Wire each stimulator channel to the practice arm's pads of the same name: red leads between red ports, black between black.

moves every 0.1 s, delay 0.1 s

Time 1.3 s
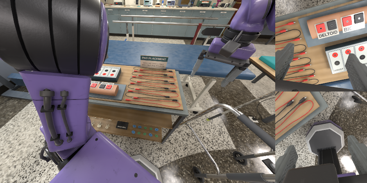C549 R569561318500600500583500444094e588524238 L454557360500600500417500556094e481510281

hold
R500498500 L500498500
R500492500e500492500 L500492500e500492500
R500483500e500483500 L500483500e500483500
R500473500e499475500 L500473500e500475500
R500466499e497470500 L500466499e498471500
R500466499e498470500 L500466499e498470500
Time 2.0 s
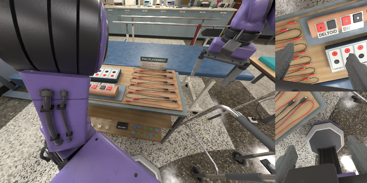C549 R569560318500600500583500444094e588523238 L454557360500600500417500556094e481510281

R500468500e498470500 L500468500e498470500
R500471500e500471500 L500471500e500471500
R500471500e500471500 L500471500e500471500
R500471500e500471500 L500471500e500471500
R500471500e500471500 L500471500e500471500
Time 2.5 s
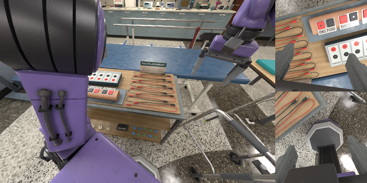C549 R569559318500600500583500444094e587523238 L454556360500600500417500556094e480510281

R500475500e502472500 L500474500e501471500
R500482500e504477500 L500482500e503476500
hold
hold
hold
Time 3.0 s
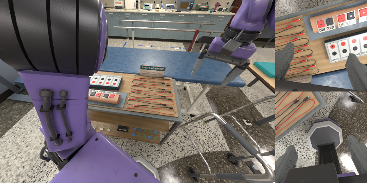C549 R569560318500600500583500444094e588524239 L455557361500600500417500556094e481510281

hold
hold
Le496498498
Le488495496
Le482493494
hold
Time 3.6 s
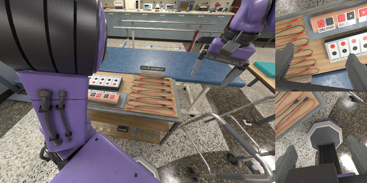C549 R569561318500600500583500444094e588524238 L455558360500600500417500556094e480510281

hold
hold
hold
hold
B505500505
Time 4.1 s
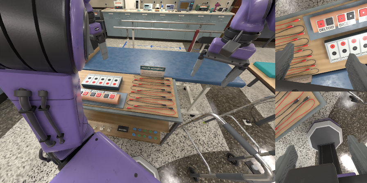C549 R569560318500600500583500444094e588524238 L454557360500600500417500556094e476509280

B516500518
L500500501 B532501535
R501502505 B546502550
R501503507 L501503506 B555503558
B558503561
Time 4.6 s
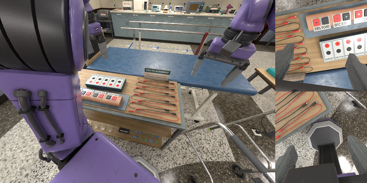C549 R569560319500600501583500444094e588524240 L454557361500600501417500556094e477509281

R498500501 B555503558
B547502549
B534501536
B518501519
R500498496
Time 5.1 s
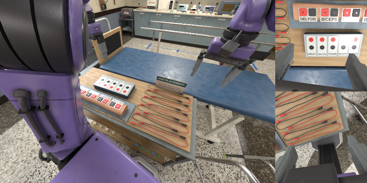C549 R569561318500600499583500444094e588524237 L454558360500600500417500556094e476508278

R500497494 L500497495
L500498496
hold
hold
hold
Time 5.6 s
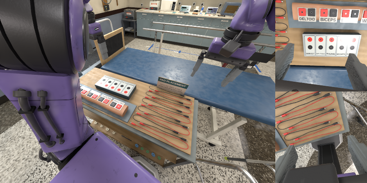C549 R569560318500600500583500444094e588524239 L455557360500600500417500556094e477509280

hold
hold
hold
L500500501
hold
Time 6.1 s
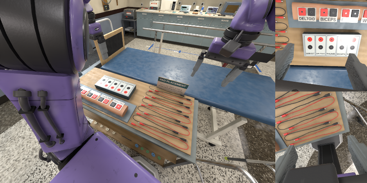C549 R569560318500600500583500444094e588524239 L455557360500600500417500556094e477509280

hold
hold
L501501500499501500460
L507508501496504503460
L515517502493508505460
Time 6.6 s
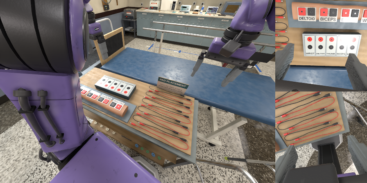C549 R569560318500600500583500444094e588524239 L455557360500600500417500556094e476509280

L523526504490513508487
L528532505487515511500
L530536505486517513500
L531538505486518514500
L532539505487518514500e521516521
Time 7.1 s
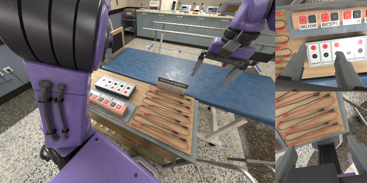C549 R569560318500600500583500444094e588524238 L462567362488599488427500568052e482512286

L532538505488518514500e514514521
L532538504489519515500e509512520
L531538502489519515500e506511519
L530539499490519516500e506510517
L529539495492519516500e506509514
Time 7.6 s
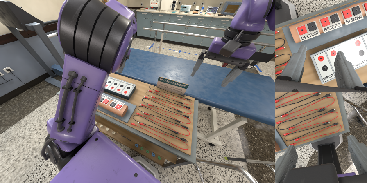C549 R569560318500600500583500444094e588524238 L475581363464591477446500584052e488517293

L528539489493520515500e506508510
L527539484494521515500e506507507
L525540478495522514500e503504505
L523540473496522514500e500502505
L521540465497523513500e497500504
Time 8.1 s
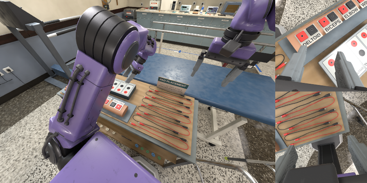C549 R569560318500600500583500444094e588524238 L485597359440578482471500596052e490520298

L519540459498523513500e497500503
L516540451499524511500e498499500
L514539446500524510500e502500497
L512538442501524508500e504501497
L510537439501523508500e508505499
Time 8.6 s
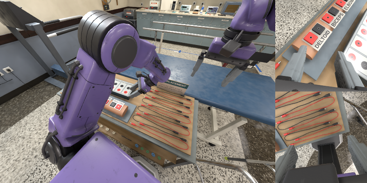C549 R569560318500600500583500444094e588524238 L492613343425566501502500600052e490520298

L509536438501523507500e511510505
L509537439501522507500e518516506
L508540444501520506500e524525512
L507544451502518505500e528536519
L505545464501512504500e525542528
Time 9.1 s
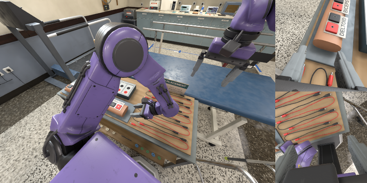C549 R569560318500600500583500444094e588524238 L496628320423557527532500595052e495525299

L503543478500507502500e520542527
L501531490500503500500e513530519
hold
hold
L500502499
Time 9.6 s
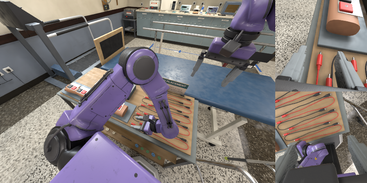C549 R569560318500600500583500444094e588524238 L497642311424554536543500590052e503538307

hold
hold
L495509505499501500465
L491518508499501501500
L489525509
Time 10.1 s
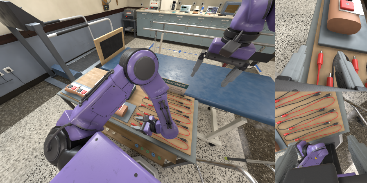C549 R569561318500600500583500444094e588524238 L497643311424555536543500590044e503539308

L491526508e503524516
L494525505e501526519
L497523503e501525517
L499517501e501517510
Le502511505
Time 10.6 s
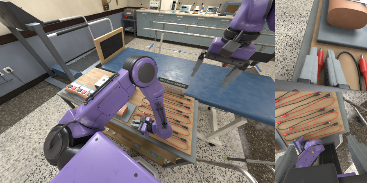C549 R569560318500600500583500444094e588524238 L494652314424554536543501590017e504547313

L499512500499500498483
L498512502
hold
L500501503500500500500
R500501504
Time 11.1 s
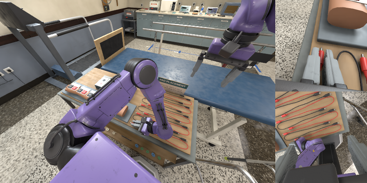C549 R569561318500600500583500444094e588524240 L495652314423552537544500590011e505549314

hold
hold
hold
L499501501
L499494501
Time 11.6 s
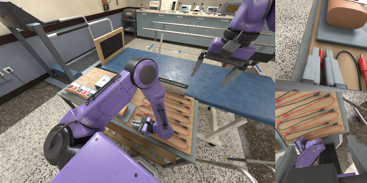C549 R569561318500600500583500444094e588524239 L495652314423552537544500590011e505548313

L499481502499500499500
L498465505498500496500e474466504
L496453511496500491500e452453510
L493449519493500486500e431449516
L491453525491500482500e415454519
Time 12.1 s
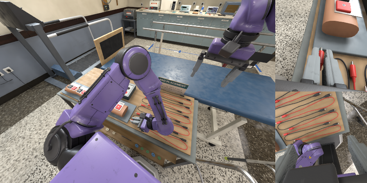C549 R569561318500600500583500444094e588524239 L494642316426557536544500590011e499540314

L490458528490499480500e405463519
L490462530490500478500
L490463530490500478500
L490464529490500477500
L490465529490500478500
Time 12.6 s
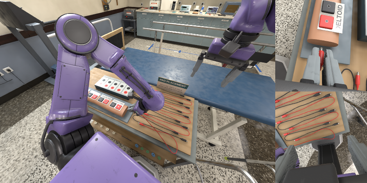C549 R569561318500600500583500444094e588524238 L491626327446580526543500590011e463526321

L490468530489500477500e405521498
L490471531489500478500e412532497
L491475532489500477500e419547500
L491479532490500478500e428560502
L491483533490500478500e438570504
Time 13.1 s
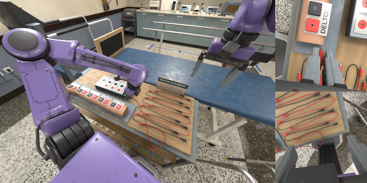C549 R569561318500600500583500444094e588524238 L487613339473596512543501590011e426533321

L490488534490500478500e449573502
L489493536490500478500e459567498
L488499537490499478500
L488505538490499477500
L488511538490499477500
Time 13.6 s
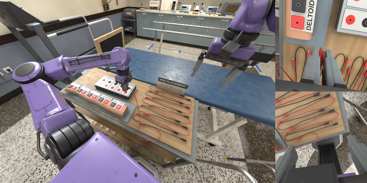C549 R569561318500600500583500444094e588524238 L483610353503600498543501590011e406559321

L489518539490500477500
L489522541490500477500
L489525541490500477500
L490530539490499479500
L491538534492499482500
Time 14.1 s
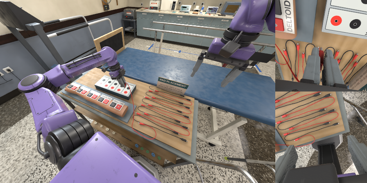C549 R569561318500600500583500444094e588524238 L479617368533593483544501590011e401571319

L493544526494499486500
L496545516
L498537508
L499524503
hold
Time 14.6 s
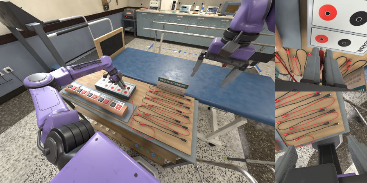C549 R569561318500600500583500444094e588524238 L477632376547585477543501590011e403571321

hold
hold
hold
L502503498499500497500
L503506496499500495500
L503509496
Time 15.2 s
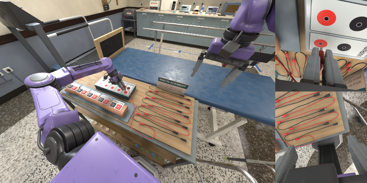C549 R569561318500600500583500444094e588524238 L477634376547585477543500590011e403571322

L502510497499500497500
L501511498
L500510499
L500507500
L500506500
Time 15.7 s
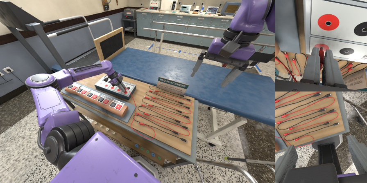C549 R569561318500600500583500444094e588524238 L478638375551583476543500590011e403572322

hold
hold
hold
L500501500501500502500
L500497500501500504500
hold
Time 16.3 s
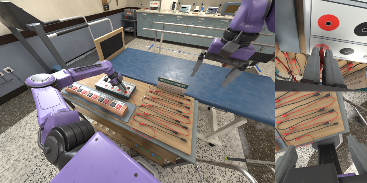C549 R569561318500600500583500444094e588524239 L478638376551583476543499590011e403572322

L500499500501500503500
L500503500
L500506500501500501500
L500507500
hold
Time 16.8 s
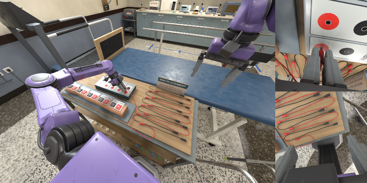C549 R569561318500600500583500444094e588524239 L478638376548585477543500590011e403572322

hold
hold
L500510500
L501514500
L502516499
L502518499
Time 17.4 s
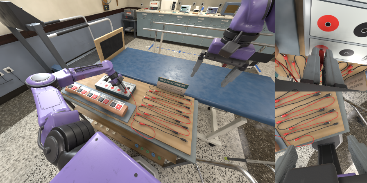C549 R569561318500600500583500444094e588524239 L478639376548585477543499590011e404572323

L501518499
hold
hold
hold
hold
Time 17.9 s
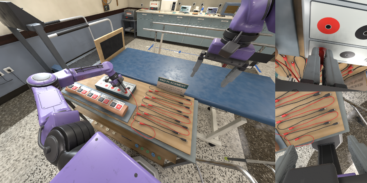C549 R569561319500600500583500444094e589524240 L478640376550584478543499590011e404572324

L500507500
L500501500
L500500500
L501499500500500502515
hold
L501499499
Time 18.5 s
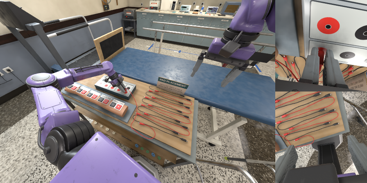C549 R569561318500600500583500444094e588524238 L478640375548584477543500590026e404572322

hold
L499497500
L495486502
L491470504500500500526
L489453503501500502500
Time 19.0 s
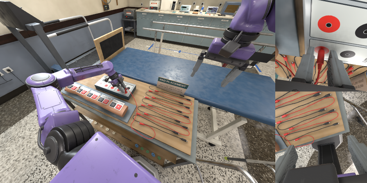C549 R569561318500600500583500444094e588524238 L478639375548585477543500590026e403572322

L490443499502500504500
L498444488505501510500
L508451476507501516500
L518459466509500521500
L523466461511500523500
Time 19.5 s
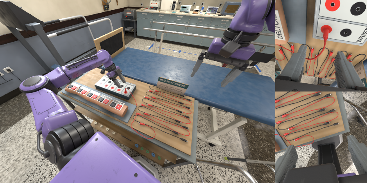C549 R570561318500600500583500444094e588524238 L476620373541589481543500590052e400573319

L525469459511500523500
L526473459511500523500
L525477459511500523500
L525482460511500523500
L524488460510500523500
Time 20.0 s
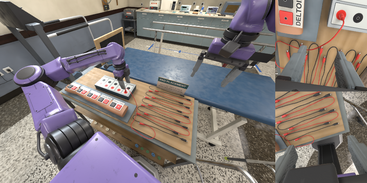C549 R569561318500600500583500444094e588524238 L485608358512599495543500590052e405560321

L524494461510500523500
L523501461510500523500
L523507462511500523500e563448501
L522513462511500522500
L521519463511500522500
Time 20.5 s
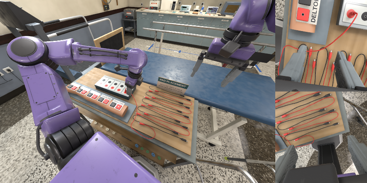C549 R569561318500600500583500444094e588524238 L494605343480598510543500590052e424537322

L521524463510500522500
L520529464510500523500
L520533464510500523500
L520537465510500523500e600500485
L520539464510500522500e600512481
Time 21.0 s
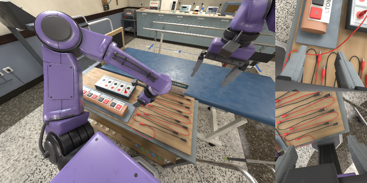C549 R569561318500600500583500444094e588524238 L502614329452584523543500590052e458524320

L520540465510501522500e598523476
L519542466510501521500e593532471
L517544468510501520500e583541471
L513544476507500514500e562545483
L509540484505500509500e540543497
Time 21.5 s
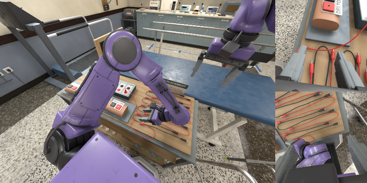C549 R569561318500600500583500444094e588524238 L510630316429562534543500590052e495533310

L504529492e520531504
hold
hold
hold
hold
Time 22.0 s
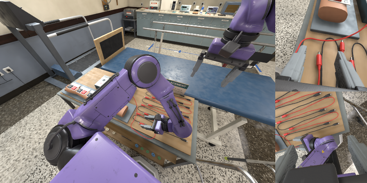C549 R569561318500600500583500444094e588524238 L512641311424555536543500590052e506544309

hold
L497507503500497500468
L493513505500493500500
L491520506500490500500
L491522506500490500500
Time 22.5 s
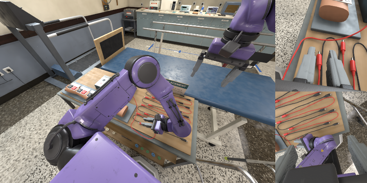C549 R569561318500600500583500444094e588524239 L511642312424555534541500591020e506545310

L494522504500492500500
L496520502500495500500
L497514497
L496508492e501506503
L496506489
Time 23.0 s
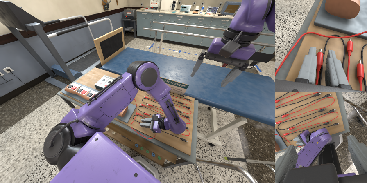C549 R569561318500600500583500444094e588524238 L509650313420554526531500595020e507551313

L496506488
hold
hold
L498503495499499500478
hold
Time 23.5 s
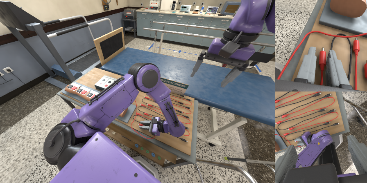C549 R569561318500600500583500444094e588524238 L508652311420554527532498595022e508552312

hold
L499502496
hold
hold
L498486497497499499500
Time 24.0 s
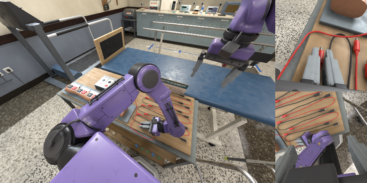C549 R569561318500600500583500444094e588524238 L508652310420554527531498595011e508552312

L497470498497499498500
L495451503497498494500e466455506
L492439509497497489500e449445509
L488434514495496484500e429441513
L485433518494495480500e414444513
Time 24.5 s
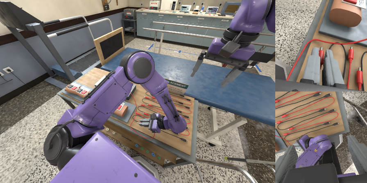C549 R569561318500600500583500444094e588524239 L506640311423559524530500596011e500541314

L484433519494494478500e403452509
L483433520494494477500e397462503
L483433520494494476500e395474497
L483433520495494476500e396485492
L483433520495494475500e401497489
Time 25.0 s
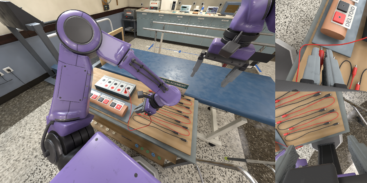C549 R569561318500600500583500444094e588524238 L501614318443581513522500597011e463523317

L483433521496494475500e406514494
L482435522496494475500e412531501
L480437524496494475500e422545506
L476442528496493475500e431555508
L471447533497493475500e441561508
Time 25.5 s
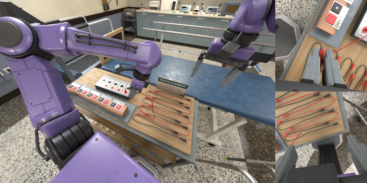C549 R569561318500600500583500444094e588524239 L495589326473596504514500599011e426529317

L464455539498492476500e449565507
L458464543499491477500e458566505
L453476548499491479500e464565501
L449488551500491480500
L447500552500491483500
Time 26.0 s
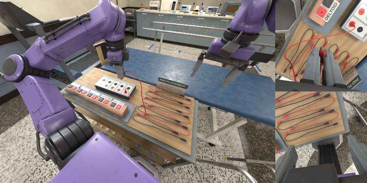C549 R569561318500600500583500444094e588524238 L482571341505600500504500600011e406553319

L445509552500491486500
L445517551500492489500
L446523550501493490500
L447527549501493491500
Re501500500 L447529549501493492500e490527488
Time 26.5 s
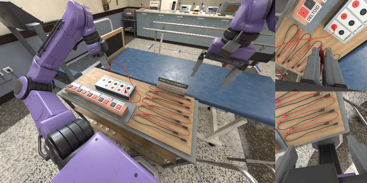C549 R569561318500600500583500444094e588524238 L462574360525597501494500600011e398572316

L446530548501493493500
L445531547501493493500
L444531546502492493500
L443532543502492492500
L442534539502492492500
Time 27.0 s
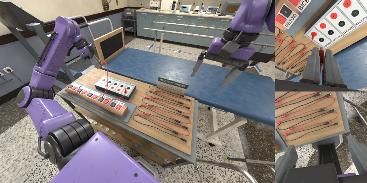C549 R569561318500600500583500444094e588524238 L441585379536593505485501599011e395580312

L440536533503492492500
L438539523503492493500e495517489
L438541511503492493500
L441541492502493494500
L445540475502494494500
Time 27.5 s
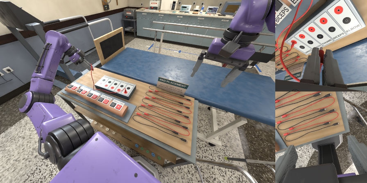C549 R569561318500600500583500444094e589524238 L419598391546588511475500597011e393586309

L451539461501495495500
L457539454501495496500
L465543456501496497500e496538455
L472548463500497498500
L482549475
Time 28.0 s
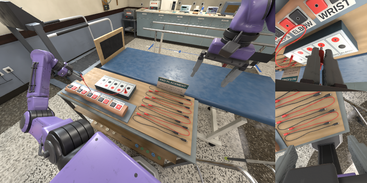C549 R569561318500600500583500444094e589524239 L400614378551584518468499595011e391603295

L490545486
L496531494
L499517497500500500500
hold
hold
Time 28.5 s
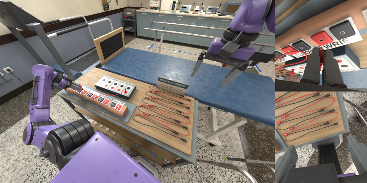C549 R569561318500600500583500444094e589524238 L395629372551584518467500594011e392611287

hold
L500500500
L500501500
L500504500
L500508499
L500511499
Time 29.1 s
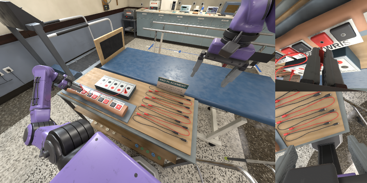C549 R569561318500600500583500444094e589524238 L396630372552584518467500594011e392612287

L500513500
L501514500e501503496
L501515500e500502496
L501517500
L501519500
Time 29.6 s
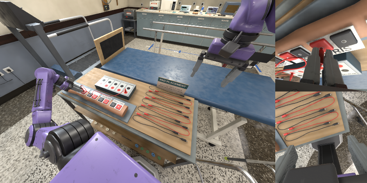C549 R569561318500600500583500444094e588524239 L396634372552583519467500594011e393613286

hold
L500514500
hold
hold
hold
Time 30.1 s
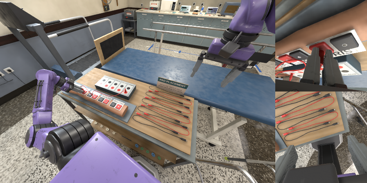C549 R569561318500600500583500444094e588524240 L395635373553582520466499594011e393614286

L500507500
L500501500
L500500500
L500500500499500502515
hold
hold
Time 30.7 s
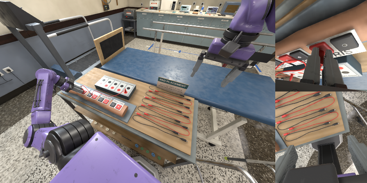C549 R569561318500600500583500444094e588524238 L396635372552583518467500594015e392613285

hold
L499496500
L495484498
L492468496500499500526
L493451494499497501500e488476500
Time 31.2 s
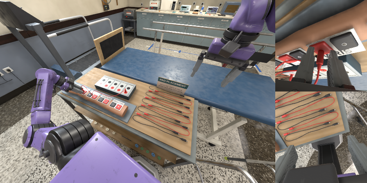C549 R569561318500600500583500444094e588524238 L395634372551584519467500594026e392612285

L501442492498495503500e487473498
L522450492497489507500e490481493
L543464493495484510500e492487489
L559477493493480512500e494489490
L567483493493479512500
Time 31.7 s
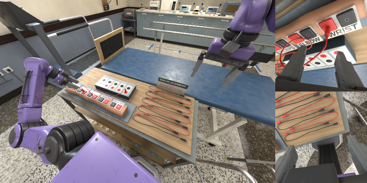C549 R569561318500600500583500444094e589524239 L399616369544587521457500590052e388604283

L570486493492478512500
L571488493491478511500
L572488493490478510500
L572489493490478510500
L572489493489478509500
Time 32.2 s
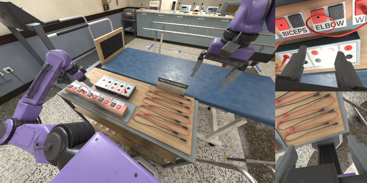C549 R569561318500600500583500444094e589524239 L425610367522595521433500574052e385595285

L572489493488478509500
L571490492488478508500
L571491490487478507500
L570492488487477506500
L569494486486477506500
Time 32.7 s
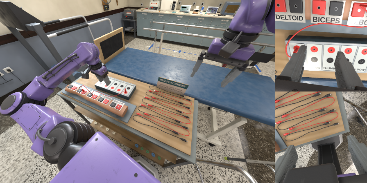C549 R569561318500600500583500444094e589524238 L452606364506599510414500551052e391579305

L567495484486477505500
L566497482486477505500
L564499480486477504500
L563500478486477503500
L562503476486477502500
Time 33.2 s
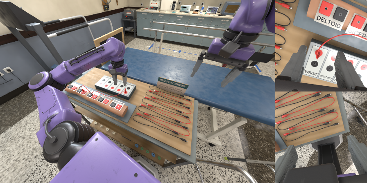C549 R569561318500600500583500444094e588524238 L478604357498600491403500523052e407571325

L561504474485477500500
L560506472485477499500
L559508471485477498500e534498517
L558510469485477498500e529502514
L557512467485478497500e526506512
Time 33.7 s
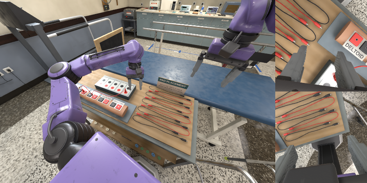C549 R569561318500600500583500444094e588524238 L502606347502596471400500493052e423567335

L555514464486477496500e523508510
L554516463486477495500
L553517461486477493500
L552519459486477492500
L550521457487477492500e508517504
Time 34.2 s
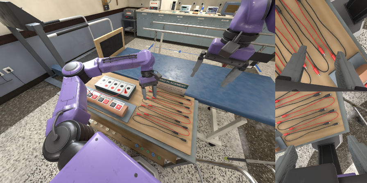C549 R569561318500600500583500444094e588524238 L523611333516588456407499464052e433569339

L549522456487477491500e509520504
L549523455488477490500
L549523455488477489500
L548523455489477489500
L548523455490477488500e512518503
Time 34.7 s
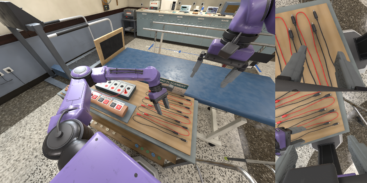C549 R569562318500600500583500444094e589524238 L543620316539577450422499438052e437576341

L548523455491477487500e517518503
L546523457491477487500e522516503
L536517465493482489500e521512502
L526512474495487491500e517504502
L517509482497491493500e516490502
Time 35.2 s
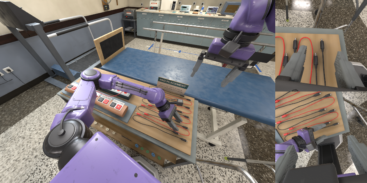C549 R569561318500600500583500444094e588524238 L561629299563564456443499418052e445581342

L515507481497494494500e523470502
L514507480497496495500e541432497
L512508484497496496500e557405483
L510510491499494497500e571392467
L507516501500493498500e566417462
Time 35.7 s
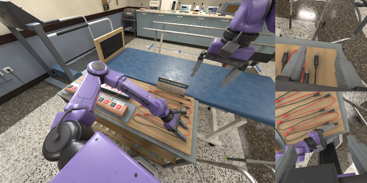C549 R569561318500600500583500444094e589524238 L568632290571557458450499413052e458566342

L506525505501493498500e553457471
L505525506501494498500e535489485
L503518503e519502495
Le509503498
hold
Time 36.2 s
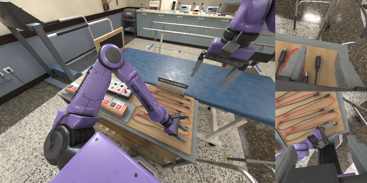C549 R569561318500600500583500444094e588524238 L570640290576555464457500410052e477548333

L500501499
hold
L500500500500500500469
L502506499
L505514496500501500500e508516504
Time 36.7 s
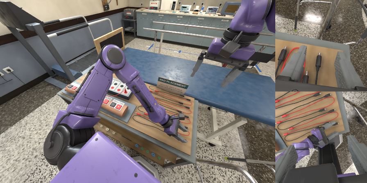C549 R569561318500600500583500444094e588524238 L570641290576555464457500410041e477548332

L507522495e509525507
L507524496e506530509
L505524497e506528507
L503522499
L501517499
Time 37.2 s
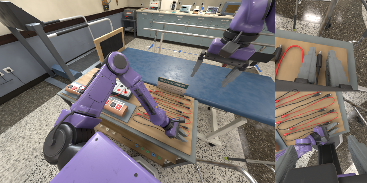C549 R569561318500600500583500444094e588524238 L572648288576554464457500410021e480556335

hold
hold
L500502500
hold
L500501500500500500479
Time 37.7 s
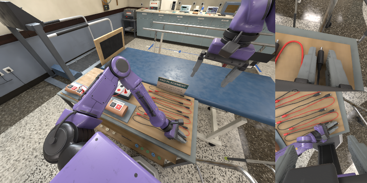C549 R569561318500600500583500444094e588524238 L572652288576554464457500410021e481560335

hold
hold
hold
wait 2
L499486501
L497471504501500502500
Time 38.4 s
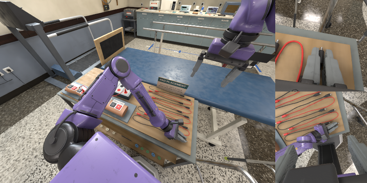C549 R569561318500600500583500444094e589524239 L572652288576554464457500410011e481560336

L490456512503502506500e464474504
L480451521505504510500
L470452531507506514500e440478505
L464456538509507517500e440478501
L460459542510508519500
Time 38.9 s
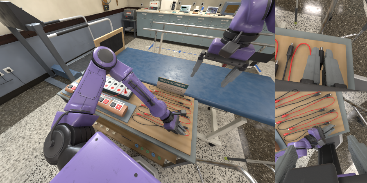C549 R569561318500600500583500444094e589524239 L566637295568564465454501411011e468552337

L459460543511508520500
L458462544512508521500
L457462545512508521500e470476486
L456465546513508521500e475478486
L456467548513508521500e480480486
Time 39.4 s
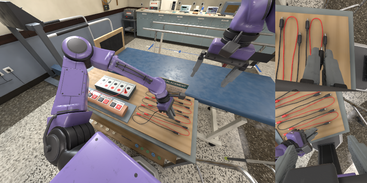C549 R569561318500600500583500444094e588524239 L551622312546584470445501417011e450542334

L455471549514508520500e485480485
L454474550515508520500e489481485
L453479551516508520500e492483486
L453484552516508520500e494486488
L452489553516508520500e495488490
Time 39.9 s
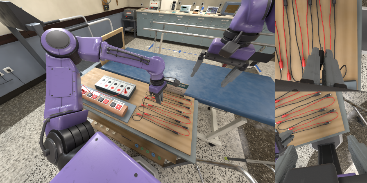C549 R569561318500600500583500444094e588524239 L533611331520597484436501423011e443535328

L451494554517508519500e496490492
L450499555517508519500e496493494
L450504555518508518500e495496495
L450510555518507518500e495500498
L450514556518507517500e494502500
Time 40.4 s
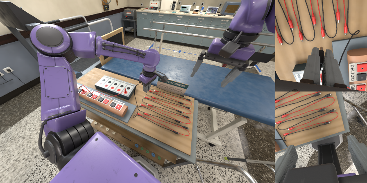C549 R569561318500600500583500444094e589524238 L515610351496600505428500431011e440532325

L449518556518507517500e493505502
L449520555519508516500e492508504
L450521555519508516500e491510505
L451523553519508515500e491512506
L458530547517507513500e495514509
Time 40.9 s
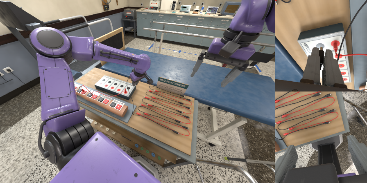C549 R569561318500600500583500444094e588524238 L496617373477593530421500438011e437534326

L466538538514505510500e499516511
L478542525509504507500e505517513
L488541514e508516512
L495530506
hold
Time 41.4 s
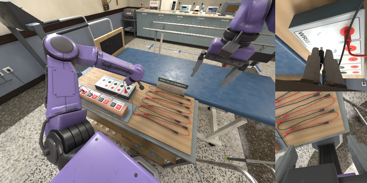C549 R569561318500600500583500444094e588524238 L485631385469584544418500443011e437540330

L499507500
hold
hold
hold
hold
L500504500
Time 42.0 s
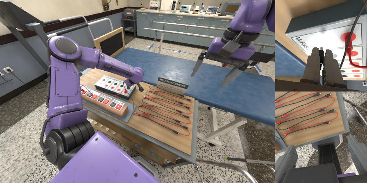C549 R569561318500600500583500444094e588524238 L485634385469584545418500443011e438541331

L499508500
L499511500
L499512500
L500511500
L500510500
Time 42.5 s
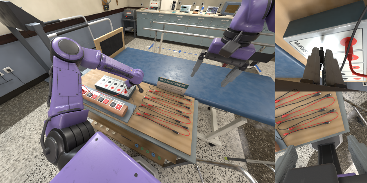C549 R569561318500600500583500444094e588524238 L485637385469584545418500443011e439542332

L500507500
hold
hold
hold
L500510500499500499500
L499514500
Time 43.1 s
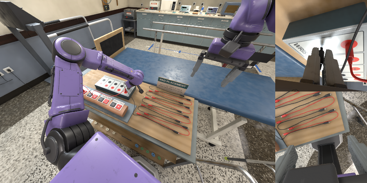C549 R569561318500600500583500444094e588524239 L485638386469583546418500443011e441543333

L499517500
L499519501e500511506
L500515501
hold
hold
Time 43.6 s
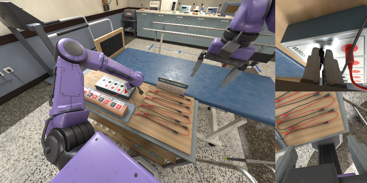C549 R569561319500600500583500444094e589524240 L485640386468583547418500443011e441544334

hold
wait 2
L500506500
L500501500
L500499500
L501499500498500499515
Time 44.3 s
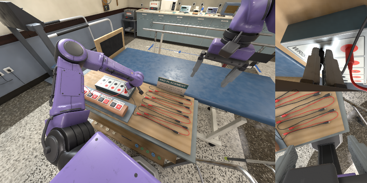C549 R569561318500600500583500444094e589524239 L485640386468583546418500443011e441544334

hold
hold
hold
L500497499
L502486496
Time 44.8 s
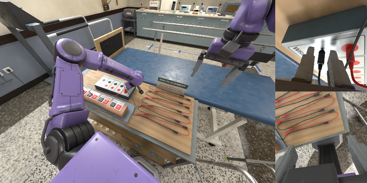C549 R569561318500600500583500444094e588524239 L485640385469584545418500443026e440544333

L506471491500500500526e493487491
L511455485499499499500e492480486
L516445479497499498500e492476482
L524446471493497495500e495476482
L531453464488495491500e499479485
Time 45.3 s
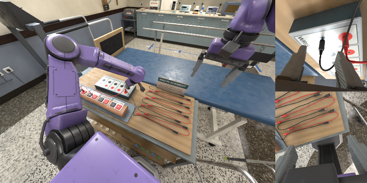C549 R569561318500600500583500444094e588524238 L488628381470584544418500443052e438538329

L537461458484493488500e502484488
L541467455482493486500e504487491
L542470454481492485500e504490493
L543472454481492485500e504493495
L543476454481492484500e503496498
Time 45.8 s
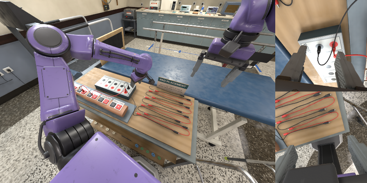C549 R569561318500600500583500444094e588524238 L501613366480595525423501437052e438532324

L543480454481492484500e502498500
L542486455482492483500e501501502
L541491456482492482500e500504504
L541497456483492482500e498508506
L540502457483492481500
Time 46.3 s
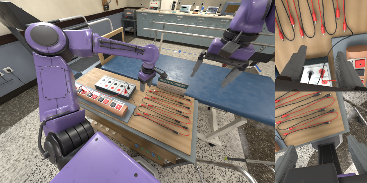C549 R569561318500600500583500444094e588524238 L517605349500600501430500429052e439531324

L540508457483492481500
L539513458484492481500
L539518458484492481500e498519513
L538522458485492480500e498523515
L538526459485491479500e499526516
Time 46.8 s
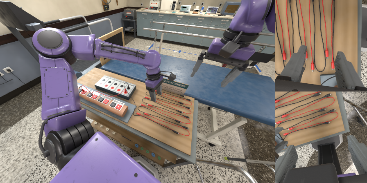C549 R569561318500600500583500444094e588524238 L532608332525595481438500422052e439535327

L537529459486491479500e502526516
L537532460486491479500
L537533460486492479500
L537534460487492478500
L536535460488492478500
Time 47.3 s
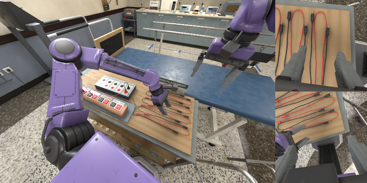C549 R569561318500600500583500444094e588524238 L547619316551580468447500415052e440544334

L534538461489492478500
L531541464490492480500
L523541473492494485500
L514539483495496490500
L507528491
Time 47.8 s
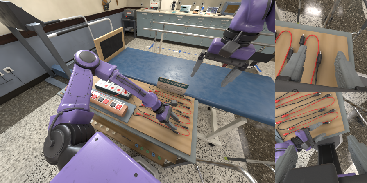C549 R569561318500600500583500444094e588524238 L559634302572559464455500410052e450558340

hold
hold
hold
hold
L500501500
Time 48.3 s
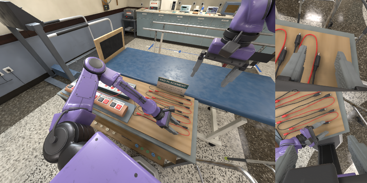C549 R569561318500600500583500444094e588524239 L561641300576555464457500410052e452565342

L500502500500501500468
L503507499500503500500
L506514499500506500500
L507519499500508500500
Re500500501 L507522499500509500500e497545502
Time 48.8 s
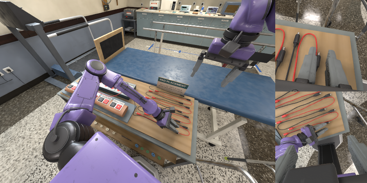C549 R569561318500600500583500444094e588524239 L562643300574555461454500411020e452568342

L505522499e499540500
L502520499500504500500e499531499
L499514496e501516499
L496508492e500504500
L494505489e501499500
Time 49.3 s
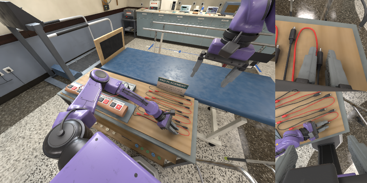C549 R569561318500600500583500444094e589524238 L563651299571555456447500415020e452582342

L494505490e502498500
L495505493e501499500
Le501499500
hold
hold
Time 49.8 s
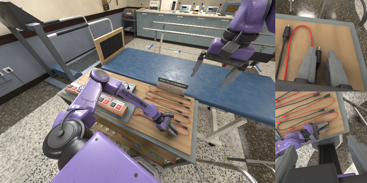C549 R569561318500600500583500444094e588524238 L562652296572554457448501415021e452582342

L498502497499501501479
hold
hold
hold
hold
hold
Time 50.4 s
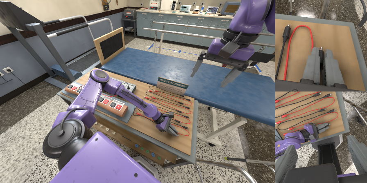C549 R569561318500600500583500444094e589524238 L562652297572554456448501415011e452582342

L497487497
L493472500500502502500
L482459509502506504500
L469455519505510507500
L456458527507515509500
L447464532508518511500
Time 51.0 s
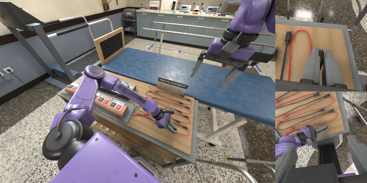C549 R569561318500600500583500444094e588524239 L557642299568557454444500417011e447574342

L442468535509520512500e457484488
L440470536510520512500
L439471537511520511500
L438472537512520511500
L438472537513521510500
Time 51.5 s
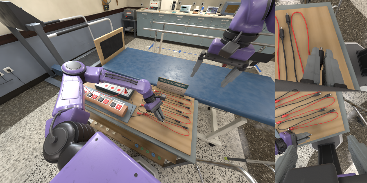C549 R569561318500600500583500444094e589524238 L536630312547572449426501433011e430567338

L438472538513521510500e472491485
L438473538514521509500e474495485
L437474538514521509500e474498485
L436476538514521508500e474500484
L435478539515521507500e473503483
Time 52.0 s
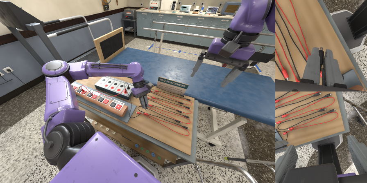C549 R569561318500600500583500444094e588524238 L513619326524585453411501455011e418563332

L434481539515521506500e473506482
L433483539516521505500e473511481
L432485539516520505500
L432488539516520504500
L431490538516520503500
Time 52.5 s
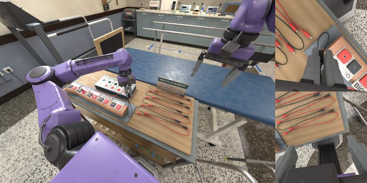C549 R569561318500600500583500444094e588524239 L487611341508594467402502481011e407566324

L430493538516521502500
L430496538517521501500
L429498537517520501500
L429500537516520500500
L429502536516520499500
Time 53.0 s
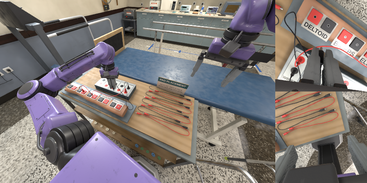C549 R569561318500600500583500444094e588524238 L461608356501599488400502508011e397578314

L430503536515520498500
L430504536515519498500e491536473
L430504536515519497500e493531474
L430504535515519496500e496528477
L430504535515519495500e499526482
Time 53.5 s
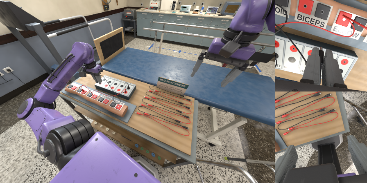C549 R569561318500600500583500444094e589524238 L435609370504600507406501534011e392592304

L430504534515519494500e500522485
L430505532514520493500e501516490
L431505529514520492500e502512495
L433506524514520491500e502508498
L437508517514520491500e501505498
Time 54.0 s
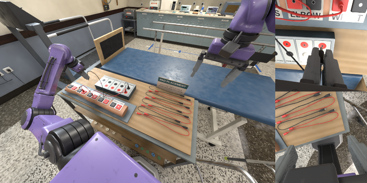C549 R569561318500600500583500444094e589524238 L409611383518596523418502558011e391600298

L445510500514520490500e498507490
L454514484513520490500
L467524471511517490500
L478535466508514492500
L488542473504509494500
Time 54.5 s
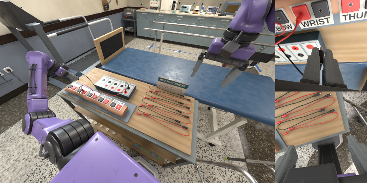C549 R569561318500600500583500444094e589524238 L389615383538587531437500577011e391604295

L495541484502505497500e504520481
L498530493
L500518497500501500500
L500507499
hold
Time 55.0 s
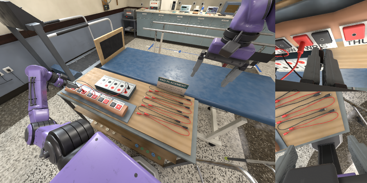C549 R569561318500600500583500444094e589524238 L385628376545584531443500582011e393612287

hold
hold
L499504499
L499509499
L499512499
L500513499
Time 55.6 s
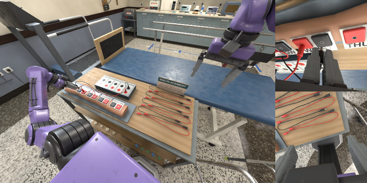C549 R569561318500600500583500444094e588524238 L385630376545584531443500582011e393612287

L500514500
L500515500
L500516500
L500519500
hold
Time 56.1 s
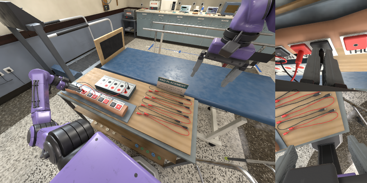C549 R569561318500600500583500444094e588524239 L385634377545583532443499582011e393614287

hold
L500514501
hold
hold
hold
L499506500
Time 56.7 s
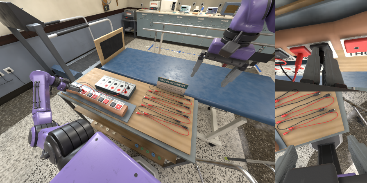C549 R569561318500600500583500444094e588524240 L385635377546583533443499582011e394615287

L499500500
L500499500
L500499500498500501515
hold
hold
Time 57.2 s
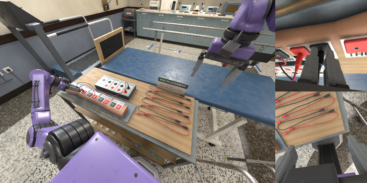C549 R569561318500600500583500444094e589524238 L385635376545584531443500582026e394614286

hold
L499497499
L496485497
L493469494500500501526
L494452492500501502500
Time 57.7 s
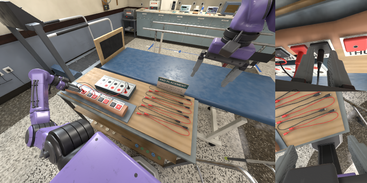C549 R569561318500600500583500444094e588524238 L385633376545584531443500582031e393613286

L500443492498503504500
L520448496495506507500e488468507
L541460502492510511500
L558472507491512515500
L566480509491513517500
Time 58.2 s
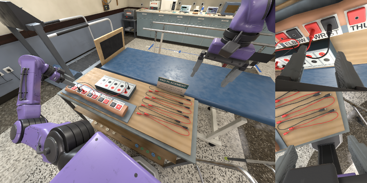C549 R569561318500600500583500444094e589524239 L390614374539589524449500586052e388603287

L568483509491513517500
L569484509491513517500
L569484509492513518500
L569485509493514518500
L569487507494514519500
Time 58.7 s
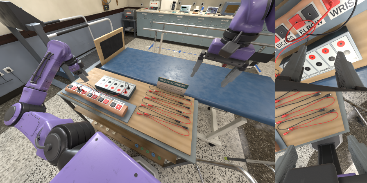C549 R569561318500600500583500444094e589524239 L416608378519598508464500593052e388589297

L569489504494514519500
L569492500495514520500
L568495497495514520500
L566498492496514521500
L564502488497514521500
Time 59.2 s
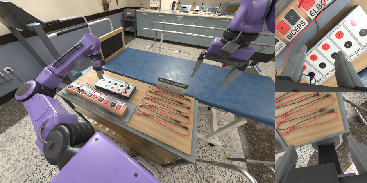C549 R569561318500600500583500444094e589524238 L443604379493600499483500598052e397576314

L562506483498514521500
L560510478499515521500
L558514473500515521500e544470528
L555517468500515521500e548464524
L552521463501514521500e553461521
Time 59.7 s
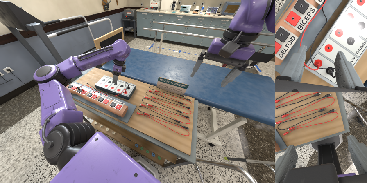C549 R569561318500600500583500444094e589524238 L467607371464593501502500600052e412566328

L548524460502513521500e558461518
L545527457503513520500e563468516
L543529455503513519500
L541531454504513519500
L541531453504513518500
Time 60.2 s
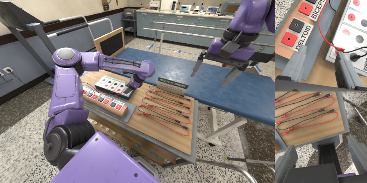C549 R569561318500600500583500444094e589524239 L485617355441580513520500598052e435552336

L541531453505513518500e586495502
L541532453505513517500e589503496
L540534454506512517500e590511490
L536537458506511515500
L527539468504509511500
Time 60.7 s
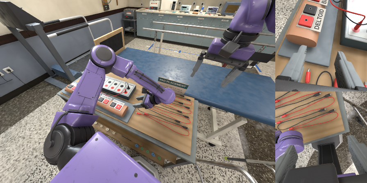C549 R569561318500600500583500444094e588524239 L501629337427561529537500593052e468550336

L518537479503506506500
L509527489
L503516496
hold
hold
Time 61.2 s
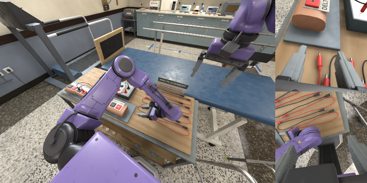C549 R569561318500600500583500444094e589524238 L507641330424554536543500590052e487558332

hold
hold
L497508503500496500469
L493516506500491500500
L491522507500489500500e496520507
L492525506499490500500
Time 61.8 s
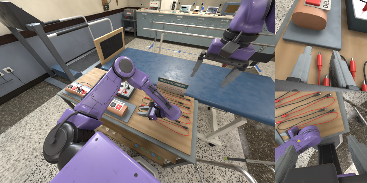C549 R569561318500600500583500444094e589524239 L506643331423554534540499592021e487560333

L494524504
L497522502500496500500
L498516501
hold
hold
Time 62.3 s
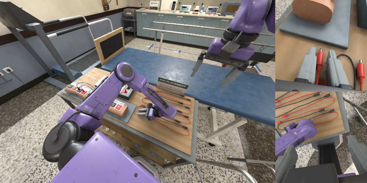C549 R569561318500600500583500444094e589524238 L504652333420554526531500595021e486567335

L500501500
L500501500500500500479
hold
hold
hold
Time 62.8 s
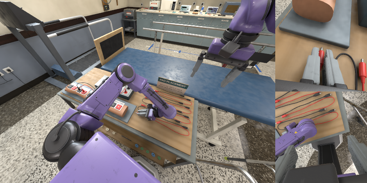C549 R569561318500600500583500444094e589524239 L504652333420554526531500595011e486568335

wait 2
L499485501500500498500
L497469503499501496500e482474503
L490456507497501491500e459466509
L483454511495501485500
L477459515493501480500
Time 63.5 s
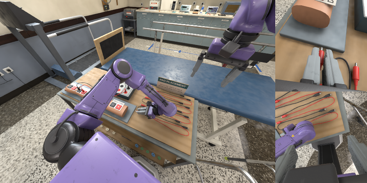C549 R569561318500600500583500444094e588524238 L503645334422558526532500595011e481562335

L474466518492502477500
L473472519491502476500
L473474520491502476500e403510497
L474475520492502475500e406518489
L474475520492502475500e411525482
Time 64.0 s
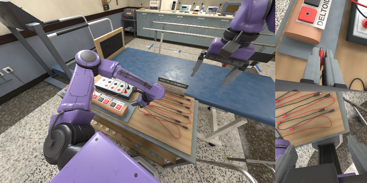C549 R569561318500600500583500444094e589524238 L494632340444580520534501594011e447557339

L473475519492502475500
L473476518491502476500
L474477517491502476500
L475478515491502476500
L476480512491502475500
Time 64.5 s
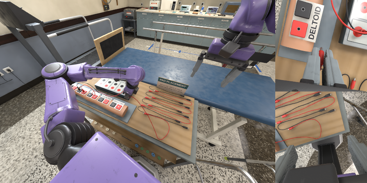C549 R569561318500600500583500444094e589524238 L484622348474596510537500593011e415567330

L477481510490502475500
L479483506490502475500
L480486502490502475500
L482489496490502476500
L484493489490502476500
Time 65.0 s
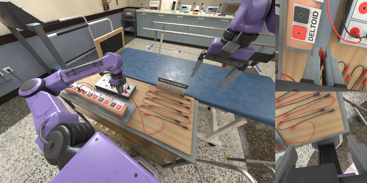C549 R569561318500600500583500444094e589524238 L475615351508600497539500592011e398576316

L487499480489502476500
L489507472489502476500
L492520468490502477500
L493531468491502480500
L496539477493502486500
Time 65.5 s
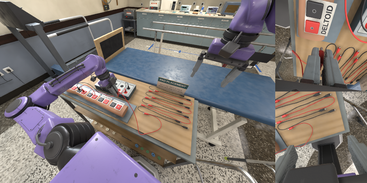C549 R569561318500600500583500444094e589524238 L470616344538591483542500591011e388587299

L498540486496501492500
L500530494
hold
hold
hold
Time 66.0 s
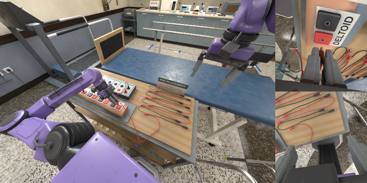C549 R569561318500600500583500444094e589524238 L469629338549584477543500590011e386594289

hold
hold
hold
L500505500
L500510500
L500514500500500499500
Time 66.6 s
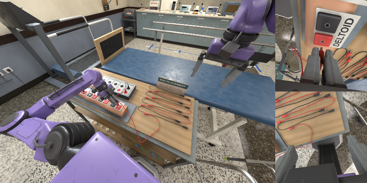C549 R569561318500600500583500444094e589524238 L469630338549584477543500590011e386594289

L500514501
L500514500
L500514500500500500500
L500516500
L500517500
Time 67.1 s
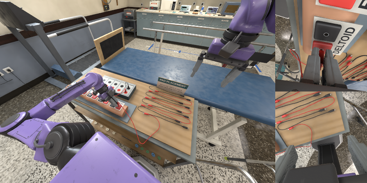C549 R569561318500600500583500444094e589524239 L469635338550583477543499590011e386595288

L500515500
hold
hold
hold
hold
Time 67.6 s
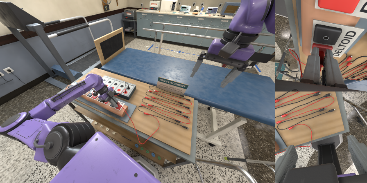C549 R569561318500600500583500444094e589524239 L469636339552582476543499590011e386596289

L500506500
L499500500
L499499500
L499499500500500502515
hold
L500499500
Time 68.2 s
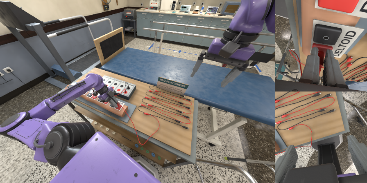C549 R569561318500600500583500444094e588524238 L469636338550583476543500590026e386595288

hold
L500497501
L496485502
L492470504501500501526
L490453505501500502500
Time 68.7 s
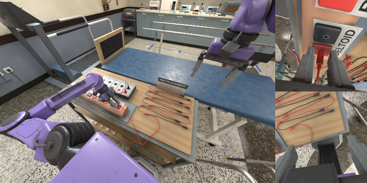C549 R569561318500600500583500444094e589524238 L469635338550583476543500590026e386595288

L493443505503500505500
L505446502505500511500
L520454498507501517500
L531464495509501521500
L537470493510500522500
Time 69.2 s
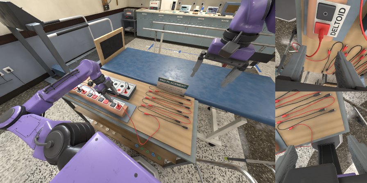C549 R570561318500600500583500444094e589524239 L468616340542589481542500591052e387589294

L539475493511500523500
L539478492511500523500
L538483493511500523500
L537488493511500523500
L536494493511500522500
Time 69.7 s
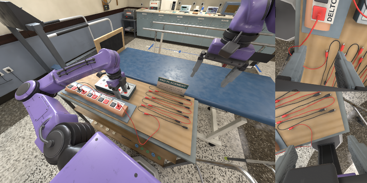C549 R569561318500600500583500444094e589524239 L482606337512599494543501590052e399574317

L535500494511500522500
L533507494512500523500
L532511494512500523500
L531516494512500523500
L530521495511500523500
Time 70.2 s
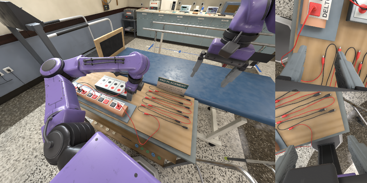C549 R569561318500600500583500444094e589524238 L496606335481598508543500590052e423560333

L529526495511500523500
L528529496511500522500
L528532496511500522500
L528534496511501522500e584497495
L527536495511501523500e585504489
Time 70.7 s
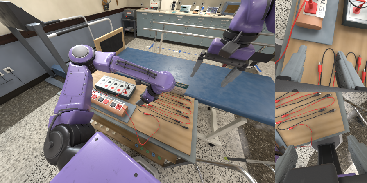C549 R569561318500600500583500444094e589524238 L507616333452585522542500591052e453550337

L528537495511501523500e585511483
L527540495511500522500e583519478
L526543495510500520500
L519543496508501515500
L512540497505501509500e542526483
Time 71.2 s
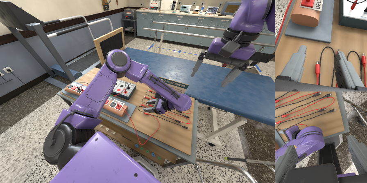C549 R569561318500600500583500444094e588524239 L517630331429562533542500591052e486554331

L506528499e523517490
L502516500
L501507500500500500500
hold
hold
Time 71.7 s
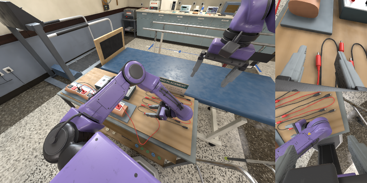C549 R569561318500600500583500444094e589524238 L521641331424554536543500590052e497560326

hold
L496506502500496500468
L493513503500492500500
L491519505500490500500
L491522505500489500500
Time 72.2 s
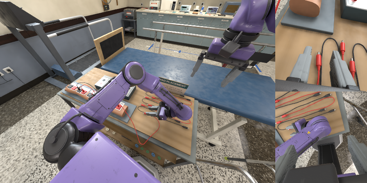C549 R569561318500600500583500444094e588524239 L520642331423554534540500592021e497561327

L493522504500492500500
L495520502500494500500
L497514496e499513503
L497508491e499507502
L497506489
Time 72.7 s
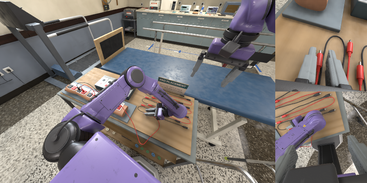C549 R569561318500600500583500444094e588524238 L517650332420554525530500595020e497567328

L496506489
L497505491
hold
hold
L499502497499500500479
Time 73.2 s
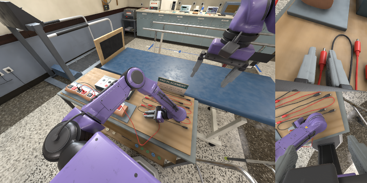C549 R569561318500600500583500444094e589524238 L516652329420554525530499596021e497569328

hold
hold
hold
hold
hold
L498487497
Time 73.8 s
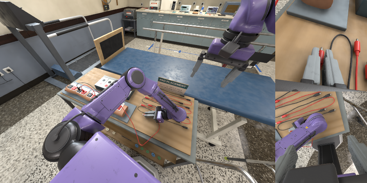C549 R569561318500600500583500444094e589524238 L516652329420554526530498595011e497569328

L496471498498499498500
L489455505497499493500e469461511
L481447512496499488500e448456518
L472448518494498483500e425460524
L466451521494498479500e410468523
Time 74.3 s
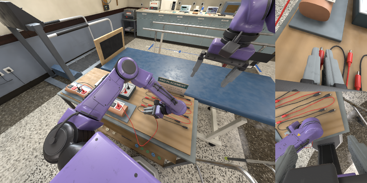C549 R569561318500600500583500444094e588524239 L513639331424561523529500596011e490559331

L463453523493498477500
L462455523494498476500
L461458524493498476500
L460461524494498476500e397508493
L459465525494498476500e400520486
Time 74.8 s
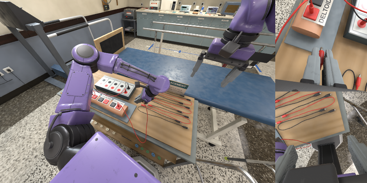C549 R569561318500600500583500444094e589524239 L499622340447583515527500596011e453549337

L457469526494498476500
L455474526494498476500
L453479527494498476500
L451485527494498476500
L450490527494498476500
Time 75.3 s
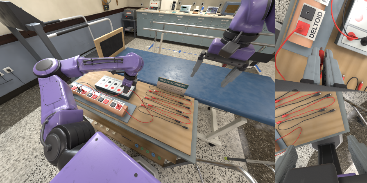C549 R569561318500600500583500444094e589524238 L482611350477597506524500597011e416560330

L448497528495498476500
L448502529495498475500
L451507530495498475500
L456509531495498475500
L467512533495498476500
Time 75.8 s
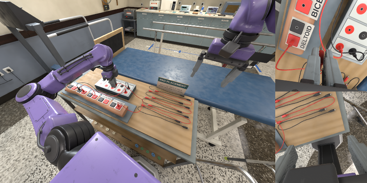C549 R569561318500600500583500444094e589524239 L463610361511599497522500598011e396578313

L478516534495498476500
L496521537496498475500
L510526540496498476500
L518535537497498479500
L519543532498498483500
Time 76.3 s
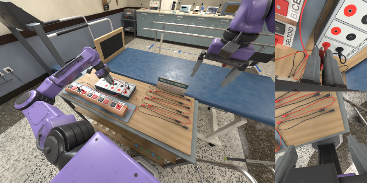C549 R569561318500600500583500444094e589524238 L459617375542590490520501598011e393585309

L514546521500498489500
L508543512
L504531504
hold
hold
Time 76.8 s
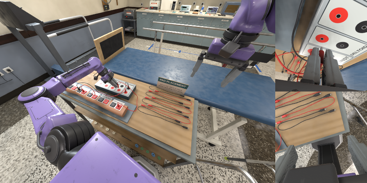C549 R569561318500600500583500444094e589524238 L463633382553584490518500598011e395582312

L501502500
hold
L500500500
hold
L500505499
L500510499
L500513499
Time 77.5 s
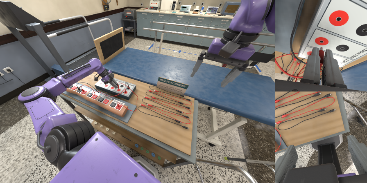C549 R569561318500600500583500444094e589524238 L463634382553584491518500598011e395582312

L500514500
L500514500
L500515500
L500517499
L500519500
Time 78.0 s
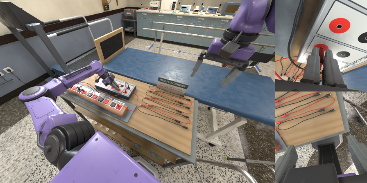C549 R569561318500600500583500444094e589524239 L463639382554584491518499598011e396582313

L500518500
L499514500499500501500
hold
L499513500
hold
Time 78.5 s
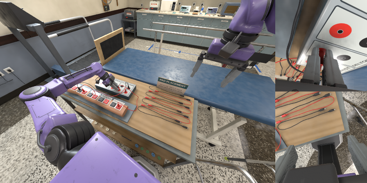C549 R569561319500600500583500444094e589524240 L463640383555583491518499598011e396582314

hold
L499506500
L499501500
L499499500
L499499500500500502515
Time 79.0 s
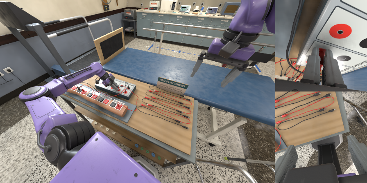C549 R569561318500600500583500444094e588524239 L463640382554583490518500598011e395582313

hold
L500499500
hold
L500497500
L495484501
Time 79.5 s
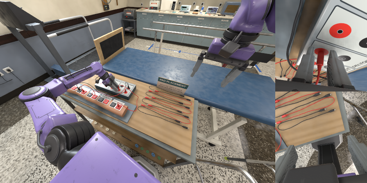C549 R569561318500600500583500444094e589524239 L463640382553584490518500598026e396582313

L490468501500499500526
L489452499500497501500
L493443496500493503500
L505449490500487507500
L517462485500482510500
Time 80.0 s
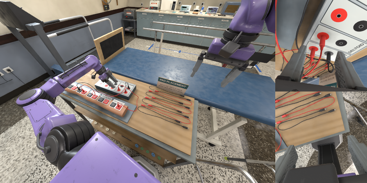C549 R569561318500600500583500444094e589524238 L460626381552585493514500599052e394584310

L527474481500479512500
L532482478500478513500
L534485477499477513500
L535486477498477512500
L536486477497476512500
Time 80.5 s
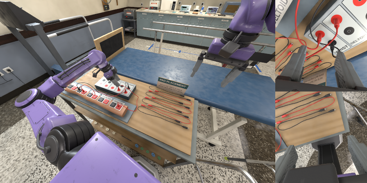C549 R569561318500600500583500444094e589524239 L470616374538592505486500599052e394583310

L536486477496476512500
L536486477496476512500
L536486477495476511500
L536487476494476511500
L536487476493476511500
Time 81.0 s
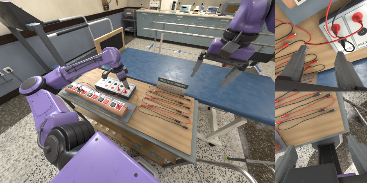C549 R569561318500600500583500444094e589524238 L484611365520598510455500589052e400573318

L536488476493477511500
L536489477492477510500
L536491477492476509500
L536492477491476509500e544467517
L536494477491476508500e545469514
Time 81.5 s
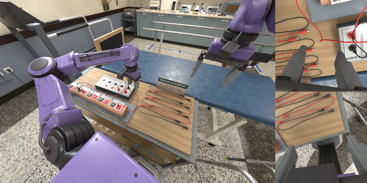C549 R569561318500600500583500444094e589524238 L498606356503600504430500571052e415558328

L536495477490477507500e545472511
L536497477489477506500e544474508
L536498477489476506500e543478506
L536500478488476506500
L536501478488476505500
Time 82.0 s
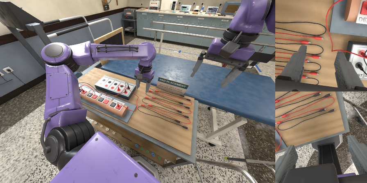C549 R569561318500600500583500444094e589524239 L512605347494599489411500545052e432547332

L536503478488477504500
L536504478488477503500
L536505479488477502500e530499504
L536507479488476501500
L535509479487476500500
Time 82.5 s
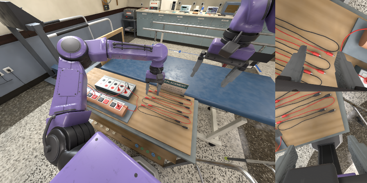C549 R569561318500600500583500444094e588524239 L526606338495596471401499515052e447542333

L535510480487476500500
L535512480487477499500
L535513480487477498500e514511505
L535515480487477497500e510513506
L534516481488476496500e507514506
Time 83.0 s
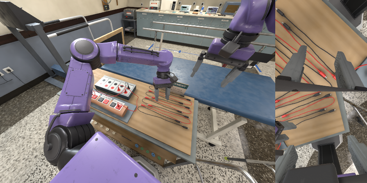C549 R569561318500600500583500444094e588524239 L540611330507589455401499484052e456544335

L534517481488476495500e505514506
L534518481488476495500e504514506
L534519481488476494500e503515506
L534520481489476493500e502515506
L533520482490476493500e501515506
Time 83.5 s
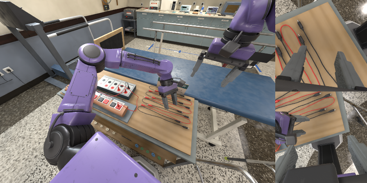C549 R569561318500600500583500444094e588524239 L553617323527580447411499453052e459549337

L533520482490477492500
L533520482490477491500
L533520482491476490500
L532521482492476490500
L532521482492476489500
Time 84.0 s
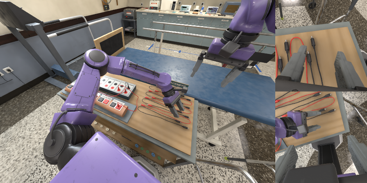C549 R569561318500600500583500444094e589524238 L566625316552569449430499428052e460555339

L531524482493477489500
L530527483494477489500
L523532487496482491500
L516534491497487494500
L508527495499493496500
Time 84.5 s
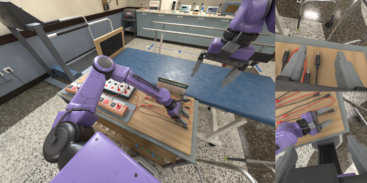C549 R569561318500600500583500444094e588524239 L577636309573557461454499411052e464563341

hold
hold
hold
hold
hold
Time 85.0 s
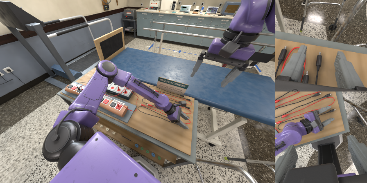C549 R569561318500600500583500444094e589524239 L579641308576555464457500409052e466569341

L503509498500501500469
L506518496
L508524495
L507525495500501500500
L505523497
L502520498
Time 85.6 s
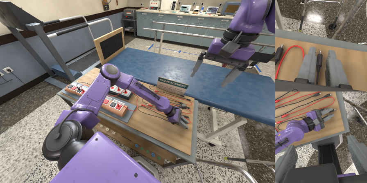C549 R569561318500600500583500444094e588524238 L581647307575555463456500410021e468574341

L500514499
L500509500
hold
hold
hold
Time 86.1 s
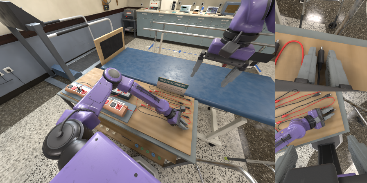C549 R569561318500600500583500444094e589524239 L581652307575554463456500410021e469579341

L500502500500500500479
hold
hold
hold
hold
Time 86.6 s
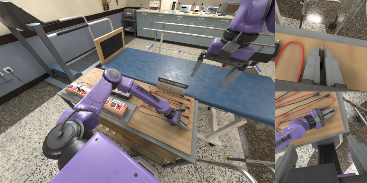C549 R569561318500600500583500444094e589524239 L581652307576554463456500410011e469579341

hold
L498486500501501501500
L495470501501503502500
L487459505502509504500e490461500
L477459508504516507500e487462499
L470467511506521509500e484469499
L466475513507523510500
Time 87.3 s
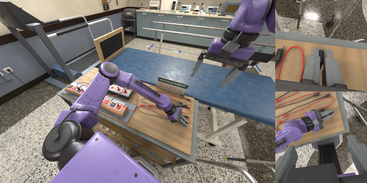C549 R569561318500600500583500444094e588524239 L578642308571557459450500413011e467569341

L464482514507524510500
L464484514508524510500
L463485514509525509500
L463485515509525509500
L463485515510525508500
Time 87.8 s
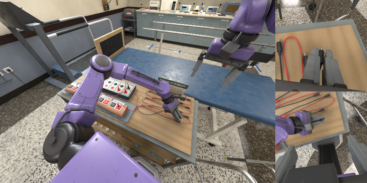C549 R569561318500600500583500444094e589524238 L565634313549570447426501433011e462561340

L463485515510525507500
L463485514511525507500e494486496
L462485514511525506500
L462484515512525505500
L462485515512525504500
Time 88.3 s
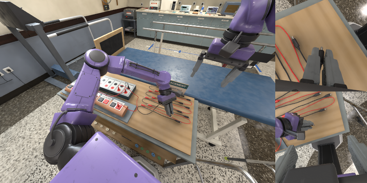C549 R569561318500600500583500444094e589524238 L551629318524580446408501460011e460555339

L462485516512525504500
L462485515512525503500
L462485516512525502500e484488495
L462485516512525502500e481491496
L462485516512525501500
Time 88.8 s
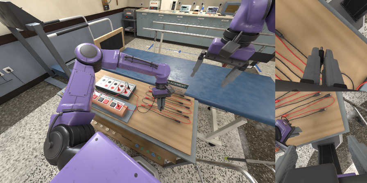C549 R569561318500600500583500444094e588524239 L536623324504589455400501492011e455548337

L463485516512525500500
L463485516512525499500
L462486517512525498500
L462486517512525497500
L462488517512524496500e462504493
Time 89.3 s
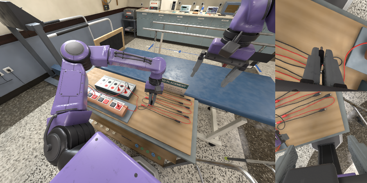C549 R569561318500600500583500444094e588524239 L522617331493595471403501525011e445545335

L462488517511524496500e459508493
L462489518511524495500e457513492
L463490518511525495500e454515490
L463491518510525494500e454521489
L463492518510525493500
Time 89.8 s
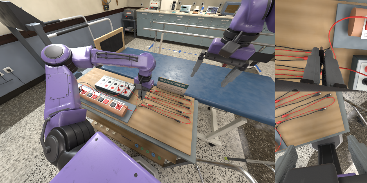C549 R569561318500600500583500444094e589524238 L508612338493599488416501554011e429548332

L462493518509524492500
L462494518509524492500
L462496518508524492500
L463497518507524491500
L463499519507524491500
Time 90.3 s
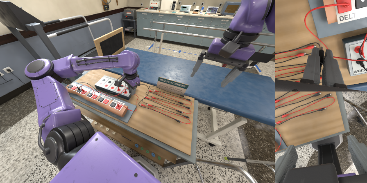C549 R569561318500600500583500444094e589524238 L493610345502600501438500579011e410560326

L463500519506524490500
L463502519506524490500
L463503517505524489500
L464504516504524489500
L466504513503524489500
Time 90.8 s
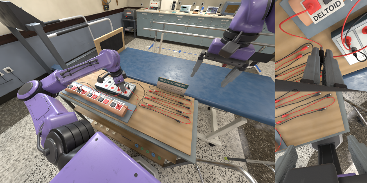C549 R569561318500600500583500444094e589524238 L479610352518598506467500594011e396578314

L468505510502524489500
L470505506502524488500
L472506502501524488500
L475507495500524488500
L479508489499525488500
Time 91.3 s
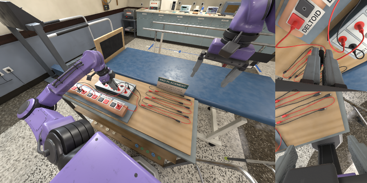C549 R569561318500600500583500444094e589524238 L466611356534594500499500600011e391593303

L483509480498525488500
L488512473497524488500
L491521469497522489500
L493531470497520491500
L495538477498514494500
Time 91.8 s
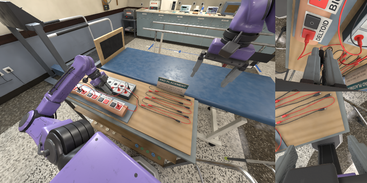C549 R569561318500600500583500444094e589524238 L460616349547587485531500595011e391603294

L497540487498509497500e506524482
L499530494
hold
hold
hold
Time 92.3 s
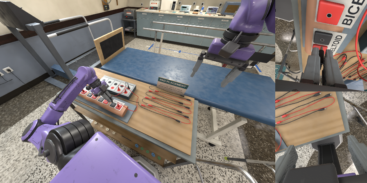C549 R569561318500600500583500444094e589524238 L458629343549584477543500590011e392611288

hold
hold
hold
L501504500499500498500
L501508500499500496500
L501511500
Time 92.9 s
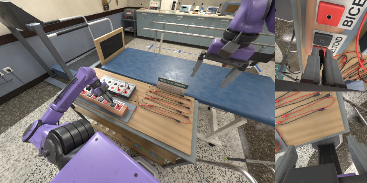C549 R569561318500600500583500444094e589524238 L458629343549584476543500590011e392611287

L501511500499500497500
L500511499
L500510499
L500508499
hold
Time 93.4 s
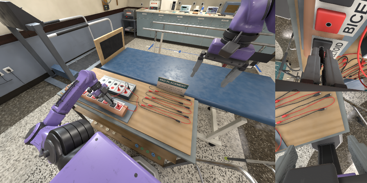C549 R569561318500600500583500444094e589524238 L459633343552581475543500590011e394614286

hold
hold
L501507500
L501511500
L501514500
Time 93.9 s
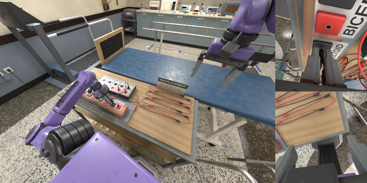C549 R569561318500600500583500444094e589524239 L459634343553581475543499590011e394615286

L501516500
L501514500
hold
hold
hold
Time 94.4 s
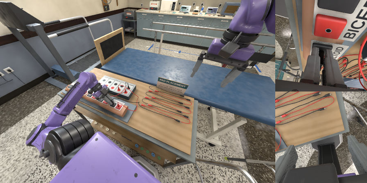C549 R569561318500600500583500444094e589524240 L459636344554580475543499590011e394616286

L500506500
L500500500
L500499500
L500499500501500502515e501501501
hold
hold
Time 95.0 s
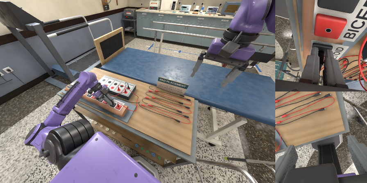C549 R569561318500600500583500444094e589524238 L459635343553581475543500590026e394615285

hold
L499497500
L495485502
L491469504500499500526
L490453507500496502500
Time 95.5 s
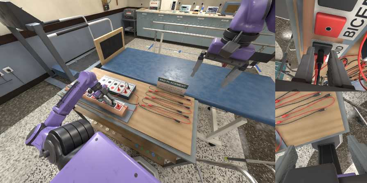C549 R569561318500600500583500444094e589524238 L458634343552582476543500590026e394615285

L494444508501493503500e489470516
L506451506502487506500
L517464503503483508500
L526478501503479510500
L531485500503477511500
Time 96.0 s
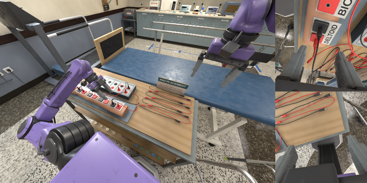C549 R569561318500600500583500444094e589524238 L458617346550585483532500595052e390605290

L533489500502477512500
L533490500501477512500
L533490500501477511500
L533490499500476511500
L534490499499476511500
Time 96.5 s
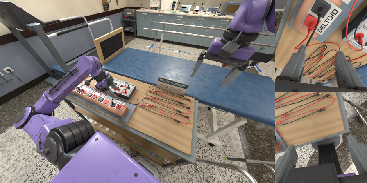C549 R569561318500600500583500444094e589524238 L470612346538592499502500600052e390596298

L534490499498476511500
L534490499498477511500
L534491499497477511500
L534491498496476511500
L534491498496476511500
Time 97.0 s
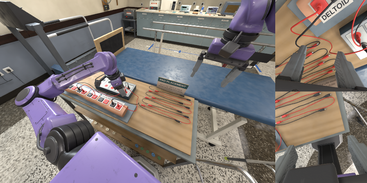C549 R569561318500600500583500444094e589524238 L483608345522597507471500596052e396579313

L534492497495476511500
L534493497494476510500
L534494497494476509500
L533495496493477509500
L533496496493477509500
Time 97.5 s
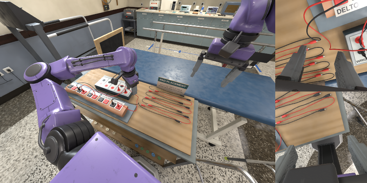C549 R569561318500600500583500444094e588524238 L496605344506600504442500581052e411560326

L533497495492477508500
L533498495491476507500
L533499494491476507500
L532501494490476506500
L532502493490477506500
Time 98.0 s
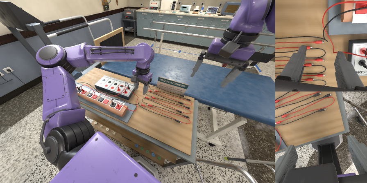C549 R569561318500600500583500444094e588524239 L509604343494600493419500559052e429547331

L532504493489477505500
L532504492489477504500e535495505
L531505491489476503500
L531507491489476503500
L530508491489476502500
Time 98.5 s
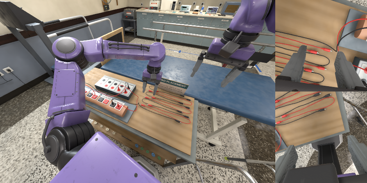C549 R569561318500600500583500444094e588524239 L521605340492597476405500531052e444542333

L531509491488477501500
L530510490488477500500
L530511490488477500500e515511506
L529513489488476499500
L529514489488476498500
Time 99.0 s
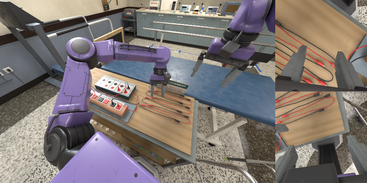C549 R569561318500600500583500444094e588524239 L533608336500592460400500500052e454544335

L528515488488476497500
L528516488488477497500
L528518488489477496500
L527518488489477495500
L527519487489476494500
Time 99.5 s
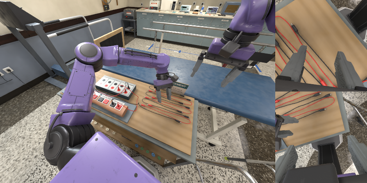C549 R569561318500600500583500444094e588524238 L544614331517584448405500469052e456548337

L526519487489476494500e493516506
L526519487490476493500e492517506
L526519488490476493500
L526519488491476492500
L526519488491476491500
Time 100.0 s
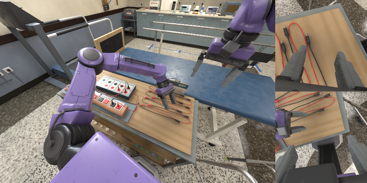C549 R569561318500600500583500444094e588524238 L554622326540574446420500440052e455554339

L526519487492476491500
L525519488493476490500
L525522488493477490500
L524526488494478490500
L519531491496482491500
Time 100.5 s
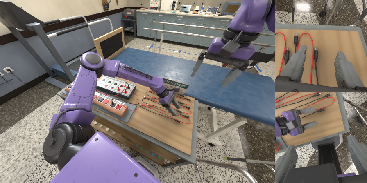C549 R569561318500600500583500444094e588524239 L565629322564562455443500418052e454560341

L512534494498487494500
L506527496
hold
L501506499500499499500
hold
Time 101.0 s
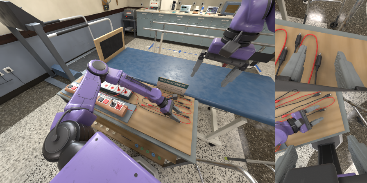C549 R569561318500600500583500444094e588524238 L570640319575555464457500410052e455569342

hold
hold
L503508498500503500468
L506515497500505500500
L507521496500507500500
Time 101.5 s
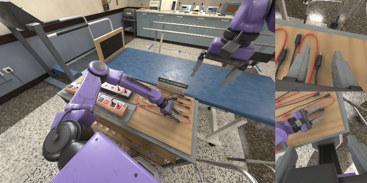C549 R569561318500600500583500444094e589524239 L570642319575555463456500410026e455570342

L507523497500506500500
L505521497
Re501500500 L502519497500503500500e504519500
L499512495
L496507492
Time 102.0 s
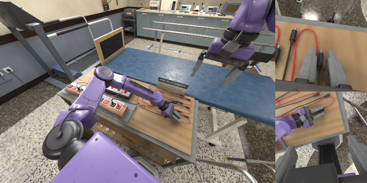C549 R569561318500600500583500444094e588524238 L572650317573555458450500413020e459578343

L494506490
L494506490
hold
L497503495
hold
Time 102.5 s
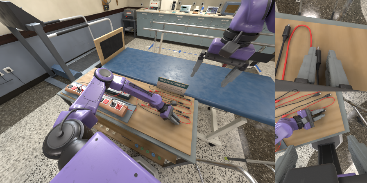C549 R569561318500600500583500444094e589524239 L571652315573554459450501413021e458580343

hold
hold
L498502497499501501479
hold
hold
hold
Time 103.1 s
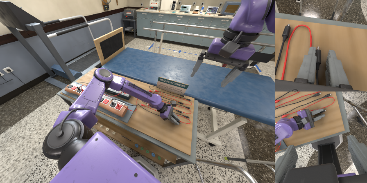C549 R569561318500600500583500444094e589524238 L571652315573554459450501413021e458580342

hold
hold
hold
hold
L497487497
L494472498500503502500
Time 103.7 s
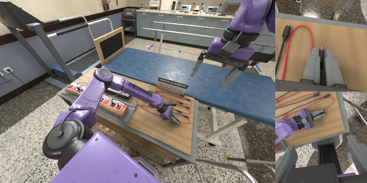C549 R569561318500600500583500444094e589524238 L571652315573554459450501413011e458580343

L486461503502508505500
L477459508505514507500
L469466511506519509500
L464474514507521510500e489471496
L462480515508523510500
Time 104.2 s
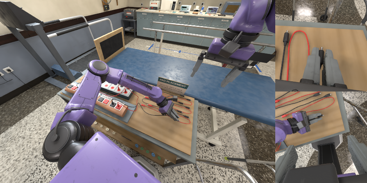C549 R569561318500600500583500444094e589524239 L565640316565560453440501420011e455567342

L461483515509523510500
L460483515510523509500
L460483515510523508500
L460483514511523508500
L460484515511524507500e493485495
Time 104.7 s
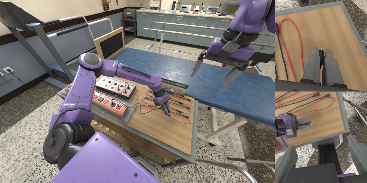C549 R569561318500600500583500444094e589524239 L550633322541572445420501441011e451559340

L460484515512524507500e492486495
L460484516512524506500
L460484516512523505500
L460484516512523505500
L460484516512523504500
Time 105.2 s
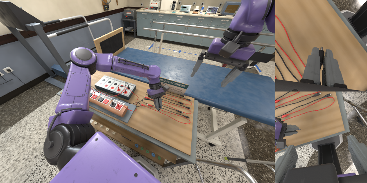C549 R569561318500600500583500444094e589524239 L535626327518583448405501468011e447553338

L460484516513523503500
L460484516513524502500e479491492
L460484516513524501500e476494492
L459484517513524501500e473497492
L459484517513523500500
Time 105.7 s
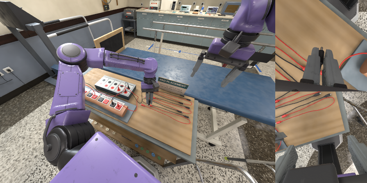C549 R569561318500600500583500444094e589524239 L519620334501592460400501498011e440548335

L459485517513523499500
L460486517513523498500
L460486517513523497500
L460487518512523497500
L460488518512524496500e459520486
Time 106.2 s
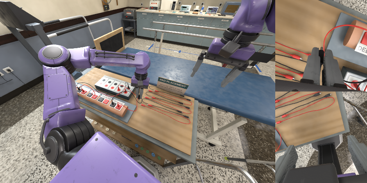C549 R569561318500600500583500444094e589524239 L504614340494597477404501528011e427548331

L460489518512524496500e458527485
L459491518512523495500
L459492519511523494500
L459494519511523493500
L459496519510523493500
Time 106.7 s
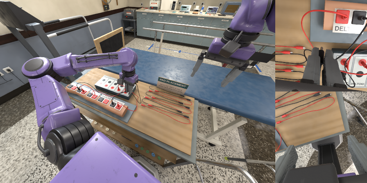C549 R569561318500600500583500444094e589524239 L488610347497600494417501556011e410558325

L459499519510523492500
L460501520509523492500
L462503522509523491500
L465505523508523491500
L470507525507523490500
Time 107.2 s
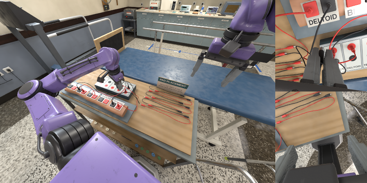C549 R569561318500600500583500444094e589524239 L473609355509599506438500579011e397578315

L475508527507523489500
L482509530506523489500
L487510533506522489500e498513492
L493511535505522488500e500503498
L498512538504522488500e500492503
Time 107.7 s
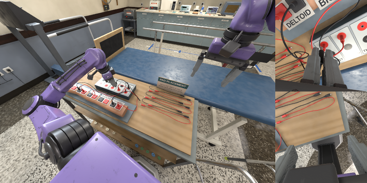C549 R569561318500600500583500444094e589524239 L464612366526596509465500594011e394592308

L503512540503523487500e504482512
L507513541503523487500
L509514542502523487500
L510515542501522487500
L509523539501520488500
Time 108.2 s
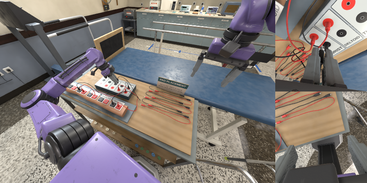C549 R569561318500600500583500444094e589524238 L465617381543590501496501600011e395585312

L508532535501516490500
L505539525501511493500
L503540516
L501530507
hold
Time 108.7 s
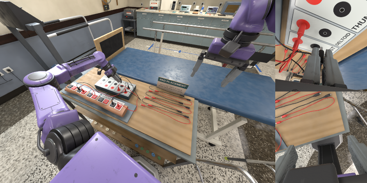C549 R569561318500600500583500444094e589524238 L468629392553584490518501598011e404569322

hold
hold
hold
hold
L500505500
L499509500
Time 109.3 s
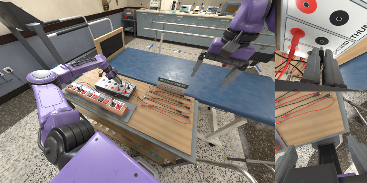C549 R569561318500600500583500444094e589524239 L468633393553584490518500598011e406569323

L499513500
L499514500
L500514500
L500514499
L500517499
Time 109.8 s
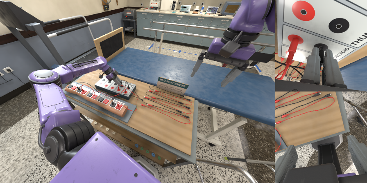C549 R569561318500600500583500444094e589524239 L468637393554584490518500598011e406569324

L500519500
L500518500
hold
L500513500500500502500
hold
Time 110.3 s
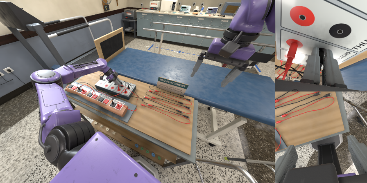C549 R569561318500600500583500444094e589524240 L468640394555583491518499598011e407570326

hold
hold
L499505500
L499500500
L499499500
L500499501500500502515
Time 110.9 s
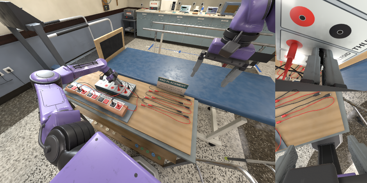C549 R569561318500600500583500444094e589524239 L468640393555583491518499598011e406570325

L500499501500500501500
L500499500
hold
L499497500
L495485501
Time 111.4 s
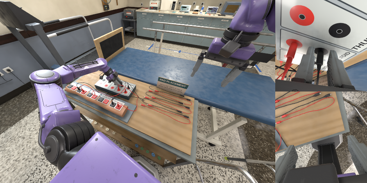C549 R569561318500600500583500444094e588524239 L468640393554584490518500598026e407569325

L491469501500500500526
L489452500501500502500
L491442496501501505500
L502443489502502512500
L515451482503503518500
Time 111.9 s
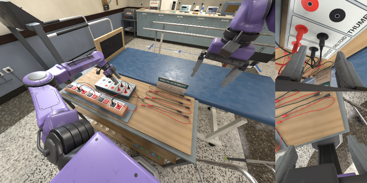C549 R569561318500600500583500444094e589524239 L465625393552585491518499598052e404569322

L527460476504504523500
L532466474505504525500
L534470472506504525500
L535472472506504525500
L534477472506504525500
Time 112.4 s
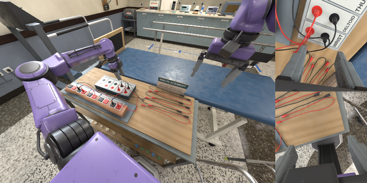C549 R569561318500600500583500444094e588524239 L475610384523597495523500597052e407559322

L534482473506504525500
L533489473506504525500
L533495474507505524500
L532502474507505524500e555464503
L531507475507505524500e559469503
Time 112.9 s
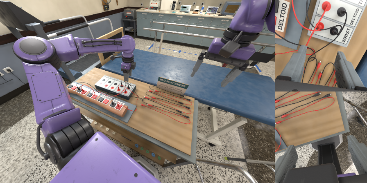C549 R569561318500600500583500444094e588524239 L488605374490599503529500596052e423539324

L530513475508504524500e564475502
L530518475508504524500e568480501
L529524475508504524500
L528529476509504524500
L527533476509505524500
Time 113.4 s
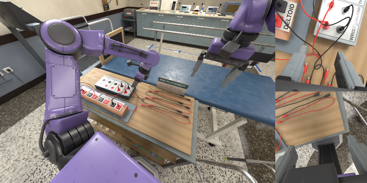C549 R569561318500600500583500444094e589524239 L499611364459590515534500594052e448529324

L527536476509505523500
L527537476509505523500
L527539477509504523500e581527487
L527541477510504522500e579536485
L525544478509504520500e572544484
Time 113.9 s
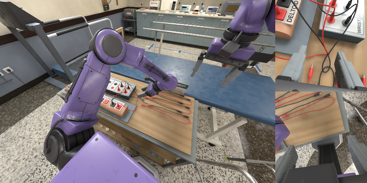C549 R569561318500600500583500444094e589524239 L510625355434569528539500592052e480533321

L519544483507504515500e556543487
L512541489505503510500e539539492
L506529494
hold
hold
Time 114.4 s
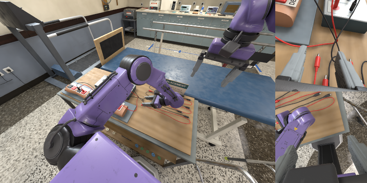C549 R569561318500600500583500444094e588524239 L516640350424554536543500590052e501548317

hold
hold
hold
L500500500e495503507
Le486510519
Le478518529
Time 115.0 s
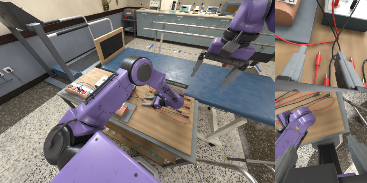C549 R569561318500600500583500444094e588524239 L516641349424554536543500590052e502549317

Le474524533
Le473528532
Le473530529
Le479527522
hold
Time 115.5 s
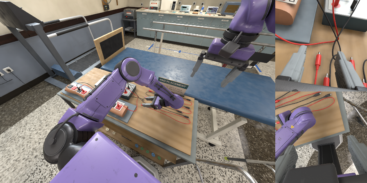C549 R569561318500600500583500444094e589524238 L516641349424554536543500590052e493558328

hold
hold
hold
hold
L495509502500500500469
L492517504500501500500
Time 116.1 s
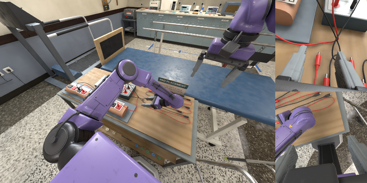C549 R569561318500600500583500444094e589524239 L516641349424554536543500590052e489562332

L490524505e494518507
L492525504e493520507
L494524503
L497521501
L499515501
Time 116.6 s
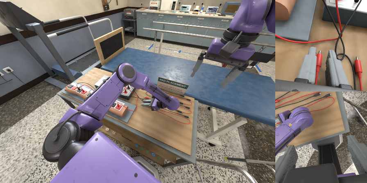C549 R569561318500600500583500444094e589524238 L513649351424554537544500590021e488568334

hold
hold
hold
L499501500
L499501500500500500479
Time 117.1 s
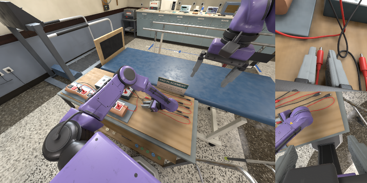C549 R569561318500600500583500444094e589524239 L513652351425554537544500590021e488571334

hold
hold
hold
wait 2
L499486500499500499500
L497471502498500498500
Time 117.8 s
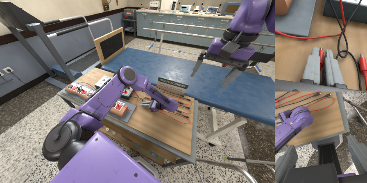C549 R569561318500600500583500444094e589524239 L513652351424554537544500590011e488571334

L490455506497500493500e468464508
L482449509494500488500e447462513
L475450513492500483500e427467515
L470454516490500480500e417477513
L468459518490499479500e412487508
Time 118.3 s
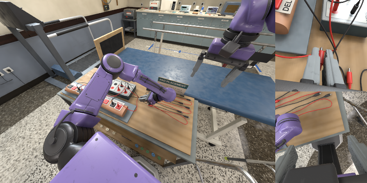C549 R569561318500600500583500444094e589524239 L507636354433566533544500590011e474559338

L468461518490499478500
L468462519490499478500
L467463518489500478500
L467465519489500478500
L466468519489500478500
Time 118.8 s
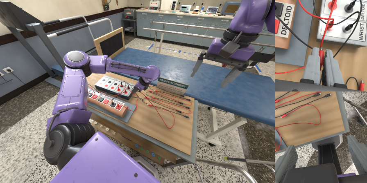C549 R569561318500600500583500444094e589524239 L495621361456587522544500590011e441556338

L466473519489500477500
L465476519490500477500
L465481520490499477500
L464485521490499477500
L463491521489499478500
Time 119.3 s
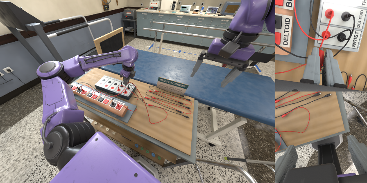C549 R569561318500600500583500444094e589524239 L482611369485599508543500590011e416563330

L463497521489500478500
L462503522490500477500
L461509523490500477500
L459516523490500477500
L459520524490500477500
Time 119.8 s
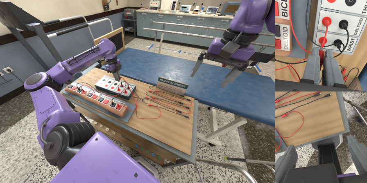C549 R569561318500600500583500444094e589524239 L467611378515599493543500590011e403571322

L459523524490500477500
L459526523490499478500
L464533521491499481500
L470541517493499484500
L481544511
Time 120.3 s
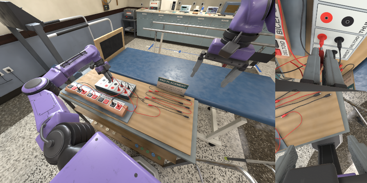C549 R569561318500600500583500444094e589524239 L452621387543588479543501590011e400575319

L489541506499500494500
L495529502500500498500
hold
hold
L500502500
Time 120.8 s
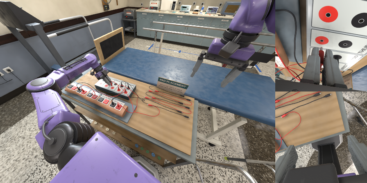C549 R569561318500600500583500444094e589524238 L448634389549584477543500590011e402576320

hold
hold
L501505499500500499500
L501510499499500498500
L500514499
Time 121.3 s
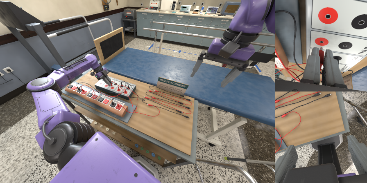C549 R569561318500600500583500444094e589524239 L448635389549584477543500590011e402576321

L500514500
L500514500
L501515500
L500517499
L500519500
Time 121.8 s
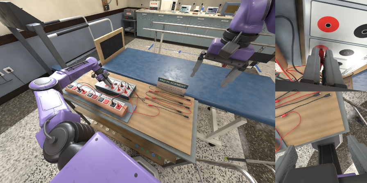C549 R569561318500600500583500444094e589524239 L448639389551583476543499590011e403577322

L500518500
L500514500
hold
hold
hold
L500507500
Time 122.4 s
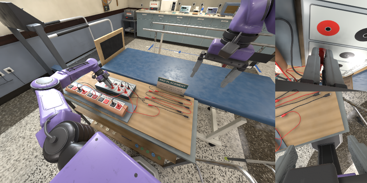C549 R569561319500600500583500444094e589524240 L448640390552582476543499590011e403577323

L499501500
L500500500
L500499500500500502515
hold
hold
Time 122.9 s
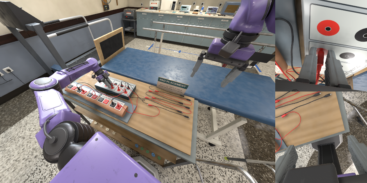C549 R569561318500600500583500444094e589524239 L448640388551583476543500590026e403577321

L500499500
L499497500
L495485502
L492469504501500500526
L491452505501500502500
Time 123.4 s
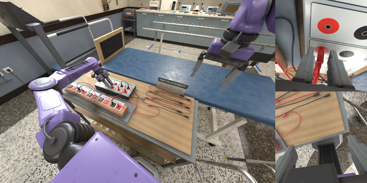C549 R569561318500600500583500444094e589524238 L448638389550583476543500591027e403577321

L495442502502500505500
L511444494505500511500
L528452486508500517500
L542461479510500521500
L549467477511500523500
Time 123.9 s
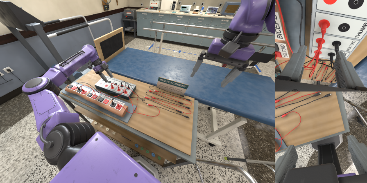C549 R569561318500600500583500444094e589524239 L451619387540590481542500591052e401575319

L552471475511500523500e511489512
L553473475511500523500e518485517
L553477474510500523500e524482521
L553481475511500523500
L553487475511500523500
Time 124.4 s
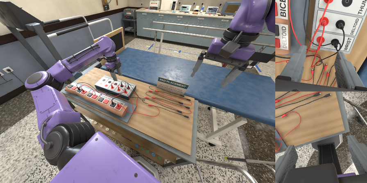C549 R569561318500600500583500444094e589524239 L471607378510599495543500590052e405571323

L552493475511500523500
L551499476511500523500
L550505476511500524500
L549511477511500524500e564470521
L548517476511500523500e572474518
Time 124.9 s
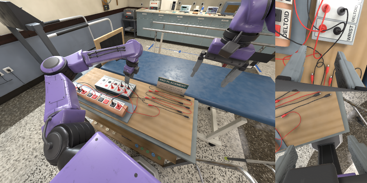C549 R569561318500600500583500444094e589524239 L491606368478597510543500590052e422559332

L548524477511500523500e578479514
L547529477511500523500e585484509
L547533477511500523500
L547537477511500523500
L547539478511501523500
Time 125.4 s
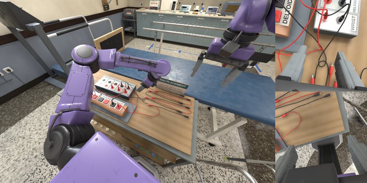C549 R569561318500600500583500444094e589524239 L509616359449583523542500591052e452550338

L547540477511501523500e599516479
L545542478511501522500e594528473
L541544480510501520500
L531544484508501514500
L520540490505501509500
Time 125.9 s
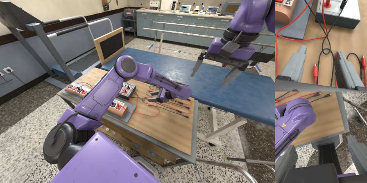C549 R569561318500600500583500444094e588524239 L526632351427559534542500591052e490556330

L510529494
hold
L501507499
hold
hold
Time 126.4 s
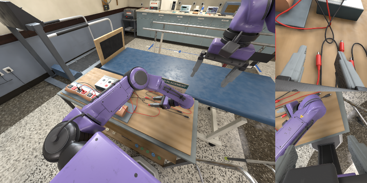C549 R569561318500600500583500444094e589524239 L530641349424554536543500590052e501566325

hold
L497506502500496500468
L493513504500492500500
L491519505500490500500
L491522505500489500500e499521503
L494522504e500521502
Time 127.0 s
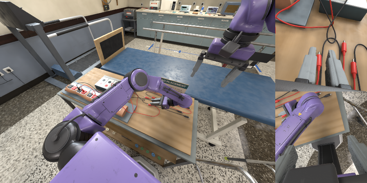C549 R569561318500600500583500444094e589524239 L528644350422554532537500593020e501568325

L496520502500495500500
L497514497
L496508491
L496505489
L496505489
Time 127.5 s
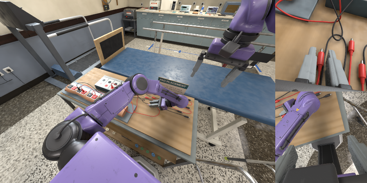C549 R569561318500600500583500444094e589524238 L526651350420554526531500595020e501574325

L497505492
hold
hold
hold
L499502497499499500479
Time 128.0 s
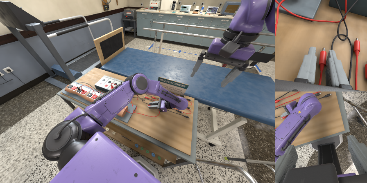C549 R569561318500600500583500444094e589524238 L525652348420554527531499595021e501574325

hold
hold
hold
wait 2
L498486497498499499500
L497469499498499498500e488474506
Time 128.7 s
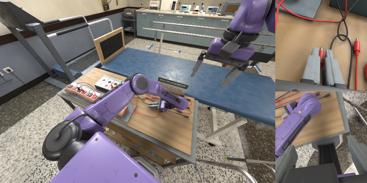C549 R569561318500600500583500444094e589524238 L525652348420554526530498595011e501574325

L491451506497496494500
L485441513497493491500
L477438519496489487500
L473438522496486484500e441452517
L470438525497485481500e434457515
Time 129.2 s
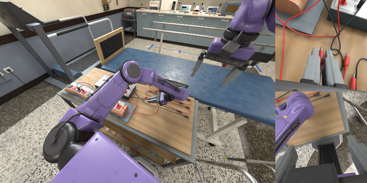C549 R569561318500600500583500444094e589524239 L522635351424562520525500597011e492559329

L469439526497485480500e432463511
L468439527498485480500e433467505
L469439526498485480500e436473501
L469440526499484480500
L469440526500484480500
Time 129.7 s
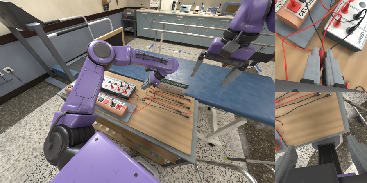C549 R569561318500600500583500444094e589524239 L510612361440580503505500600011e466544334

L468439527501484479500
L468439527502484479500e451487489
L468439527503484479500e456490489
L469438527504484480500e462493488
L469438528505485480500
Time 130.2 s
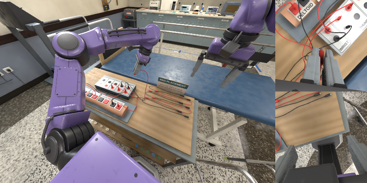C549 R569561318500600500583500444094e589524239 L498588371466594494483500599011e446538330

L467439528506485480500
L464441529507484480500
L460444531508484481500
L456450533509485482500
L451455534509485483500e479505495
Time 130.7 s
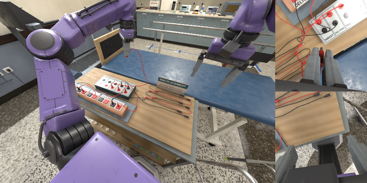C549 R569561318500600500583500444094e589524239 L485565383494600497463500593011e434535326

L446464535509486484500
L441472536509487485500
L437483536508489487500
L434492535507490489500
L432502533507491491500
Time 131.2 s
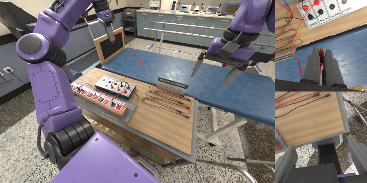C549 R569561318500600500583500444094e589524239 L464551397515598509446501584011e427538325

L431511530506492493500
L430520525506493494500
L430527519505494495500e474526499
L432533511505494495500
L433537504505494495500
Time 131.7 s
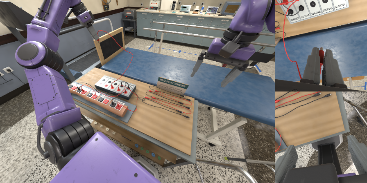C549 R569561318500600500583500444094e589524238 L438555408525595519438501578011e420544325

L437541497505494495500
L440544491505495495500
L444548485504496495500
L447550481504496495500
Re499500500 L450552477504496496500e470565476
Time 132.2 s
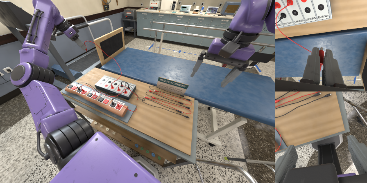C549 R569561318500600500583500444094e589524239 L413570407530592527432500574011e403561319

L452553473504496496500
L451553470504495497500
L451552468504495497500
L453553468503496497500e487548465
L455553468503496497500e490543465
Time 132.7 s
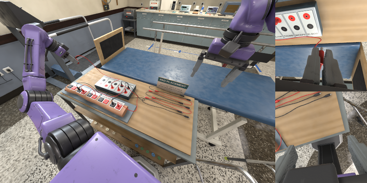C549 R569561318500600500583500444094e589524238 L394591397533588534428500570011e393585309

L455554469503496497500e494540466
L456554470503496497500e499539470
L462556474503496497500e503537475
L470558479
L482555487502498499500e504526480
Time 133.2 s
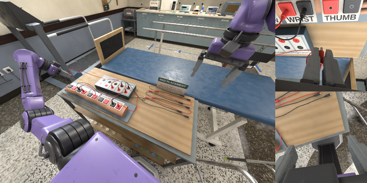C549 R569561318500600500583500444094e589524239 L376612386535585540425500566011e391602296

L491548493e503519484
L496533497
L499518498500500500500
hold
hold
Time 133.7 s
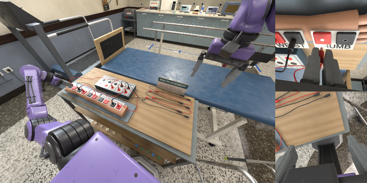C549 R569561318500600500583500444094e589524238 L372629383535584542424500565011e392609291

hold
hold
L500504500
L500509499
L500512499
L500513499
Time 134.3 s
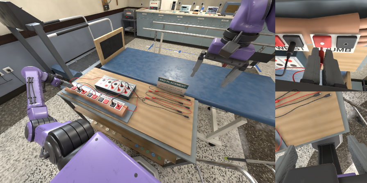C549 R569561318500600500583500444094e589524238 L372631383535584541424500565011e392610290

L500514500
L500515500
L500517500
L500519500
hold
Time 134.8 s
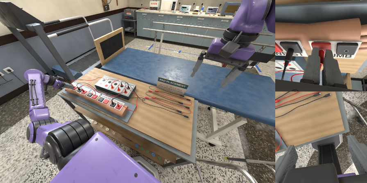C549 R569561318500600500583500444094e588524239 L371635383535583543424499565011e393611290

L500514500
hold
hold
L500507500
L500501499
L500500499
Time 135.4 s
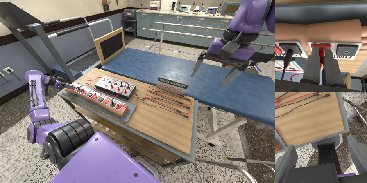C549 R569561318500600500583500444094e588524239 L371635383536583544424499564011e393612290

L500499499498500501515
hold
hold
L500499500
L500497500
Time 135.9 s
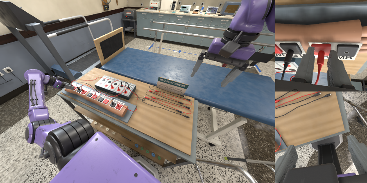C549 R569561318500600500583500444094e589524239 L372635382535584542424500564026e393611289

L497485496
L495469492500500500526
L497452488499499501500
L505444487498497502500e490482495
L524451491495493504500
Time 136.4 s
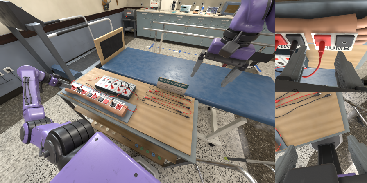C549 R569561318500600500583500444094e589524238 L371625380534584542423500564052e391608288

L545464496492489505500
L561478500490486506500
L569485502489485506500
L572489503488485506500e494480504
L573490503488485506500
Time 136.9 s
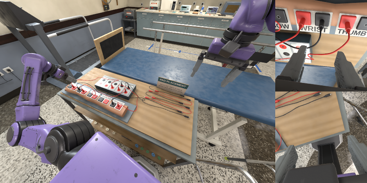C549 R569561318500600500583500444094e588524239 L389613379521591537414500551052e387602285

L574490504487485505500
L574490504487485505500
L574490504487484504500
L574490503487484504500
L574490503487484503500
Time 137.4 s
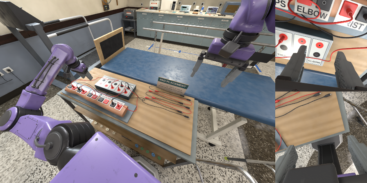C549 R569561318500600500583500444094e589524239 L417609380508597524405500532052e386590293

L574490503487484503500
L575491502486484502500
L575492501486484502500
L576493499486484501500
L576494497486483501500
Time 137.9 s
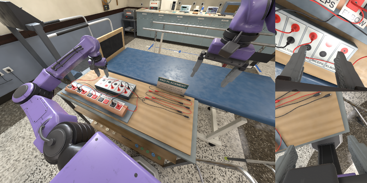C549 R569561318500600500583500444094e589524238 L446605381501600506401500511052e395577312

L576495495486483500500
L576496493486482499500
L576498491485482498500
L576500489485482498500
L576502487485482497500
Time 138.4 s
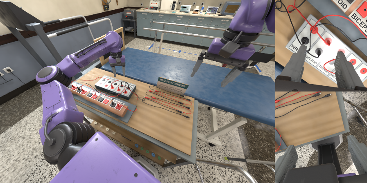C549 R569561318500600500583500444094e589524238 L475604379502599487401500488052e412568329

L576504485486482496500e546492522
L575506482486482495500
L575509480486482494500
L573511477486482494500
L572513475486482493500e534507511
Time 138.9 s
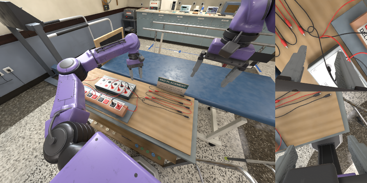C549 R569561318500600500583500444094e589524238 L504606372511594469406500465052e431564338

L571514473487482492500
L569516471487482491500
L567518469488482491500
L565520467488482491500e519514505
L564521466489483490500e515519504
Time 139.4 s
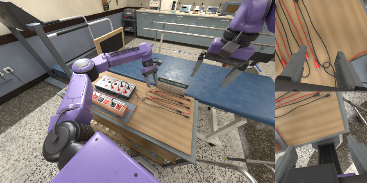C549 R569561318500600500583500444094e589524238 L531612361528586457417499444052e443566341

L563523465489483490500
L562523464490483489500
L561524464491483489500
L561523464491483488500e515521502
L561523464492483488500e516523500
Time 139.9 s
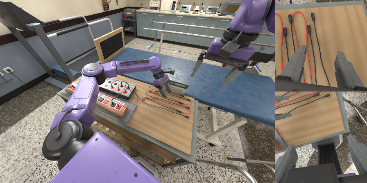C549 R569561318500600500583500444094e589524238 L556621347548575454432499427052e450572342

L561523464492483487500
L560523465493482487500
L558526465493483487500
L554529468494484487500e524526496
L540533476496488490500
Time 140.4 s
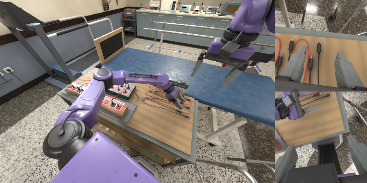C549 R569561318500600500583500444094e589524238 L579630333568561459449499414052e459580342

L526534485498492493500
L512526493
hold
hold
hold
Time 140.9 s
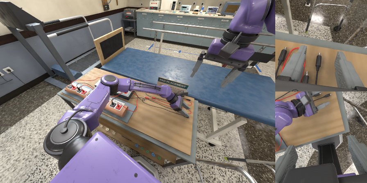C549 R569561318500600500583500444094e589524238 L588641327576555464457499410052e465589341

hold
hold
L504509498500500500469
L507518496
L508524495
L507525496
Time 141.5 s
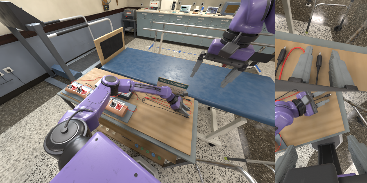C549 R569561318500600500583500444094e589524238 L589643327576554464457500410021e467590340

L505523498
L502521499
L501515499e503512497
Le500509498
L500503500
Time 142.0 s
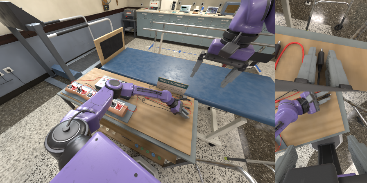C549 R569561318500600500583500444094e589524238 L590652326576554464457500410021e469596339

hold
hold
L500501500500500500479
hold
hold
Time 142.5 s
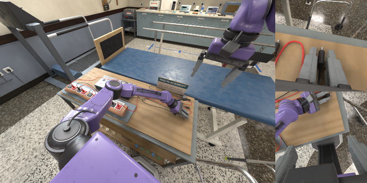C549 R569561318500600500583500444094e588524239 L590652326576554464457500410011e469596339

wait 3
L498485500500501501500
L495469502501503502500
L486456507503508504500
L476454511504514507500
L467461515506519510500e491473506
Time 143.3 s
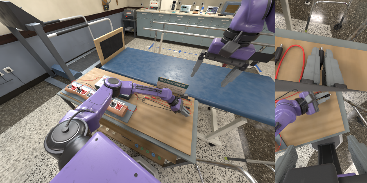C549 R569561318500600500583500444094e588524238 L589645326574556463455500411011e468591340

L462468517507522511500e493478504
L460473519508524511500
L459475519509524511500
L459476519510524511500
L459477519511524510500
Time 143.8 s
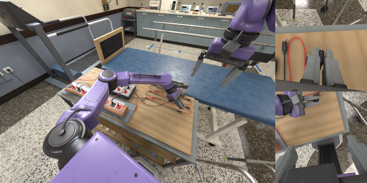C549 R569561318500600500583500444094e588524238 L575632333554568451432501426011e465581342

L458477520511524509500e499479500
L458477520511524509500e500483500
L458477521512524508500
L458477520513524507500
L458478521513524506500
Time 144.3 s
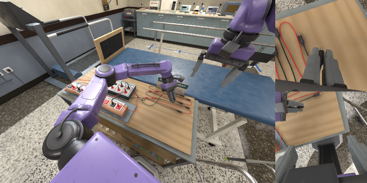C549 R569561318500600500583500444094e589524238 L560624340529581449413501451011e464574342

L457479521513524506500
L457481521513524505500e488484499
L457482521514524504500e484487499
L457484521514524503500e481489499
L457485522514524502500e478490499
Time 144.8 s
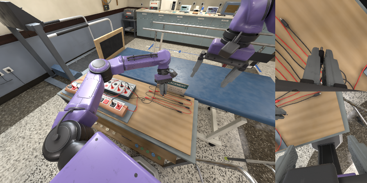C549 R569561318500600500583500444094e589524239 L543616348509591459402501480011e460567342

L456487522514524501500e474492499
L456488523514524501500e471494498
L456490523514524500500e469498498
L456491523514523499500
L456494523514523498500
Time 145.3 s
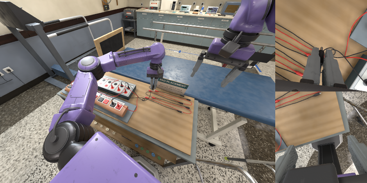C549 R569561318500600500583500444094e589524238 L527611357498597476401501512011e449564341

L456495523514523497500
L456497523513523496500e458511492
L456498523513523495500e457514490
L456501524512523494500e455517487
L456502525512523494500e454519484
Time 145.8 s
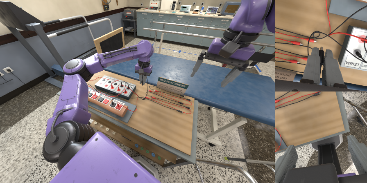C549 R569561318500600500583500444094e589524239 L510609366498600495409501542011e433566339

L456504525512523493500e455517481
L456505525512523492500
L456507525511523491500
L456509525510523491500
L456511525510523490500
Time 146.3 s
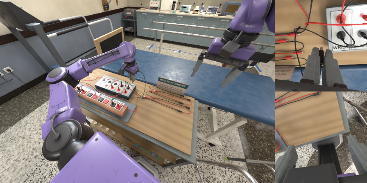C549 R569561318500600500583500444094e588524238 L493610376510599509427501568011e416573331

L456511525510523490500
L456512525509523489500
L456512525508524488500
L456512526507524488500
L456512526507523487500
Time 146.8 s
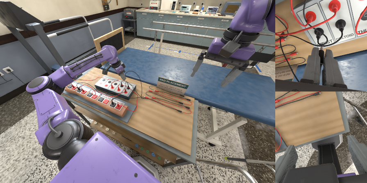C549 R569561318500600500583500444094e589524239 L476615386528595515451501587011e401576320

L456512526506523487500
L457513525505523487500
L461521523504521488500
L466531520503519489500
L476539514502513492500
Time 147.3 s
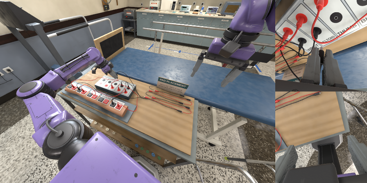C549 R569561318500600500583500444094e589524239 L460620396548588509480501598011e397577315

L486541508
L494530503
L498517500
L500506500501501500500
L500502499
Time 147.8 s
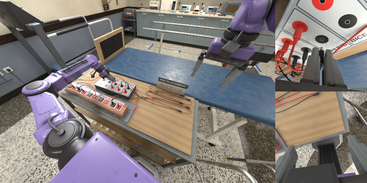C549 R569561318500600500583500444094e589524238 L454633399554584505491500600011e399578317

hold
hold
L500505500
L500509499
L500513499
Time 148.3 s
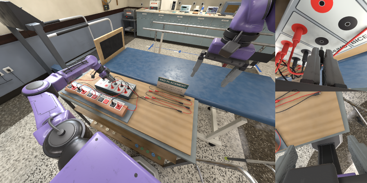C549 R569561318500600500583500444094e588524239 L453634399554584505492500600011e399578317

L500514500
L500514500
L500514500
L500517500
L500518501
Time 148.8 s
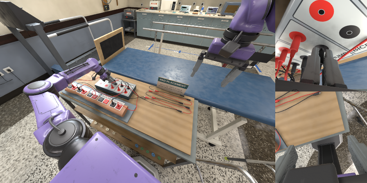C549 R569561318500600500583500444094e588524239 L453639400555583505492499600011e399579318

L500517501
hold
hold
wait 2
L500507500
L500501500
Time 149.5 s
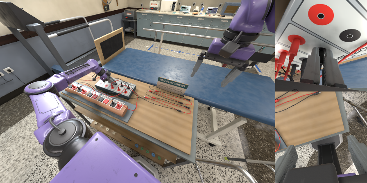C549 R569561319500600500583500444094e588524240 L453640400556582506492499600011e399579319

L500499500
L500499500499500502515
hold
hold
L500499500
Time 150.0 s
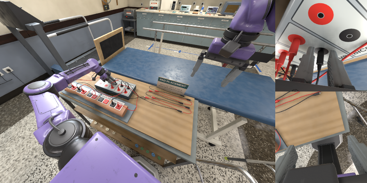C549 R569561318500600500583500444094e589524238 L453640399555584504492500600026e399579318

L499497500
L495485500
L491469499500500500526
L490452496500497501500
L493443493499494504500
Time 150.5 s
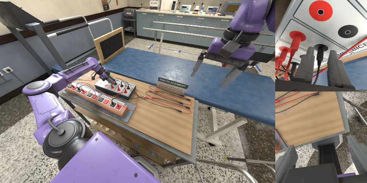C549 R569561318500600500583500444094e588524238 L452636399554584505492500600027e399578317

L506449488499489507500
L519461485498484510500
L531474482497480512500
L537480481497478512500
L539484481496478512500
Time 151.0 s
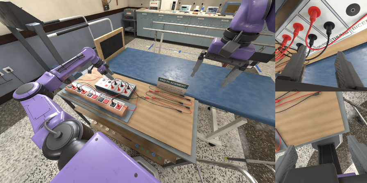C549 R569561318500600500583500444094e589524239 L455618395545589511477500597052e396577313

L540485481495477512500
L540486480494477512500
L541486480493477512500
Re501500500 L541486480493477511500e527497529
L541485480492477511500
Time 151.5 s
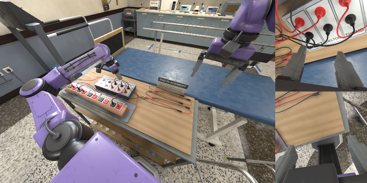C549 R569561318500600500583500444094e588524239 L470613387526595515449500586052e400575318

L541487480491477510500
L541487480490477510500
L541488480490478509500
L541489480490478509500
L541491481490478508500
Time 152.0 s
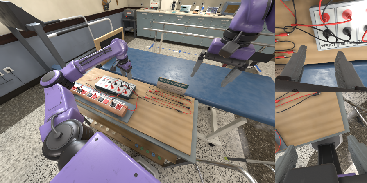C549 R569561318500600500583500444094e589524238 L486608379508599509425500567052e414573330

L541493481489477507500
L541494481488477506500e543484517
L541496481488477506500e542486514
L540498481488477505500e541487512
L540499481487477505500e539488509
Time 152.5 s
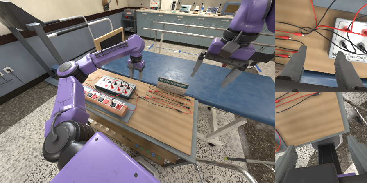C549 R569561318500600500583500444094e589524239 L502605372498600494409500541052e430567338

L540501480487477503500e536490507
L541502481487478502500e536493506
L541505481487478501500e532495504
L540506482487478501500e532498504
L540508482486478500500e528502503
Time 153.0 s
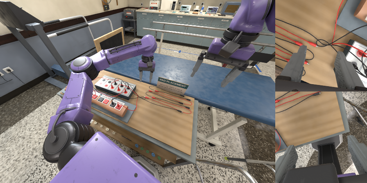C549 R569561318500600500583500444094e589524239 L518605365497597476401500512052e445563341

L540509482486478499500e524505502
L540511482486477498500e520509502
L539513482487477498500
L539514483487477497500
L539516483487478496500
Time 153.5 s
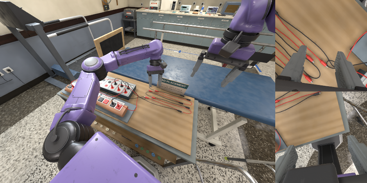C549 R569561318500600500583500444094e589524239 L533609357508591459402500482052e455565342

L539518483488478495500
L538519483488478494500e503519502
L538520484488477493500
L538520484488477492500
L538521484489477492500
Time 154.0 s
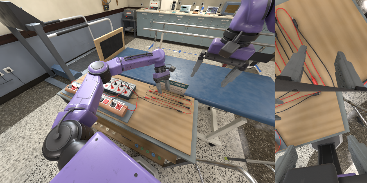C549 R569561318500600500583500444094e589524239 L548616351526582449411500454052e458571342

L537521485490477491500
L537521485490477491500e494521500
L537521485491477490500e493521500
L536521484491478489500e495522500
L536522484492478488500e494522499
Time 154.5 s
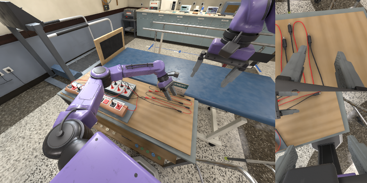C549 R569561318500600500583500444094e589524239 L563624345550571450430499429052e457578343

L536524485493478488500e495523498
L534528486494478488500
L527532489495483491500
L517534492497488494500
L509526496499494496500
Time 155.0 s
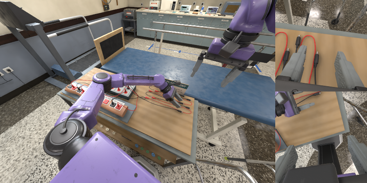C549 R569561318500600500583500444094e589524239 L576634339572557461452500412052e457587342

hold
L501507499
hold
hold
hold
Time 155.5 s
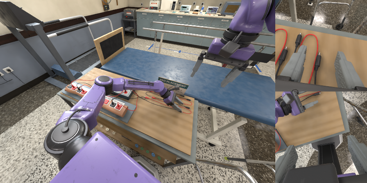C549 R569561318500600500583500444094e589524239 L579641338576554464457500410052e457591341

L503507499500503500468
L506514498500506500500
L508520497500508500500
L508522497500507500500e517519494
L505522498500505500500
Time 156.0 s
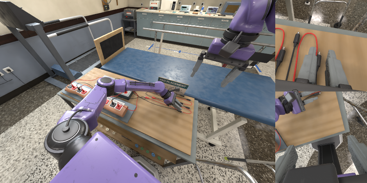C549 R569561318500600500583500444094e589524239 L580644337574554461453500412020e460593341

L502519499500503500500
L499513496
L496508492
L494506489
L494505490
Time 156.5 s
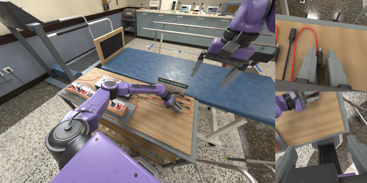C549 R569561318500600500583500444094e589524238 L581651336572554457449500414020e463598339

L496504493
hold
L499503497
hold
hold
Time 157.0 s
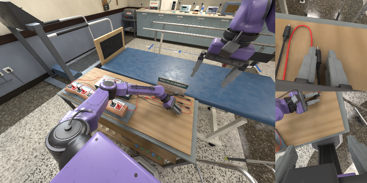C549 R569561318500600500583500444094e589524238 L580652334573554458449501414021e461598339

L499502497499501501479
hold
hold
hold
hold
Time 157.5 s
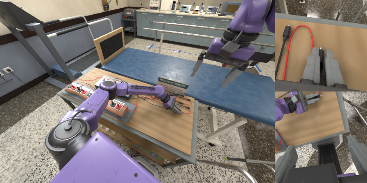C549 R569561318500600500583500444094e589524238 L580652334573554457449501414011e461598339

hold
L498487498
L495471500500501502500e492482505
L486454506502501505500e485470508
L476445513505502508500
L465445519507504511500
L458447524508505513500
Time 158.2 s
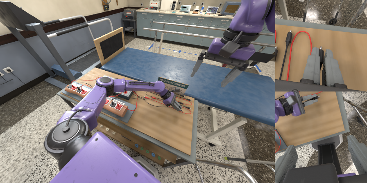C549 R569561318500600500583500444094e589524239 L576641335570557458448500414011e458591341

L453449527509505514500
L451450527509505514500e477461500
L450451528510505515500e477463497
L450451528510505515500e481467496
L450451529510505515500e484468495
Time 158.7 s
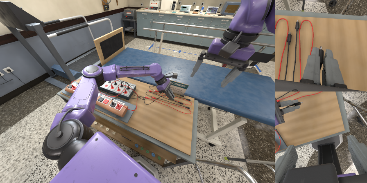C549 R569561318500600500583500444094e589524239 L559621345556573462443501418011e448574342

L450450529510505515500e486470494
L450450529510505515500
L449451528511505514500
L449451528511505514500
L449451528511505514500
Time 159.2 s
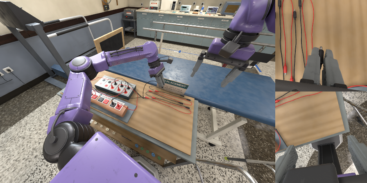C549 R569561318500600500583500444094e589524239 L540602356539587470438500422011e442562340

L450451529511505514500e495474491
L450450529511506514500e498475491
L450451529512506514500
L449451529512505514500e499468486
L449451529512505514500e499462482
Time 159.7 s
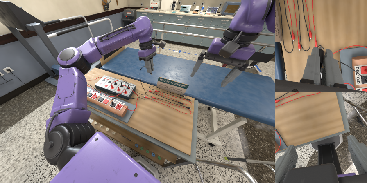C549 R569561318500600500583500444094e589524239 L521584367521596482433501426011e439552336

L449450529512505513500e500458478
L447451529513506513500e501459477
L446453530513506513500e500466478
L443456531513506512500e499472480
L441459531512507511500
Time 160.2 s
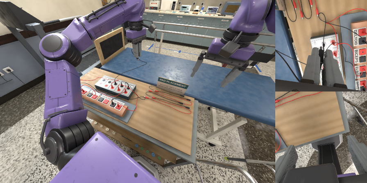C549 R569561318500600500583500444094e589524239 L501566379504600497427500431011e438538329

L438464532512508511500
L436469533512509510500
L434476534511510510500e483506498
L432483534510510509500e479512502
L431491534509511507500e475518504
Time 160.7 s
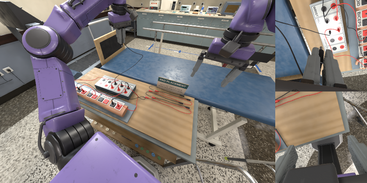C549 R569561318500600500583500444094e589524239 L478552391491599513421501439011e435533325

L430498533509512506500e471523504
L429506532508513505500e470527504
L429512529507514505500e468530502
L429518525506514504500e465533500
L430523520506515504500
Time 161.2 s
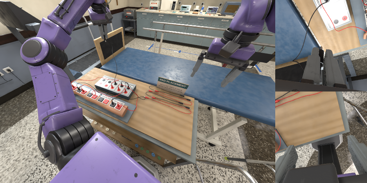C549 R569561318500600500583500444094e589524239 L451551404487596526412501453011e425542326

L431528514506516503500
L432531508506517503500
L434535501506517502500
L437538496506517502500
L440541492505517501500
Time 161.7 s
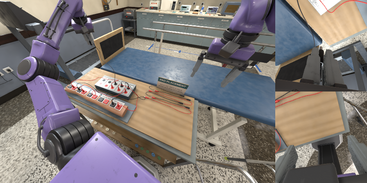C549 R569561318500600500583500444094e589524238 L425562410490593536404500473011e409557323

L442543488505517501500
L444545484505517501500
L446547481505517501500
L448548478504518501500e480551468
L449548477504518500500
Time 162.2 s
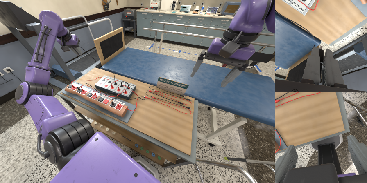C549 R569561318500600500583500444094e589524238 L402579405498590544400500496011e395578313

L449548476504517500500
L449547476504517500500
L449548476504517500500
L449548476504517500500
L450549477504517499500
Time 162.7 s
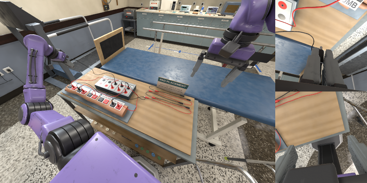C549 R569561318500600500583500444094e589524239 L382597397510587548402500519011e391595301

L452550477504517499500e500520483
L459553481504515499500
L468554485503511499500
L480552490502507500500
L489546494e501512488
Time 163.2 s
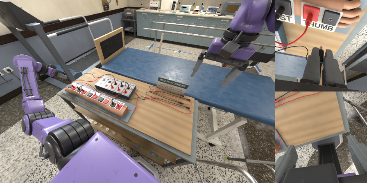C549 R569561318500600500583500444094e589524239 L364617389522584549408501540011e391604295

L496532497e500507490
hold
hold
hold
L500500500
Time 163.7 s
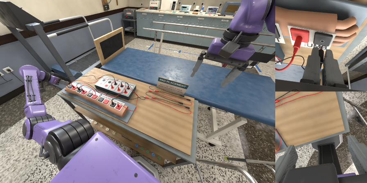C549 R569561318500600500583500444094e589524239 L362629387523584549410500543011e391607292

hold
L500500500
L500503500
L500508499
L500511499
L500513499
L500513500
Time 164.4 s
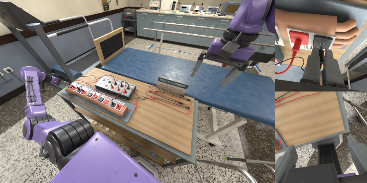C549 R569561318500600500583500444094e589524239 L361631387523584549410500543011e392607291

L500514500
L500517500
L500520500
L499519500
hold
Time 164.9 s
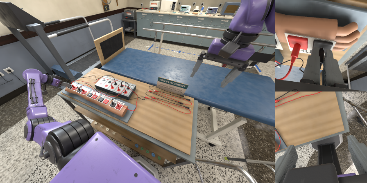C549 R569561318500600500583500444094e588524239 L361634388523583551410499543011e391609292

hold
hold
L499507500
L499501500
L500499500
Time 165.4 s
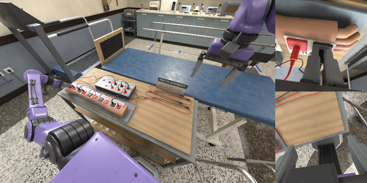C549 R569561318500600500583500444094e588524239 L361635388523582551409499542011e392609291

L500499500498500500515
hold
hold
hold
L500497499e501502502
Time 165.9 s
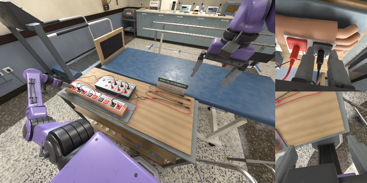C549 R569561318500600500583500444094e589524239 L362635387523584550410500543026e392608291

L498484495e499498501
L497468491500501500526e496493500
L501451486498502501500e493485499
L510442485496505502500e491479500
L530449491492509505500e491476503
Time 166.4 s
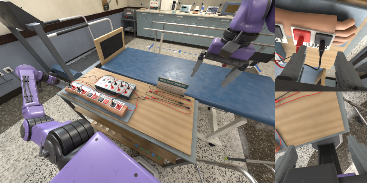C549 R569561318500600500583500444094e589524238 L361625384524584549410500544052e391607290

L550462498488514507500e493475508
L565474504485517509500
L572481507484519511500
L574485508484519511500
L575486508484519512500
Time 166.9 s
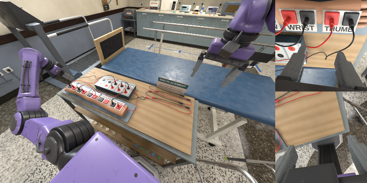C549 R569561318500600500583500444094e589524238 L381611384521593530420499560052e388597293

L575486508485519513500
L575486508486520513500
L575487508487520514500
L574489507487519514500
L574491505489519515500
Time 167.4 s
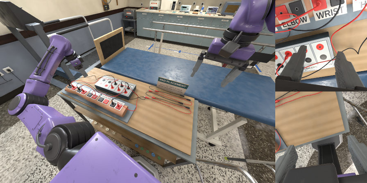C549 R569561318500600500583500444094e589524239 L410605387509599508438499578052e391584305

L573494503489519516500
L572497501490519517500
L571499500491519517500
L571502498493519517500
L571505496494519517500
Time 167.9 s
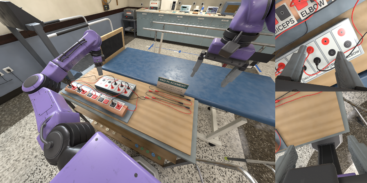C549 R569561318500600500583500444094e589524238 L438604388487599494460500592052e402572320

L570509494494519518500
L570511492495519518500e553471529
L569514490496519518500e557471526
L568517488497519518500e560476523
L566520486498519519500e565480520
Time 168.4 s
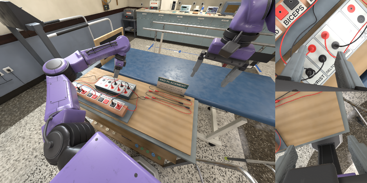C549 R569561318500600500583500444094e589524238 L465608386461592494485500599052e421562333

L566524484499519519500e568485516
L565527482500519518500
L565529481501519518500
L564530480502518518500
L564530479503518517500
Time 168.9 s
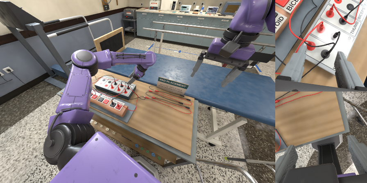C549 R569561318500600500583500444094e589524239 L491617379439579506510500599052e448556339

L564530479504518517500
L564531479505519517500
L562533479505518516500
L558535480505517515500e574527475
L544538485504513511500e558529477
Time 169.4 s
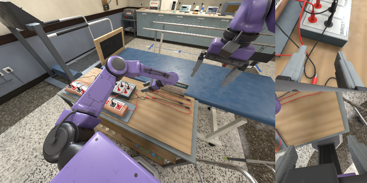C549 R569561318500600500583500444094e588524239 L515629371426562526533500594052e479561336

L529537490503509507500e538529483
L515528496
hold
hold
L500502500
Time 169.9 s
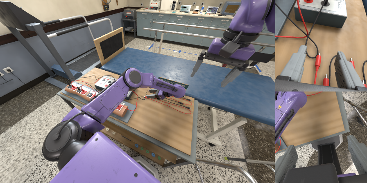C549 R569561318500600500583500444094e589524238 L525641368424554535542500591052e495571330

hold
hold
L496509502500501500469
L492517504
L490523505
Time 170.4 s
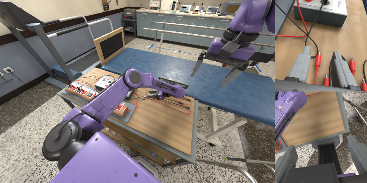C549 R569561318500600500583500444094e589524239 L524642368424554536543500590024e495571330

L491524504
L494523503
L497521501
L499515500
hold
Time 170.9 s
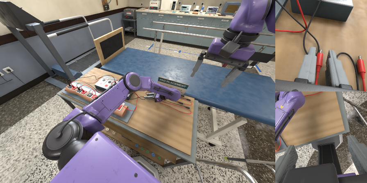C549 R569561318500600500583500444094e589524239 L522651370424554536543500590021e494577331

L500504500
hold
hold
L500501500500500500479
hold
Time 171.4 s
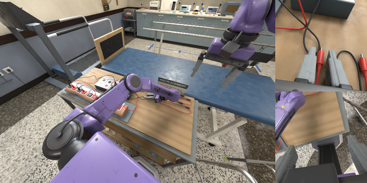C549 R569561318500600500583500444094e589524239 L522652370424554537543500590021e494578331

hold
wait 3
L499486500500500499500e493490504
L496471499499500498500e485476508
L488454497497500493500
L479447492495500489500
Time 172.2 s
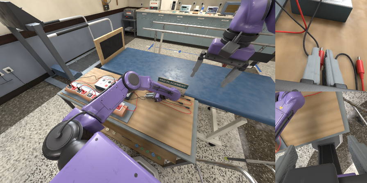C549 R569561318500600500583500444094e589524238 L521648370425555537544500590011e493576331

L469447489492500484500
L463450486490499481500e420453516
L459454485489499479500e411465512
L459456485489499478500
L458458486489500477500
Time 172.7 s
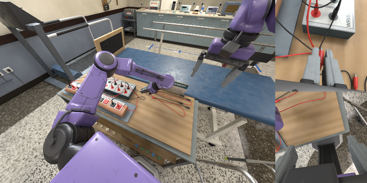C549 R569561318500600500583500444094e589524239 L509628366440574530544500590011e468557338

L457460487489500477500
L455464489488500477500
L453469491488499477500
L451474495488499477500
L450480497489499477500
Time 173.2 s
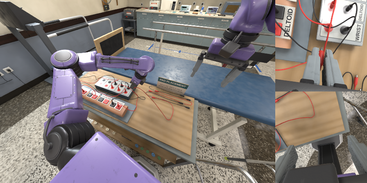C549 R569561318500600500583500444094e589524239 L492614362466593517544499590011e432554336

L448485501489500477500
L446490504489500477500
L443496507489500477500
L442501509489500477500
L442505509489500478500
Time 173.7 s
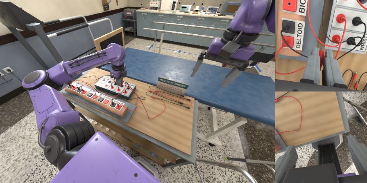C549 R569561318500600500583500444094e589524239 L472609363497600502543499590011e404569322

L445507506489500478500
L450509499489500478500
L455510491489500477500
L463512477489500477500e483536458
L471516466489500478500e485535454
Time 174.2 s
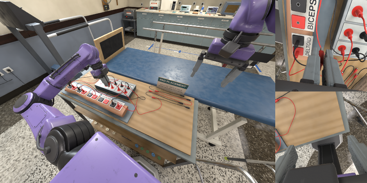C549 R569561318500600500583500444094e589524238 L451612364527595488543500590011e392586307

L481526461491500480500
L488535463492500484500
L494541473494500489500
L497540485
L499529493
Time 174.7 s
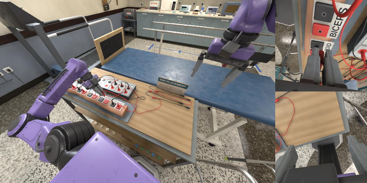C549 R569561318500600500583500444094e589524239 L445623351548585477543500590011e388600290

hold
hold
hold
hold
hold
L501506500
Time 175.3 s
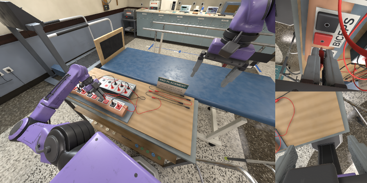C549 R569561318500600500583500444094e589524239 L444629350549584477543500590011e388603287

L501510500500500499500
L501514500
L500514500
L500514500
L500515500
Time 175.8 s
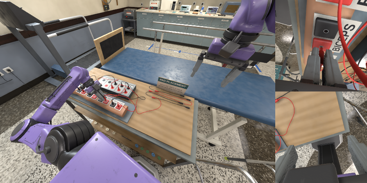C549 R569561318500600500583500444094e589524239 L445633350550583477543500590011e389605286

L500517500e504510497
L500518500e504511497
L500517500
hold
hold
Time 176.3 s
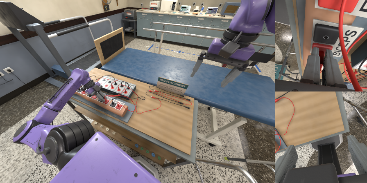C549 R569561318500600500583500444094e589524240 L444636351552582477543499590011e389607286

hold
hold
L500506501
L500501501
L500499501
L500499501501500502515
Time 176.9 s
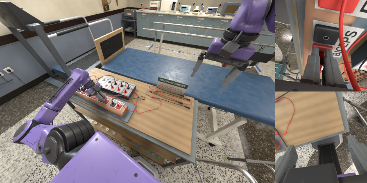C549 R569561318500600500583500444094e588524239 L444636350551582476543499590011e389607286

hold
hold
hold
L499497500
L495485502
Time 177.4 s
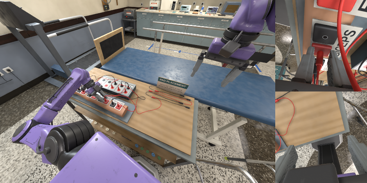C549 R569561318500600500583500444094e588524239 L445635350550583477543499590026e389606285

L492470504500500500526
L492453507501500502500
L497443508502500505500
L515446509504500511500
L535455510507500516500
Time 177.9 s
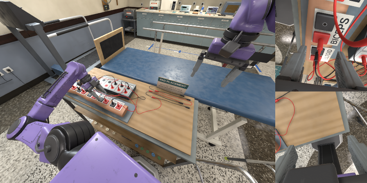C549 R569561318500600500583500444094e589524239 L442623352549585478542499591052e388600288

L551466509509500520500
L559472509510500522500
L561476508511500523500
L562478508511500523500
L562482508512500523500
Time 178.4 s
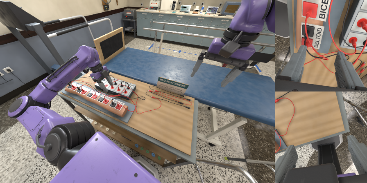C549 R569561318500600500583500444094e589524239 L459609355525596488543500591052e391584305

L562487508512500523500
L561493508512500523500
L559498509511500523500
L558503509511500523500
L557509509511500523500
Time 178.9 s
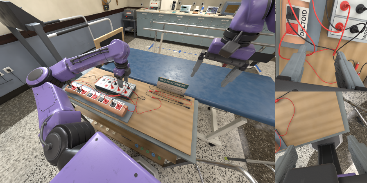C549 R569561318500600500583500444094e589524239 L483604359494600503543500590052e410565327

L556514509512500523500
L555519510512500523500
L554525510512500523500
L554530510512500523500
L553535510511500523500
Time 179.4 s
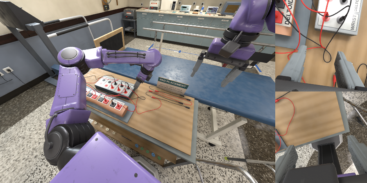C549 R569561318500600500583500444094e589524239 L505609362463591517542500591052e443551337

L553537511511501523500
L552539511511501523500
L552540511512501523500e599540475
L550542510511500522500e593556467
L546543509511501520500
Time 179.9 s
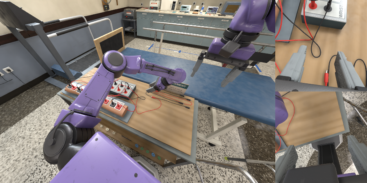C549 R569561318500600500583500444094e588524239 L525623366437572529542501591052e483556334

L534543506508501515500
L521540503505501509500
L510528501
hold
L500506502
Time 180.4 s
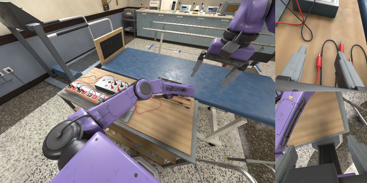C549 R569561318500600500583500444094e588524239 L538639368424555535542500591052e506580320

hold
hold
hold
L496507502500498500468
L492515504500497500500
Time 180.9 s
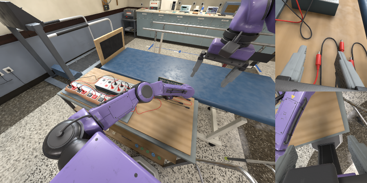C549 R569561318500600500583500444094e589524239 L539641368424555536543500590051e507581319

L491521505500496500500
L492522506501496500500
L494521504
L496518502
L496513497
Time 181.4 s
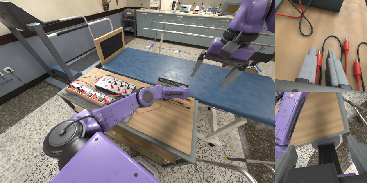C549 R569561318500600500583500444094e589524238 L536649370423555532538500592020e508588318

L496508492
L495506489
L495505489e492493511
L496505492
L498503495
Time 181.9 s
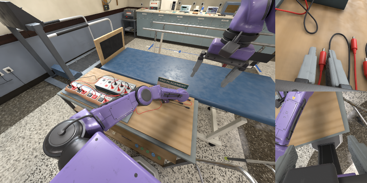C549 R569561318500600500583500444094e589524239 L534652367423554533538499592021e507587319

hold
hold
hold
L499502498498499500479
hold
hold
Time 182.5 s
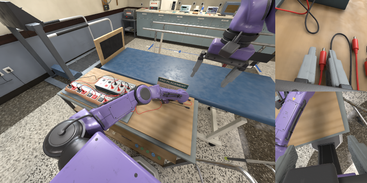C549 R569561318500600500583500444094e589524239 L534652367423554533538498592013e506587320

hold
hold
hold
L498486497
L495470497498500499500
L484454497497500495500
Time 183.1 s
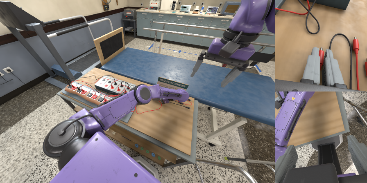C549 R569561318500600500583500444094e589524238 L534651366423555532538499592011e505587320

L470447496496500490500e448430537
L457447493494500485500e427429540
L448450490492500482500e412436535
L444452489491500481500e404449527
L443454488491500480500
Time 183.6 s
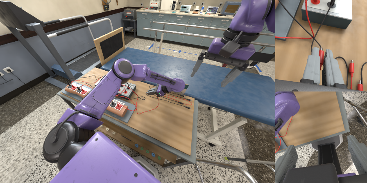C549 R569561318500600500583500444094e589524238 L521632365433568529539499592011e486563334

L442457489491500480500
L440460492491500479500
L437465496490500479500e392502491
L435470500490501478500
L432476504490501478500
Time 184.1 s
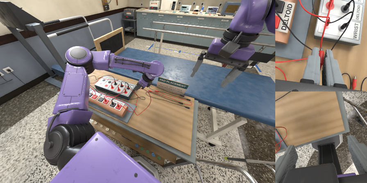C549 R569561318500600500583500444094e589524239 L498616362455587520540499592011e446552338

L431480507491501479500
L430485510491501479500
L430490512490501479500
L430494515490501479500
L430498518491500480500
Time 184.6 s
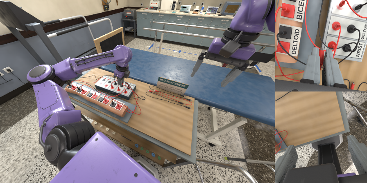C549 R569561318500600500583500444094e589524239 L472609365483598508541500591011e409565326

L429502521491500480500
L430504523491500480500
L431506524490501479500
L433508526490501478500
L438511529490501477500
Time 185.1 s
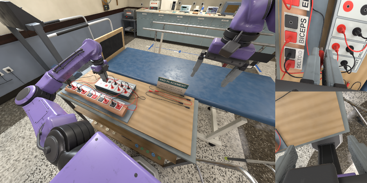C549 R569561318500600500583500444094e589524239 L445609374510599495541500591011e395580312

L446514533490501477500
L466520538490501477500
L487526542491501478500
L504536541493500481500
L513543536495499486500
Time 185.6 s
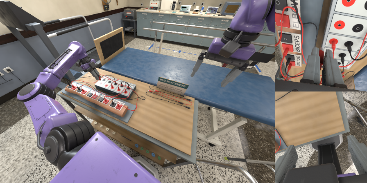C549 R569561318500600500583500444094e589524239 L431617387540589479544501590011e397578314

L512547525
L507544515500499496500
L503532507
hold
L501508501
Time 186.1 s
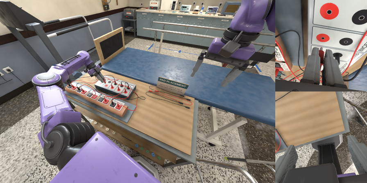C549 R569561318500600500583500444094e589524238 L434632395549584477543500590011e406573325

hold
L500501500
hold
L500501500
L500505500
L500510500
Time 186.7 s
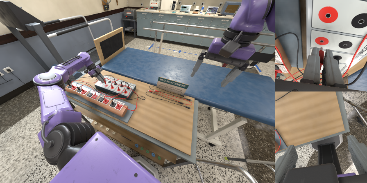C549 R569561318500600500583500444094e589524239 L434633395549584477543499590011e407573325

L499513499
L500513499
L500514500
L500514500
L500516500
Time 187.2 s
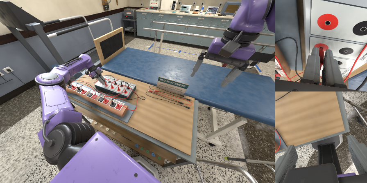C549 R569561318500600500583500444094e589524239 L434638395549584477543499590011e408574326

L500519500
L500517501
L500514501
hold
hold
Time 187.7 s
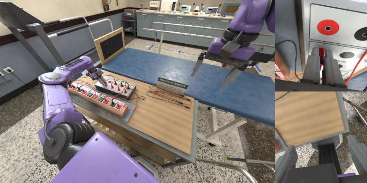C549 R569561319500600500583500444094e588524240 L434640396551583477543499590011e409574328

hold
L499505500
L499500500
L500499500
L500498500500500501515
hold
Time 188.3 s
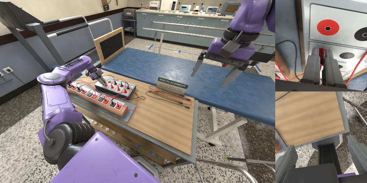C549 R569561318500600500583500444094e588524239 L434640395550584477543500590011e408574326

hold
L500499500
L499497501
L495485502
L492469504500499501526
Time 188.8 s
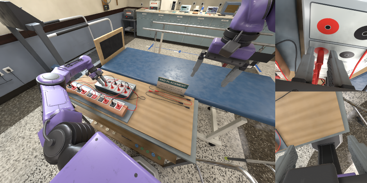C549 R569561318500600500583500444094e588524239 L434639395549584477543500590026e408574326

L492452505500497502500
L496443503501493503500
L510450498502488506500
L524463492503483508500
L535476488503479510500
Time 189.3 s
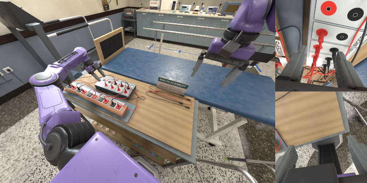C549 R569561318500600500583500444094e588524239 L432623396548586481537500593052e405572323

L541482487503477511500
L543485486502476511500
L544485486502476511500
L544486485501476511500
L544487484500476511500
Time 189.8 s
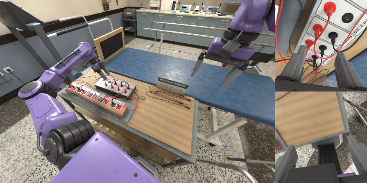C549 R569561318500600500583500444094e589524239 L447616391538592497509500600052e397578315

L544488484499476511500
L545488484498476511500
L545488484497477511500
L545488484497477511500e520475520
L544488484496476511500
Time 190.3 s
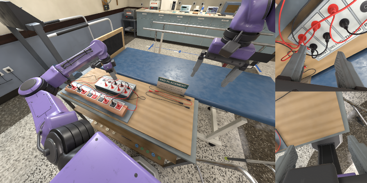C549 R569561318500600500583500444094e589524239 L464611385523597506477500597052e400573318

L545489484495476511500
L545490484495476510500
L545491484494476510500
L545492484494476509500
L545493484493476509500
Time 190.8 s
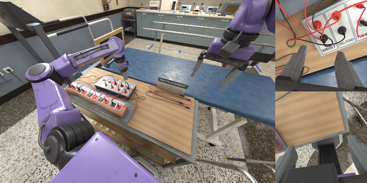C549 R569561318500600500583500444094e589524239 L481607379506600504447500585052e411562327

L545495484492476508500
L545496485492477508500
L545497485491477507500
L545498485491477507500e553480509
L546500485490476506500e553485508
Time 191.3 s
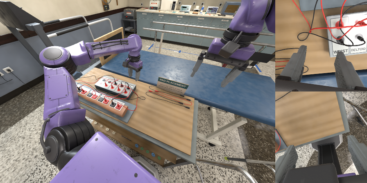C549 R569561318500600500583500444094e589524239 L498605373494600494423500564052e430548332

L545501485490476506500e552490506
L545503486490476505500e551493504
L545504486490477504500e549497503
L546505486489477503500e547502502
L546506486489477503500e545506502
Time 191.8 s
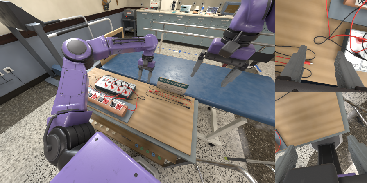C549 R569561318500600500583500444094e589524239 L516605368491597478407499537052e451544335

L546508486489476502500
L545509486489476501500
L545510487488476500500
L545511487488477500500
L545512488488477499500
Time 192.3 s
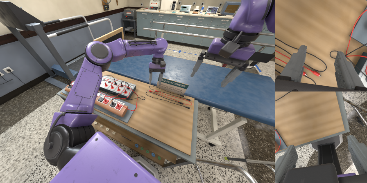C549 R569561318500600500583500444094e589524239 L534608362497592461400500506052e467547335

L545514488489477498500
L545515488489476497500
L544516488489476497500
L544517489489476496500e513521502
L544518489489476495500
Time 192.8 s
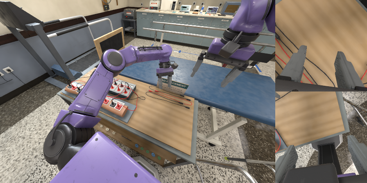C549 R569561318500600500583500444094e589524239 L551614357513585449403500475052e478554335

L544519490489476494500
L544519490490476494500
L543519490490476493500
L543519490491476493500
L543519490491476492500
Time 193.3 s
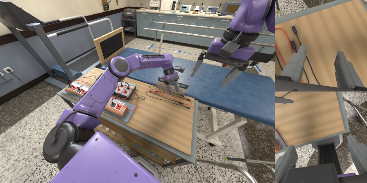C549 R569561318500600500583500444094e589524238 L568621353535575445416500446052e482561335

L543519490492476491500
L543519490492476490500
L543520490493476490500
L542522491494476490500
L540526491495477490500
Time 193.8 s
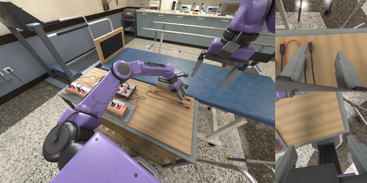C549 R569561318500600500583500444094e589524239 L585628349560564452437499422052e483566336

L531531493496482492500
L520534495498488495500
L510526498499493497500
hold
L501506500
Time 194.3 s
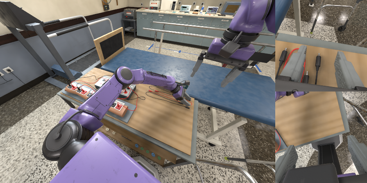C549 R569561318500600500583500444094e589524239 L596640346575555463456499410052e485574336

hold
hold
hold
L503509498500500500469
L506518496
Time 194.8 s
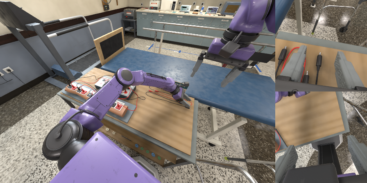C549 R569561318500600500583500444094e589524239 L597641346576555464457500409052e485575336

L508524494
L507525495
L505523497
L502521498
L501514499
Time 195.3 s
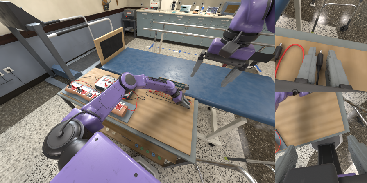C549 R569561318500600500583500444094e589524239 L599649345576555464457500410021e489581334

L500508500
hold
hold
hold
L500502500500500500479
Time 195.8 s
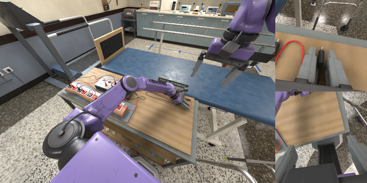C549 R569561318500600500583500444094e589524239 L599652345576554464457500409021e490584333

hold
hold
hold
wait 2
L498486500501501501500
L494471500501503502500e491477506
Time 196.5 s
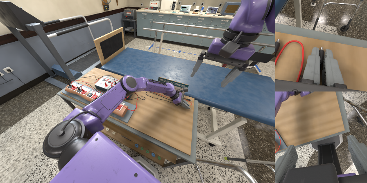C549 R569561318500600500583500444094e589524239 L599652345576554464458500409011e490584333

L483459502503508504500e486468509
L469459502504514507500e484464508
L459466503505520509500
L453474504506522511500
L450480504507524511500
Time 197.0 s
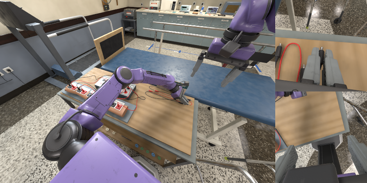C549 R569561318500600500583500444094e589524239 L590639345566561457445501417011e485573336

L449483504508524511500
L448484504509524510500
L448484504509524509500
L448484504510524509500
L448484505510524508500
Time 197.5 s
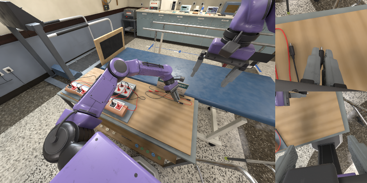C549 R569561318500600500583500444094e589524239 L571632347543574447422501438011e480563337

L447484505511524508500
L448484505511524507500e481479500
L447484505512524506500
L448484505512525505500
L447484505512525504500
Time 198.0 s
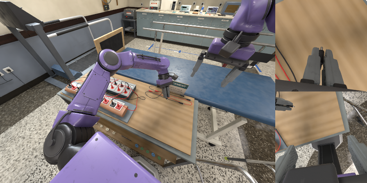C549 R569561318500600500583500444094e589524239 L551626349520584450406501465011e472554337

L447484505512524504500
L447484506512524503500
L448484506512524502500e464480494
L448484506513524501500e461483494
L448485506513524501500
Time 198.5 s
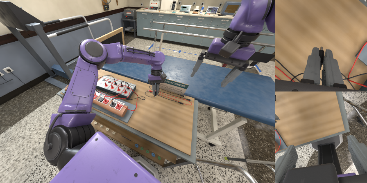C549 R569561318500600500583500444094e589524239 L531620351502592461400501496011e461545335

L447485507513524500500
L447485507513524499500
L448486507512524498500e447497489
L448487508512524497500e444504489
L448489509512524497500
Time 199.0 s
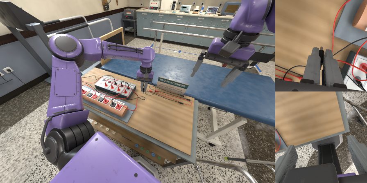C549 R569561318500600500583500444094e589524239 L511614354495598479404501527011e442540331

L448490510512524496500
L448491510511524495500
L448492510511524494500
L448494510510524494500e438547480
L448495510510524493500e441563479
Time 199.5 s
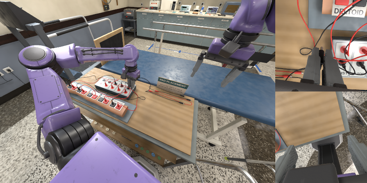C549 R569561318500600500583500444094e589524239 L491610358498600496417501556011e419546326

L449497511510524493500e447577478
L450498512510524492500
L449501513509523491500
L448501514508523491500e474573468
L447502514507523490500e481565466
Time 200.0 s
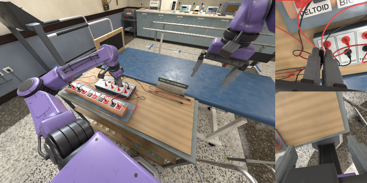C549 R569561318500600500583500444094e589524239 L472609363511599507439501579011e399574317

L448504513507523490500e486553466
L448505511506523490500e490547467
L450506509506523490500e494540470
L452506506505524489500e495531472
L455507502504524488500e496525474
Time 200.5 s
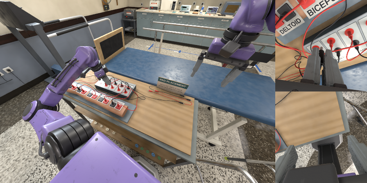C549 R569561318500600500583500444094e589524239 L453610367527596510466500594011e393596304

L459507497503524488500e498521478
L463507491502523488500
L471509481501523488500
L478513471500523488500e495512472
L484523466500521489500
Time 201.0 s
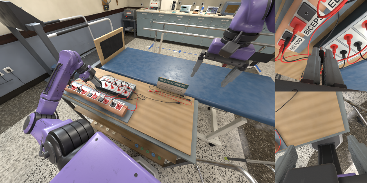C549 R569561318500600500583500444094e589524238 L438613365545589501497500600011e392605295

L489533466499518490500
L493540475499513493500e502518472
L497540485e504517479
L499530494
hold
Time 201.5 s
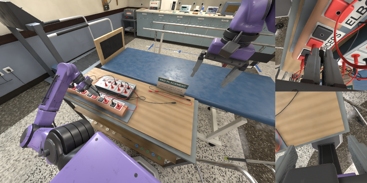C549 R569561318500600500583500444094e589524239 L434626355553584491517500598011e392612284

hold
hold
hold
hold
L500505500500500499500
L501510499e501502496
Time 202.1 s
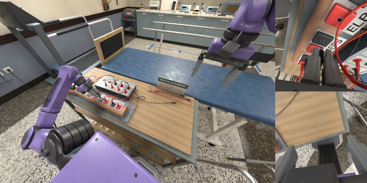C549 R569561318500600500583500444094e589524239 L434629354553584490518500598011e392613283

L501513499e501502495
L500514499e500501495
L500514500
L500514500
L500516500
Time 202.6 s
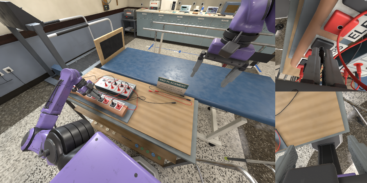C549 R569561318500600500583500444094e589524239 L434633354555583490518500598011e393614281

L500519500e502505496
hold
hold
L499513500
hold
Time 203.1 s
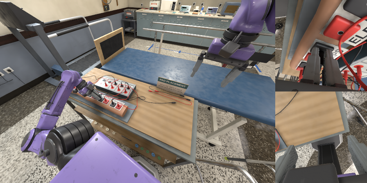C549 R569561318500600500583500444094e588524239 L434636355556582491518499598011e393615281

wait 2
L500506500
L500500500
L500499500
L500499500500500502515
L500499500500500501500
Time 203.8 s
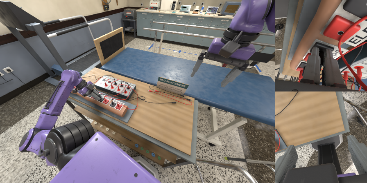C549 R569561318500600500583500444094e589524238 L434635354555583490518500598011e392614280

hold
hold
hold
hold
L495485500
L491468501500500500526
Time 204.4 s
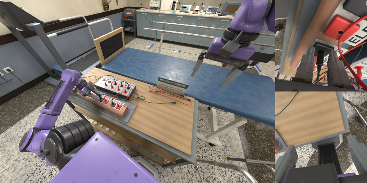C549 R569561318500600500583500444094e589524239 L434635354554583490518500598026e392614280

L489451503500497502500
L494444505500493503500e488470510
L507451506501487506500
L520465506501482508500
L530479506500479510500
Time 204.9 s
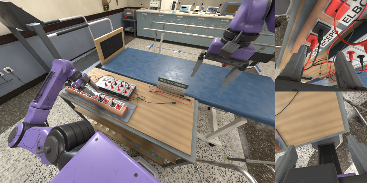C549 R569561318500600500583500444094e589524239 L433618356551586495509500600052e388605283

L534486506500477511500
L536489506499476511500
L537490506499476511500
L537491506498476511500
L538491505497476510500
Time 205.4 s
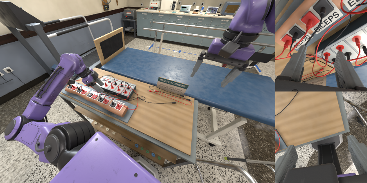C549 R569561318500600500583500444094e589524239 L446612358537592508478500598052e387599288

L538491505496476510500
L538491505496476510500
L538491505495476510500
L539491505495476509500
L539491505494476509500
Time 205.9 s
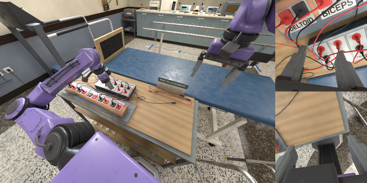C549 R569561318500600500583500444094e589524239 L460609360520597512448500586052e389586301

L539492505493476508500
L539492505492476508500
L539492505492476507500
L539493504492476507500
L539494504491476507500
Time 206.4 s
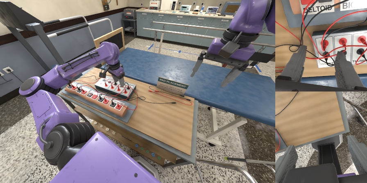C549 R569561318500600500583500444094e589524238 L475606362506600506424500565052e400574318

L539495503491476506500
L538496503491476505500
L538497503490476504500
L538497503490476504500
L538498502489476503500
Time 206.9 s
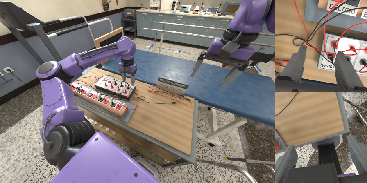C549 R569561318500600500583500444094e589524239 L490604363497600494407500537052e415563330

L539499502490476503500
L539501501489476502500
L539502501489476501500
L538503500489476500500
L538504500489476499500e530498508
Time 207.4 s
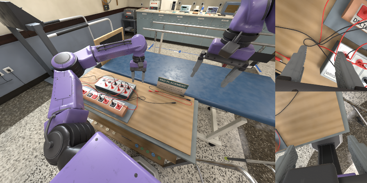C549 R569561318500600500583500444094e589524239 L505604364498597478400499506052e431557336

L537505499489476499500e527502507
L537506499489476498500
L537508499489476497500
L537509499490476496500
L537510498490476496500
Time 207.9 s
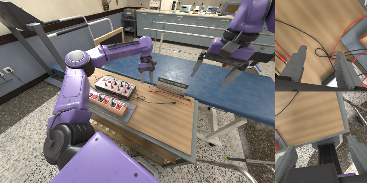C549 R569561318500600500583500444094e589524238 L520606364509593464404499474052e443556339

L536511498490476495500
L536513497490476494500
L535514497491476494500
L535515496491476493500e503513504
L535516496491476493500e499515503
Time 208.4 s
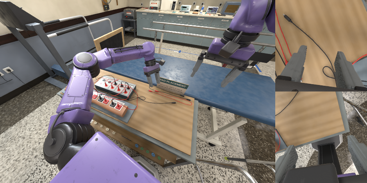C549 R569561318500600500583500444094e589524238 L534611363528587458417499444052e448559340

L535517495492476492500
L534519495492476491500
L533519494493476490500
L533519494494476490500
L533519494494475490500
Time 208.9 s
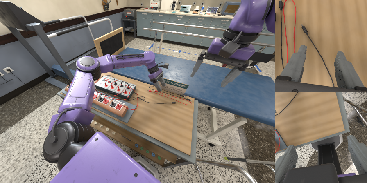C549 R569561318500600500583500444094e589524238 L547618361549578461439499421052e448564341

L533519494495475490500
L533520494496476489500
L532520494496476489500e497511501
L532519494497476488500
L532520494498476488500
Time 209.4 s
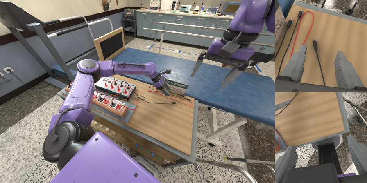C549 R569561318500600500583500444094e589524239 L560626358570568476468499405052e447567342

L532523494499476488500
L531526494499477488500
L523531495500482491500
L515533496500488493500
L508526498
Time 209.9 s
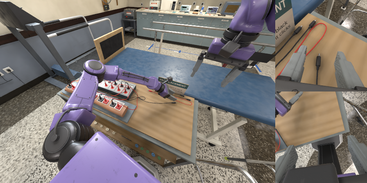C549 R569561318500600500583500444094e588524239 L572636357582557497497500400052e451569342

L503516499500497498500
hold
hold
hold
hold
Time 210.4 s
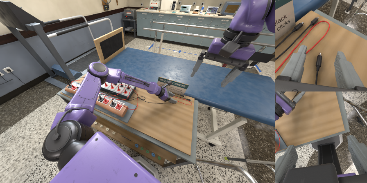C549 R569561318500600500583500444094e589524239 L573641356584554500500500400052e454572343

L504509499500501500469
L507517499
L508524499500502500500
L507524499
L505523499
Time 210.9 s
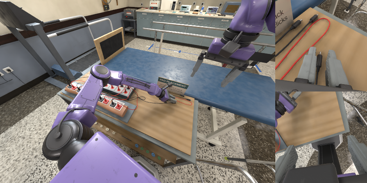C549 R569561318500600500583500444094e589524239 L575646356584555499499500400021e456576343

L502521499
L501515500
hold
L500503500
L500502499500500500479
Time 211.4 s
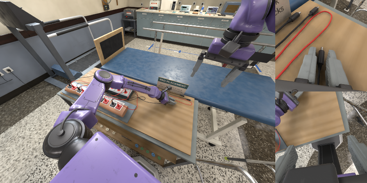C549 R569561318500600500583500444094e589524239 L576652356584554499499500400021e457582342

hold
hold
hold
hold
hold
hold
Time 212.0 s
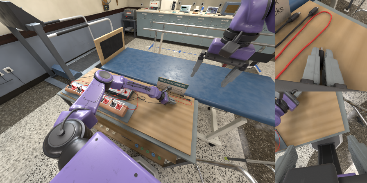C549 R569561318500600500583500444094e589524239 L576652356584554499499500400011e457583343

hold
L498486500500501501500
L495471500500503502500e492478501
L485459500501509505500e482476501
L474458499501515507500
L466465499501520509500
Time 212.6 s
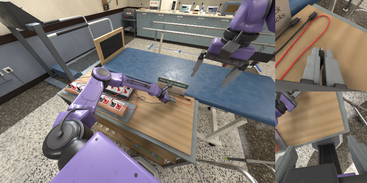C549 R569561318500600500583500444094e588524238 L574646356583556496496500400011e455578343

L461472499501522510500
L459478499502524511500
L458480499503524511500
L458481498504525511500
L457482499504524511500
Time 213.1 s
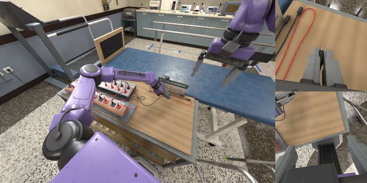C549 R569561318500600500583500444094e589524238 L560635355571566477468500405011e445574342

L457482499505525510500
L456482499505524510500
L456482499506525510500e491489497
L456482499507525510500e491491497
L456482500508525509500
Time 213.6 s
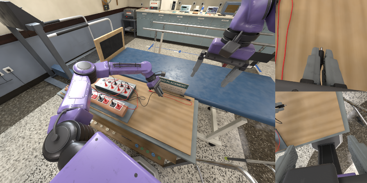C549 R569561318500600500583500444094e589524238 L544628355552577462440500420011e441569341

L456482500508524508500
L456482500508524508500
L456482500509524507500
L456483500509525507500
L456483500509525506500
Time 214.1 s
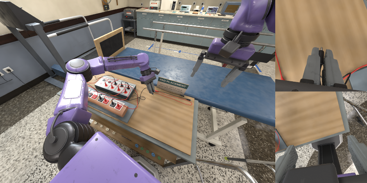C549 R569561318500600500583500444094e589524239 L527621355530586458418501443011e436565339

L455484501510525506500
L455485501510524505500e481496493
L455486502511524504500
L455487503511524504500
L455488504511524503500
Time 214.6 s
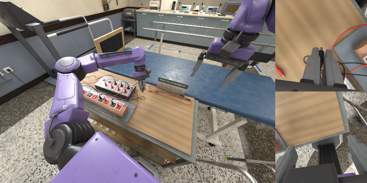C549 R569561318500600500583500444094e589524239 L510615356511592464404501471011e429562337

L454490505511525502500
L454491506511525501500
L454492507511525501500
L454493507511524500500
L454494508511524500500
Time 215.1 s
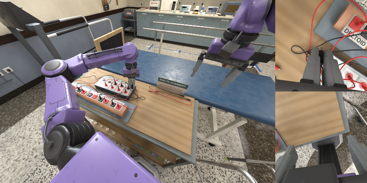C549 R569561318500600500583500444094e589524239 L492611358500597477400501504011e418563332

L454495508511524499500
L454497509511524498500
L454498510511524497500
L454499511510524496500
L455500512510524496500
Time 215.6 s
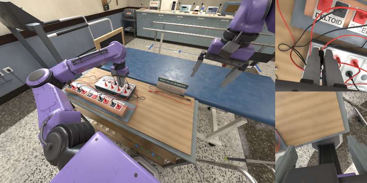C549 R569561318500600500583500444094e589524239 L475609361497600492406500535011e405569323

L455501512510524495500
L456502513509524495500
L456503514509523494500
L458503516509523493500
L460504517508523492500e485522472
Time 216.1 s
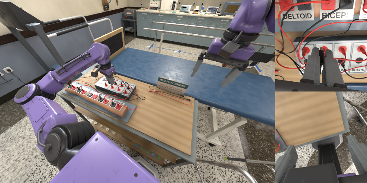C549 R569561318500600500583500444094e589524239 L457610367504600505422500563011e394580311

L463504518508524492500
L465505519507524492500
L468506521507524491500
L471506522507524491500
L475507524506524490500
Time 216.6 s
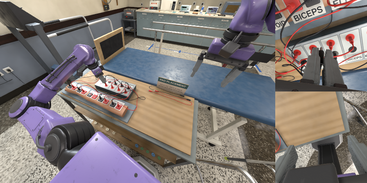C549 R569561318500600500583500444094e589524239 L443611374519598511446501584011e390588302

L479507527505524490500
L485509530504523490500
L490510533504523490500
L497511536503523489500
L503512539503524489500
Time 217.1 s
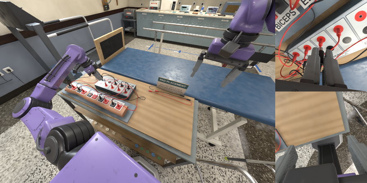C549 R569561318500600500583500444094e589524239 L435615384535593508475501597011e391589304

L507514541502524489500
L509516542502523489500
L509523540501520490500
L508532536501517491500
L506539526502512494500
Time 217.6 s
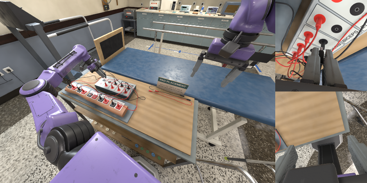C549 R569561318500600500583500444094e589524238 L437621399550587495507502600011e400574319

L504540516
L503530507
hold
L501507500500500500500
hold
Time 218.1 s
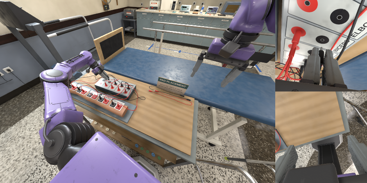C549 R569561318500600500583500444094e589524238 L439633406554584491518500598011e412572328

hold
L500500500
hold
L500500500
L500505499
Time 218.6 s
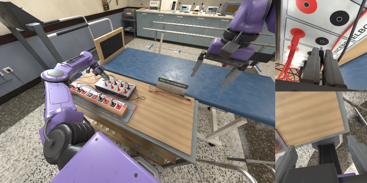C549 R569561318500600500583500444094e589524238 L439634406554584490518500598011e412572329

L500510499
L500513499
L500514500
L500514500
L500514500
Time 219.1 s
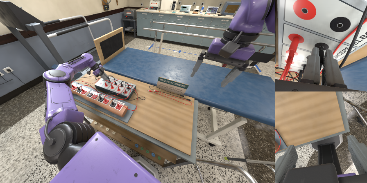C549 R569561318500600500583500444094e589524238 L439638406554584490518500598011e413573329

L500516500
L500518500
L500518500
hold
hold
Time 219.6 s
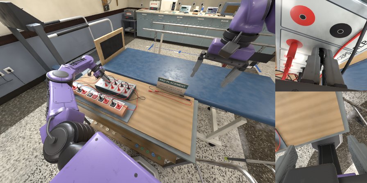C549 R569561318500600500583500444094e589524240 L439640407555583491517499598011e414574331

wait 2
L500507500
L500501500
L500500500
L500499500500500502515
L500499500500500501500
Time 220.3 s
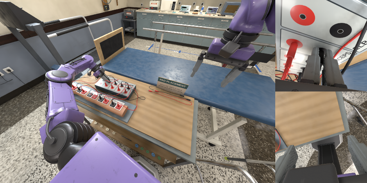C549 R569561318500600500583500444094e589524239 L439640406554583490518500598011e413574330

L500499500
hold
L499497500
L495484501
L491468501500500501526
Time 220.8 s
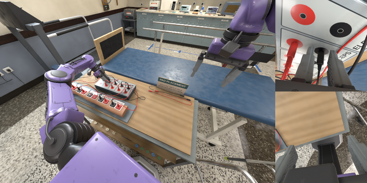C549 R569561318500600500583500444094e589524239 L439640406554584490518500598026e413573330

L491450501501501503500
L497440499501502506500
L515444496502504512500
L534453492503506518500
L549463490505507522500e501480497
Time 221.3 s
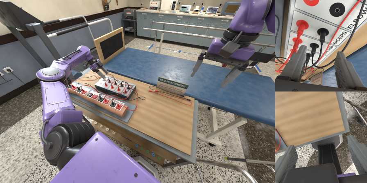C549 R569561318500600500583500444094e589524239 L438623406549587490519500598052e411568328

L557468489506507524500e508479501
L560471488507507524500
L561473488507508524500
L561477488508508524500
L560481488508508524500
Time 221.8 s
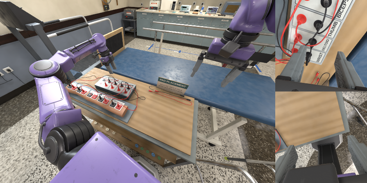C549 R569561318500600500583500444094e589524239 L458610402519598494529500596052e414559328

L560487488509508524500
L559493488509508524500
L558500488509508524500
L557506488510507524500e561480509
L557512489511507523500e564487507
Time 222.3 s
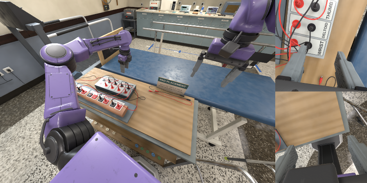C549 R569561318500600500583500444094e589524239 L481605397487599506539500592052e432546332

L557517489511508522500e568492505
L556523489512508522500e572499503
L555528489512508522500e575505500
L555533488513508522500e577514497
L555537488513508522500e579523493
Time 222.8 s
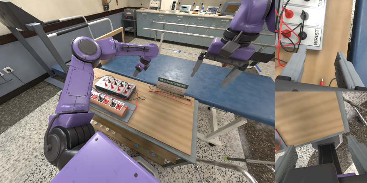C549 R569561318500600500583500444094e589524239 L503612393458588522548500588052e459543334

L555539488513508522500e580534489
L554540489514508521500
L552542489514508520500
L549544489513508518500
L537544491510506513500
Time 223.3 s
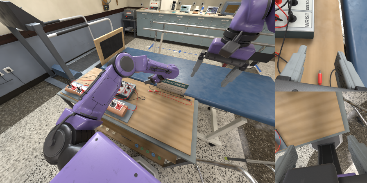C549 R569561318500600500583500444094e588524239 L524626389438567542556501583052e490556329

L524541494507504508500
L512529497
L504517499
hold
hold
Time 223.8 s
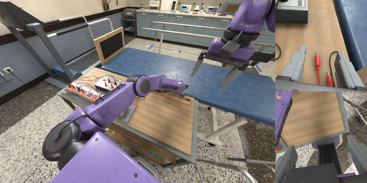C549 R569561318500600500583500444094e588524238 L534640386433555551560500580052e504573323

hold
hold
L496508504500501500474
L492517506
L490523507
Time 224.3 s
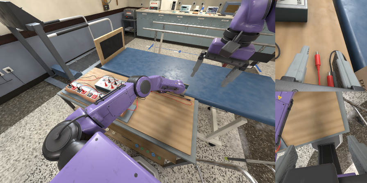C549 R569561318500600500583500444094e588524239 L533642387434555551561500579029e504574323

L491525506
L495523504
L497521502
L499515501
hold
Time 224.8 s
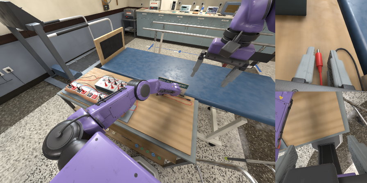C549 R569561318500600500583500444094e589524239 L531651389434555551561500579026e504580323

hold
hold
hold
L500501500500500500474
hold
hold
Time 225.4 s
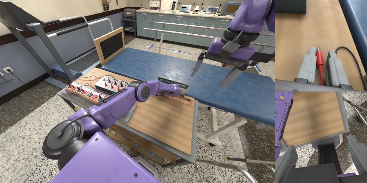C549 R569561318500600500583500444094e589524239 L530652389434554551561500579011e504582323

hold
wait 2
L499486500
L496471501499499499500e489470509
Re499498499 L485455502496497495500e475448518
L472449503493494490500e459436523
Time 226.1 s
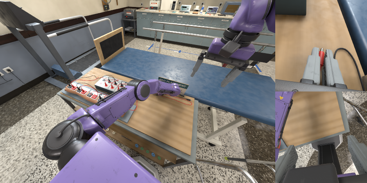C549 R569561318500600500583500444094e588524238 L530649389434555551561500579011e503578323

L459451504490492486500e446434525
L451455504488490483500e435439523
L447459504487489481500
L446461504487489480500
L446463504488488479500
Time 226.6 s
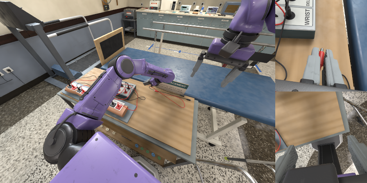C549 R569561318500600500583500444094e588524238 L516631391440571538553500585011e484555333

L446463504489489479500
L445466504489488478500e420482500
L444468504490489478500e420490496
L444472504490489478500e422499493
L444476505491489478500
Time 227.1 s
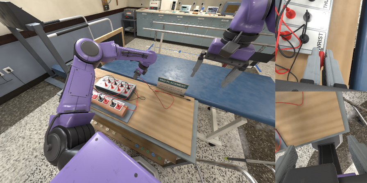C549 R569561318500600500583500444094e588524238 L495617393459589518540499592011e453544335

L443480505492489478500
L443485505493489478500
L442489505494489478500
L442494505494489478500
L442499505495489477500
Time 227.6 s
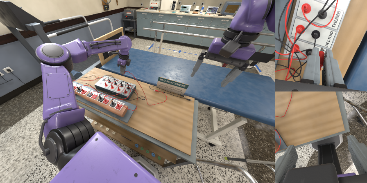C549 R569561318500600500583500444094e588524238 L473609395486599504526499597011e425547330

L441504505495489477500
L440510505496489477500
L439515505497489477500
L439519505498489477500
L439521506498489477500
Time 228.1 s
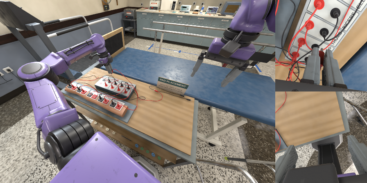C549 R569561318500600500583500444094e588524238 L450611398518598498511500599011e406562322

L440522506499489477500
L441524506500489478500
L448531505500490481500e490527489
L457539504501492485500e494516493
L471543502501495490500
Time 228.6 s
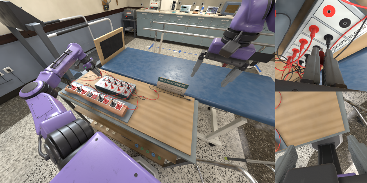C549 R569561318500600500583500444094e588524238 L427619400547588502496500600011e398579316

L484541502
L493529501
hold
hold
hold
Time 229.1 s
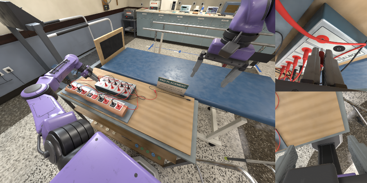C549 R569561318500600500583500444094e588524238 L419634401554584504492500600011e397580315

hold
hold
hold
L500505499
L500511499
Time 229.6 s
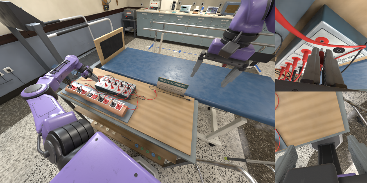C549 R569561318500600500583500444094e588524238 L419634401554584504492500600011e397580315

L500515499
L500515500
L500515500
L501515500
L500516500
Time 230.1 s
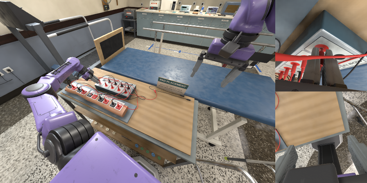C549 R569561318500600500583500444094e588524238 L419639401554584504492500600011e398580316

L500518501
L500517500
hold
hold
hold
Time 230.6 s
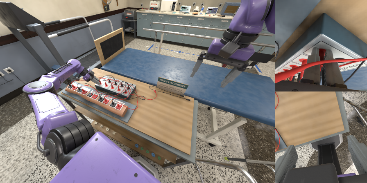C549 R569561319500600500583500444094e588524240 L419641402556583506492499600011e399578318

hold
L500507500
L499501500
L500499500
L500499500499500501515
hold
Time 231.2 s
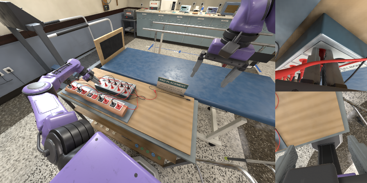C549 R569561318500600500583500444094e588524239 L419641401555584504492500600011e398579317

hold
hold
L499497500
L495486499
L491470499500500500526
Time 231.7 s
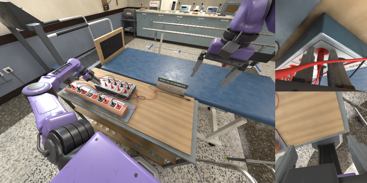C549 R569561318500600500583500444094e588524238 L419640401554584504492500600026e398579316

L491453498500501502500
L495443496500504504500
L511447495500508509500
L529456494500512514500
L544467494500515517500
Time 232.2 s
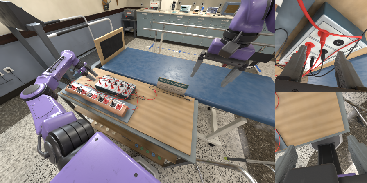C549 R569561318500600500583500444094e588524238 L417624400552586503495500600052e397580315

L552474494501517519500
L555477494501517519500
L556479494502518519500
L556479494503517518500
L556480494504517518500
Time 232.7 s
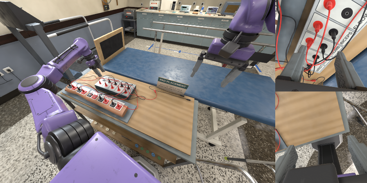C549 R569561318500600500583500444094e588524238 L436613398529596495517500599052e401570319

L556482494505517518500
L556484494506518517500
L556488494507518517500
L556491494508518517500e534472514
L556494495509517516500e536475514
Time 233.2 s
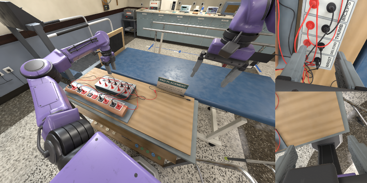C549 R569561318500600500583500444094e588524238 L458606396504600498539500592052e412557325

L556497495509517516500e538478513
L555500495510517515500
L555503494511517515500
L555506494512518514500
L555510494512518514500
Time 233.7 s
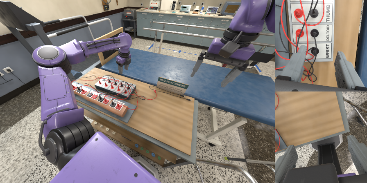C549 R569561318500600500583500444094e588524238 L479605394483598512559500581052e426547330

L555513493513518513500
L554516494514517513500e545494508
L554520493514517512500
L553523493515517511500
L554526493515518510500
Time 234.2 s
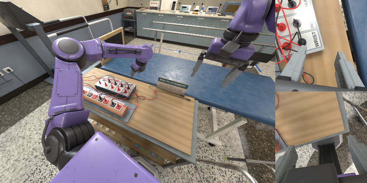C549 R569561318500600500583500444094e588524238 L500610391471589534576500565052e444543333

L553528493516518510500e549506504
L553529493516518509500e550509502
L553530493517518509500e551513501
L553530493517518508500e551515498
L553530493518518507500e552519496
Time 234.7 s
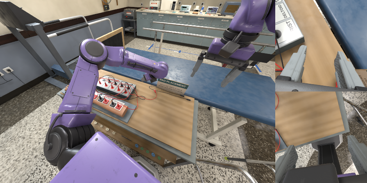C549 R569561318500600500583500444094e588524238 L521621389470575559589500545052e464545335

L551533493518517506500e551523494
L548536493517516504500e548526493
L536538494513512503500e538528495
L523537496508508501500
L511527499
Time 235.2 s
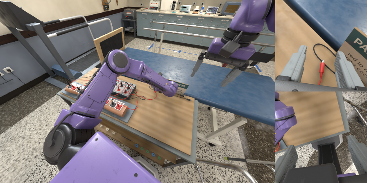C549 R569561318500600500583500444094e588524238 L540634386480558579597500525052e483554332

L504515500502502500500
hold
L500502500
hold
hold
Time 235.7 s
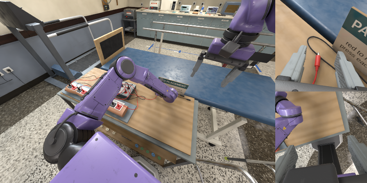C549 R569561318500600500583500444094e588524238 L543641385482554582598500521052e487558332

L499509504500499500469
L497517508500497500500
L497523509
L498525508
L499523505500499500500
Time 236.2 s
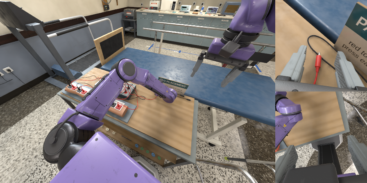C549 R569561318500600500583500444094e588524238 L542645387481554582597500523051e489562332

L499521502
L499515500
Le500507501
L500503500
hold
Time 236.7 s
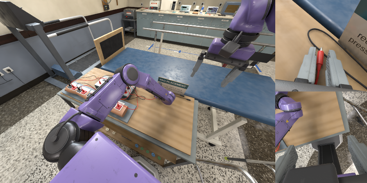C549 R569561318500600500583500444094e588524238 L542652388480554581597500524021e491567332

hold
L500500500500500500479
hold
hold
hold
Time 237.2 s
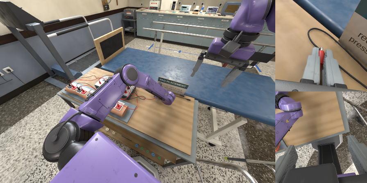C549 R569561318500600500583500444094e588524238 L542652388480554581597500524011e491567332

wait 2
L500501500e506496496
Le514488489
Le522481481
Le528479475
Le530480471
Le533483467
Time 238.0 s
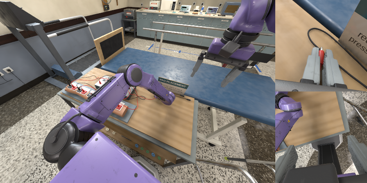C549 R569561318500600500583500444094e588524239 L542652389480554582597500524011e496563328

L499493500e526481470
L498478501499499500500e514475477
L494460500498497499500e496464487
L485445499495493498500
L474438496492489497500
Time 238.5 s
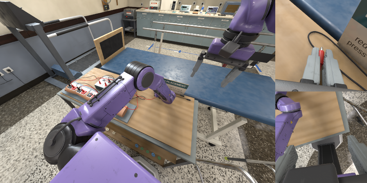C549 R569561318500600500583500444094e588524238 L541647388479555581597500525011e504554317

L464436496489486497500
L459437494488484496500e452450501
L456438494487483495500
L455439493487482494500
L454439493487482493500
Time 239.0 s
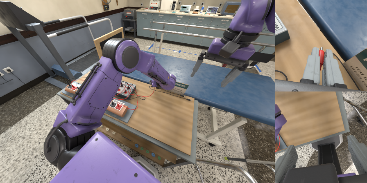C549 R569561318500600500583500444094e588524238 L529624387470566569591500541011e489534317

L454439492487482492500
L454439492487482492500e446474493
L454439492487482492500e448479492
L454439493488482491500
L454439493488482491500
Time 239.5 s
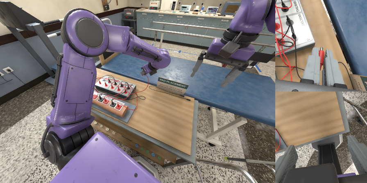C549 R569561318500600500583500444094e588524238 L511600384463579549579499561011e468521315

L454439493489481490500
L454439492490482490500
L454439492490482489500
L453440493491482488500
L451442495491481488500e470496489
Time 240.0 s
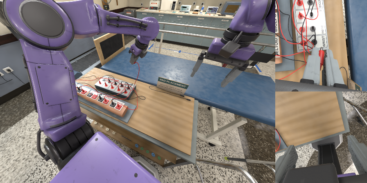C549 R569561318500600500583500444094e588524238 L493577382466590528562499578011e452516309

L448445497491481487500
L445449499492480486500
L442455502493480485500
L439462506494479485500
L437473510494480485500
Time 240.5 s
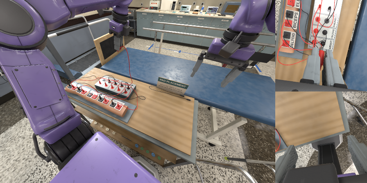C549 R569561318500600500583500444094e588524238 L474556381478597510540499592011e441515305

L434486516495480485500
L434500519496480485500
L435515519497480485500e478513507
L442526514498481485500e492503499
L451533507500482486500e507492490
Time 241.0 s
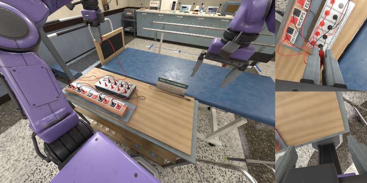C549 R569561318500600500583500444094e588524238 L449551387498600500513500599011e432519308

L460534500501483487500e514487486
L465540492502483487500e519484484
L467548485502482486500e520484483
L470556478503481486500e520485482
L473560473504480485500e518487483
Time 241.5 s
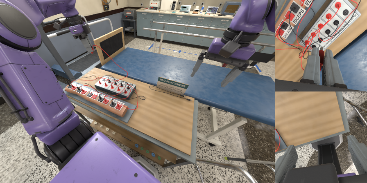C549 R569561318500600500583500444094e588524238 L433566387517598501491501600011e436515303

L478561468504480486500e516489485
L483562465504481487500e513492488
L487562463504482487500e512495493
L488563463505482488500e512498501
L489563463506483488500e512502509
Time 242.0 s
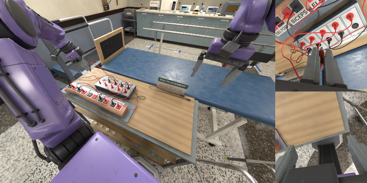C549 R569561318500600500583500444094e588524238 L425590375535593512466500594011e442511298

L489564464506483488500e509506517
L490563468506485490500e506512527
L492563474505488493500e504519536
L494558483503492496500e504524541
L496552490502495498500e502526540
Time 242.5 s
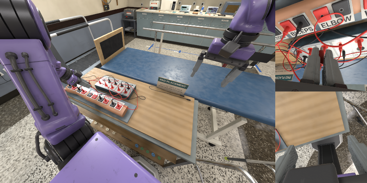C549 R569561318500600500583500444094e588524239 L421615362545585528447500585011e445514305

L497537495e500520529
L499522497
hold
hold
hold
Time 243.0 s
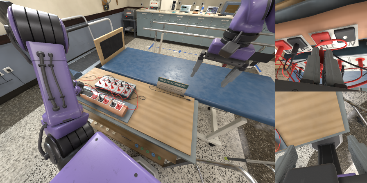C549 R569561318500600500583500444094e588524238 L420629360545584531443500582011e445521315

hold
L499505498
L498509497
L501510501
L504508508
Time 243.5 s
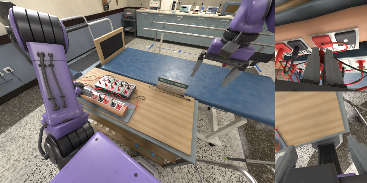C549 R569561318500600500583500444094e588524238 L420631359545584531443500582011e444521316

L508505515
L509502520
L509495519
L507488516
L504480507
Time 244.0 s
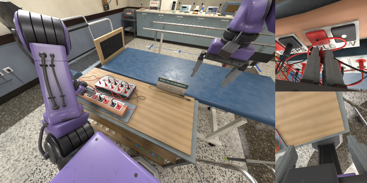C549 R569561318500600500583500444094e588524238 L423632365545584531443500582011e444523317

L500476498e510490490
L494481486e507491490
L491491479
L491504480
L493513487
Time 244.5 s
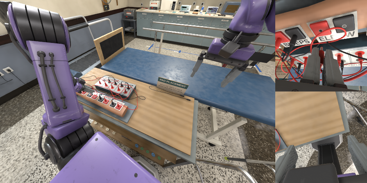C549 R569561318500600500583500444094e588524238 L421625362545584531443500582011e447520314

L497514493
hold
hold
hold
hold
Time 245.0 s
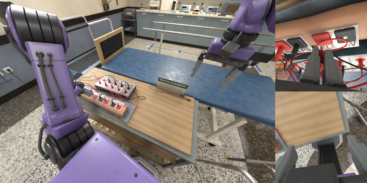C549 R569561318500600500583500444094e588524238 L420629360545584531443500582011e445521315

hold
L492501499
L485502499
L481504498
L481507498
L486510499
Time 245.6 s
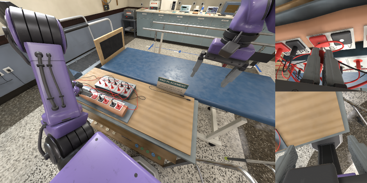C549 R569561318500600500583500444094e588524238 L417630360545584531443500582011e442522316

L493513500
L500510507
L506506513e502506507
L509502519
L510501521
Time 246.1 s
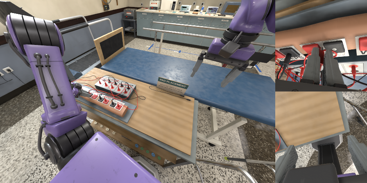C549 R569561318500600500583500444094e588524238 L415634361545584531443500582011e439524318

L511500523
L511501523
L511501523
L510501522
L510502521
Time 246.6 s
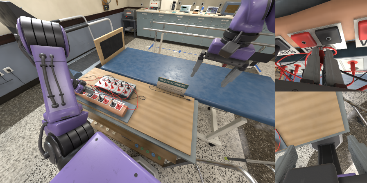C549 R569561318500600500583500444094e588524238 L419634369545584531443500582011e441526320

L509503518e504506507
L504500508e503503503
L499496495e502498499
L496491484e502492492
L495487476e503488489
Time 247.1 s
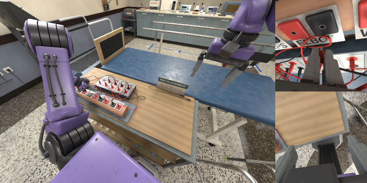C549 R569561318500600500583500444094e588524238 L421634375545584531443500582011e442527321

L497487472e505487487
L499488470
L501491471
L502494473
L502497481
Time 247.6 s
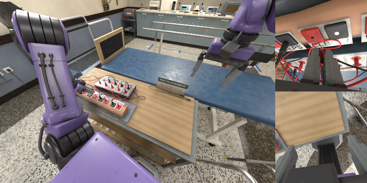C549 R569561318500600500583500444094e588524238 L420630365545584531443500582011e444522317

L501499488
hold
hold
hold
L500504500
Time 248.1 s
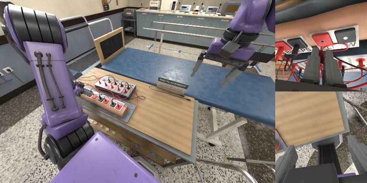C549 R569561318500600500583500444094e588524238 L420629360545584531443500582011e444521315

L500509500
L500513500
L500514500
L500515500
L500515500
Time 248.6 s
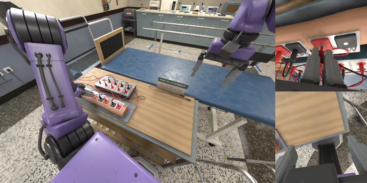C549 R569561318500600500583500444094e588524238 L420633360545584531443500582011e443522316

L500516500e496509509
L500517500
L500514500
hold
hold
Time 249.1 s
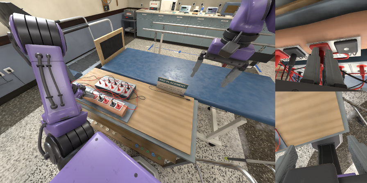C549 R569561319500600500583500444094e588524240 L420636361546582533443499582011e439524319

hold
hold
L500506500
L500500500
L500499500
L500499500498500501515
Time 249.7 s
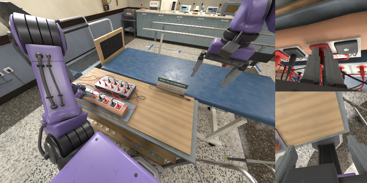C549 R569561318500600500583500444094e588524239 L420635360546583532443500582011e440524318

hold
hold
hold
L499497499
L496484497
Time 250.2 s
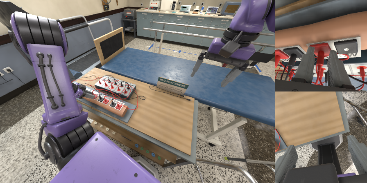C549 R569561318500600500583500444094e588524238 L420635360545584531443500582026e441524318

L492468495500500501526
L491450496499497502500e522479478
L495440501498494503500e532477475
L506444515496488505500e545482479
L518455530494483507500e554490486
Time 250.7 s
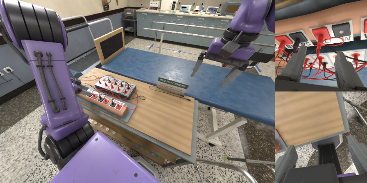C549 R569561318500600500583500444094e588524239 L418620359542585532440500580052e447518312

L528466542492480508500e560500494
L533473547491478509500
L537476547490477508500
L538477545490477508500
L541479540489476507500e548519502
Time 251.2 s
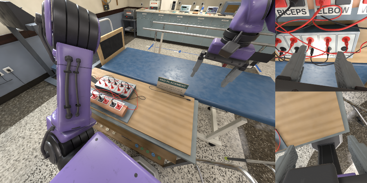C549 R569561318500600500583500444094e588524238 L428607375523592530421500561052e469517308

L544482534489476506500e545521502
L547485528488476505500e541521501
L550487522488476505500e536520500
L552489517488476504500e530518499
L555490512487476503500e525517499
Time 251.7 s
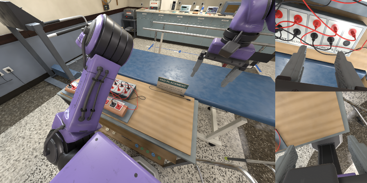C549 R569561318500600500583500444094e588524238 L446601387507598520406500533052e486525309

L557492508487477502500
L558493505487477502500
L560495502487477501500
L561495499487476500500
L562496496487476499500e506509505
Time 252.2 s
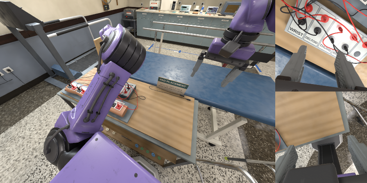C549 R569561318500600500583500444094e588524238 L468598390500600504400500503052e494530309

L563497494487476498500e504509506
L565498492487476497500e502508507
L566499491487476496500e499506508
L566499490487476496500e497506509
L566500489487476495500e497506510
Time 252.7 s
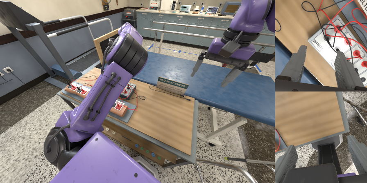C549 R569561318500600500583500444094e588524238 L493597387504599487404500471052e496533311

L566501488487476494500e497507510
L566502488488476493500e498507509
L565504488488476492500e500508508
L565505488489476491500
L564507488490476490500
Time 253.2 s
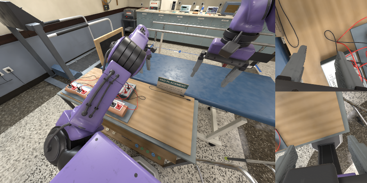C549 R569561318500600500583500444094e588524238 L519598382518595474418499443052e495536314

L564508488490476490500
L564510488491476489500
L563511488491476489500
L563513488492476488500
L562514487493476488500e506500494
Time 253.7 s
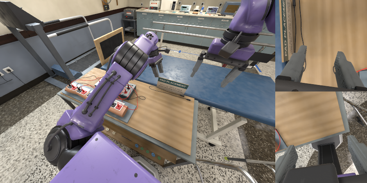C549 R569561318500600500583500444094e588524238 L543602378538588471440500420052e497539315

L561517487494476487500e502496494
L559519487494476487500e498493495
L558520486495476487500e499493495
L558522486496476487500e500495495
L557525485497476487500e500497497
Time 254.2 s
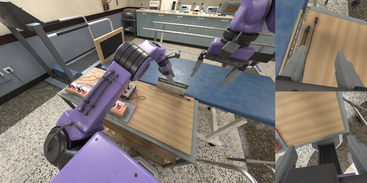C549 R569561318500600500583500444094e588524238 L567608372560577479468499405052e499539313

L556526485498475487500e502500498
L556527485499475487500e502503500
L555526485500475486500
L555528485501476486500e506513504
L552531485502477487500e506521511
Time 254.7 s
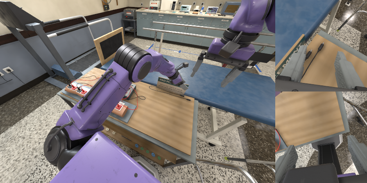C549 R569561318500600500583500444094e588524238 L590618366577564499499500400052e500539312

L543541487502480490500e507530515
L531549491501484493500e510537515
L517553495
L507549498
L501535499
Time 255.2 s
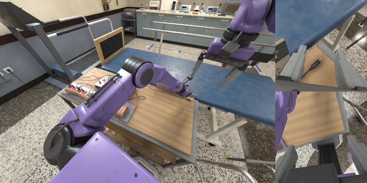C549 R569561318500600500583500444094e588524238 L604634362582554517520499402052e503550316

hold
L499508500
hold
hold
hold
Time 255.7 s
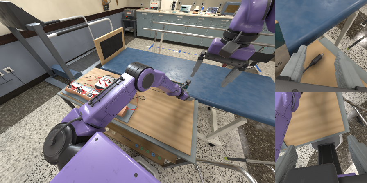C549 R569561318500600500583500444094e588524238 L604641362582554518521500402052e505556318

L506509503500499500484
L511517506
L514524507
L513525507500500500500
L509524506
L505522504
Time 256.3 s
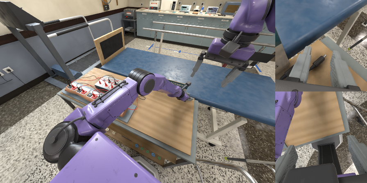C549 R569561318500600500583500444094e588524238 L608647363582555518522500402036e507565318

L502516502
hold
hold
hold
hold
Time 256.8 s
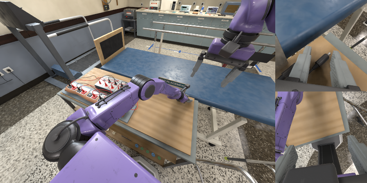C549 R569561318500600500583500444094e588524238 L609652364582554518522500402036e508571319

L500501499500500500464
hold
R500500500
hold
hold
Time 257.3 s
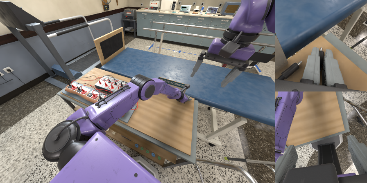C549 R569561318500600500583500444094e588524238 L609652364582554518522500402011e508571319

hold
L498486500500501501500
L494471500500502502500
L481458500499506504500e492453497
L464456498499511508500e487443495
L447463498498516511500e484444494
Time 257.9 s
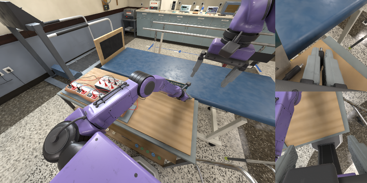C549 R569561318500600500583500444094e588524238 L608646364582555517520500402011e506564319

L437470497498519514500e481449495
L432477497498521516500e480456494
L430479497499521516500e480461494
L429480497500522516500e481466493
L429480497501522516500
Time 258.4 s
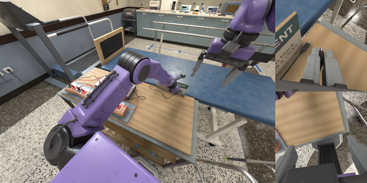C549 R569561318500600500583500444094e588524238 L586634364573568498497501400011e499545317

L429479497502522516500
L429479497503522516500
L429479497504522516500
L428479497505522515500
L428479498505522515500e485476486
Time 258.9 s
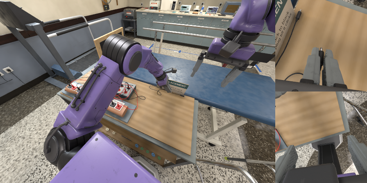C549 R569561318500600500583500444094e588524238 L559625363555582482468501405011e492533314

L428479498506522514500
L429480498507522514500
L429480498508522514500
L428481499509522513500
L428482500509521513500
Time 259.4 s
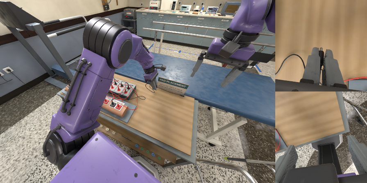C549 R569561318500600500583500444094e588524238 L532618362533592478443501418011e486524308

L427484502510521512500e490482479
L427486503510522511500
L428488504511522511500
L428489506512522510500
L427491507512522510500
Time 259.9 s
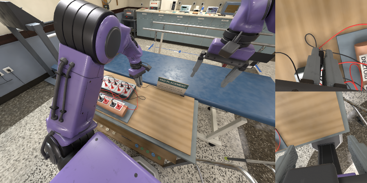C549 R569561318500600500583500444094e588524238 L504612363514598484422501437011e481517301

L427493509513522509500
L427495511513522508500
L427497512514522507500
L427499514514522506500
L426501515514521505500
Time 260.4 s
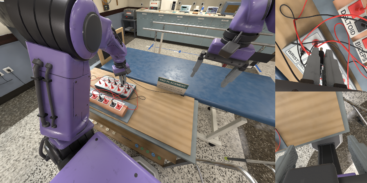C549 R569561318500600500583500444094e588524238 L476609367501600499407501462011e473512295

L427502516515521504500e469494498
L427503517515521504500e473496500
L428503516516522503500e475498502
L428503515516522503500e470499503
L429504512516522502500e462500503
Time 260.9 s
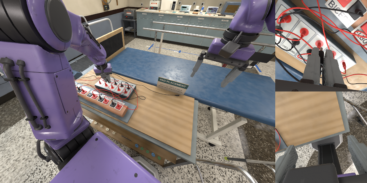C549 R569561318500600500583500444094e588524238 L449610373499598519401501490011e461509294

L431504510516521501500e456502502
L434506505515521500500e459504504
L439507498515521499500e466505505
L448510485515521498500e476505504
L458514473515520497500e481504504
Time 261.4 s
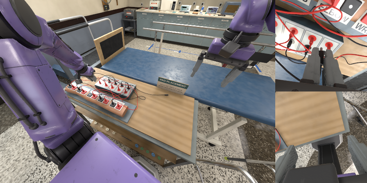C549 R569561318500600500583500444094e589524238 L423612377508592537402501519011e446510296

L470524466513518497500e481506506
L480534465511515498500e478509511
L489540475507510499500e481513519
L494540485e487516525
L498529494e494513522
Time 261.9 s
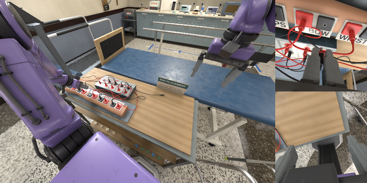C549 R569561318500600500583500444094e588524239 L411621366522585548409501541011e438512299

L499517497501501500500e498508514
Le500504506
hold
hold
hold
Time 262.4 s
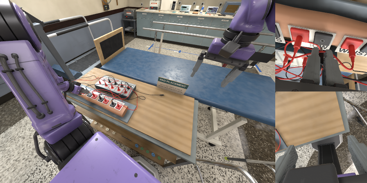C549 R569561318500600500583500444094e588524238 L410629364523584549410500543011e436516304

L501505500
L501510500e498505509
L500514500e499507512
L500514500e500508514
L500515500e500509514
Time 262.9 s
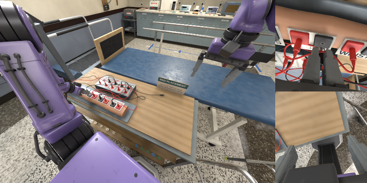C549 R569561318500600500583500444094e588524238 L411631364523584549410500543011e436517306

L500515500e499509514
L500516500e499510514
L501517500e499510514
L500516500
hold
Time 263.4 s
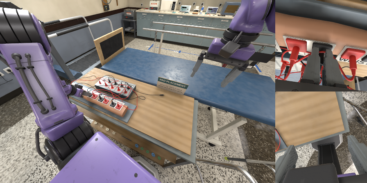C549 R569561318500600500583500444094e588524239 L410636365523583551410499543011e435520312

hold
hold
hold
L500506500e511503507
L500500500e519501508
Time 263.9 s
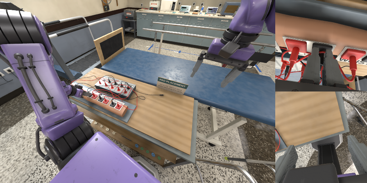C549 R569561318500600500583500444094e588524239 L410636365524582552410499543011e435521313

L500498500e520501508
L501498500497500501515e513500506
Le507500503
hold
L500499499500500500500
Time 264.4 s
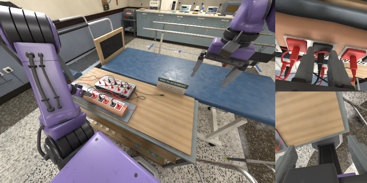C549 R569561318500600500583500444094e588524238 L411635364523584549410500543026e440521314

L499497499
L497485495e515496499
L496472492e524491494
L497473492e517489489
L499482494e502489485
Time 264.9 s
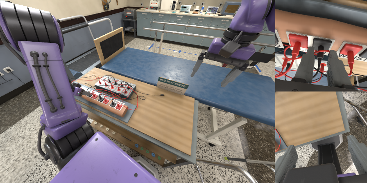C549 R569561318500600500583500444094e588524238 L410630363523584549410500543026e444519313

L500490497500500500526e493490484
L502479496498498501500e515489486
L507462494496495502500e548490489
L522457497493490503500e575494490
L537463503489485504500e587502490
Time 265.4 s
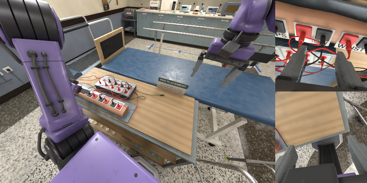C549 R570561318500600500583500444094e589524238 L411621361521585548408500540052e450515307

L549475510486482504500
L553483515484480504500
L554488517484480503500
L555488517484479502500
L557488516484479501500e542515484
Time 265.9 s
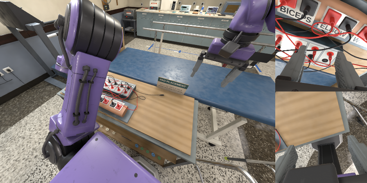C549 R569561318500600500583500444094e588524238 L429611365506594534401500517052e481518302

L557487516483479501500e524507485
L557487517483479500500e507499489
L555487517484479499500e496495496
L555488517484479498500e489495503
L555489516484478497500e489498510
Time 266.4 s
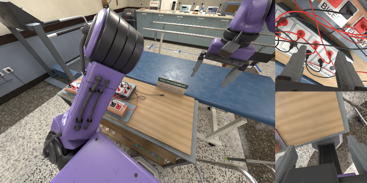C549 R569561318500600500583500444094e588524238 L451607371498599513401500490052e492521297

L556491515484478496500
L555493514484478495500
L555496513485479494500
L555498512485479493500
L555500510485479492500
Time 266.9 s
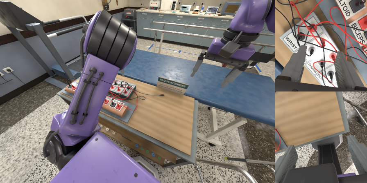C549 R569561318500600500583500444094e588524238 L472604377503600492407500462052e489522303

L554502509485479491500
L554505508486479490500
L554507507487479490500e493515523
L554510505488478489500e495515520
L553512504488478488500e496515518
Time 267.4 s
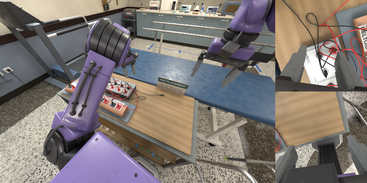C549 R569561318500600500583500444094e588524238 L494605380519595476421500438052e485527313

L553515502488478487500
L552517501489479487500
L552520499490479486500
L552522497491479486500
L551525496491479485500e505510506
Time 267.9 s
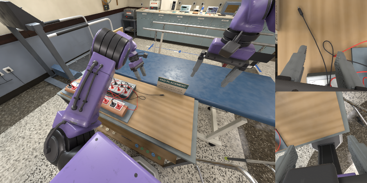C549 R569561318500600500583500444094e588524238 L514611381541586470442500419052e484532319

L550527495492479485500e507511505
L549529495493478484500e508511504
L549530495494478484500e508510503
L549530494495478484500e508510503
L549530494496478484500e508511503
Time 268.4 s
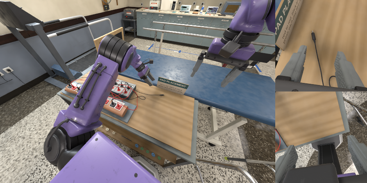C549 R569561318500600500583500444094e588524238 L534622379565572477466500406052e486537321

L547533494497479484500e509514504
L545536495498480485500
L534539496499484488500
L522540497500489492500
L510531498500493496500
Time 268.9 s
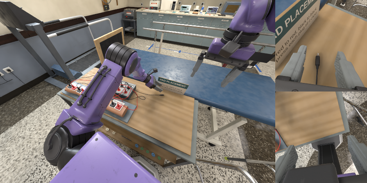C549 R569561318500600500583500444094e588524238 L551634377582557492491500400052e490543323

L504519499
hold
hold
hold
hold
L503510500500499500469
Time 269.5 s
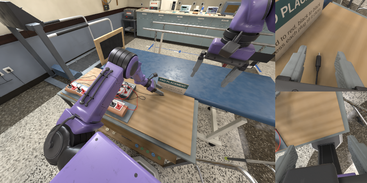C549 R569561318500600500583500444094e588524238 L553641376584554496495500400052e490547326

L507518499500498500500e507513502
L509524499e509518503
L508525499500498500500
L505523499
L502521499
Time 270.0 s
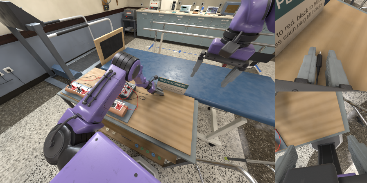C549 R569561318500600500583500444094e588524238 L555647376584555497497500400021e492552327

L501514500
L500509500
hold
hold
hold
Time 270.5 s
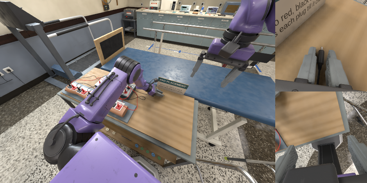C549 R569561318500600500583500444094e588524238 L556652376584554498498500400021e493556328

L500501500500500500479
hold
hold
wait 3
L499485499500500501500
L496468499500502502500e499475490
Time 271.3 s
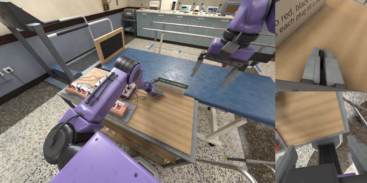C549 R569561318500600500583500444094e588524238 L556652376584554498498500400011e493556328

L488450499500507504500e496463485
L478442498500513507500e493461484
L468441498501518509500e489463486
L462444498502522511500e488468488
L458447498502524512500e487473490
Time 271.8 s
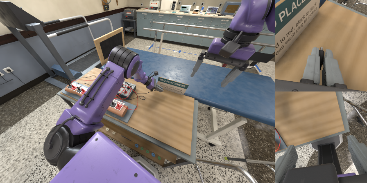C549 R569561318500600500583500444094e588524239 L551636376580559490488500401011e491544324

L457448498503524513500
L456448497504524513500
L455448497505524512500
L455449497505525512500
L455449498506525511500e486484493
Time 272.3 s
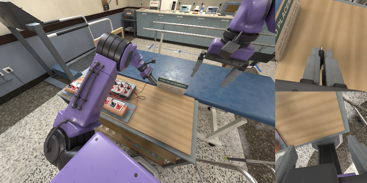C549 R569561318500600500583500444094e588524238 L535615375564571471458501409011e485534319

L455449498506525511500e487485493
L455449499507525511500e487485492
L455449498508525510500e486485492
L454449498509525510500e486485491
L454449498509524509500e486485490
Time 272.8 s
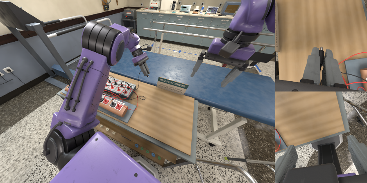C549 R569561318500600500583500444094e588524238 L518596374542582461431501428011e480527316

L454448499510524508500e486485489
L454448499510524507500
L454449499511525507500
L454450499511525506500
L454451500511525506500
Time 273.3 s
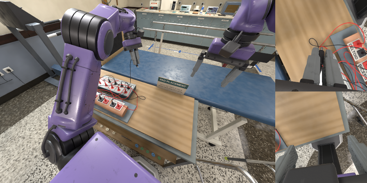C549 R569561318500600500583500444094e588524238 L500576374521590463411501453011e474521312

L453454501511524505500
L453457503512524504500
L452461504512524503500
L451465506512524502500e486489487
L449471509512524501500
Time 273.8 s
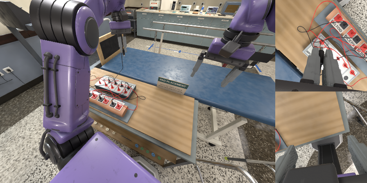C549 R569561318500600500583500444094e588524238 L482558375505596474401500485011e468516307

L448476511512524501500
L447482514512524500500
L445488517513524499500
L444496520513524498500
L442504523513524497500
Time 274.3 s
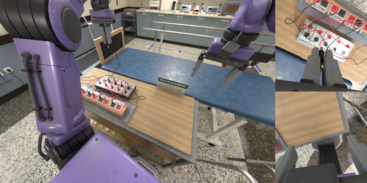C549 R569561318500600500583500444094e588524238 L462549379499599489401501517011e460513303

L444513525512525497500
L447520526512525496500e468503503
L453528526511524495500e474505505
L458533526511524494500e481506507
L464539524511524493500e486507509
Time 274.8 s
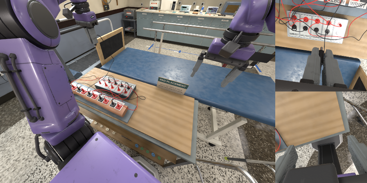C549 R569561318500600500583500444094e588524238 L441554389503600505412501548011e448513304

L469544523511524493500e489508512
L475548522510524492500e491511515
L479552521510524492500e485514518
L484556521509524491500e477518519
L487559520508524490500e469523520
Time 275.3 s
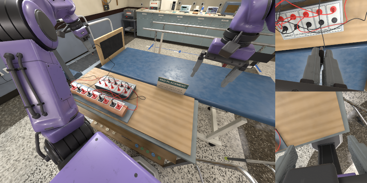C549 R569561318500600500583500444094e588524238 L429570398517597515432501574011e443517309

L491562519507524490500
L494564518507524489500
L496565518506523489500
L497566518506523488500
L498566518505523488500
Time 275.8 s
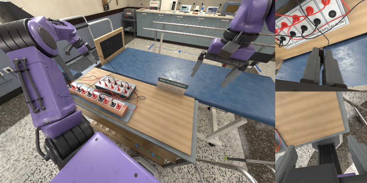C549 R569561318500600500583500444094e588524238 L426594405535592515460501591011e430528318

L497567517504523488500
L497567514503520489500
L496566510502515492500
L496559506501509494500
L496550502
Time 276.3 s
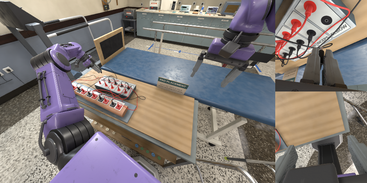C549 R569561318500600500583500444094e589524238 L425620412552585506488501599011e422553330

L498533501
L499518500
L500507500501500500500
hold
hold
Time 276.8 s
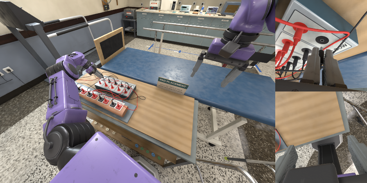C549 R569561318500600500583500444094e588524238 L424633412554584504492500600011e422565334

hold
L500505500
L500510499
L500513499
L500514500
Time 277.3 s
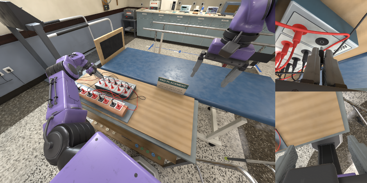C549 R569561318500600500583500444094e588524238 L424635412554584505492500600011e421565334

L500514500
L500514500
L500516500
L500518500
L500517500
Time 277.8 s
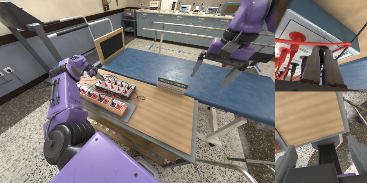C549 R569561318500600500583500444094e588524239 L424639413555583505492499600011e421568335

L500514500
hold
hold
hold
L499506500
L499500500
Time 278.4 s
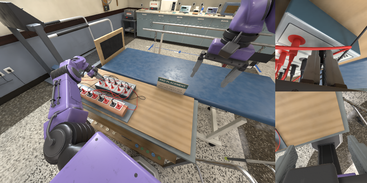C549 R569561318500600500583500444094e588524240 L424640413556583506491499600011e421570336

L499499500
L500499500499500502515
hold
hold
hold
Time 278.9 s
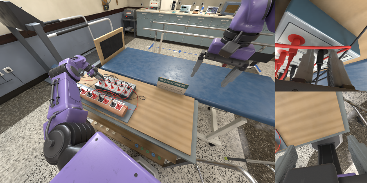C549 R569561318500600500583500444094e588524238 L424640412554584505492500600026e422568334

L499496500
L495485500
L491470499500500500540
L490453498500499500540e496476493
L494442497500497501540e498463490
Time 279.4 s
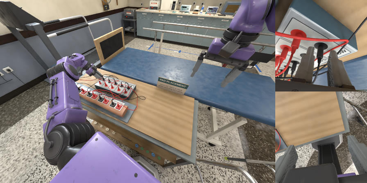C549 R569561318500600500583500444094e588524238 L423635412554584505492500600040e421566334

L510442495499491504538e506441484
L525448491498486507500e518426478
L526455479498481509500e525416469
L517460467497478510500
L504463456497477510500
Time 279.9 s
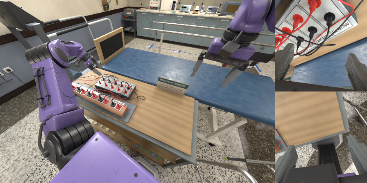C549 R569561318500600500583500444094e588524238 L429615409547588511477500597093e424544328

L495466448496476510500e541434455
L490468443495477510500e555444458
L488468441494477510500e568454463
L486468440494477509500e573467467
L486467439493477509500e574478471
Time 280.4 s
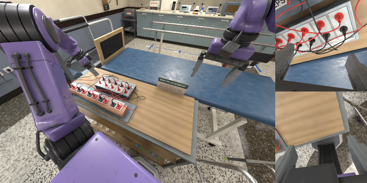C549 R569561318500600500583500444094e588524238 L426601389530594518448500585093e441518311

L484468437493477508500e570487474
L484468437492478508500e563493475
L484468437491478507500e552496474
L485468437490478507500e542497473
L485470438490478506500e534498474
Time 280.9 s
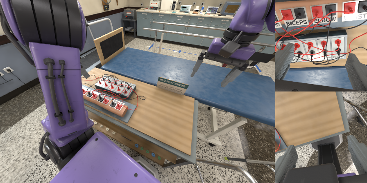C549 R569561318500600500583500444094e588524238 L419588365513598517424499565093e467511299

L485474440490479505500e528499477
L488490451491483504500
L492505465493488503500
L496511481495493502500
L498509491
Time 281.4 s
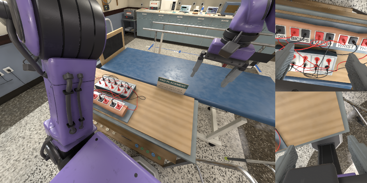C549 R569561318500600500583500444094e588524239 L414582345504599510410499544093e477511291

L499504497
hold
hold
hold
hold
hold
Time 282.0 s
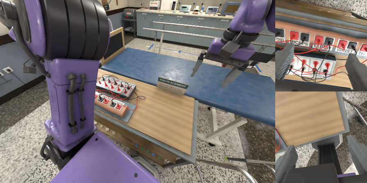C549 R569561318500600500583500444094e588524238 L414584344503600508410500543093e478512291

hold
hold
hold
hold
hold
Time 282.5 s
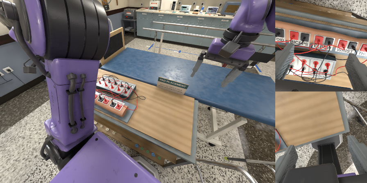C549 R569561318500600500583500444094e588524238 L414584344503600508410500543093e478512291

hold
hold
hold
hold
hold
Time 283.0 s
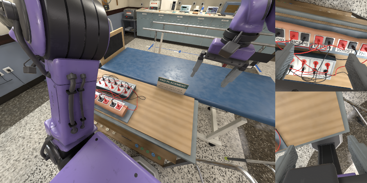C549 R569561318500600500583500444094e588524238 L414584344503600508410500543093e478512291

done
